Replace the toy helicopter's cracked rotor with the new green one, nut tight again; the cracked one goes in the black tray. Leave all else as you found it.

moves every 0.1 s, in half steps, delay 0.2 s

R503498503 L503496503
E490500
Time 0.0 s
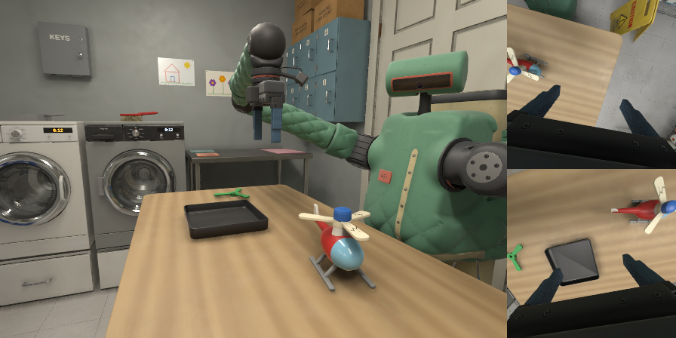C510 R506510412500600500531500405110e493473537 L571498304500600500531500405110e695467302

E465500
R500496503 E436500
E417500
E421500
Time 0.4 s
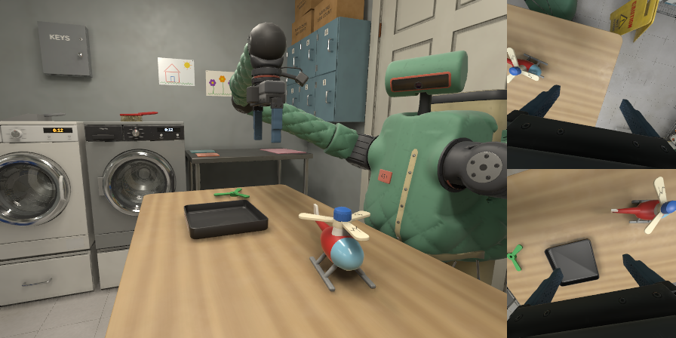C510 R507510412500600500531500405110e493473536 L571498304500600500531500405110e695467302

E446500
hold
hold
hold
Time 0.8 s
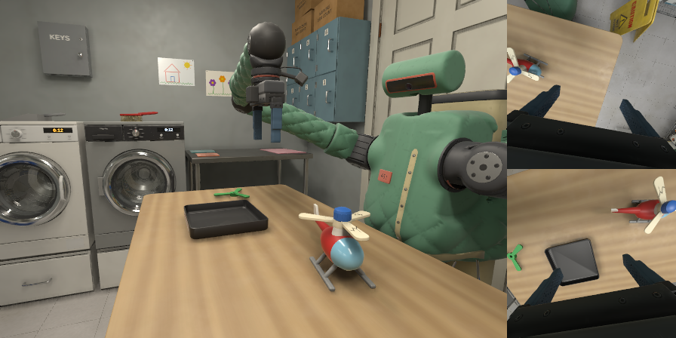C510 R506510412500600500531500405110e493473536 L571498304500600500531500405110e695467302

hold
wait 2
R511504500494510493460 L499500508500508500460
R519510495491522485460 L495502515500518500460
R526516492487532479460 L489508526500534500460
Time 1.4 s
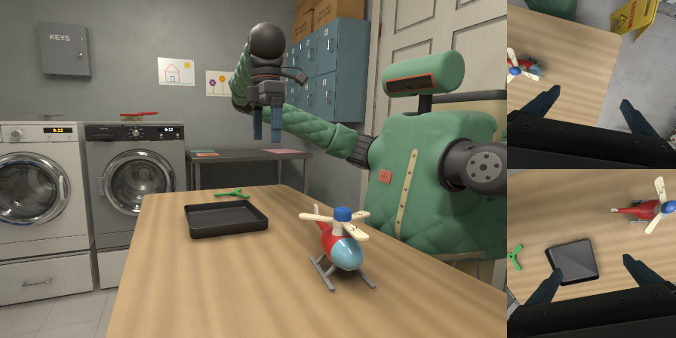C510 R506510412500600500531500405110e493473536 L571498304500600500531500405110e695467302

R530520487483538475460 L482514536500550500471
R532522486480542471476 L474522550500570500500
R532520486480542471500e488538523 L469526561499584502500
R532520486482542472500 L468528567499596502500
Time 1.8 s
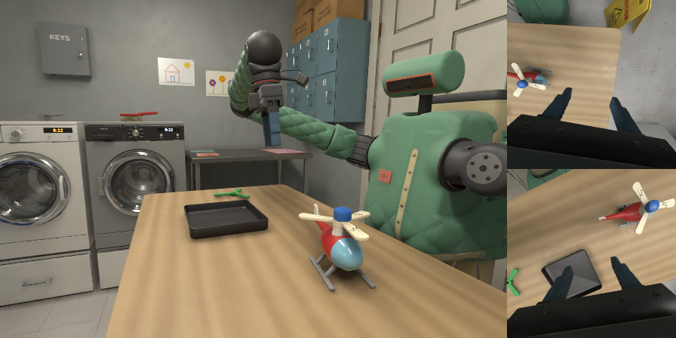C510 R511514410513599490510489401062e491479540 L568500308500600500508500400062e692469300

R535518485482542470500 L467530571500602500500
R533520484481544470500 L464530572500604500500
R531520485480542471500 L462530571500602500500
R528518486482542472500e493536530 L464530572500602500500
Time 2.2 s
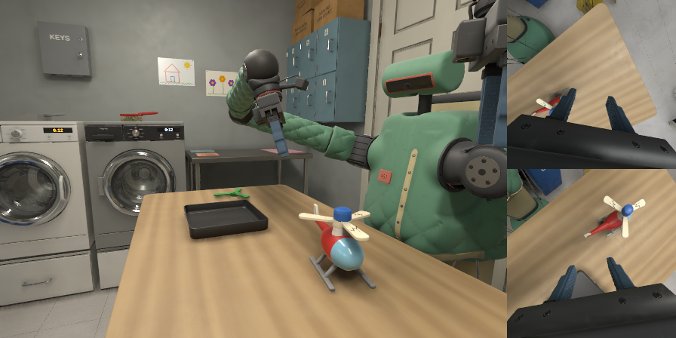C510 R518518406526592471476477406056e489486546 L561507321500600499444500417055e684470298

R529518484482542472500e495530531 L464532572502604501500
R529516484480542471500e497528531 L465532570502604501500
R527516483480542471500 L466530568500602500500
R526518485482542472500 L464530572500602500500
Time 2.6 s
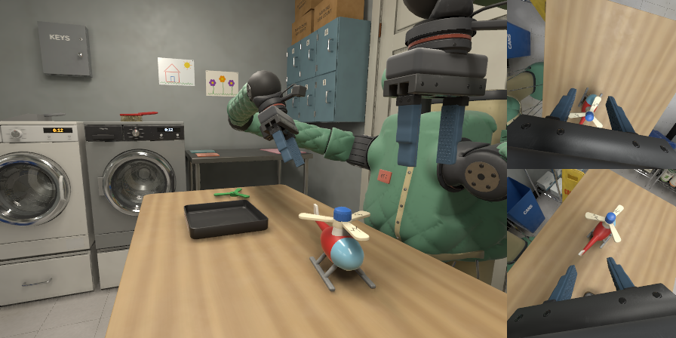C510 R524523402532581450443474422056e488493554 L553514336500600499402500479055e673467297

R525520487482544472500 L463532573502604501500
R524518486480544471500 L465530570502600501500
R524516486480542471500 L468528562502592501500
R523514488483536475500e512464503 L476520549500572500500
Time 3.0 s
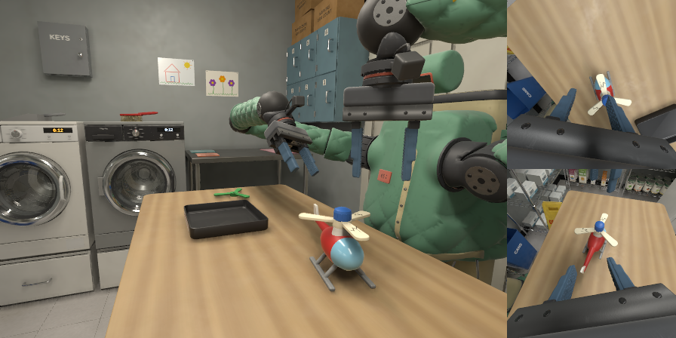C510 R529527398528567431418479447056e489494560 L545521350500600499414501550055e660464297

R522512490486532478500e509468495 L484514537500554500500
R518512493488530482500e492518492 L488508527501540503500
R516512494488528482500e477572492 L490506522502528501500
R511510496489524484500 L493504516500518500500
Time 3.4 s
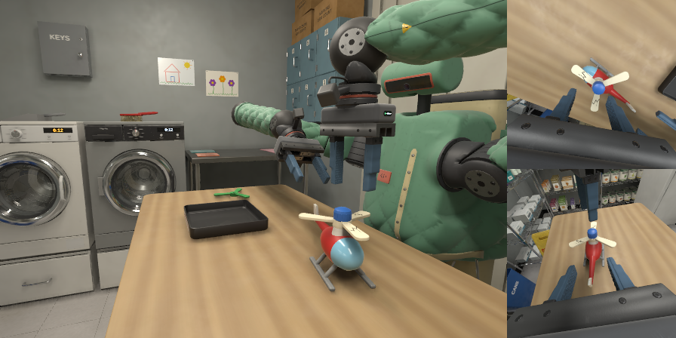C510 R532531396519554418405489471056e491487562 L540526360501600499449501586055e649462298

R505502498493514490500 L496500509500510500500
hold
L504496502
hold
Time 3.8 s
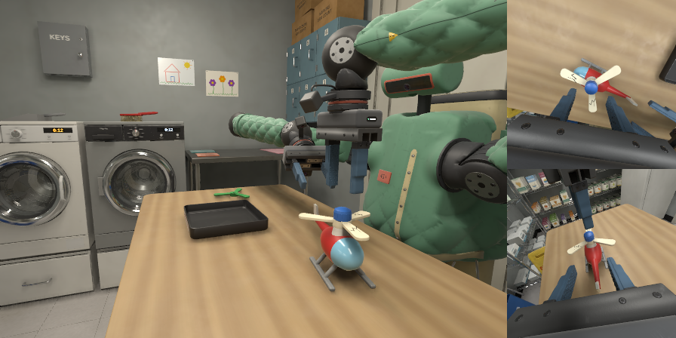C510 R535533394509546411401500490056e488500561 L538528364500600500467500594055e646462299

hold
hold
R502496505 L500496504
L502494505
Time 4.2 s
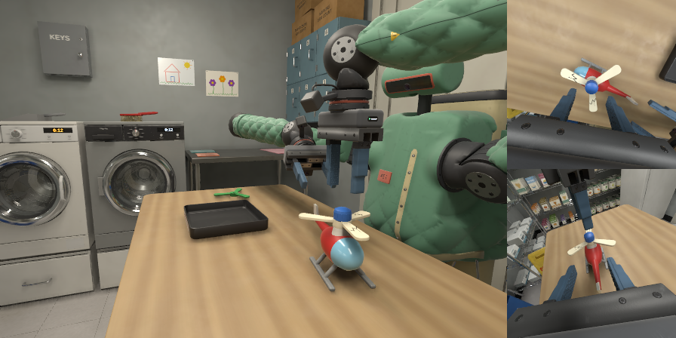C510 R535533394509545411401500490056e487500560 L538528364500600500467500595055e646462299

hold
hold
R501498503
R501498503500500500486 L501498503500500500486
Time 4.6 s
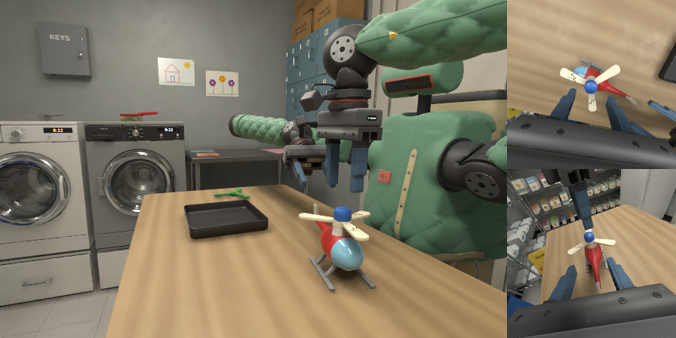C510 R535533394509545411401500490056e488500561 L538527364500600500467500594055e646462299

R503502499 L501502503500504500500
R503510493 L501510503500512500500
R504528482 L502522501500520500500
R505544469e483546460 L502534501500528500500
R504552467498500499500e484552456 L502540501500534500500
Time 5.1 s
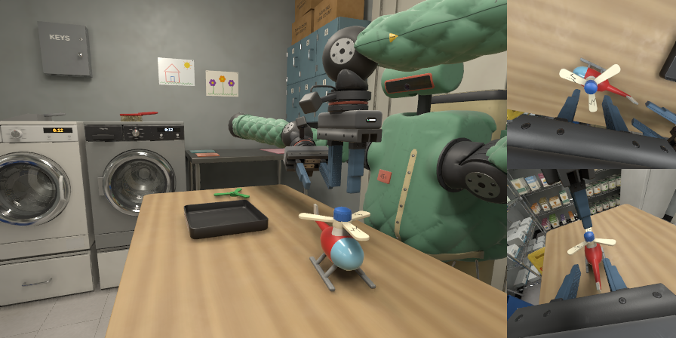C510 R535534394509546411401500490042e487501560 L538528364500600500469500595041e645462298

R504552471e487554461 L502540501497534501500
R504552480e488552473 L502534501497530501500
R506548487e491552476 L503524503500524500500
R504542491 L503514503500516500500e485516494
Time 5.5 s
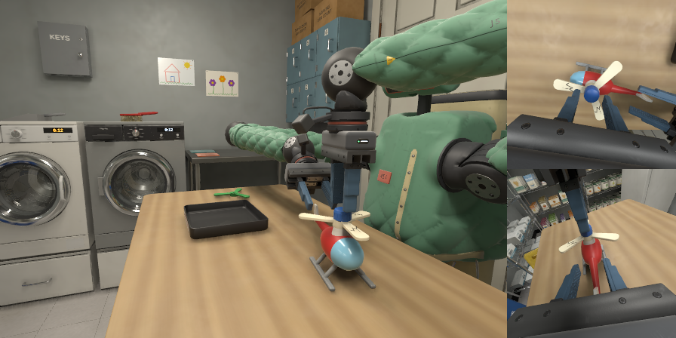C510 R536545386510545411401500489042e484511552 L538537364500600500493500600041e644467296

R503532493 L501504503500506500500
R502518496
hold
hold
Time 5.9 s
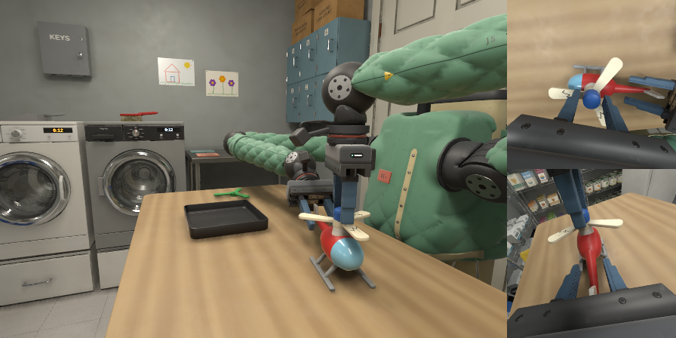C510 R536554384509545411401500489042e482521548 L538541364500600499505501600041e643469295

R501498503500500500465 L501496503500500500477
hold
hold
hold
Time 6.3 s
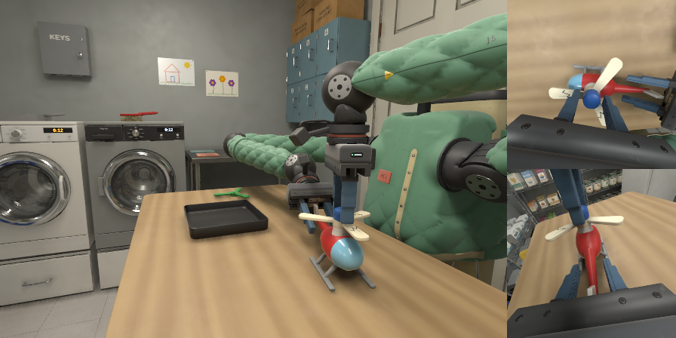C510 R536555383509545411401500489042e482522548 L538541364500600500505500600041e643469295

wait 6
R504496502
hold
hold
L501498503499496502500
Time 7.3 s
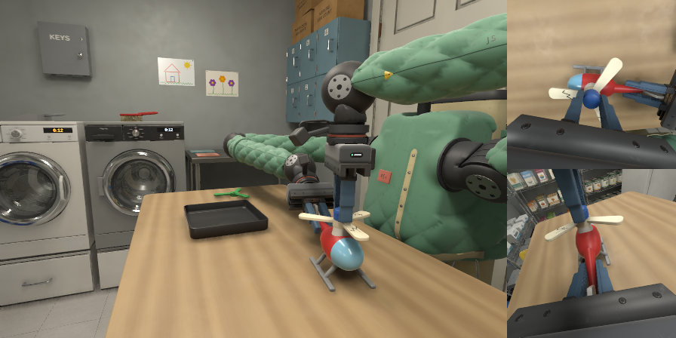C510 R536555383509545411401500490017e482522548 L538541364500600500505500600029e643469295

L501498503499478502500
L501496503500454500500
L500496504500426500500
L500496504499404502500
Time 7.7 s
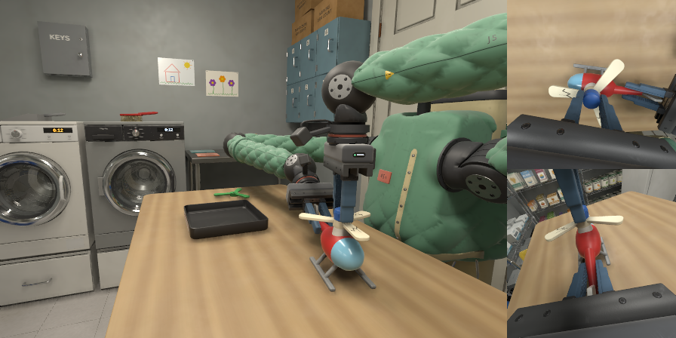C510 R536555383509545411401500490017e482522548 L538541364500600500495500600029e643469295

L500496504499392502500e494472515
L501496503499392502500
L501498503500394500500
L501498503500394500500
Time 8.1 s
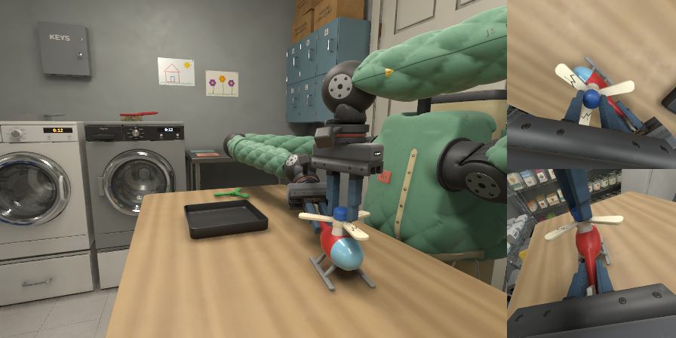C510 R536555383509545411401500490017e482522548 L538541364500600500433500574029e644463298

L501496503499390502500
L501496503497392501500
L501496503497392501500
L501496503499392502500
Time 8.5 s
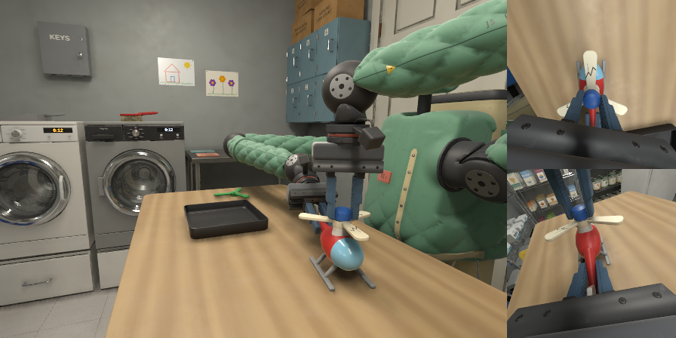C510 R536555383509545411401500490017e482522548 L538541364500600500400500506029e645455302

L501496503499392502500
L501496503500394500500
L501496503500392500500
L501496503499394502500
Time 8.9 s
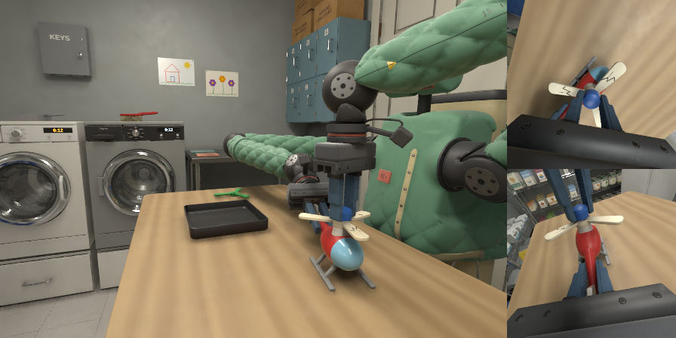C510 R536555383509545411401500490017e482522547 L538541364500600500425500434029e645445309

L501496503497394501500
L501496503497392501500
L501496503499398502500e480464539
L501496503499400502500e483486519
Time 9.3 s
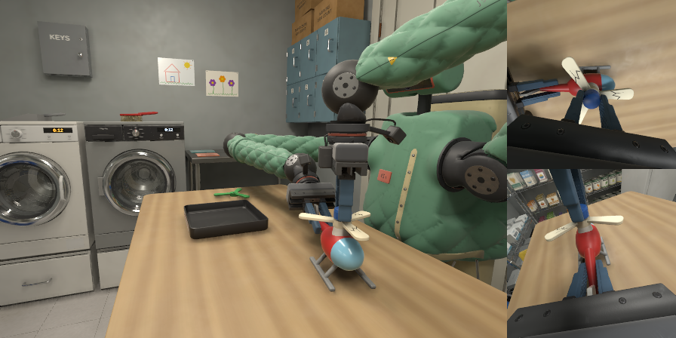C510 R536555383509545411401500490017e482522547 L538541364500600500492500400029e645433320

L502498501500402500500e482498507
L502498501500404500500e483504499
L501496503497402501500e483504499
L500496504497402501500e481498503
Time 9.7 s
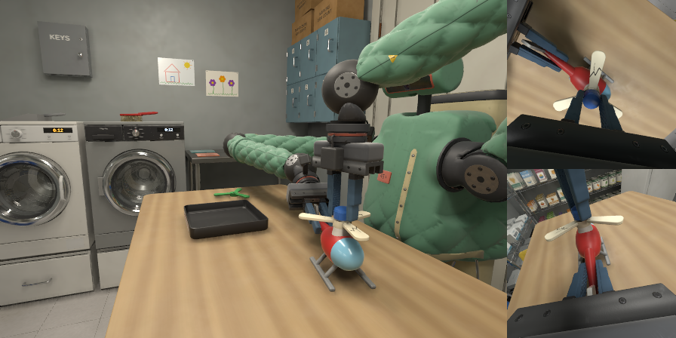C510 R536555383509545411401500490017e482522547 L538541364500600500561500420029e645428326

L500496504500402500500e483502499
L501496503500402500500e484512486
L501498503500404500500e485512489
L502498501499404502500e484500502
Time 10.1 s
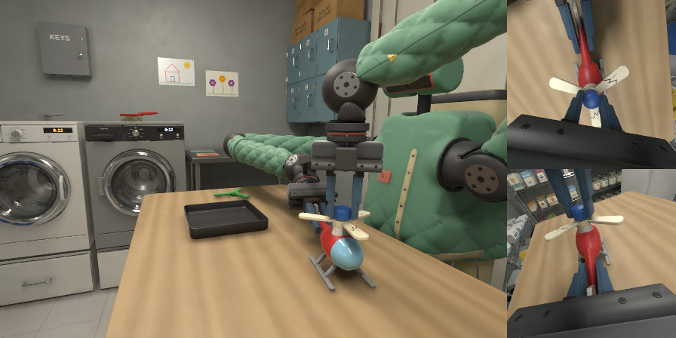C510 R536555383509545411401500490017e482522547 L538540364500600500598500479029e645428326

L501496503499408502510
L500496504500442500500
L500496504
hold
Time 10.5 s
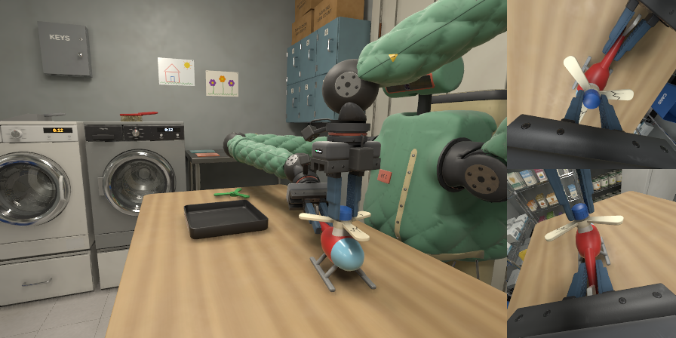C510 R536555383509545411401500490017e482522547 L538540364500600500590500543032e645427327

L503498499500508500500
L504498502500544500500
L503496503500582500500
L501496503500602500500
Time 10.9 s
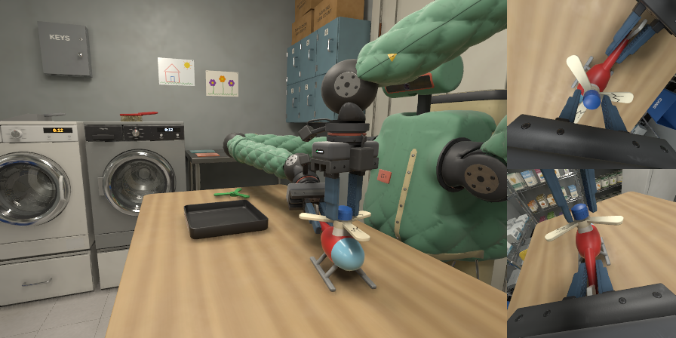C510 R536555383509545411401500489017e482522547 L538541364500600500591500542039e645425329

L499498502500608500500
L501498503500608500500
L501496503500608500500
L502496505500608500500
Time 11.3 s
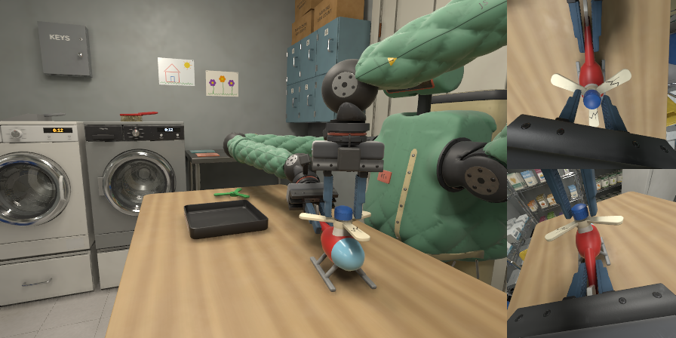C510 R536555383509545411401500489017e482522547 L538540364500600500598500481039e646437316

L500496504500606500500
L501498503498608499500
L502498501500606500500
L501498503500608500500e483550469
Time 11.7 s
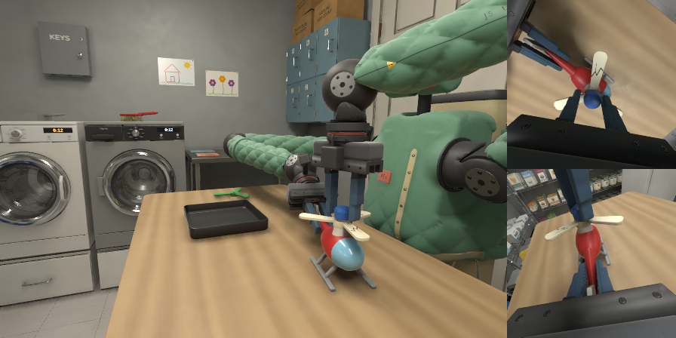C510 R536555383509545411401500489017e482522547 L538540364500600500547500412039e645449307

L501498503500608500500
L501496503498606499500
L503496503500604500500e482538481
L503496503501606498500
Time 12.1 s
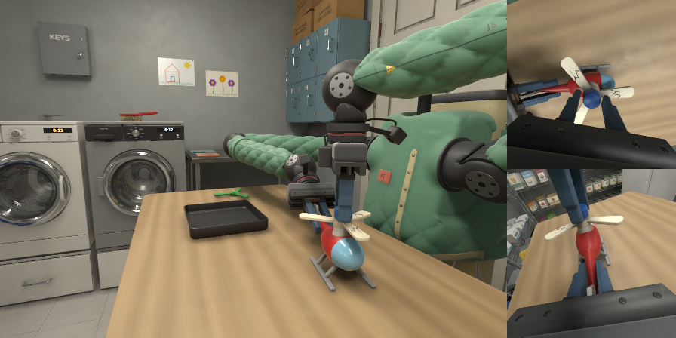C510 R536555383509545411401500489017e482522547 L538541364500600500471500404039e644459300

L501498503501608498500
L501498503500608500500e482532486
L501498503500608500500
L501496503500606500500e487532485
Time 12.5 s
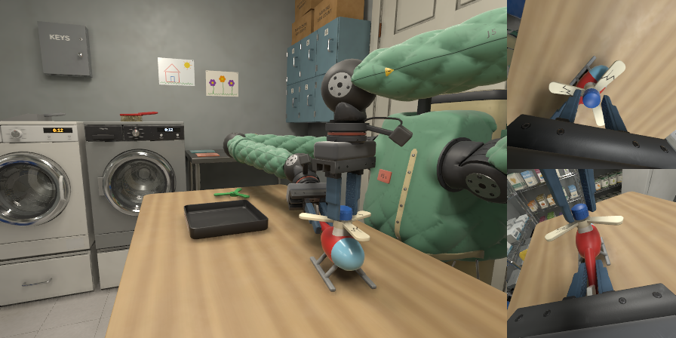C510 R536555383509545411401500490017e482522548 L538540364500600500412500452039e643465297

L501496503500608500500
L501498503500606500500
L501496503500608500500e485526489
L503496503500606500500
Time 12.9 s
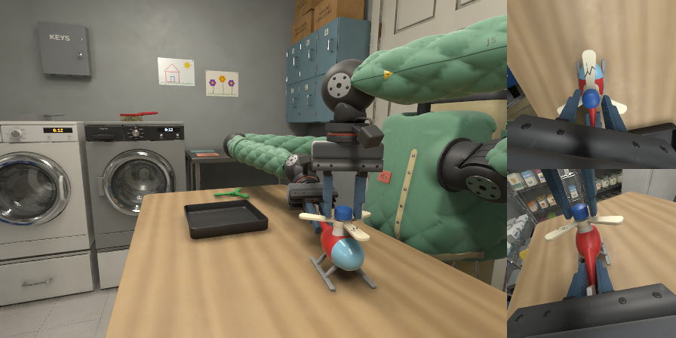C510 R536555383509545411401500489017e482522548 L538540364500600500404500527039e642472294

L503498503500602500500
L501498503500566500500
L501496503500526500500
L501496503
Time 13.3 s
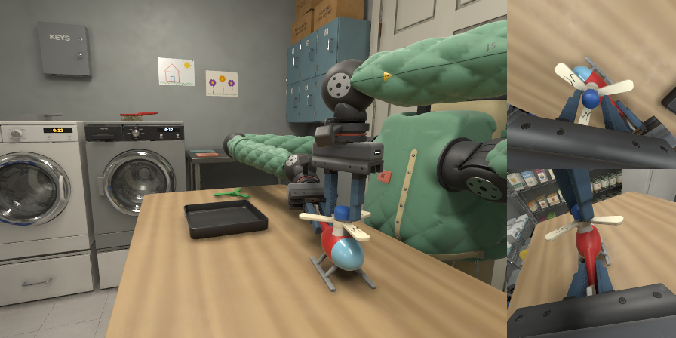C510 R536555383509545411401500489017e482522548 L538540364500600500441500580039e641476292

L501496503499500502480
hold
hold
hold
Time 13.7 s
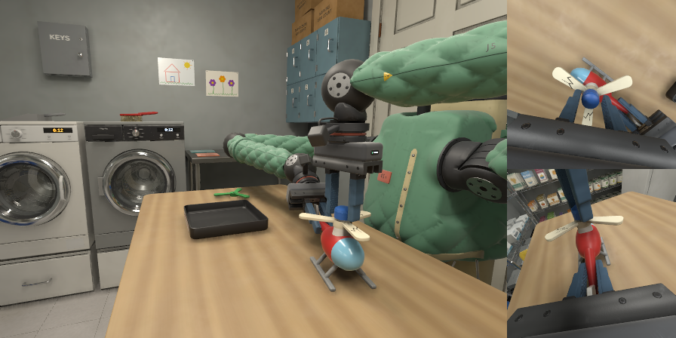C510 R536555383509545411401500489017e482522548 L538540364500600500450500587039e641477292

L501498503500492500500
L501498503500456500500e490498502
L501496503500418500500
L501496503500398500500e491482509
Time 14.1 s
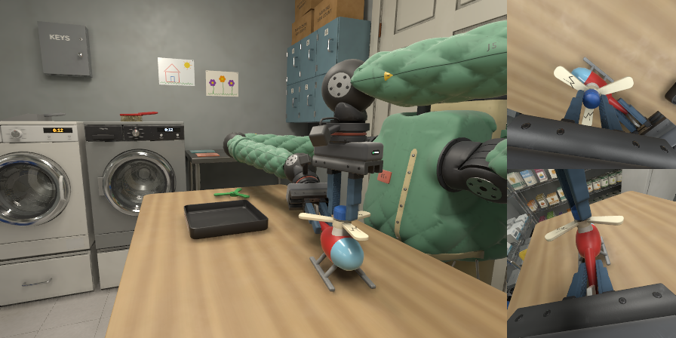C510 R536555383509545411401500490017e482521548 L538540364500600500445500584029e641477292

L502496505500394500500
L502496505500392500500
L503496503500392500500e493476512
L501496503500390500500
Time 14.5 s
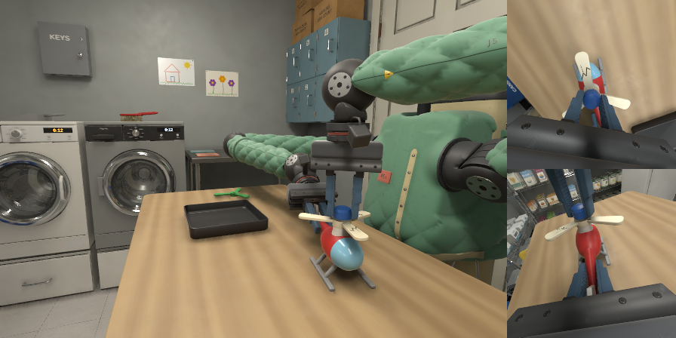C510 R536555383509545411401500490017e482521548 L538540364500600500404500527029e642473293

L501498503500392500500e493476512
L501496503499394502500
L501496503500394500500
L500496504500392500500e492470518
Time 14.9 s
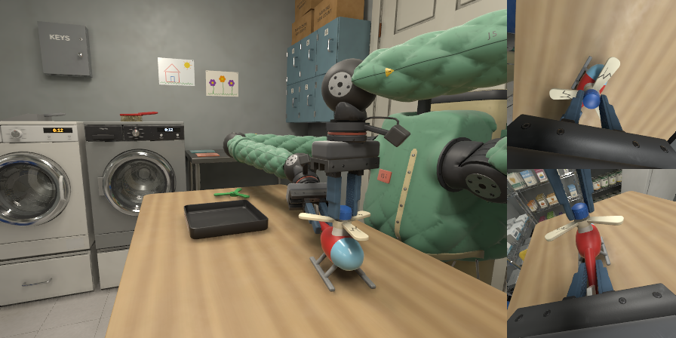C510 R536555383509545411401500490017e482522548 L538540364500600500409500459029e643467296

L500496504499394502500
L501496503499394502500
L501496503500392500500
L501496503500392500500e489462524
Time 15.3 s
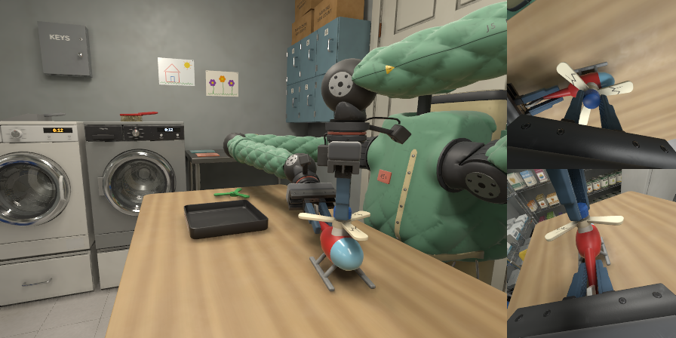C510 R536555383509545411401500490017e482522548 L538540364500600500473500404029e644461299

L501496503499392502500
L503496503499394502500
L503496503499392502500
L500496504499392502500
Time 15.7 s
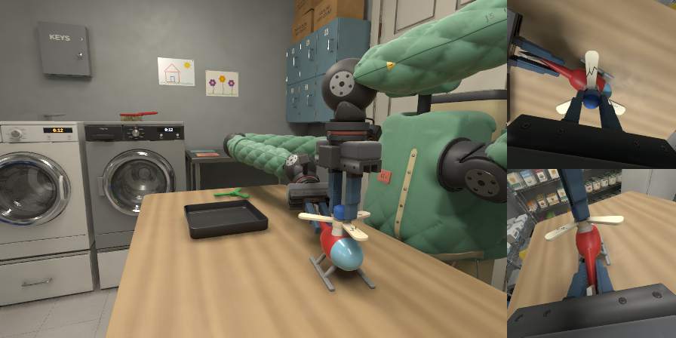C510 R536555383509545411401500490017e482522547 L538540364500600500548500412029e645452305

L501496503500392500500e485450544
L501496503500394500500
L501496503497394501500
L501496503497392501500
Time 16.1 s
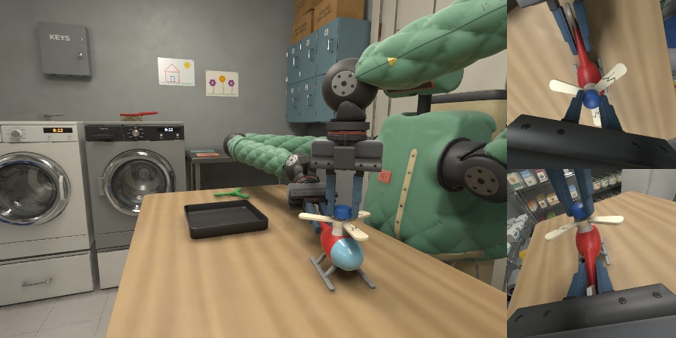C510 R536555383509545411401500490017e482522547 L538540364500600500596500472029e646441313

L501496503499398502500
L501496503500436500500
L501496503500476500500
hold
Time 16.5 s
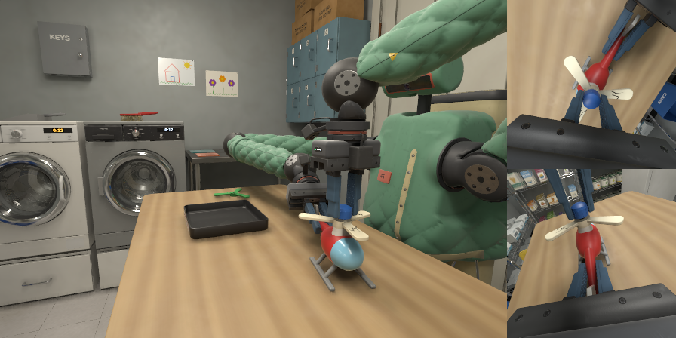C510 R536555383509545411401500490017e482521547 L538540364500600500590500543029e645428326

hold
L501496503498502499510
hold
L500496504499500502500
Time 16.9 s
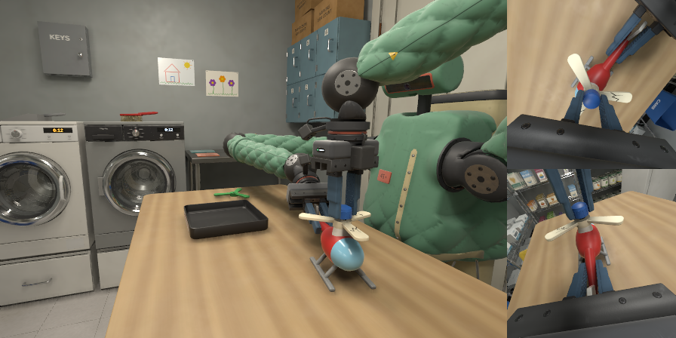C510 R536555383509545411401500490017e482522547 L538540363500600500588500547029e645426328

L503498503
L504498502500508500500
L502498501500544500500
L499496502500584500500
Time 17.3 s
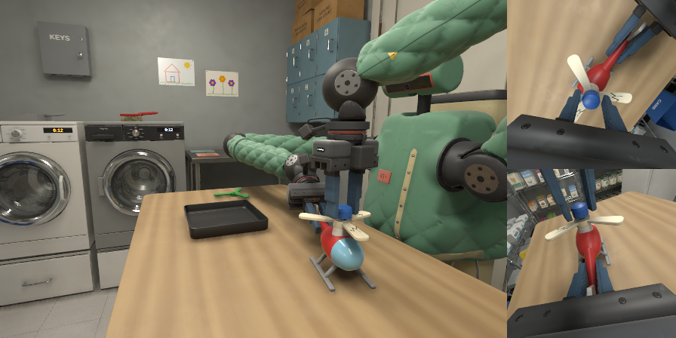C510 R536555383509545411401500490017e482522547 L538540364500600500589500546039e645426328

L501498503501608498500
L501498503501612498500
L501498503500610500500
L503496503500610500500
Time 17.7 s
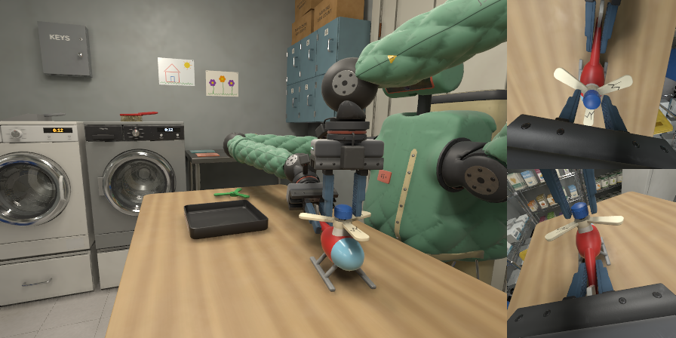C510 R536555383509545411401500489017e482522547 L538540364500600500599500488039e646435318

L503496503500610500500
L501496503500612500500
L501498503500610500500
L501498503498608499500e479550469
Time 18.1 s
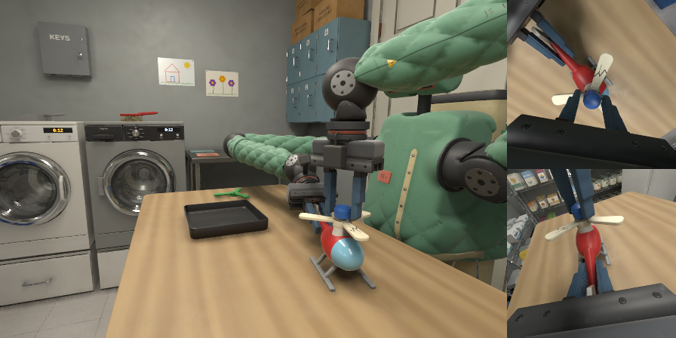C510 R536555383509545411401500490017e482522547 L538540364500600500568500426039e646448308

L501498503498610499500
L501498503500610500500
L503496503500612500500
L503496503501610498500e483538479
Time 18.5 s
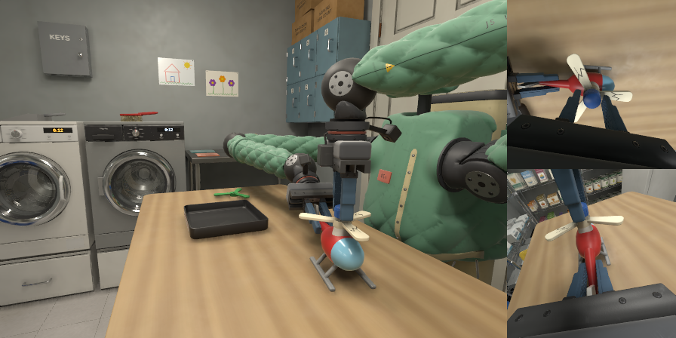C510 R536555383509545411401500489017e482522547 L538540364500600499495499400039e644458301

L501496503501612498500
L501498503500610500500
L501498503500610500500e484532486
L501496503500610500500
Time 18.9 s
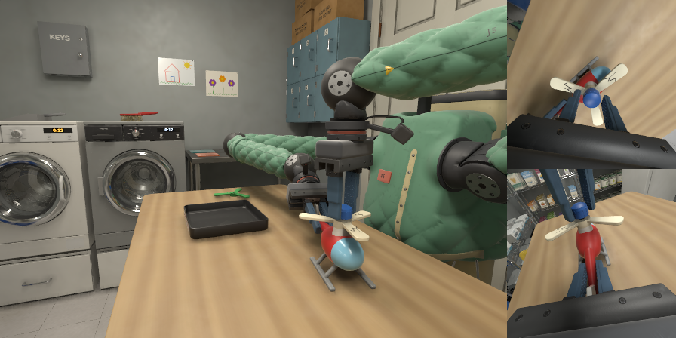C510 R536555383509545411401500489017e482522547 L538540364500600500418500443039e643466297

L501498503500610500500
L503498503500612500500e486528487
L503498503500612500500
L501496503500602500500
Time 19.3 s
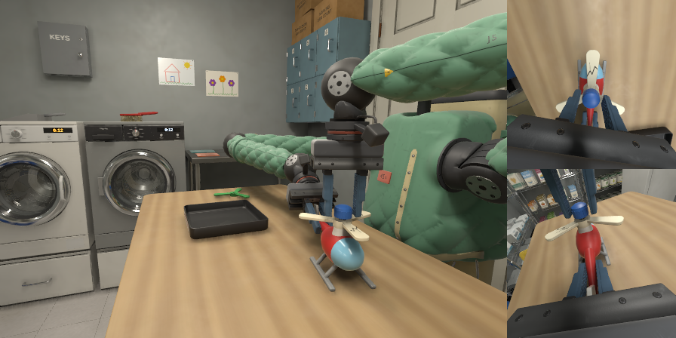C510 R536555383509545411401500489017e482522548 L538540364500600500402500520039e642471294

L501496503500564500500e487516494
L501496503500524500500
hold
L501496503499500502480
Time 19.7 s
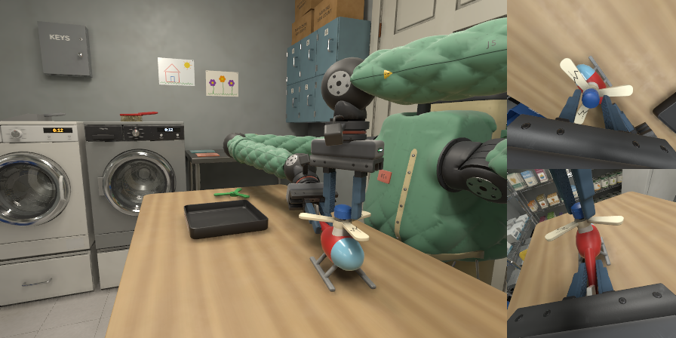C510 R536555383509545411401500489017e482522548 L538540364500600500429500571039e641476292

hold
hold
hold
L501496503500492500500
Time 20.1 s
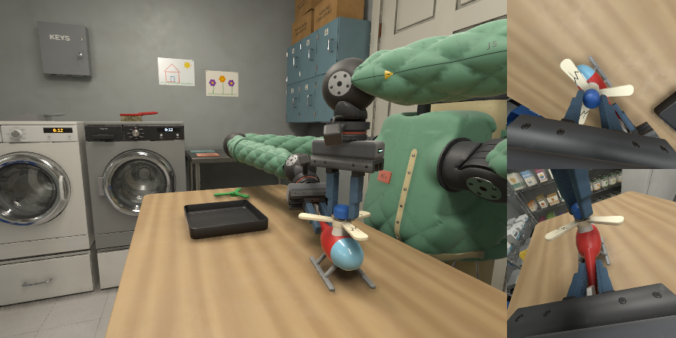C510 R536555383509545411401500490017e482522548 L538540364500600500430500571029e641476292

L501496503500456500500
L501496503500418500500e492484508
L501496503500398500500
L501496503500392500500
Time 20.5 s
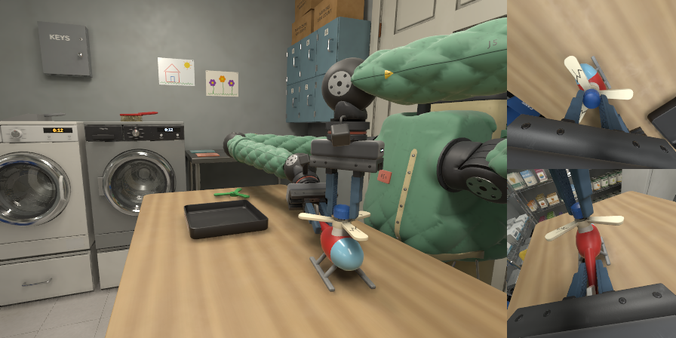C510 R536555383509545411401500490017e482522548 L538540364500600500421500562028e642475292

L501496503500392500500e493476512
L501496503500394500500
L501496503500394500500e494476513
L503496503499394502500
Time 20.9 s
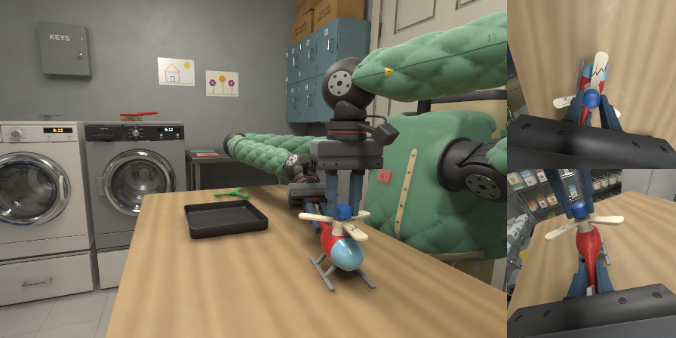C510 R536555383509545411401500490017e482521547 L538540364500600500402500480028e643470294

L503496503499392502500e493472516
L501496503500392500500
L501496503500392500500
L501496503500392500500e492464523
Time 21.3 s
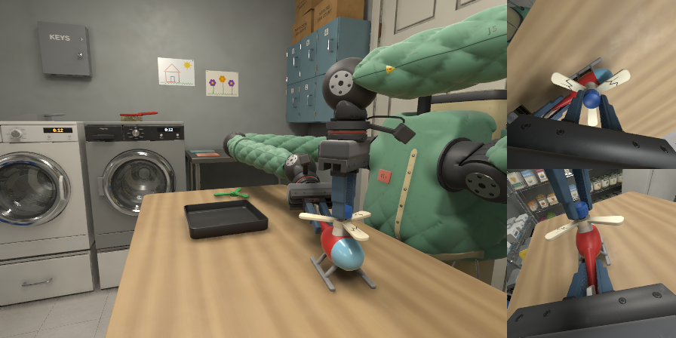C510 R536555383510545411401500489017e482521548 L538540364500600500436500423028e644464297

L503496503499394502500
L501496503499392502500
L501496503499392502500e492458529
L501496503500392500500
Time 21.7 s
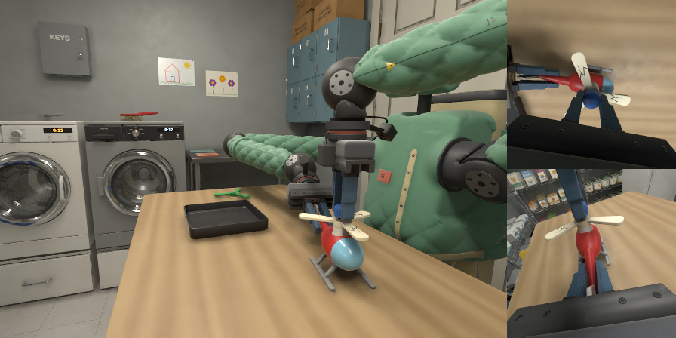C510 R536555383510545411401500489017e482521548 L538540364500600500517500401028e645456302

L501496503500394500500
L501496503497392501500e487450540
L502496505497390501500
L502496505499394502500
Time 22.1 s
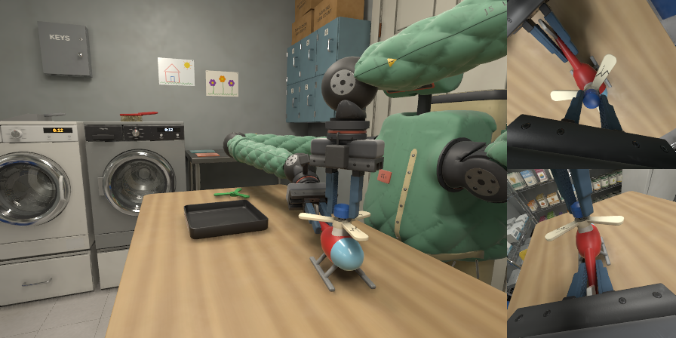C510 R536555383509545411401500490017e482521548 L538540363500600500575500434028e646447308

L501496503499392502500
L501496503500394500500
L501496503500394500500
L501496503499400502500
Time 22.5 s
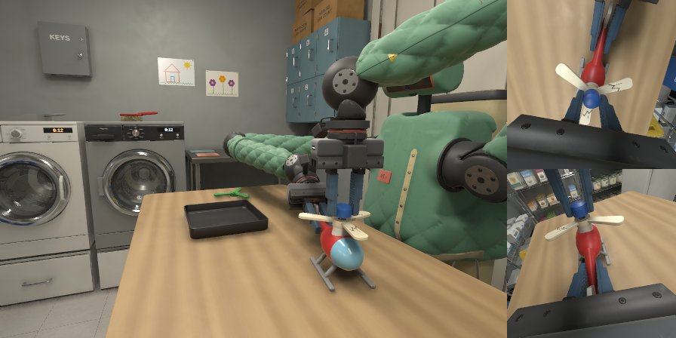C510 R536555383509545411401500490017e482521548 L538539364500600500599500517028e646435319

L503496503499438502500
hold
L501496503500496500500
hold
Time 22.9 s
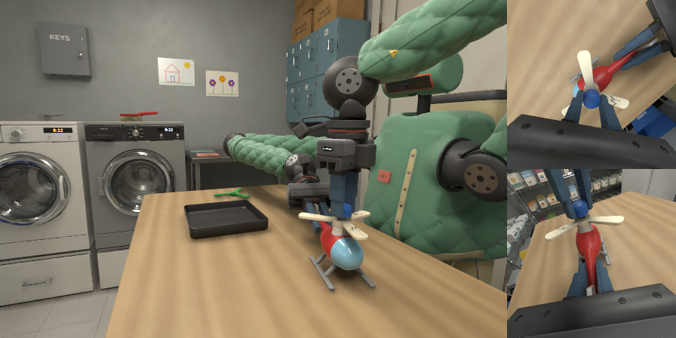C510 R536555383509545411401500490017e482522547 L538539364500600500575500566028e645423331

hold
L500496504500500500511
hold
hold
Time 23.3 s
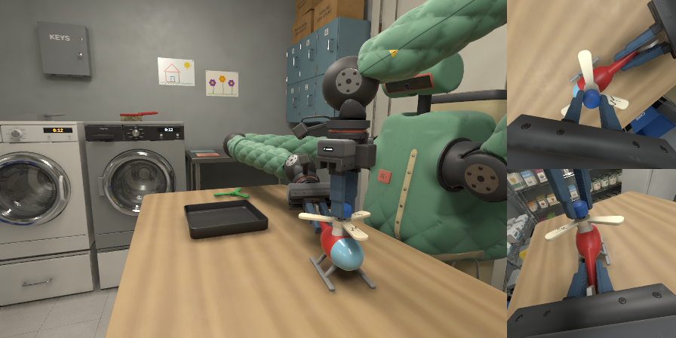C510 R536555383509545411401500490017e482522547 L538539364500600500574500568028e645423332

hold
L503498503500508500500
L503498503500544500500
L501498503500582500500
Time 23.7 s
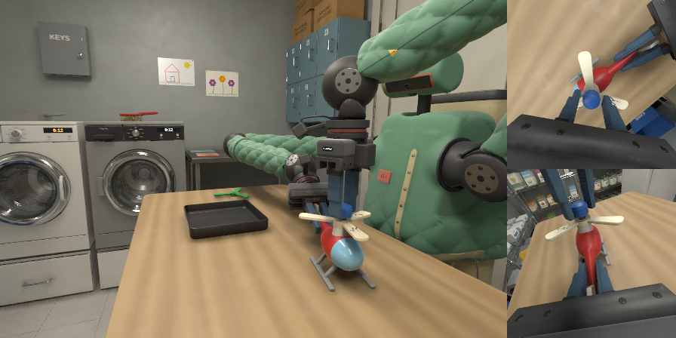C510 R536555383509545411401500490017e482522547 L538539364500600500574500567039e645423332

L500498500500602500500
L502496501500608500500
L503496503500608500500
L500496504500606500500
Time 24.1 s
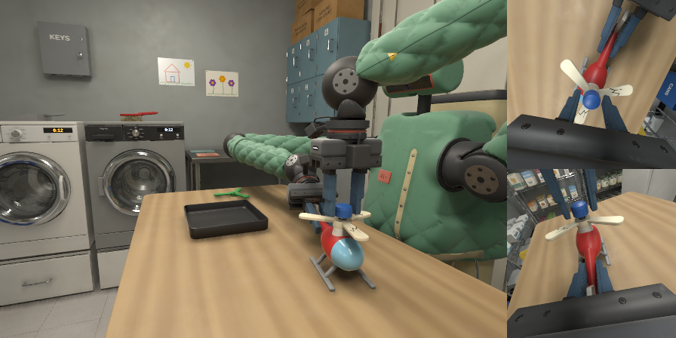C510 R536555383509545411401500489017e482522547 L538539364500600500599500515039e646432321

L500498504500608500500
L501498503500606500500
L502498501500606500500
L501496503500606500500
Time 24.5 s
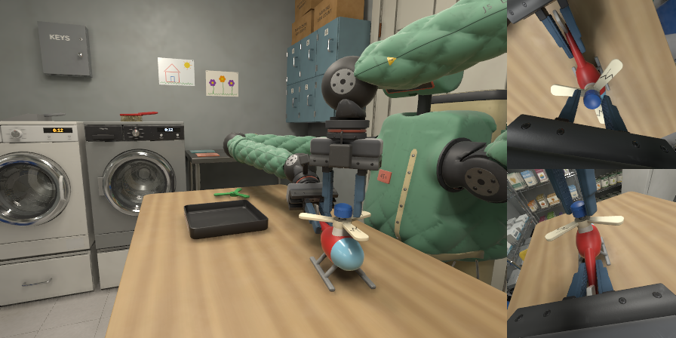C510 R536555383509545411401500489017e482522547 L538539364500600500586500449039e646445310

L503498503500608500500
L501496503498608499500
L501496503498606499500e481542474
L501498503500606500500
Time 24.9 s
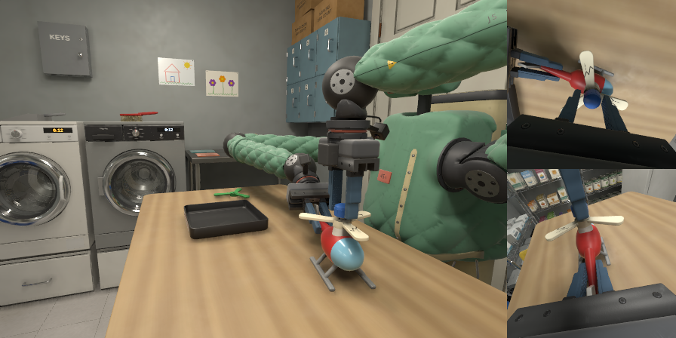C510 R536555383509545411401500489017e482522547 L538539364500600500525500403039e645455303

L502498501501606498500
L501498503501606498500
L500496504500606500500e483534484
L503496503500608500500
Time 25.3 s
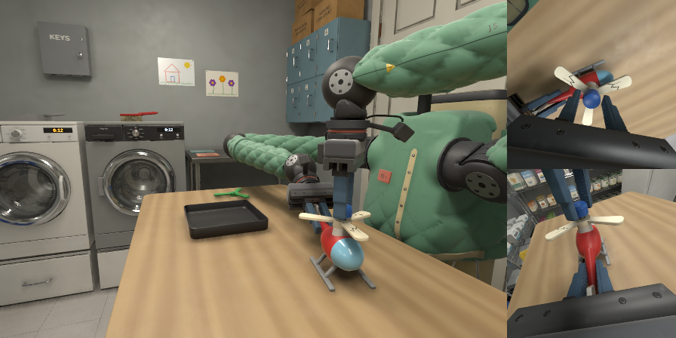C510 R536555383509545411401500490017e482522547 L538539363500600500450500413039e644463298

L504498502500606500500
L501498503500606500500e484530486
L501496503500608500500
L501498503500608500500
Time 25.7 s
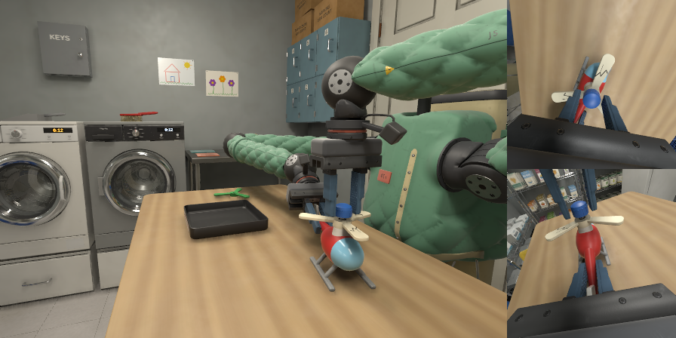C510 R536555383509545411401500489017e482522547 L538539364500600500402500482039e643469295

L501496503500606500500e484526491
L503498503500600500500
L501496503500564500500
hold
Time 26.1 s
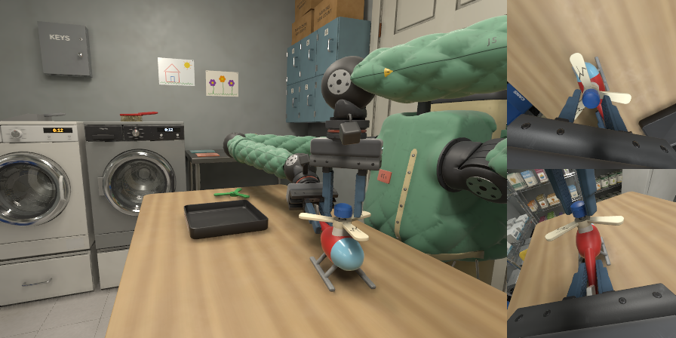C510 R536555383509545411401500489017e482522548 L538539364500600500417500556039e642475292

hold
L503498503500500500480
hold
hold
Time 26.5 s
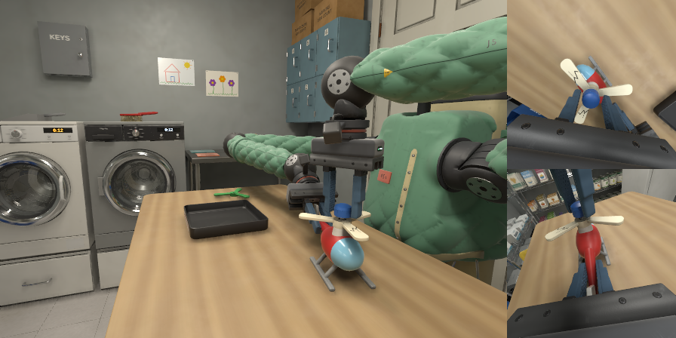C510 R536555383509545411401500490017e482522547 L538539364500600500430500571039e641476292

L501496503
L501496503499492502500
L501496503499456502500
L501496503500416500500e492486508
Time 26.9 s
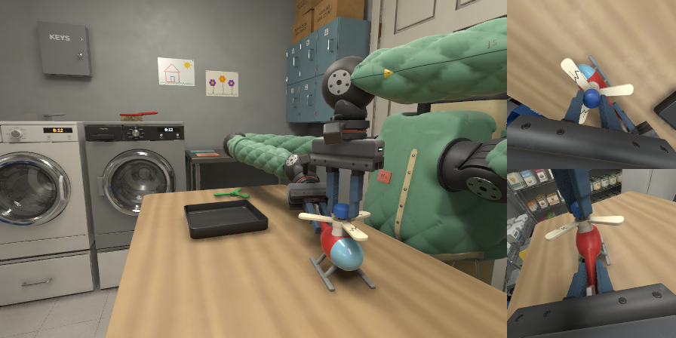C510 R536555383509545411401500490017e482522547 L538539364500600500430500571028e641476292

L501496503500396500500
L501496503497394501500e494480508
L501496503497392501500
L501496503499392502500
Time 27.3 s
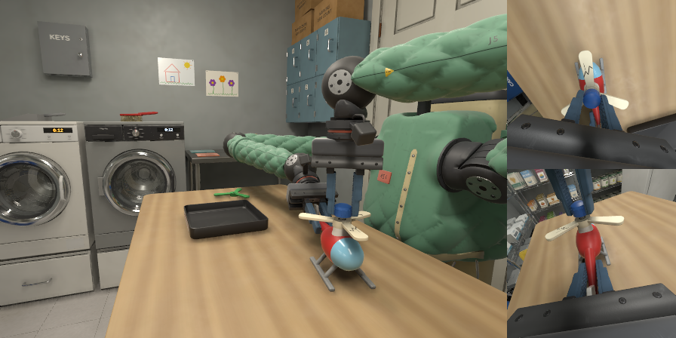C510 R536555383509545411401500490017e482521547 L538539364500600500404500529028e642473293

L501496503500394500500e494472513
L501496503500392500500
L501496503500390500500e493470516
L501496503497392501500
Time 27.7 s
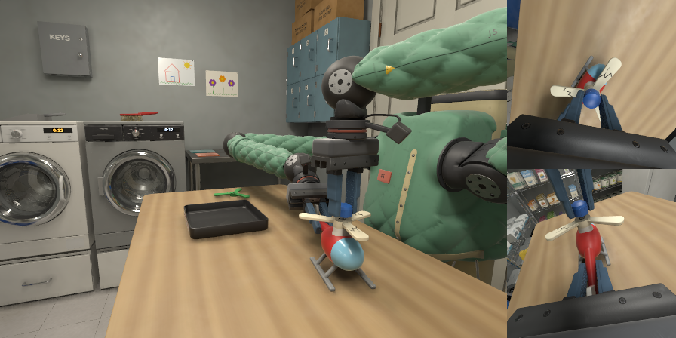C510 R536555383510545411401500489017e482521547 L538539364500600500416500446028e643468295

L501496503499394502500e494470519
L501496503500394500500
L504496502500390500500
L503496503499392502500e493460525
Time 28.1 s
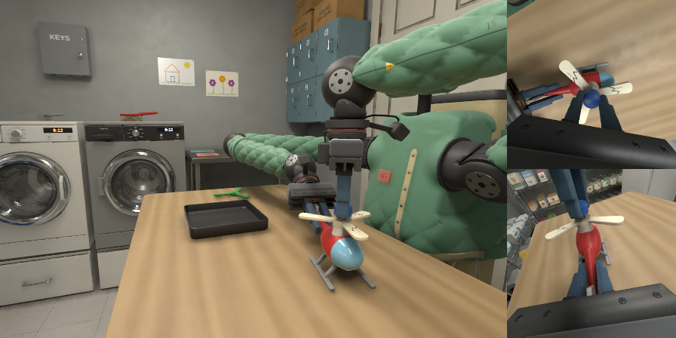C510 R536555383509545411401500489017e482522548 L538539364500600500478500402028e644461299

L503496503497394501500
L501496503500392500500
L501496503500392500500e489456535
L503496503500394500500
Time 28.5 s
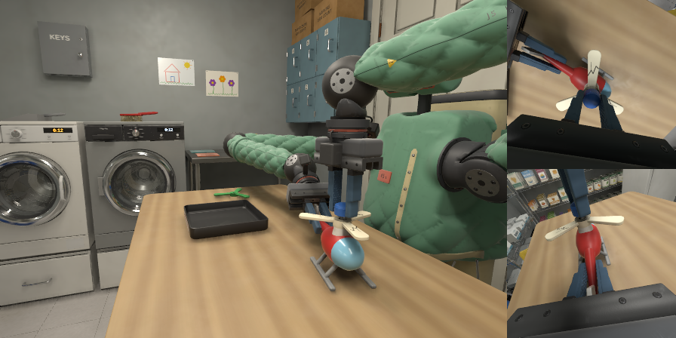C510 R536555383510545411401500489017e482521548 L538539364500600500554500416028e645452304

R502496501 L503496503497392501500
L502496505498392499500
L500496504500390500500
L500496504499392502500e482444555
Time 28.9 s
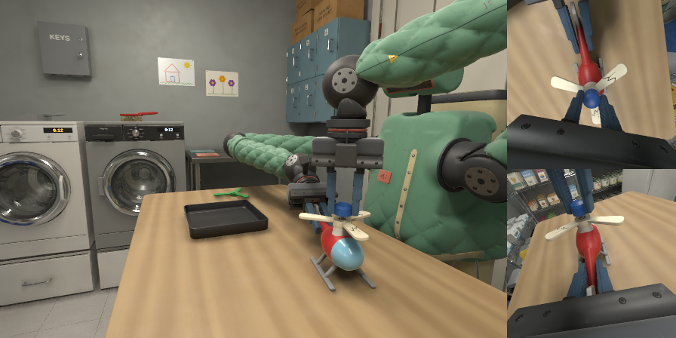C510 R536555383510545411401500489017e482521548 L538539363500600500597500477028e646442312

L501496503499396502500
L503494503500400500500
L503492503500434500500e480470535
L500488504e487502499
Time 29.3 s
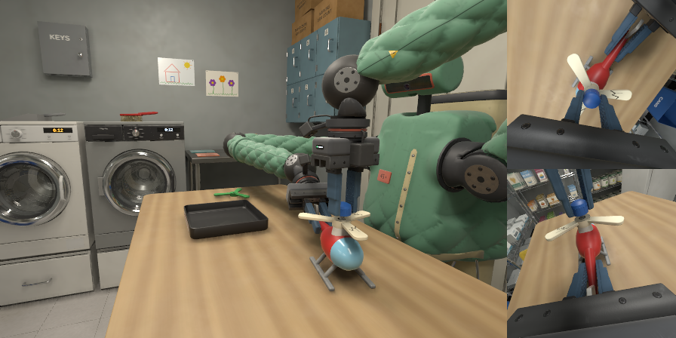C510 R536555383509545411401500490017e482522547 L538539364500600500585500552028e646429324

L501490503e490520478
L502490501500500500500e489522475
L501490503e488514484
hold
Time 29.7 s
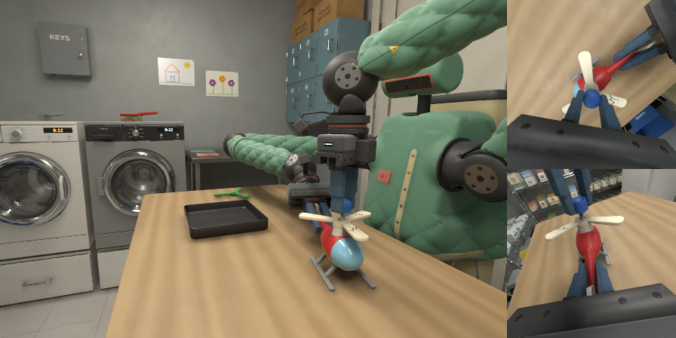C510 R536555383509545411401500489017e482521547 L538537364500600500574500568028e647426327

hold
hold
hold
hold
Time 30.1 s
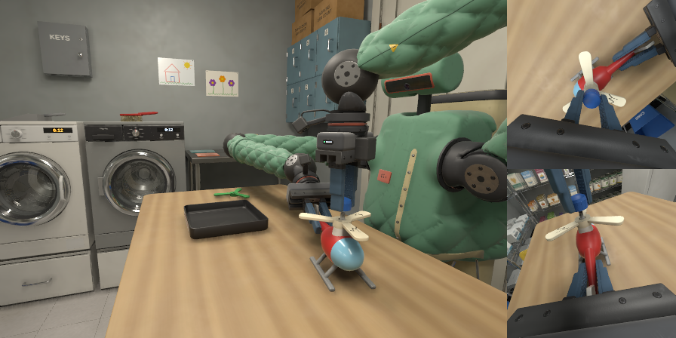C510 R536555383509545411401500489017e482522547 L538537364500600500573500568028e647428326

L502498501
L504498502
L504496502
hold
hold
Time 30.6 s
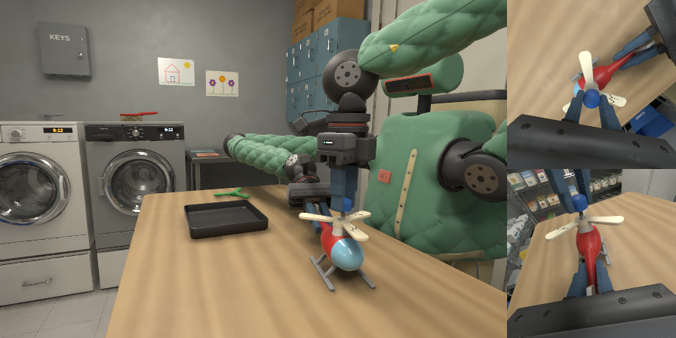C510 R536555383509545411401500489017e482522547 L538537364500600500574500568028e647428326

hold
R501496503500500500525 L501488503502500501500e491514485
L502478501504500500500e500530470
L503470488508500501500e511548450
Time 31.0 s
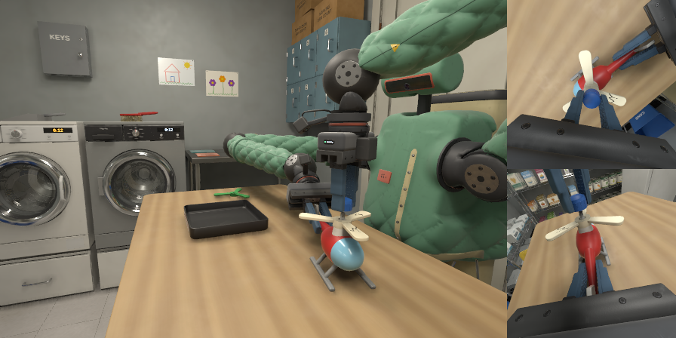C510 R536555383509545411401500490017e482522547 L538537364500600500574500568028e647428326

L506468472511500500500e519552447
L507476449514500502500
L509488430516500503500
R501490507505502498500 L510494413519500502500
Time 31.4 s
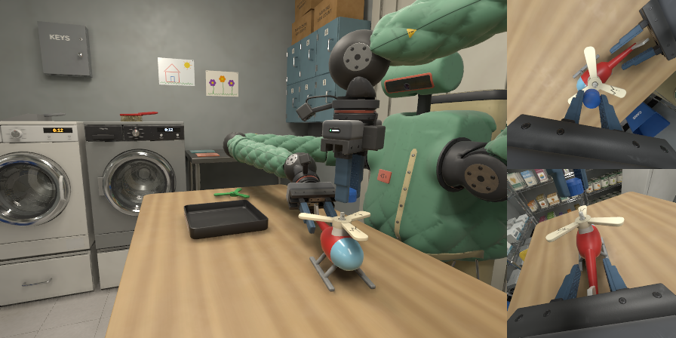C510 R536555383509545411401500489042e482521547 L539532360499600505574497568028e653436317

R500480511514506498500 L513496405519500502500
R498464519525510498500e510394491 L514494404519500502500
R498450525535516496500e520362485 L513494405519500502500
R496440524542520494500e529350474 L511494415516500503500
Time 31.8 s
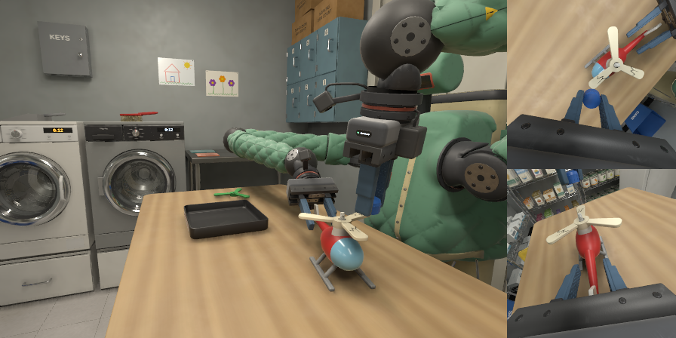C510 R536553384508551414400502492042e483516547 L541530340498598521574488566028e663451305

R497438516547520492540 L511494431513500501500
R500438500550520491540 L507494450508500501500
R499440482551520494540 L505496469504500500500
R499452467551522494540
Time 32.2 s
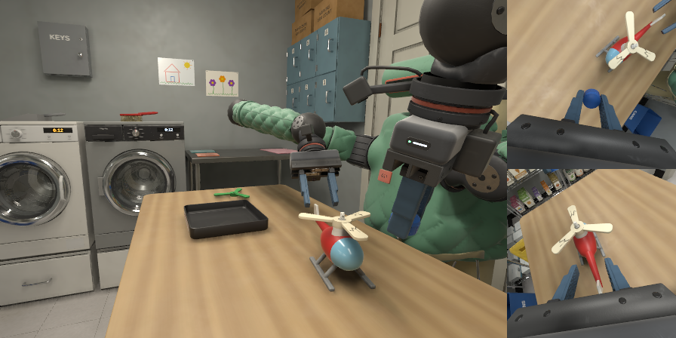C510 R535543388501571430400507506048e488487543 L543530324497595531574481565028e671465297

R497462457549522493500 L503496499
R493478451547520492500
R489488445549520493500e537470361
R487496444546520494500e540480365 L501498503502500501500
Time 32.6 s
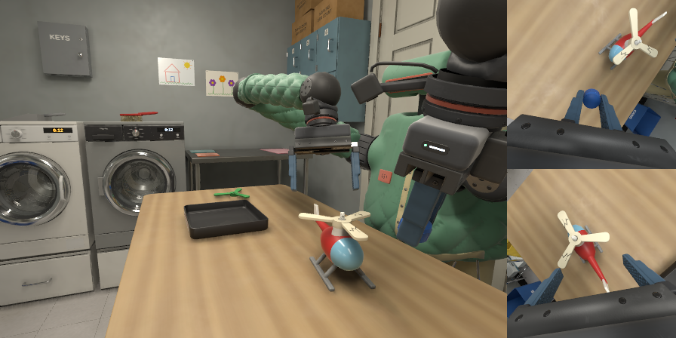C510 R534532380497593463404507526110e496468523 L543530320497594533574480564028e671467296

R489496447542518494500e540492371
R493498462530514496500 L503496503
R496498479518508499500
hold
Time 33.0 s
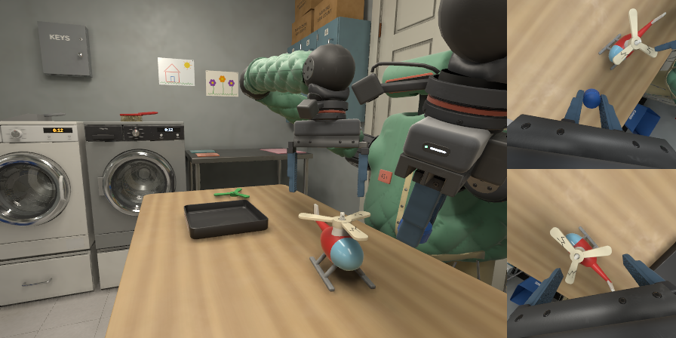C510 R532532368500600495408502539110e504463497 L543530320497594534574479564028e671468296

R499496502
R501496503500500500500
hold
hold
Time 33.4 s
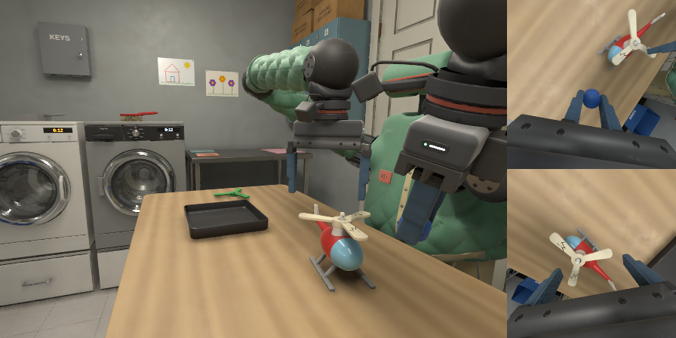C510 R531532367500600500409500542110e506462490 L543529320496594534574480564028e671468296

R501506503
R501514503
R502526505
R503534503497502501500
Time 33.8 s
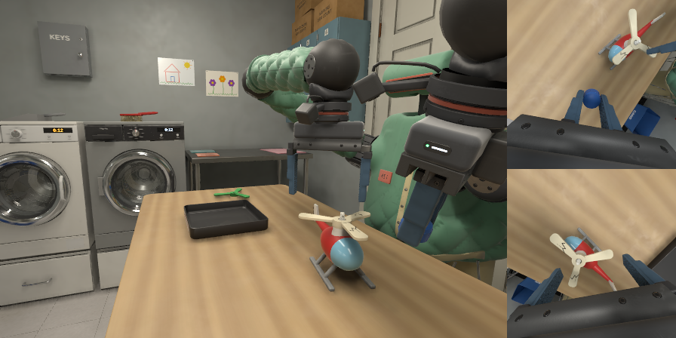C510 R531532366500600501409500542110e506463490 L543530320496594534574480564028e672468296

R501538503
R501536503
R501530503
R501520503
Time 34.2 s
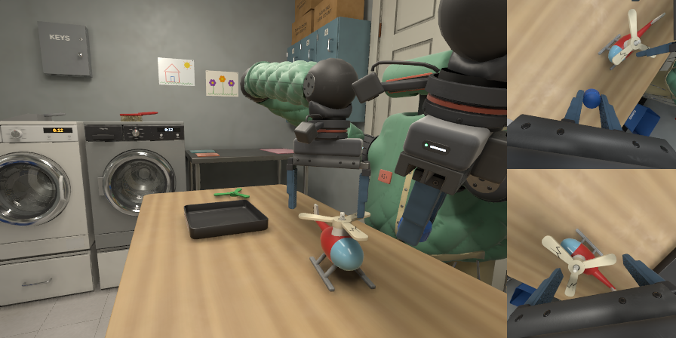C510 R531541366500600500410500543110e504465489 L543530320497594534574480564028e671468296

hold
hold
R501496503500500500472
hold
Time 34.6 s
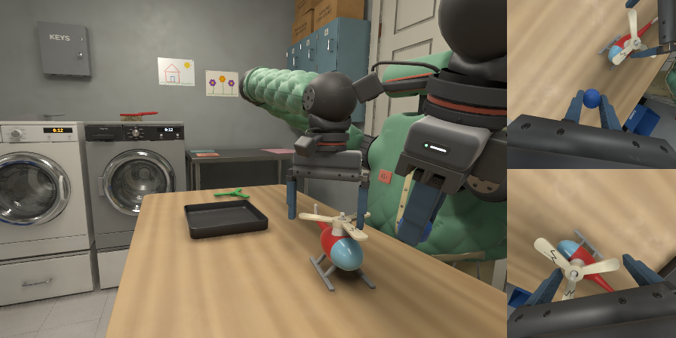C510 R531545366500600500410500543110e503468489 L543530320496594534574480564028e671468296

hold
hold
hold
hold
hold
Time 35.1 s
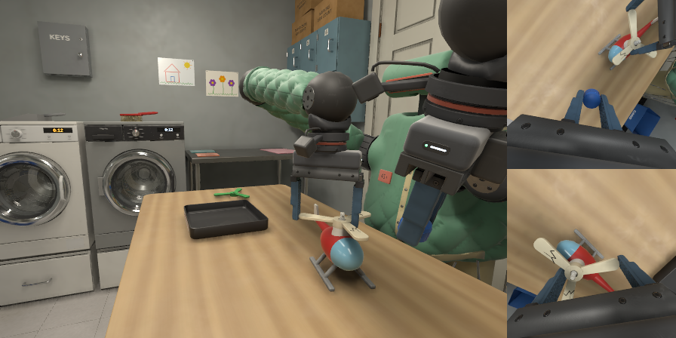C510 R531545366500600500410500543093e503468489 L543530320497594534574480564028e671468296

hold
R503486503
R503472503
R501454503
R500444504
R496446509
R487460519e500492509
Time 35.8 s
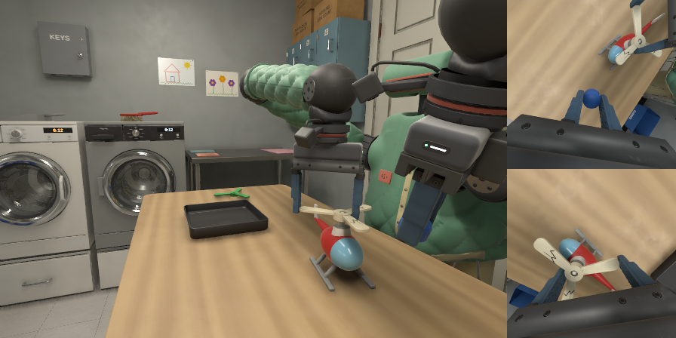C510 R531540366500600500410500543093e504466489 L543530320497594534574480564028e671468296

R469478536e491500526
R452494555e480510546
R438502571e471518561
R430504580e470520572
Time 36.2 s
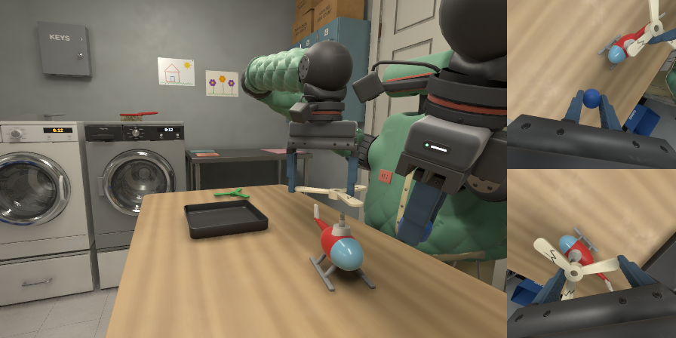C510 R528532370500600500410500543093e504462494 L543530320496594534574480564028e671468296

R429508582e472522573
R428514584e472528573
R429516582e475528572
R429522582e477530571
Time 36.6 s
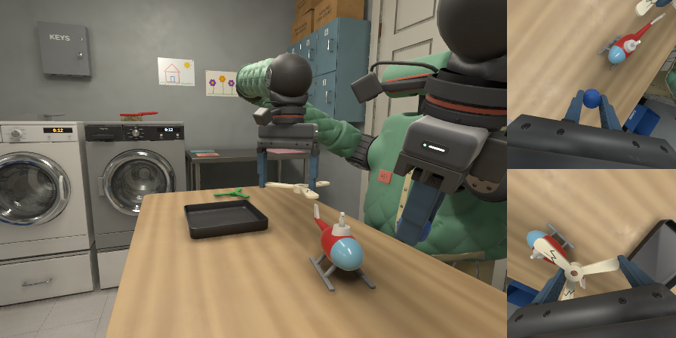C510 R516533384500600499410500543093e499465511 L543530320497594534574480564028e672468296

R429526582e480532570
R429528580e482534566
R430528579e484534565
R430528579e487534564
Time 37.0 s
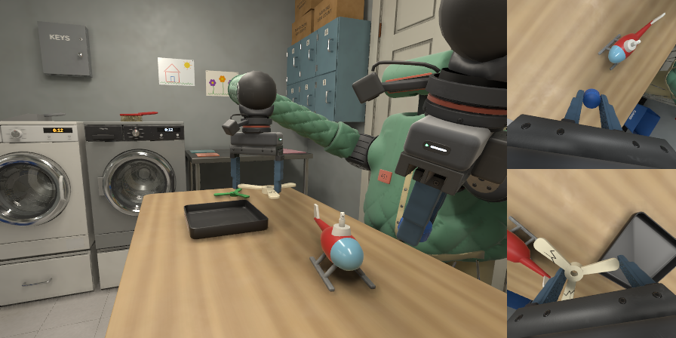C510 R499539403500600500409500543093e495470529 L543530320496594534574480564028e672468296

R429528580e489536565
R432526579e491534560
R440524572e493534551
R447520562e495528541
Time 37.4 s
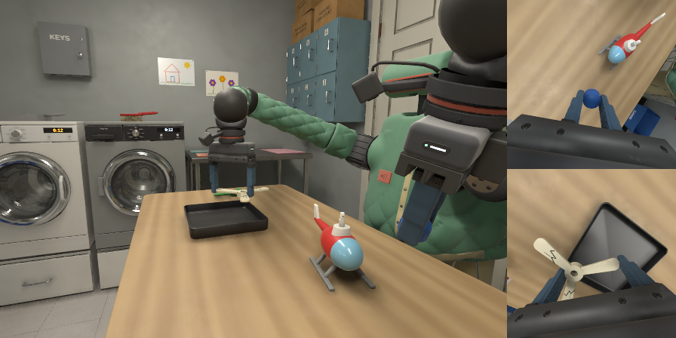C510 R483545419500600499409500543093e493476546 L543530320496594534574480564028e672468296

R463514545
R477506527
R492502514
hold
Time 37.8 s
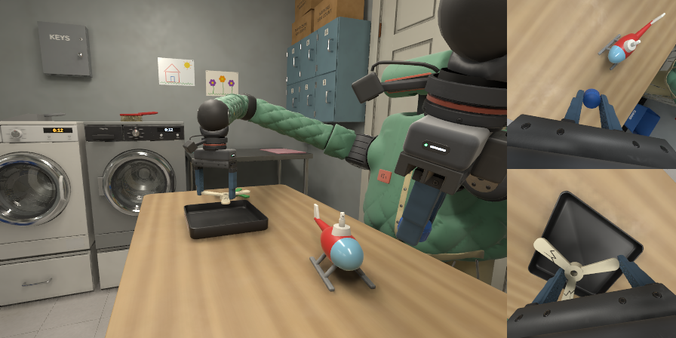C510 R473550431500600500410500543093e493480557 L543530320496594534574480564028e672468296

hold
hold
R499508502
R497520501
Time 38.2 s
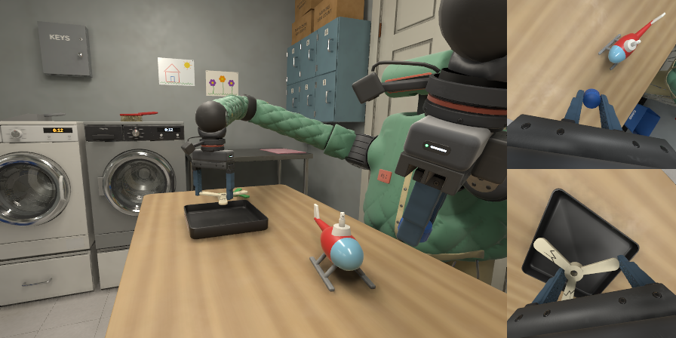C510 R471551434500600500410500543093e493481558 L543530320496594534574480564028e672468296

R497534501
R499542502
R501546503
R501542503
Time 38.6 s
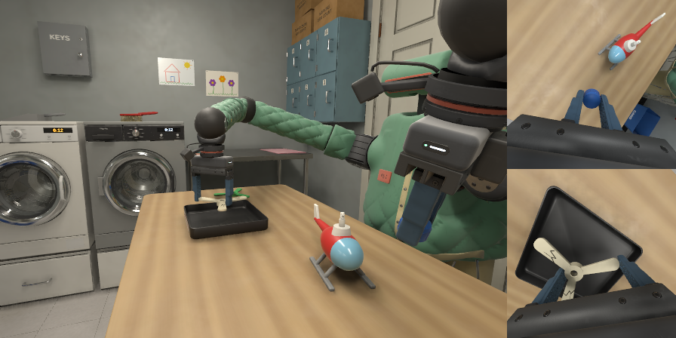C510 R470556433500600500410500543093e492483558 L543530320497594534574480564028e672468296

R501534503e491518485
R501524503
R501510503
R501502503501500498511
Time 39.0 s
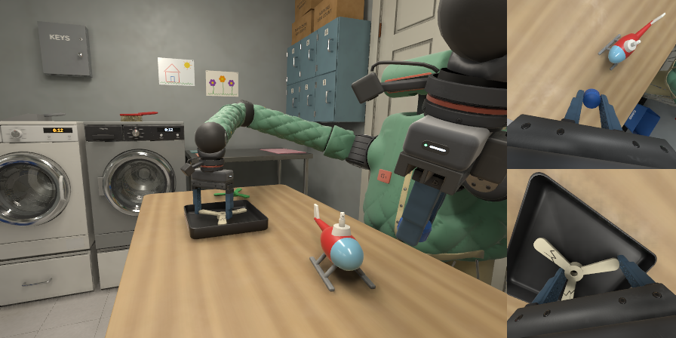C510 R470565433500600500410500543093e490487557 L543530320497594534574480564028e672468296

hold
hold
hold
hold
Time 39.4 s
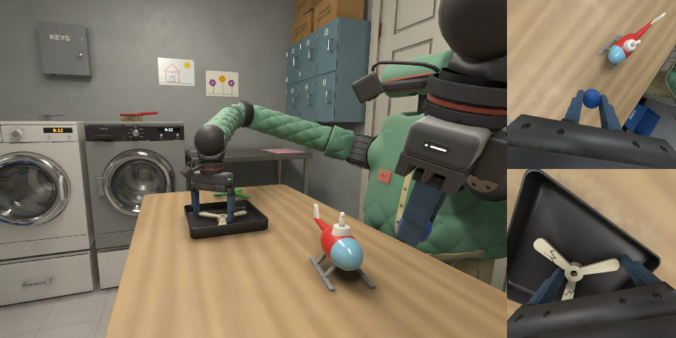C510 R470566433501600500410500543104e490488557 L543530320496594534574480564028e672468296

hold
R501486503
R501474503499500502506
R501452503499502502500
R503436503500504500500
R504432511498508499500
R506440520500510500500e511476509
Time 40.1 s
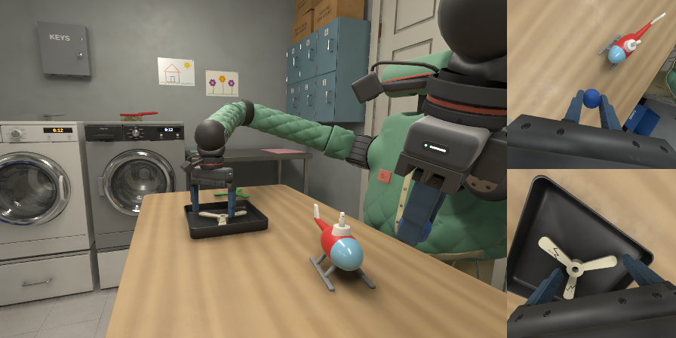C510 R470563433500600500410500543110e491486557 L543530320497594534574480564028e672468296

R512462542500510500500e512484527
R516480562500510500500e514494548
R519496585500510500500e517506571
R523504596500512500500e522510580
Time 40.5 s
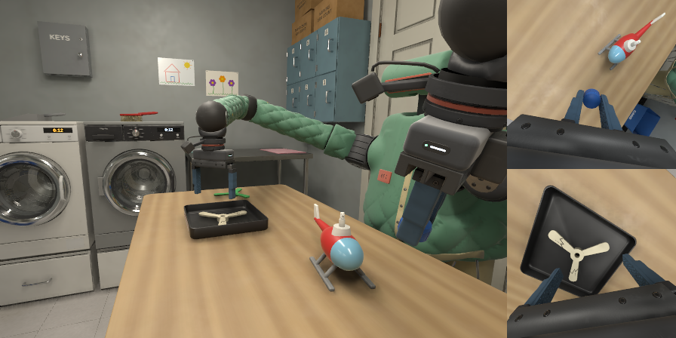C510 R472550437500600500413500549110e494480562 L543530320496594534574480564028e672468296

R526506604500512500500
R527506606500512500500
R527506606500514500500
R526504604501514498500e537520589
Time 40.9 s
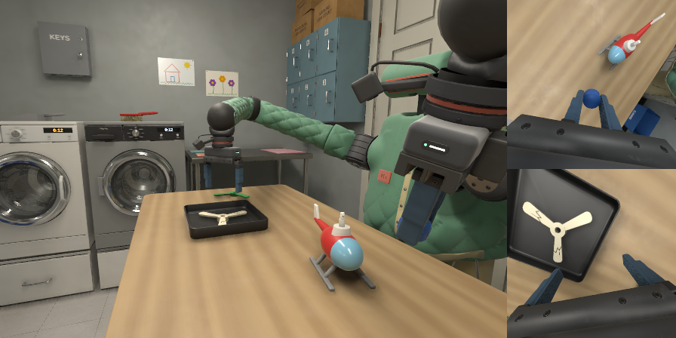C510 R475550453500600500416500555110e500481580 L543530320496594534574480564028e672468296

R526506605501514498500e544520589
R525506601500512500500e544524583
R523506591500510500500
R521504577500508500500
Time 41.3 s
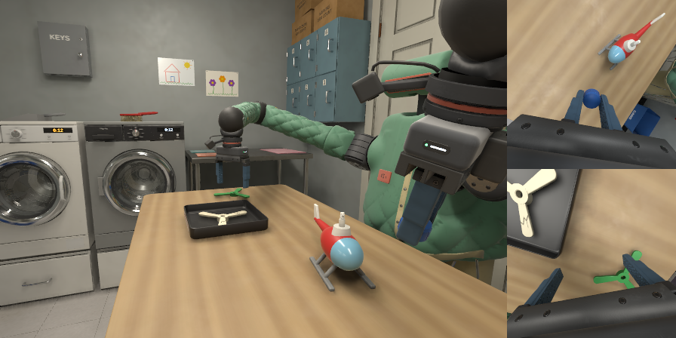C510 R482552478500600499423500564110e509485601 L543530320496594534574480564028e672469296

R513502554503506499500
R509500535503504499500
R504498515500502500500
hold
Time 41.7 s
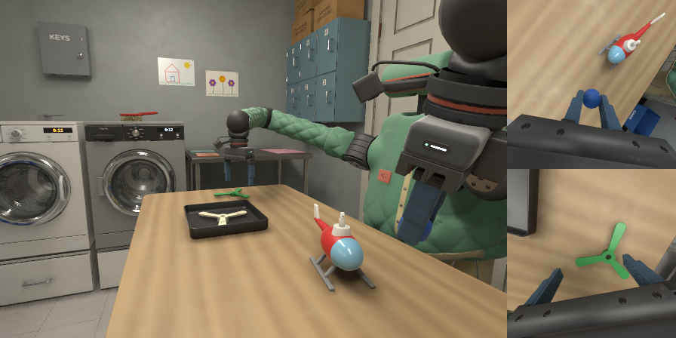C510 R486553493499600499427500568110e518491616 L543530320496594534574480564028e672469296

R501498503
hold
hold
hold
R501504503
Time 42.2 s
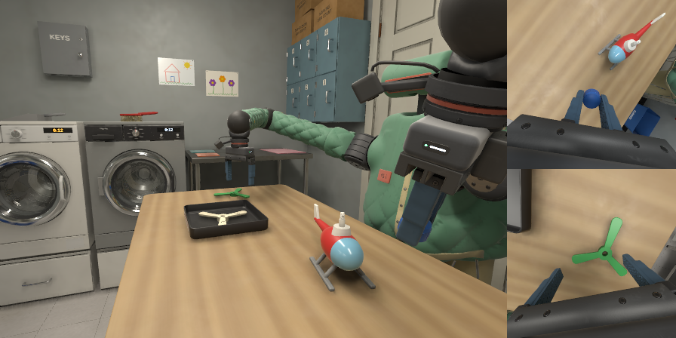C510 R486554496500600499428500569110e519492618 L543530320497594534574480564028e671468296

R501514503
R501530503501502498500
R501542503e489508491
R501544503
R501540503
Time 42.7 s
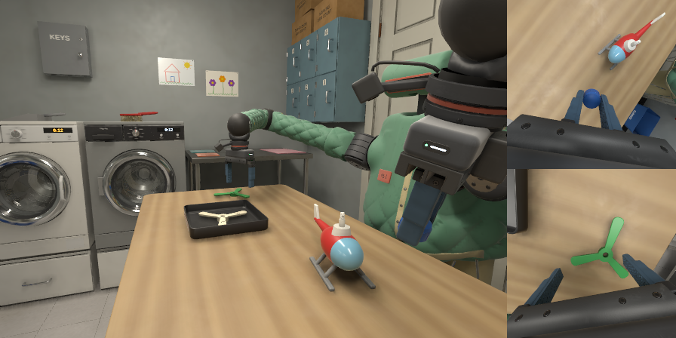C510 R486557496500600500428500569110e518493618 L543530320496594534574480564028e672468296

R501530503
R502520501
hold
R501502503
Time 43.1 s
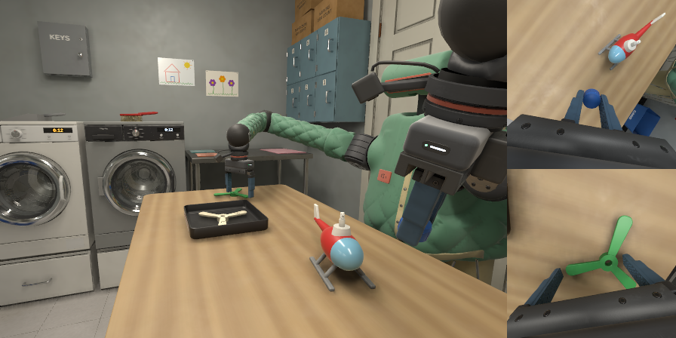C510 R486566496501600500428500570110e517495617 L543530320497594534574480564028e672469296

hold
R501498503500500500472
hold
hold
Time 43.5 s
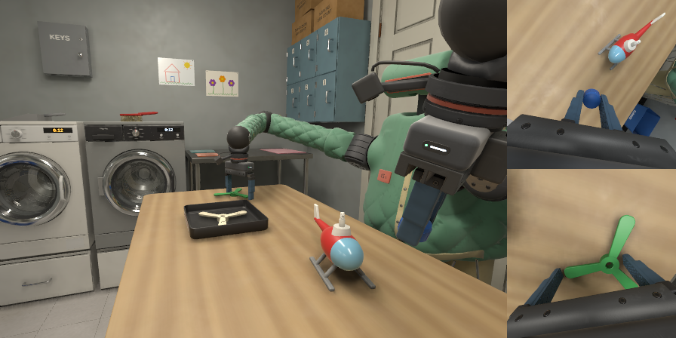C510 R486567496500600500428500570110e517496617 L543530320496594534574480564028e672469296

hold
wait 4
R502486501
R502472501
R505454493
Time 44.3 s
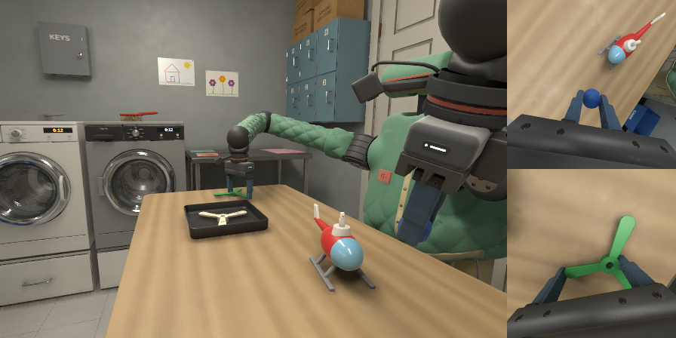C510 R486567496501600500428500570093e517496617 L543530320497594534574480564028e672469296

R512442483e494472480
R520440461e483460460
R528442436e470454439
R536456418e460452421
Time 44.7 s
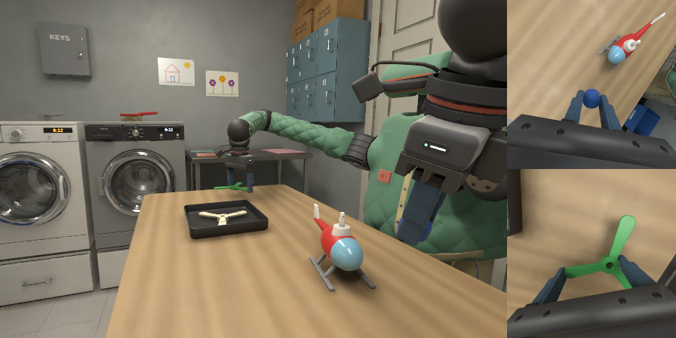C510 R487561494501600500428500570093e517492616 L543530320497594534574480564028e672469296

R543466408
R546472402
R545472404e460462402
R544472406e466460400
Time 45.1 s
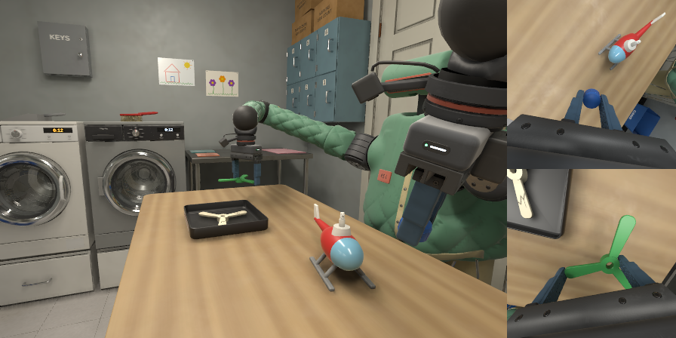C510 R494550477500600501428500570093e510482602 L543530320497594534574480564028e671468296

R545470404e470460395
R545472404e473464392
R545472402
R545472404
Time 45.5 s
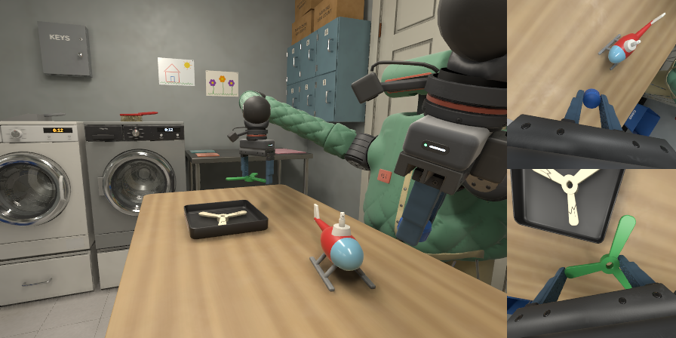C510 R503544456500600501428500570093e504473581 L543530320497594534574480564028e672468296

R545472404
R545470404e492470389
R544472406e498470390
R545470404
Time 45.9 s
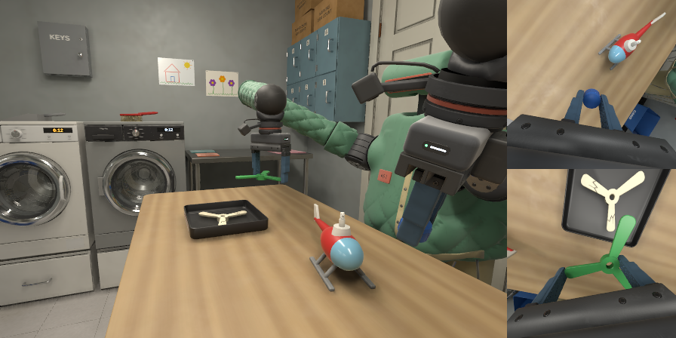C510 R511539438501600501428500570093e500466559 L543530320497594534574480564028e671468296

R545472402
R543474403
R545476404
R545480402499500502500e516486385
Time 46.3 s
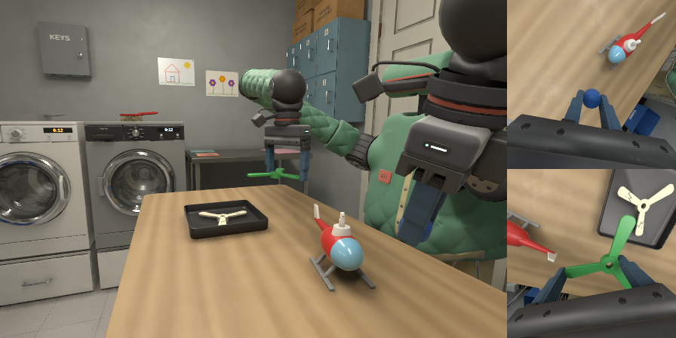C510 R520534417501600501428500570093e500459537 L543530320497594534574480564028e672468296

R546482400e520488384
R547484398e522494385
R545486402e523504390
R543488403e526506391
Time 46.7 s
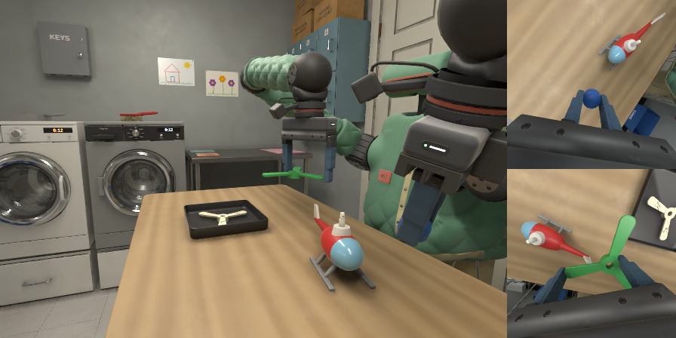C510 R528530395500600501428500570093e504455515 L543530320497594534574480564028e671468296

R542488405
R541488413
R538490425
R524492450
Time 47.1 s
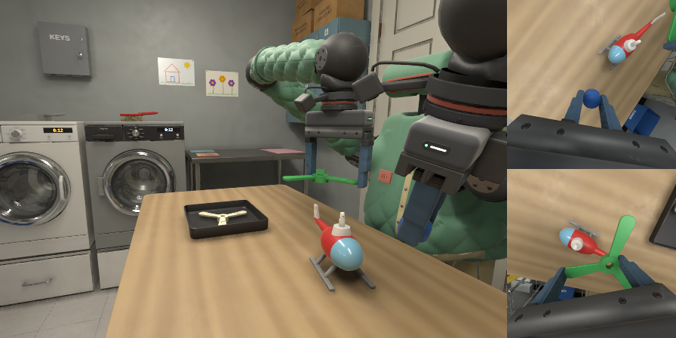C510 R538527371500600501428499570093e510455493 L543530320497594534574480564028e671468296

R515494472
R507496490
hold
hold
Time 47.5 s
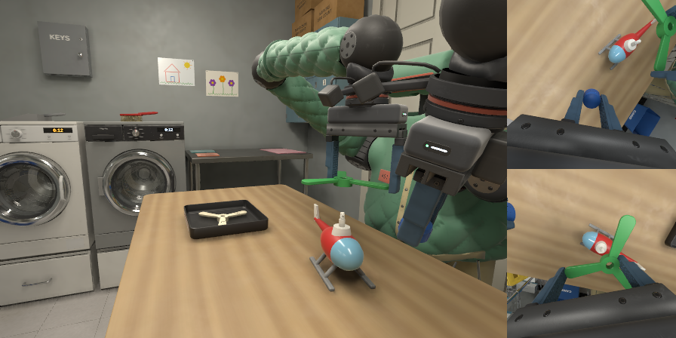C510 R544526359500600501428499570093e514455481 L543530320496594534574480564028e671468296

hold
R501506503
R499516502
R499534502498500499500
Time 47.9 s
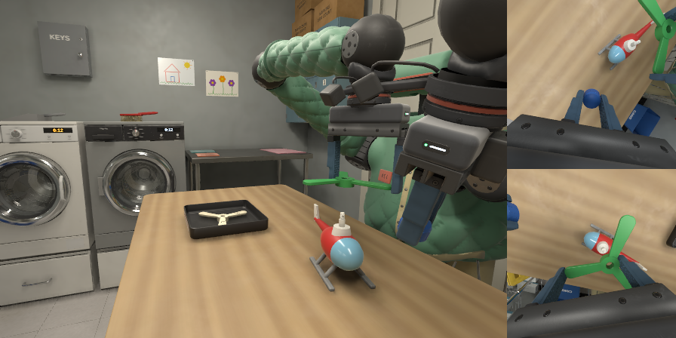C510 R544526358500600500428500570093e514455481 L543530320497594534574480564028e671468296

R499546502
R499546502
R500532500
R502524501
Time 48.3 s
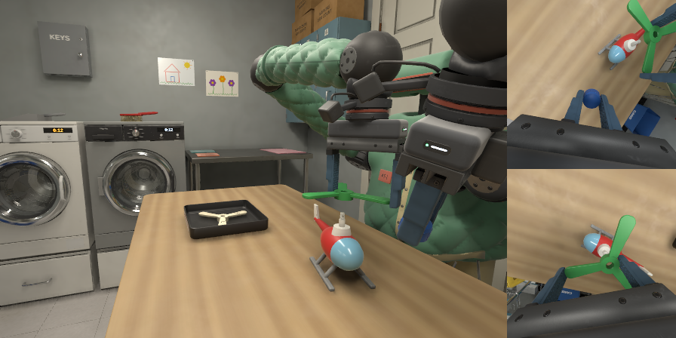C510 R544533358500600500428500570093e513459480 L543530320496594534574480564028e671468296

R503522503
R503520503
R501520503
R501516503
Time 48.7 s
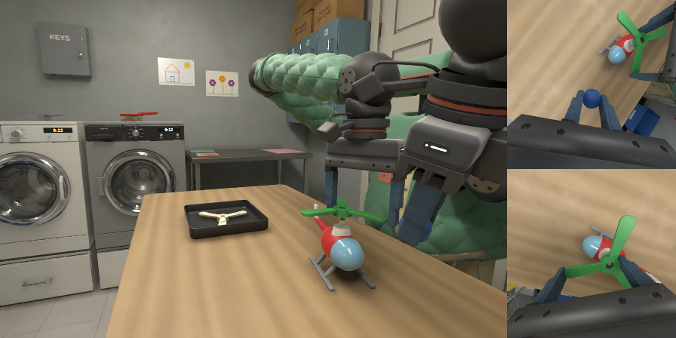C510 R544540358500600500428500570093e511461479 L543530320496594534574480564028e671468296

R501514503
hold
hold
hold
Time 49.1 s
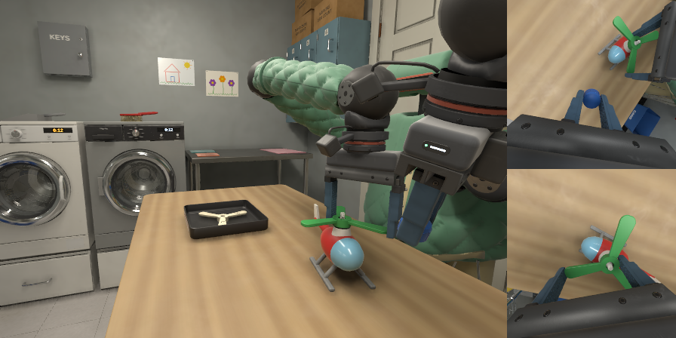C510 R544544358500600500428500570093e511463478 L543530320497594534574480564028e671468296

R501498503500500500513
hold
hold
hold
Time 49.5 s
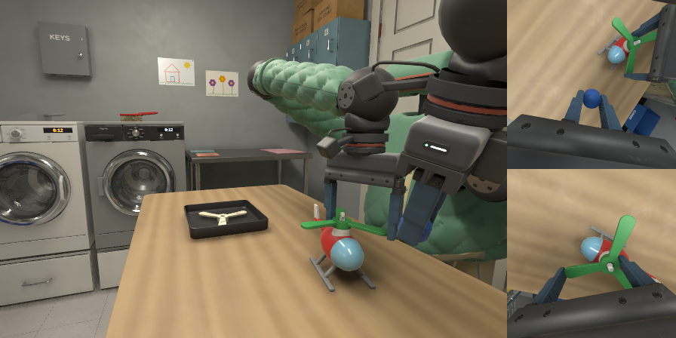C510 R544545358500600500428500570105e510463478 L543530320496594534574480564028e671468296

R501494503
R501486503e507498490
R501474503497500501500e507494494
R502456501487492505500
R500446500476482509460
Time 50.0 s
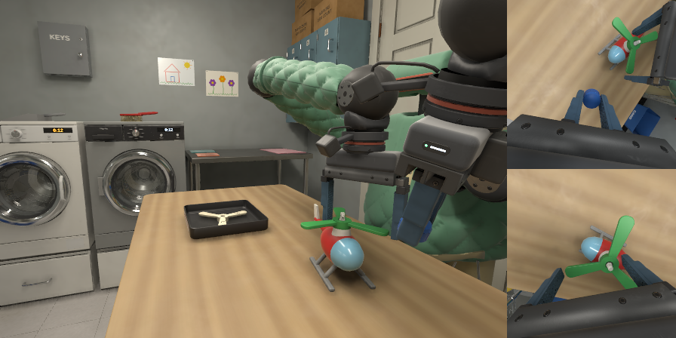C510 R543543358500600500428500570106e511462478 L543530320497594534574480564028e671468296

R496452509468476512460
R490468522464474512460
R488484538461472513460
R484498550459470513472 L500498504
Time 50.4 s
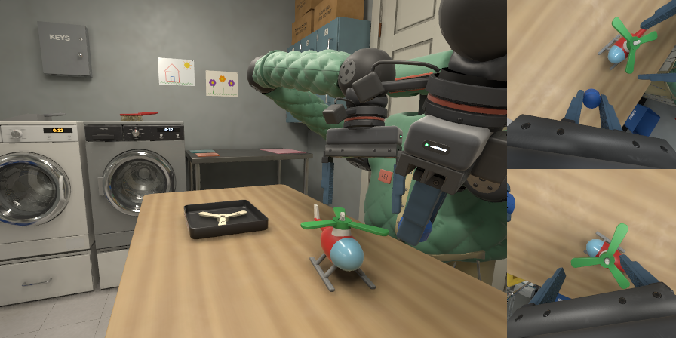C510 R543534358494598482420506559089e510458486 L543530320496594534574480564028e671468296

R485504559457470514500 L499496513496500500500
R486504562457470514500 L498494525494500499500
R488502562456468516500 L496492549489500500500
R489502561457468514500e459558613 L493492569484500497500
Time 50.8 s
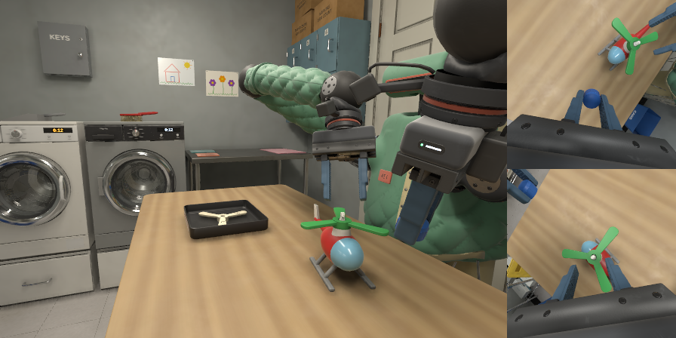C510 R540534367492590456409512541050e502460508 L543530321496594533574480564028e671467297

R490502561457468514500 L491490590479500497500
R490502563457468514500 L490490603477500498500e446424544
R490502561457470514500 L488490606477500498500
R492502558459472513500 L490490603477500497500
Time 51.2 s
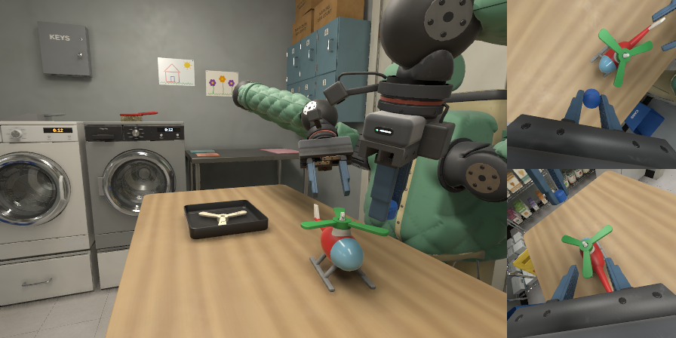C510 R537535379496571429402510515050e494470534 L541529334498597523574486566028e666456302

R495502546469478510500e485578579 L491492594479500497500
R498500530482486507500e494546548 L493492580483500499500
R501498512490492502500e497524521 L497492556487500499500
L500494535494500499500
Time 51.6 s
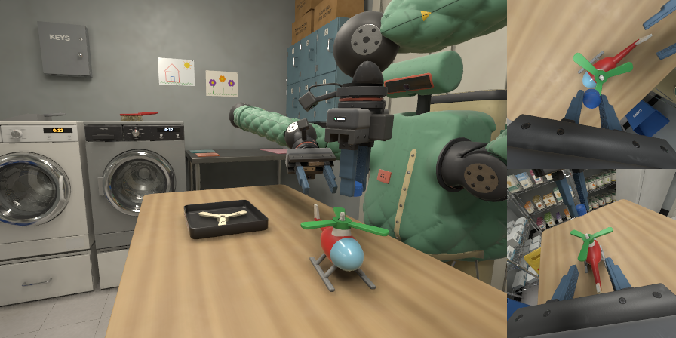C510 R535536391506549413400502494050e489490555 L539527355500600506574496568028e656438315

R503498499500500500500 L499496517
hold
hold
hold
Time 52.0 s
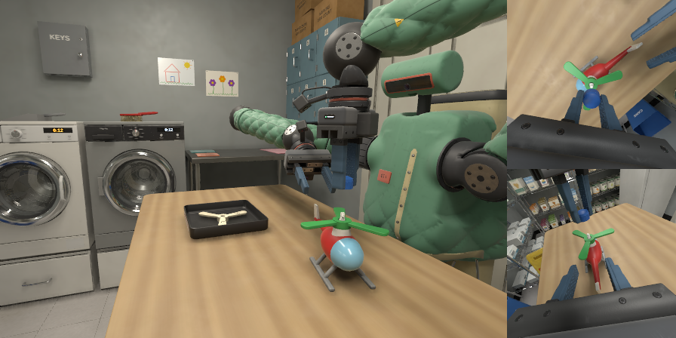C510 R535536392508546411400500491050e489492558 L538527363500600500573500568028e651431322

hold
hold
L503496503
hold
L501496503
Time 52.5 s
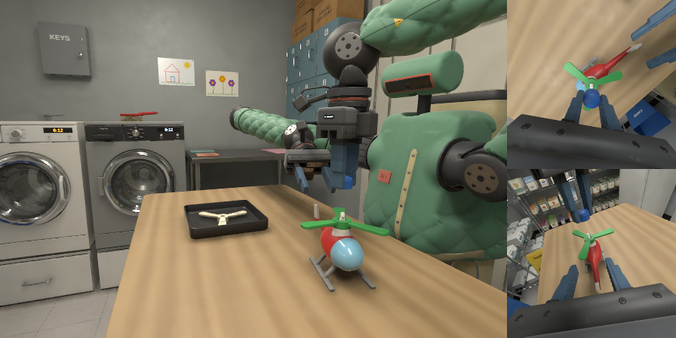C510 R535536392508546411400500491050e489492558 L538527363500600500574500568028e651431322

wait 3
R503504499500500500492
R504514491
R504528480
R503540473e481552463 L501496503
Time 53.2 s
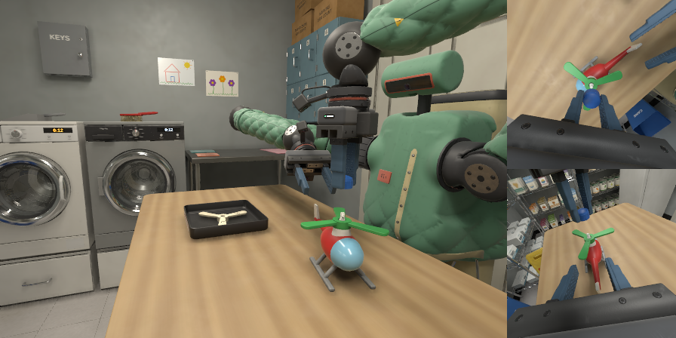C510 R535537392508546411400500491050e489493558 L538527364500600500574500568028e651431322

R502546475e481554468
R504546480e485554469 L501498503
R506544487e488550477 L503506503
R504542491e491548481 L503518503498502499500
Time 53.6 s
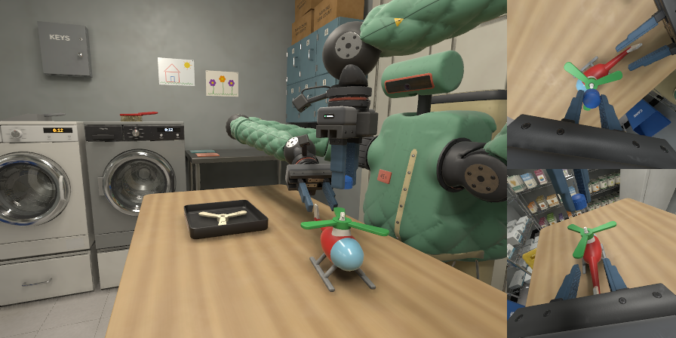C510 R536544387508546411400500491042e485502551 L538527363500600500574500568028e651431322

R503536493e492544483 L503530503497504501500
R502524495498500499465e495532487 L502536501
R501510498e498514495 L502532501500502500500
R502502501e500506496 L502526501
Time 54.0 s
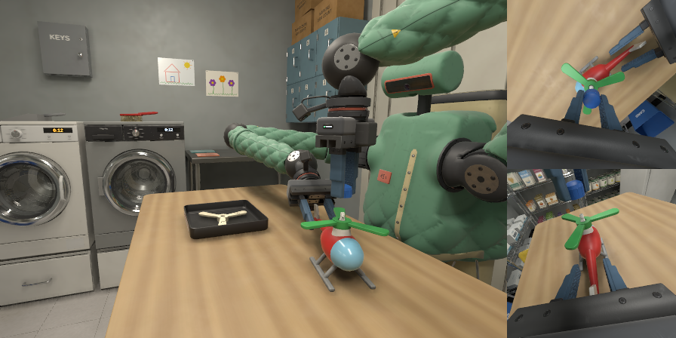C510 R536553384508546411400500491042e483512547 L538531364500600499574500567028e649432322

Re501498498 L503518503
L503510503
L503508503
L501504503
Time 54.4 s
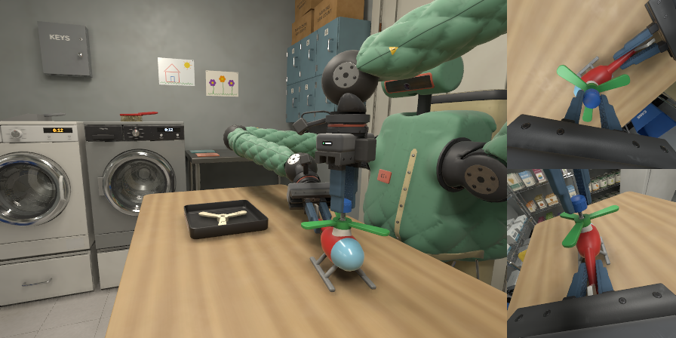C510 R536555383508545411400500491017e483513547 L538537363500600499575500566028e647433321

L501504503
hold
hold
L501498503500546500500
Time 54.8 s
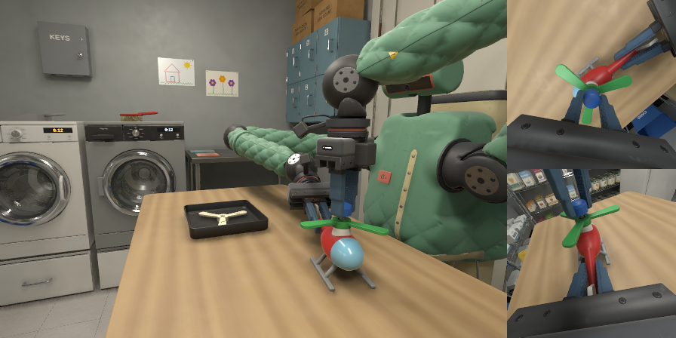C510 R536555384508545411400500491017e483513547 L538539363500600499575500566028e646433320

L501500503500592500500
L502500501500614500500
L502500501500616500500
L501498503498618499500
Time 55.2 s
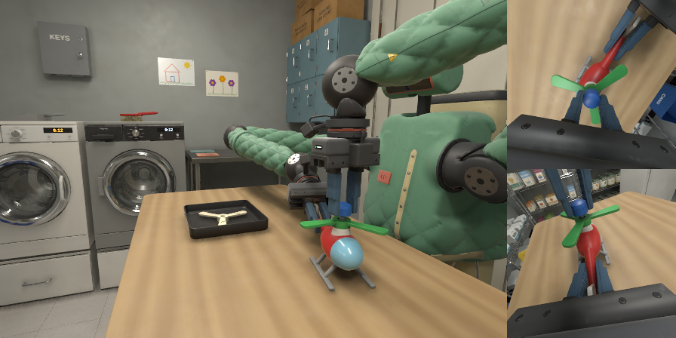C510 R536555384508545411400500491017e483513547 L538539363500600500595500530028e647439315

L500498504498618499500e477556457
L500498504498616499500
L501500503501614498500
L503500503501614498500e482548470
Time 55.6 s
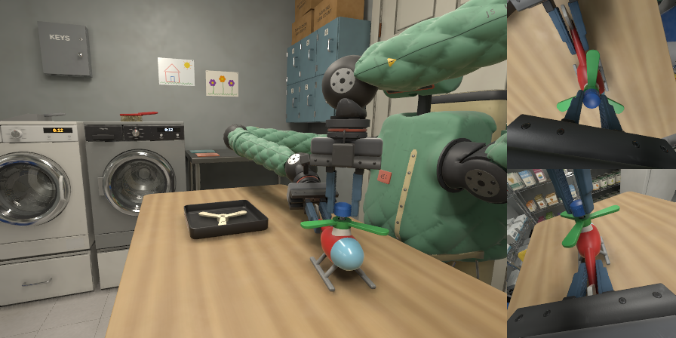C510 R536555384508545411400500491017e483513547 L538539363500600499590500457028e646451306

L503498503500614500500
L503498503498616499500
L501498503498616499500e479538482
L501498503498616499500
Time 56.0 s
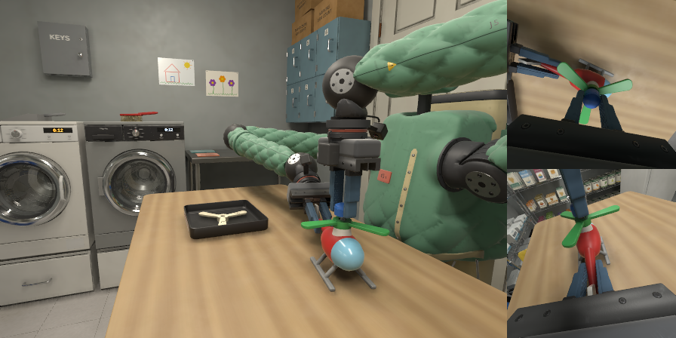C510 R536555384508545411400500491017e483513547 L538539363499600500529500404028e645461299

R501496503500502500500 L502500501498614499500
R501496503 L502498501498614499500e482532486
L502498501498616499500
L502498501498616499500
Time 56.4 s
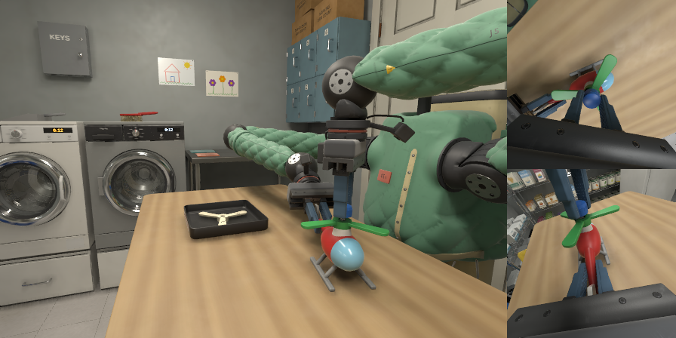C510 R536555383508545411400500491017e483513547 L538539363500600500449500414028e643468296

L501498503498618499500e483528488
L501498503498616499500
L502498501498616499500
L502498501498616499500e486524492
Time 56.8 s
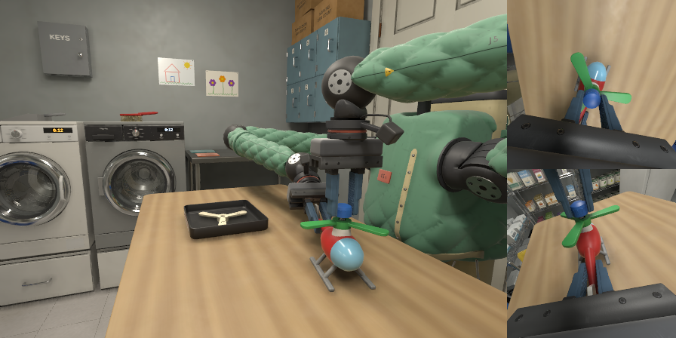C510 R536555383508546411400500491017e483513547 L538539364500600500400500491028e642474293

L502498501498614499500
L502498501498616499500e484524493
L501498503498614499500
L501498503498616499500e484522493
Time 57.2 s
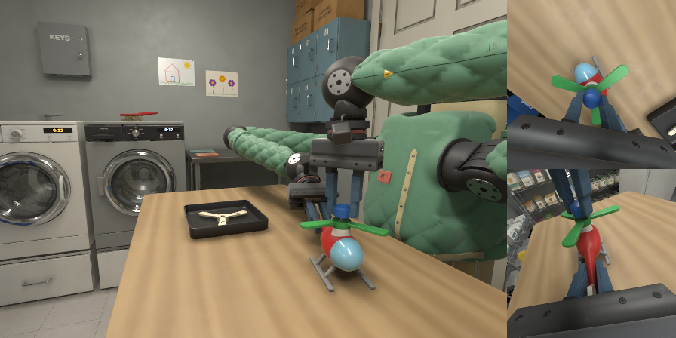C510 R536555383508545411400500492017e483513547 L538539363500600500420500561028e641479291

L501498503498608499500
L501498503500570500500
hold
hold
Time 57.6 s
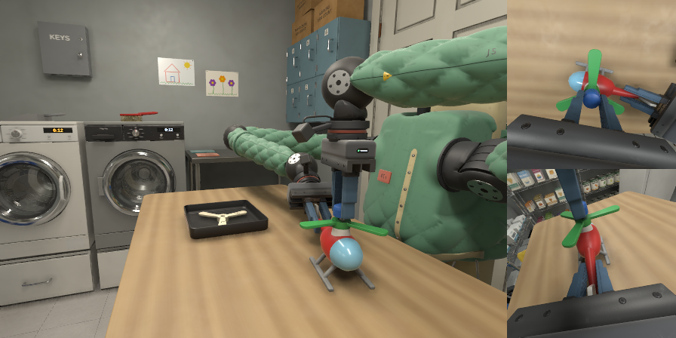C510 R536555383507545411400500492017e483513547 L538539363500600500496500600028e640483289

L501498503
L501498503498500499511
hold
hold
hold
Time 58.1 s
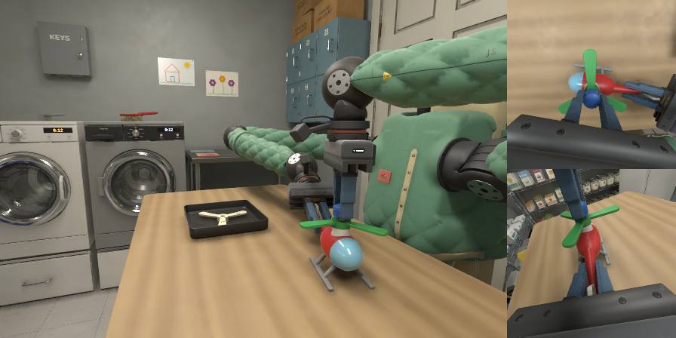C510 R536555384507545411400500492017e483513547 L538540363500600500501500600029e640483289

L501496503499492502500
L501496503499454502500
L503496503500414500500e494490504
L503496503500392500500
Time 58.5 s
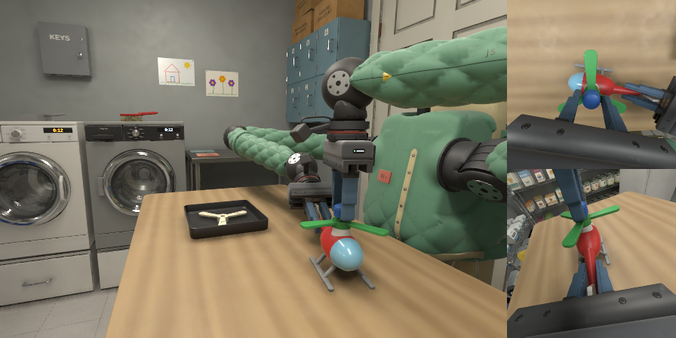C510 R536555383508545411400500491017e483513547 L538540363500600499495501600039e640483289

L502498501499386502500e495486507
L502496501499384502500
L501496503500386500500
L501496503500386500500e494480508
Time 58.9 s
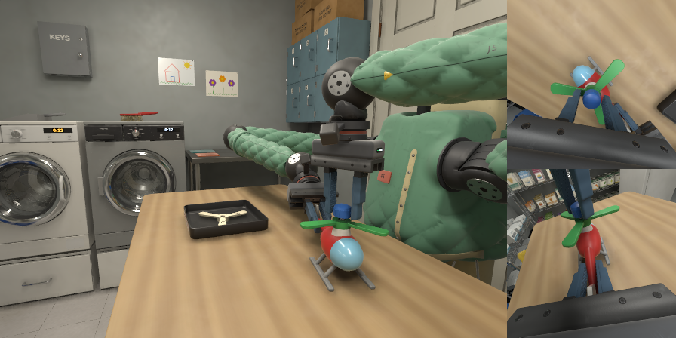C510 R536555384508545411400500491017e483513547 L538540363500600499427500568039e641480290

L501496503499384502500
L501496503499384502500e496480509
L501496503500388500500
L501496503500388500500e493476512
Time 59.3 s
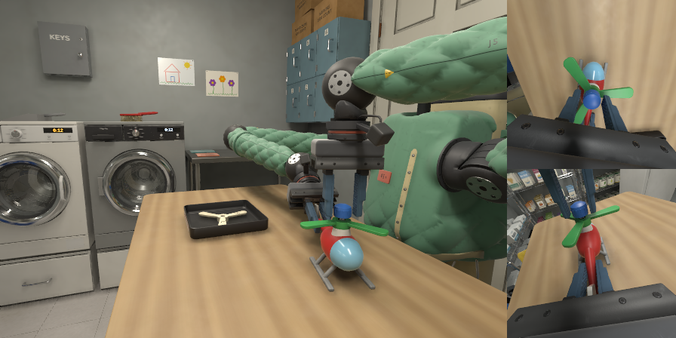C510 R536555383508545411400500491017e483513547 L538540363500600499400499491039e642475292

L501496503500386500500
L501496503499386502500e494474513
L501496503499386502500
L503496503499388502500
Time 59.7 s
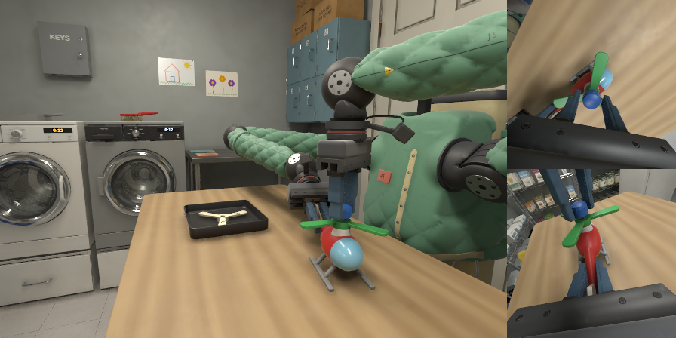C510 R536555383508545411400500491017e483513547 L538540363500600499438500421039e643470295

L503496503500386500500e495468517
L501496503500386500500
L500498500499384502500
L502496501499388502500e495464522
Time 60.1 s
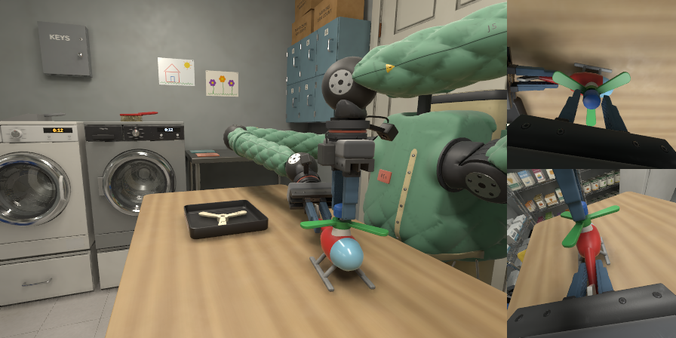C510 R536555384508545411400500491017e483513547 L538539364500600499516499401039e644463298

L503496503499388502500
L501496503501386503500
L501496503502392501500e492458529
L501496503500432500500
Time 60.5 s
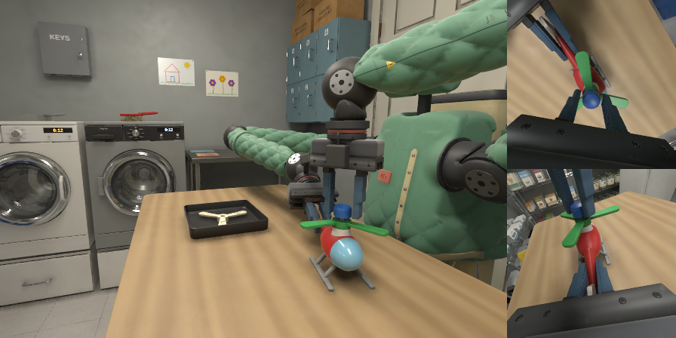C510 R536555383508545411400500491017e483513547 L538540363500600499583499445039e645455303

hold
L503498503500496500500
L504496502500500500480
hold
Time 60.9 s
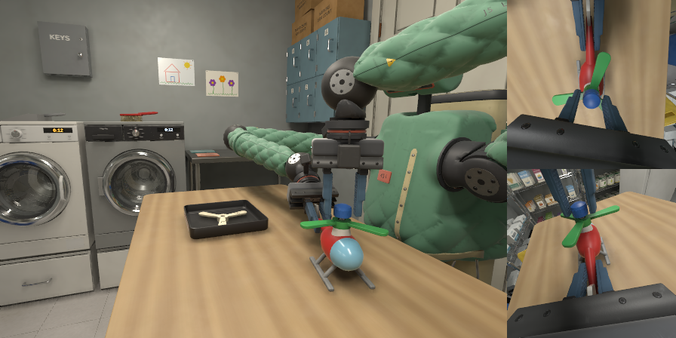C510 R536555384508545411400500491017e483513547 L538539363500600499598500482039e645448307

L501496503
hold
hold
hold
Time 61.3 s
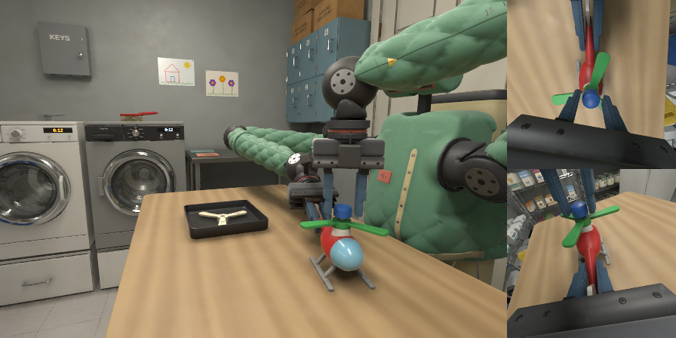C510 R536555383508545411400500491017e483513547 L538539363500600499598500482039e646448307

hold
hold
L501498503500508500500
L501498503500546500500
L501498503500588500500
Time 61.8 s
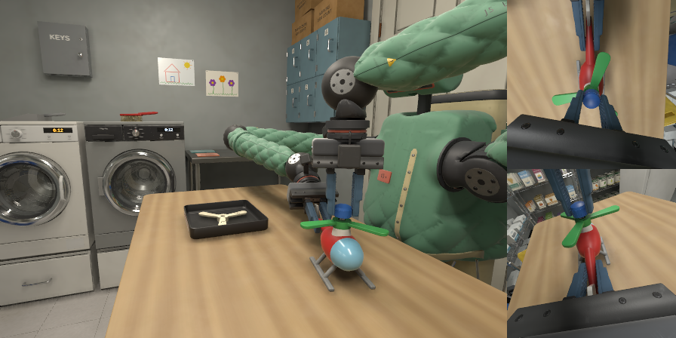C510 R536555383508545411400500491017e483513547 L538539363500600499598500482029e646448307

L501498503500610500500e484554467
L501498503500612500500
L503498503501614498500
L503498503499614497500e480542476
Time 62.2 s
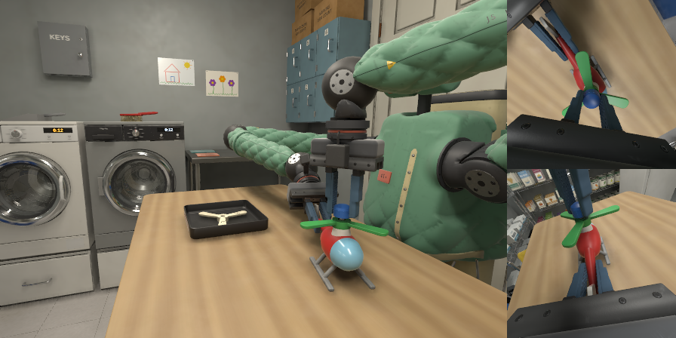C510 R536555384508545411400500491017e483513547 L538539363500600499576500435029e645455303

L503498503499614497500
L501498503501614498500
L501498503500614500500e483534484
L501498503498612499500
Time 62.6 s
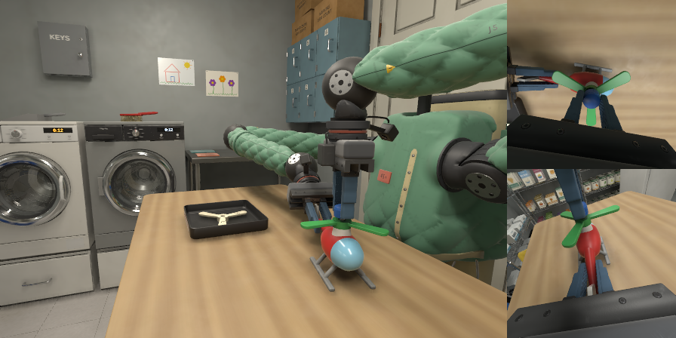C510 R536555384508545411400500491017e483513547 L538540363500600499494499400029e644464298

L501498503498612499500e482532486
L501498503499614497500
L502498501499614497500
L501498503500614500500e485528489
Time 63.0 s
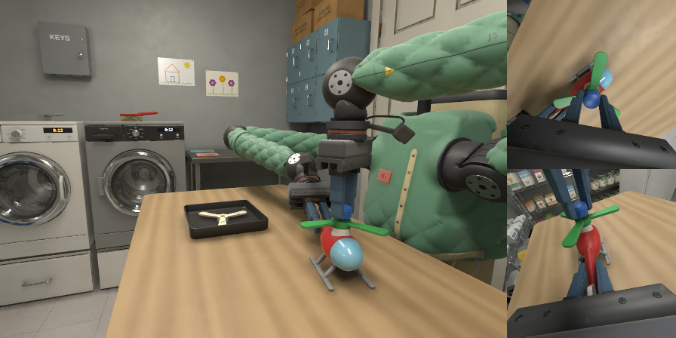C510 R536555384508545411400500491017e483513547 L538540363500600499423499436029e643470294

L503498503500612500500
L503498503498614499500e484526491
L501498503499614497500
L501498503499614497500
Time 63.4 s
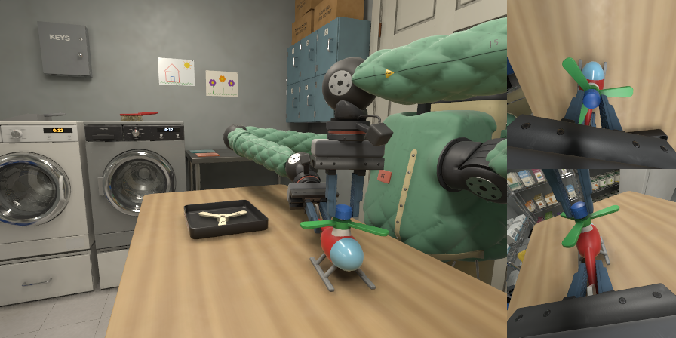C510 R536555383508546411400500491017e483513547 L538540363499600499401499514029e642476292

L501498503499614497500e484524491
L503498503498614499500
L502498501499614497500
L502498501499606497500e485518495
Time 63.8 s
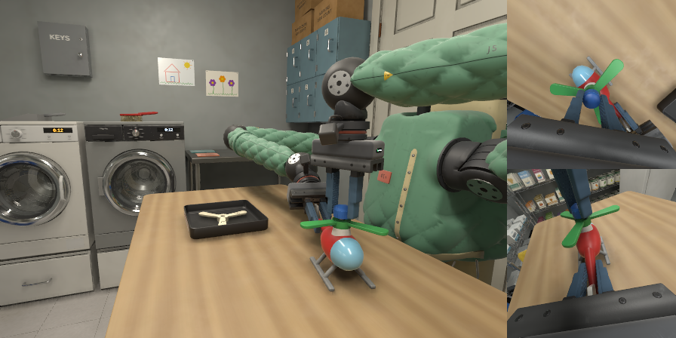C510 R536555384508545411400500491017e483513547 L538540363500600500443500582029e641480290

L501498503498568499500
L501498503498526499500
hold
hold
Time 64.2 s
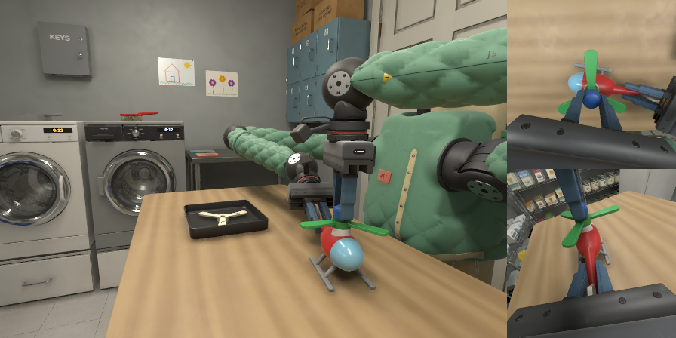C510 R536555383508545411400500491017e483513547 L538540363500600500500500600029e640484289

hold
hold
hold
L502500501
hold
hold
L501498503500500500500
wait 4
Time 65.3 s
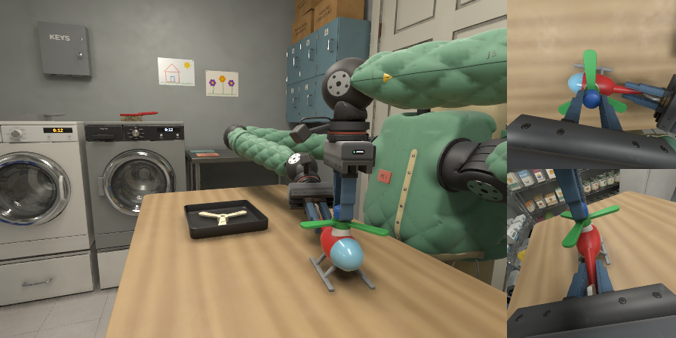C510 R536555383508546411400500491017e483513547 L538540363500600500501500600029e640484289

hold
hold
hold
L501496503500500500510
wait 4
L501498503497472501500
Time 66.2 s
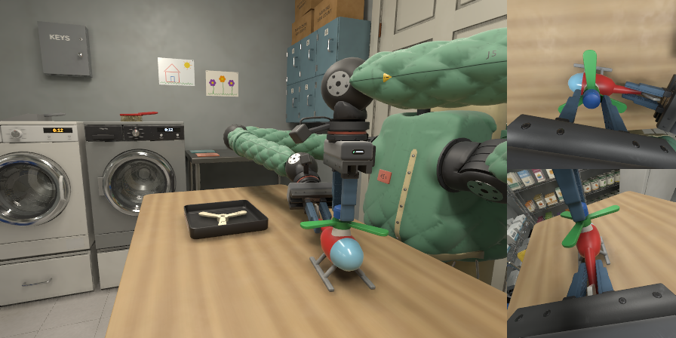C510 R536555383508546411400500491017e483513547 L538540363500600500501500600039e640484289

L504500502497428501500
L503498503499396502500e495486507
L501496503499388502500
L501496503500384500500e493484506
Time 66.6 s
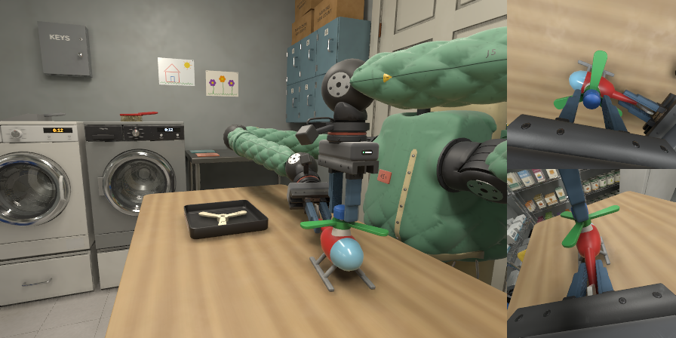C510 R536555383508545411400500491017e483513547 L538540363500600499477501597039e640482290

L501496503500386500500
L501498503500386500500
L501496503499386502500e496482509
L502496501499386502500
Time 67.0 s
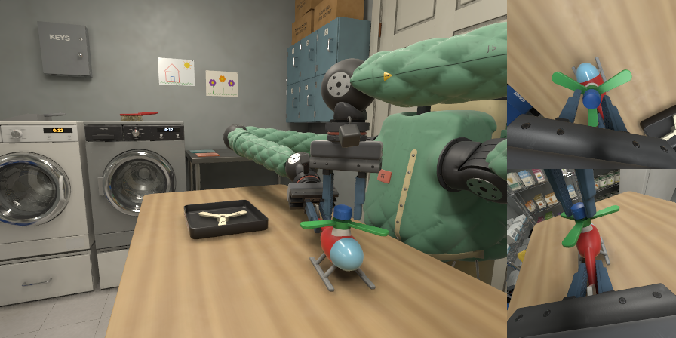C510 R536555383508545411400500491017e483513547 L538540363500600499409500541039e641478291

L502498501499388502500
L501496503500386500500e493476510
L503496503500384500500
L501496503500386500500
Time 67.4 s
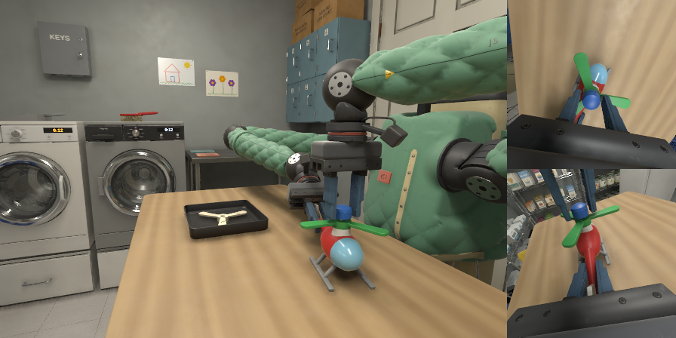C510 R536555383508545411400500491017e483513547 L538540363500600499408499461039e642473293

L501496503499388502500e494474513
L501496503499386502500
L501498503500388500500
L501496503500386500500e492468518
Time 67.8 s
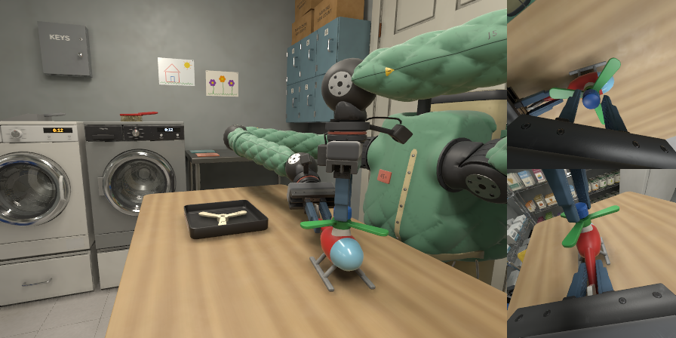C510 R536555384508545411400500491017e483513547 L538540363500600499458499409039e643468296

L501496503499386502500
L504496502499386502500
L503496503499386502500e494462524
L501496503499388502500
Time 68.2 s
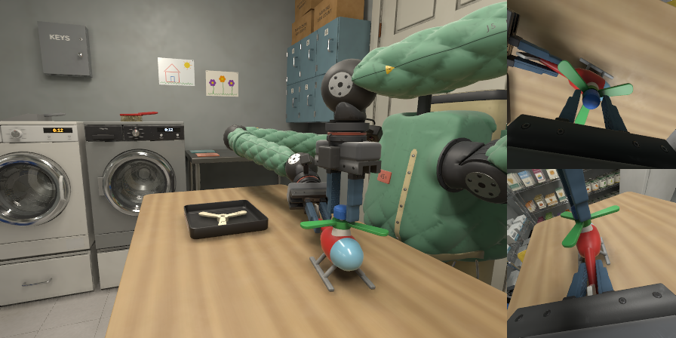C510 R536555383508545411400500491017e483514547 L538540363500600499548499412039e644461299

L499498502499386502500
L501496503500416500500
L503496503500460500500
hold
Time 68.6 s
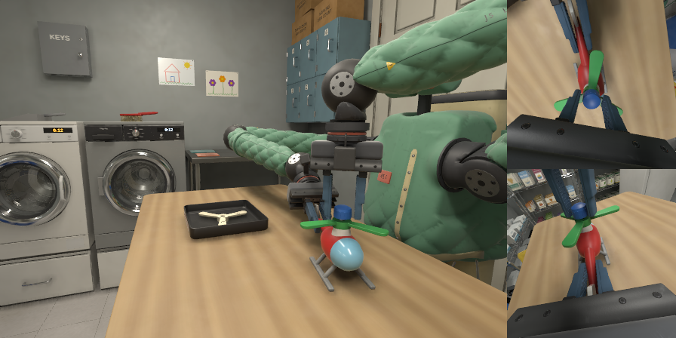C510 R536555383508545411400500491017e483513547 L538540363500600499594500465039e645451305

L502498501500500500480
hold
hold
hold
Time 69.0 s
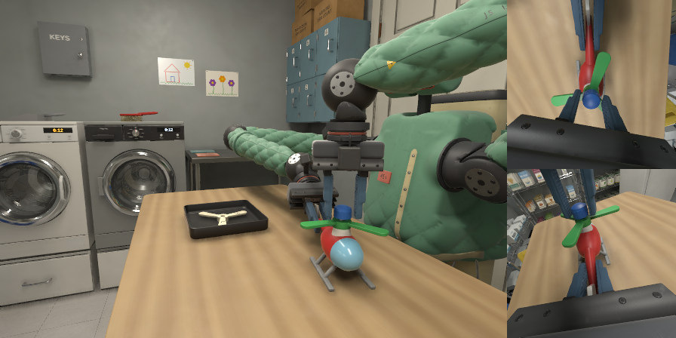C510 R536555383508545411400500491017e483513547 L538540363500600499598500482039e645449307

hold
L503496503500528500500
L503496503500572500500e486540472
L501498503500604500500
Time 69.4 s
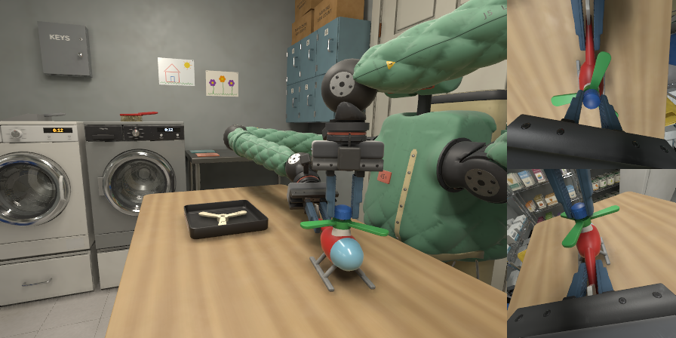C510 R536555384508545411400500491017e483513547 L538540363500600499598500480029e645449307

L502498501501612498500
L501496503501614498500e483544475
L501496503501612498500
L501496503499612497500
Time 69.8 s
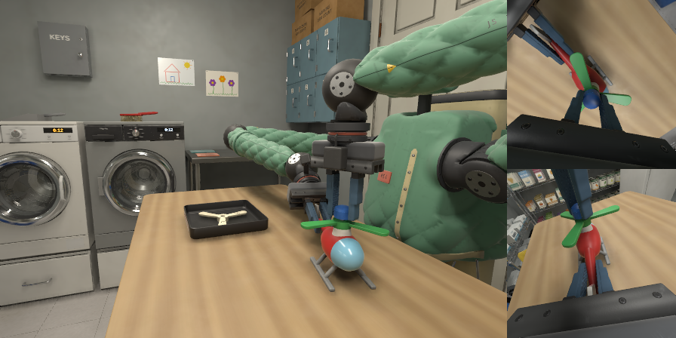C510 R536555383508545411400500491017e483513547 L538540363500600499560500420029e645457301

L501496503498612499500e482538481
L503496503498614499500
L504498502499616497500
L502496501499614497500e483528488
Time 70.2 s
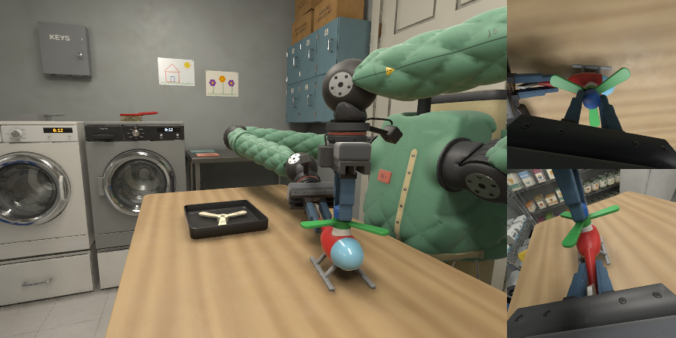C510 R536555383508545411400500491017e483513547 L538540363499600499482499402029e644465297

L501498503499614497500
L501496503498614499500e483528488
L502496501498612499500
L502498501498614499500e485526489
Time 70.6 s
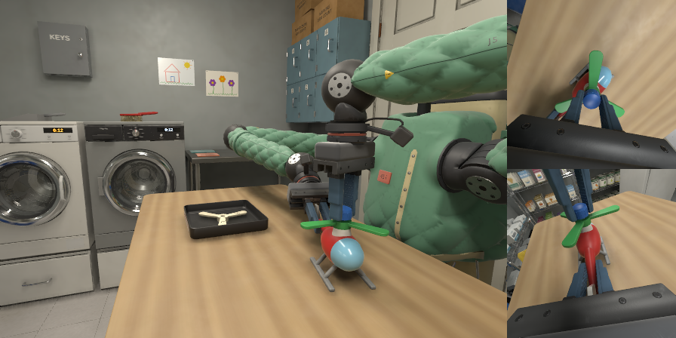C510 R536555383508545411400500491017e483513547 L538541363500600500421500439029e642472294

L502498501498614499500
L501496503498614499500e484524491
L501496503498612499500
L502498501499616497500
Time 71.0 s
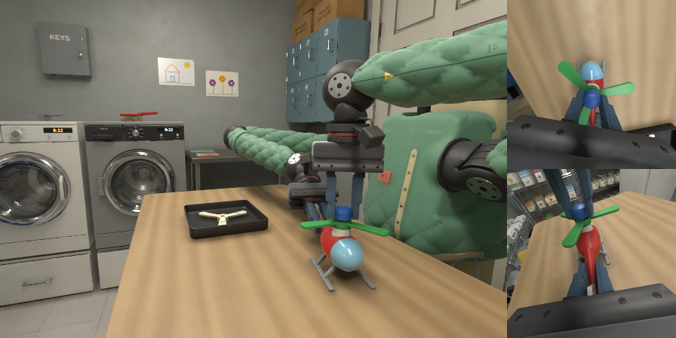C510 R536555383508545411400500491017e483513547 L538541363500600499401500517029e641477292

L502496501499614497500e488520493
L502498501498616499500
L501498503498612499500e485520494
L501496503498584499500
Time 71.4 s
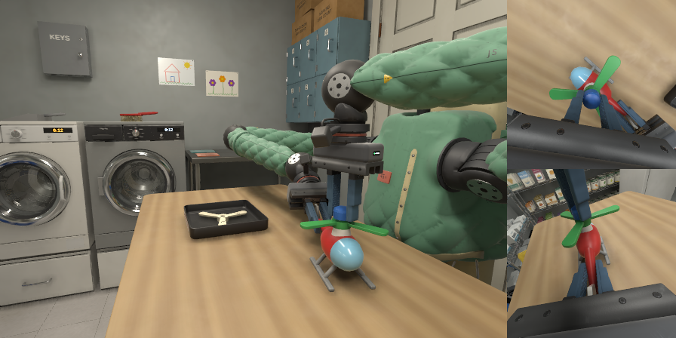C510 R536555383508545411400501492017e483513547 L538541363500600500446500584029e640481290

L501496503498542499500
hold
hold
hold
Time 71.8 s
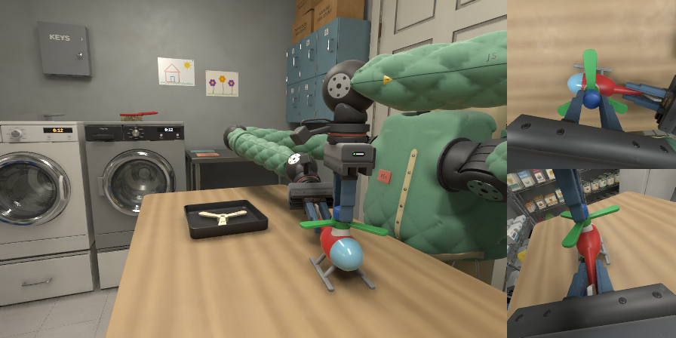C510 R536555383508545411400500492017e483514547 L538541363500600500501500600029e640484289

L502498501498500499510
hold
hold
hold
hold
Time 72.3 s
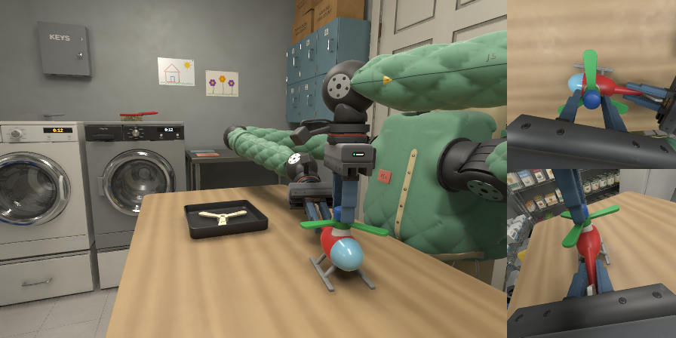C510 R536555383508545411400500491017e483513547 L538541363500600499501501600039e640484289

L501496503500470500500
L501496503500426500500e494492504
L503496503499396502500
L503496503499388502500e495486507
L501496503499388502500
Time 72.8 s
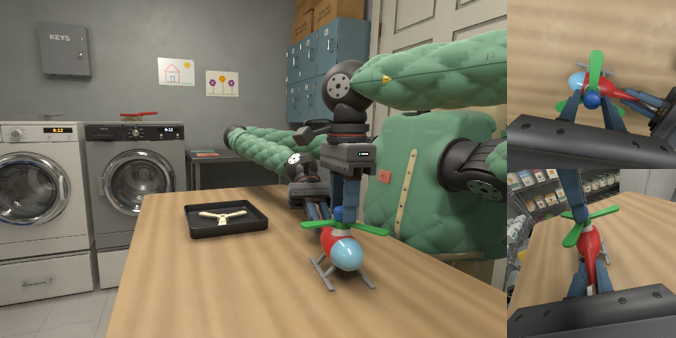C510 R536555384508545411400500491017e483513547 L538541363500600499477501597039e640483289

L501498503500388500500
L501496503500386500500e494480508
L501494503499386502500
L501496503499388502500e495482507
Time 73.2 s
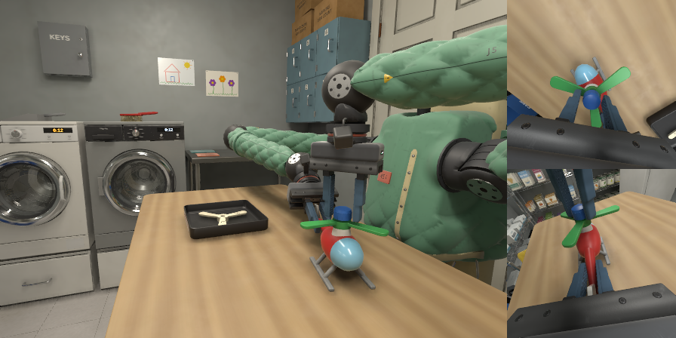C510 R536555383508545411400500491017e483513547 L538541363500600499419500559039e641478291

L501496503499386502500
L501498503500386500500e493478510
L501496503500384500500
L501496503500386500500
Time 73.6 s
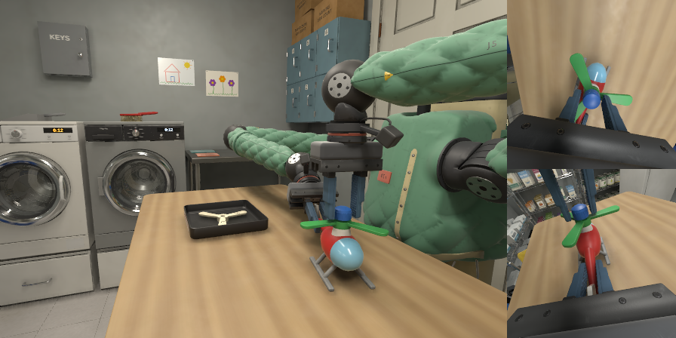C510 R536555383508545411400500491017e483513547 L538541363500600499404499471039e642474293

L503496503499388502500e497474512
L503498503499386502500
L502498501499386502500e494474513
L501496503499386502500
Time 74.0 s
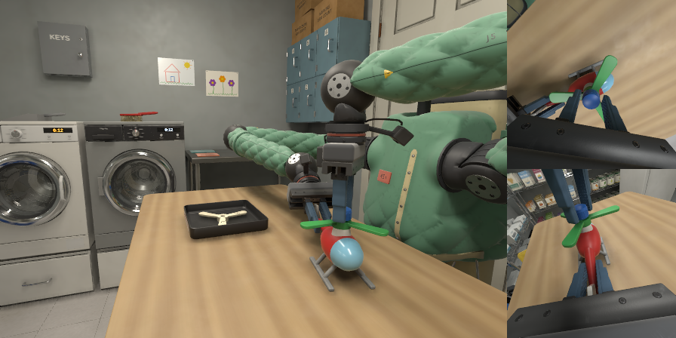C510 R536555384508545411400500491017e483513547 L538541363500600499449500414039e643468295

L501496503502386501500
L501496503500386500500e493464521
L502496501499386502500
L503496503499388502500
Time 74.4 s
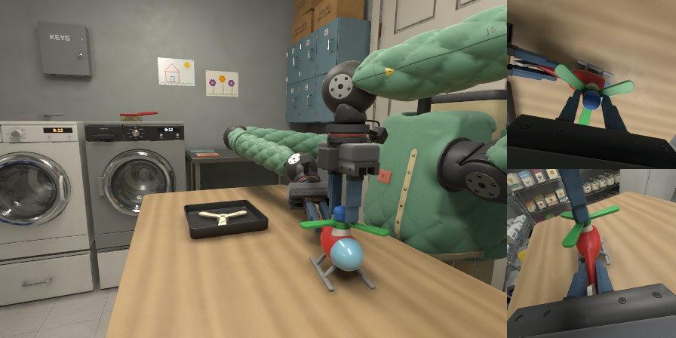C510 R536555383508545411400500491017e483513547 L538541363500600499537499407039e644461299

L501496503499386502500e492458527
L501496503500414500500
L501496503500458500500
hold
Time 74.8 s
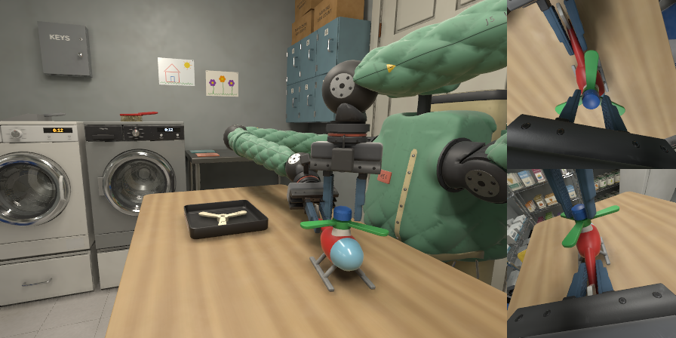C510 R536555384508545411400500491017e483513547 L538541363500600499594500465039e645452304

L501496503500500500480
hold
hold
hold
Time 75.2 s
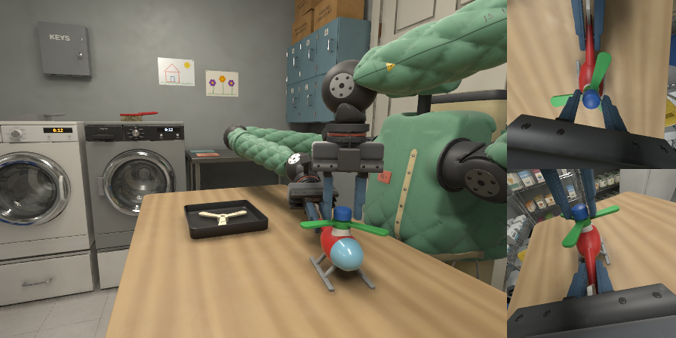C510 R536555383508545411400500491017e483513547 L538541363500600499599500483035e645451306

hold
L501498503500530500500
L501498503500574500500
L502498501500604500500
L504498502500612500500e484550471
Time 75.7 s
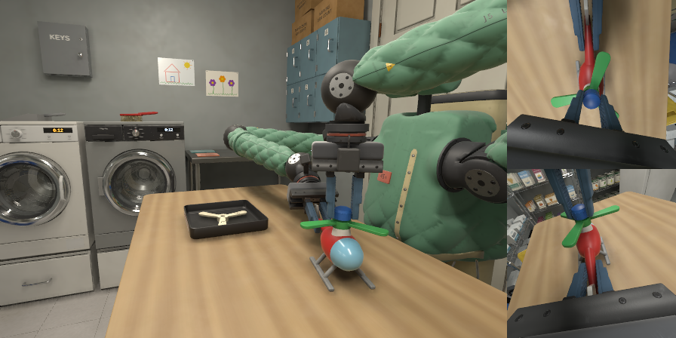C510 R536555384508545411400500491017e483513547 L538541363500600499597500475028e645451305

L503498503500614500500
L501498503501616498500
L501498503499614497500e480538480
L501498503499614497500
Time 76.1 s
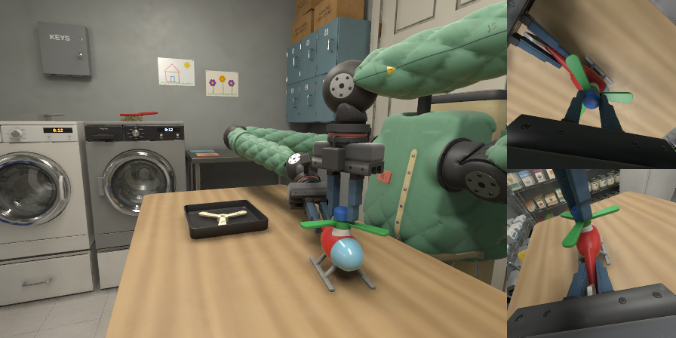C510 R536555383508545411400500491017e483513547 L538541363499600499551500414028e644461299

L504498502499616497500
L504498502500612500500e487532485
L503498503498616499500
L501498503499614497500e482530486
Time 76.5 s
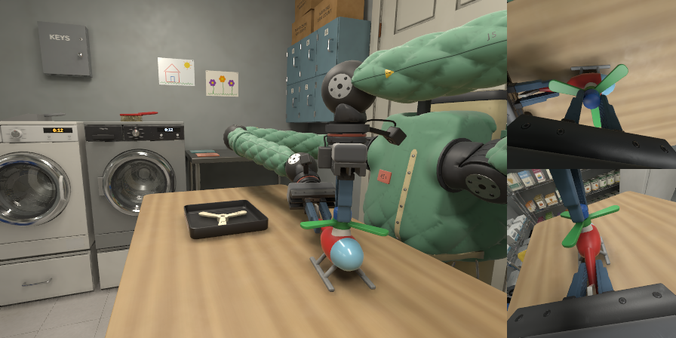C510 R536555383508545411400500491017e483513547 L538541363500600499471499404028e643467296

L501498503499614497500
L502498501498616499500
L502498501498614499500e484524491
L501498503499614497500
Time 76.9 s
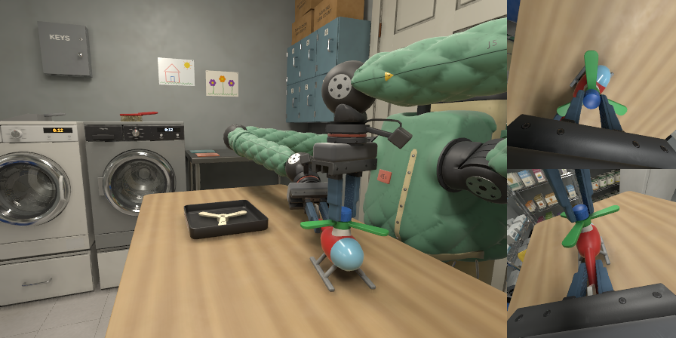C510 R536555383508545411400500491017e483513547 L538541363500600500410500457028e642474293

L501498503499614497500e482524492
L501498503498614499500
L502498501498608499500
L502498501498600499500e485518495
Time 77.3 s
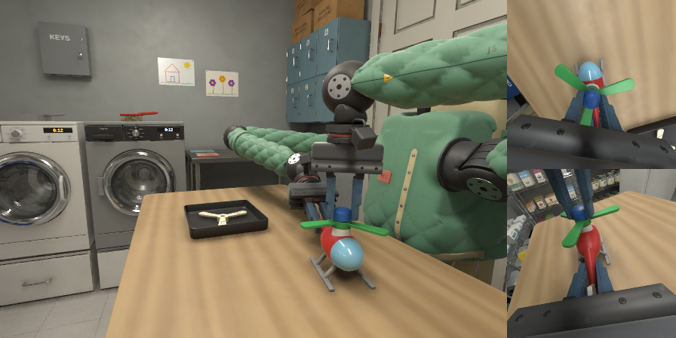C510 R536555383508545411400500491017e483513547 L538541363500600500407500538028e641479291

L504498502498586499500
L501498503498580499500
L501498503498572499500e486512498
L501498503496564498500
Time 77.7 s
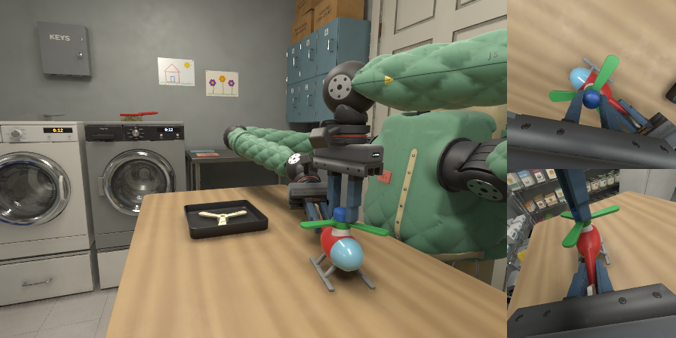C510 R536555383508545411400500492017e483513547 L538541363499600500456500590028e641483289

L504498502498546499500
L504496502498524499500
hold
hold
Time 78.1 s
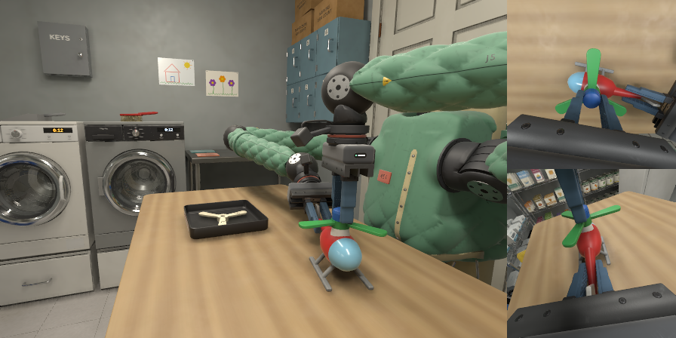C510 R536555383507545411400500492017e483514547 L538541363500600500498500600029e640484289

R501498503500498500531 L501498503500502500519
hold
hold
L501496503
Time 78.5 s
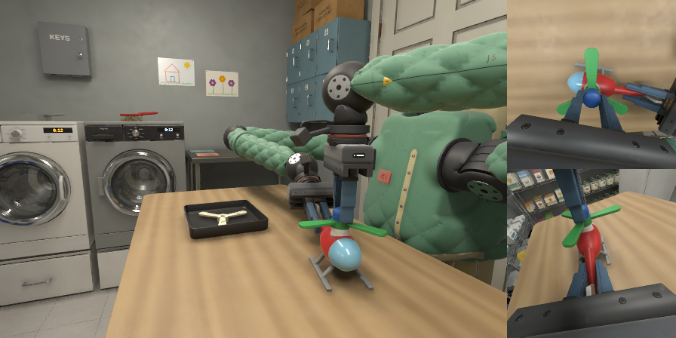C510 R536555383507545411400500492023e483513547 L538541363500600500500500600029e640484289

hold
R502492505 L501490503
R501482507 L501484503
R501466513 L501466503
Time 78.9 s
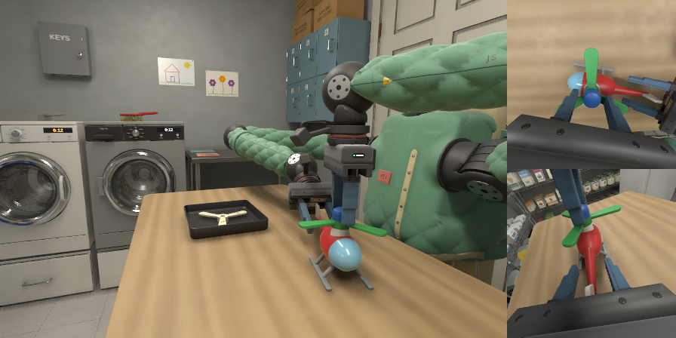C510 R536555383508545411400500491048e483513547 L538541363500600500501500600048e640484289

R502450521e509452519 L503448503500500500540e490488507
R501434533e517432536 L502430501500500500540e496484505
R498422545500500500540e524418550 L502424495500500500540e497482507
R495418557500500500540e532412567 L503424479498500499540e505488504
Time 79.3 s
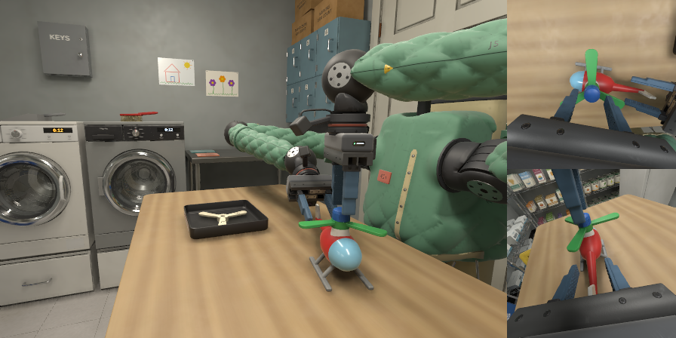C510 R536549386508545411400500491048e484507550 L538535363500600500501500600048e640482290

R495422566500500500540e539414574 L506434461498500499522
R494432563500500500540e541422575 L506448448
R496442553500500500522e539436561 L506458446
R498458539e530452546 L506468457500500500500
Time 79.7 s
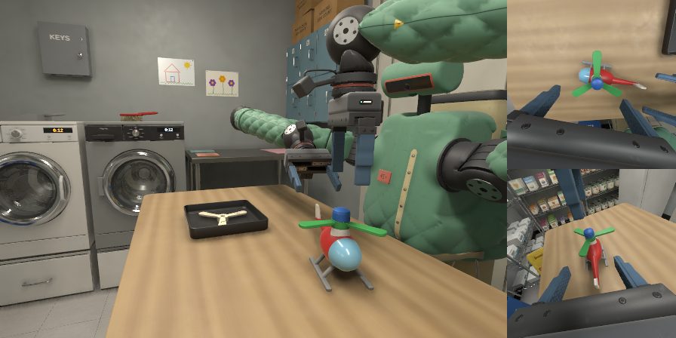C510 R535535395508545411400500491080e491490563 L538522360500600499501501600109e643480290

R498472525e521468527 L503478473
R498484514 L501488487
R500494509 L501494498
hold
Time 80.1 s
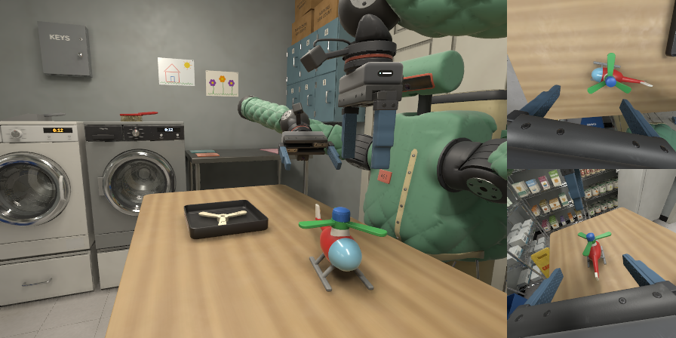C510 R534525405508545411400500491110e498480574 L539514350500600500501500600109e648482289

hold
hold
hold
hold
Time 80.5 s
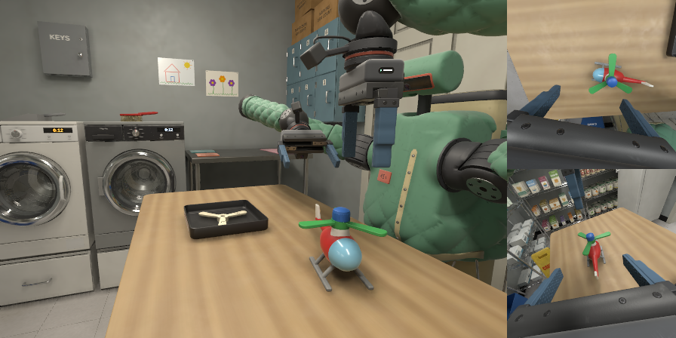C510 R534524406508545411400500491110e499479575 L539514348500600499501501600109e648482289

hold
hold
hold
hold
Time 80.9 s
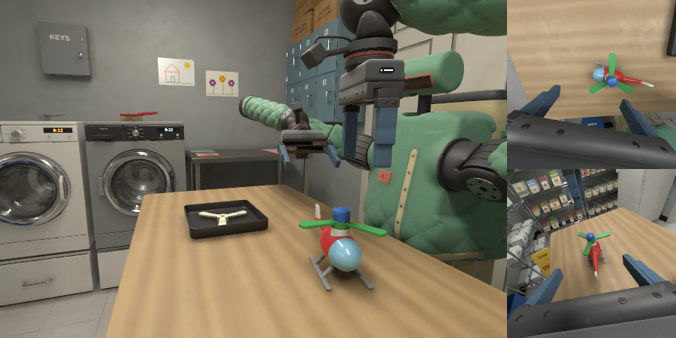C510 R534524406508546411400500491110e499479575 L539514348500600499501501600109e648482289

hold
hold
hold
hold
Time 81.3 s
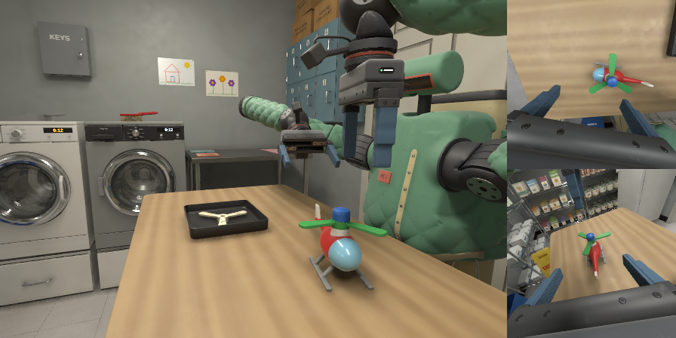C510 R534524406508546411400500491110e498479575 L539514348500600499501501600109e648482289

done
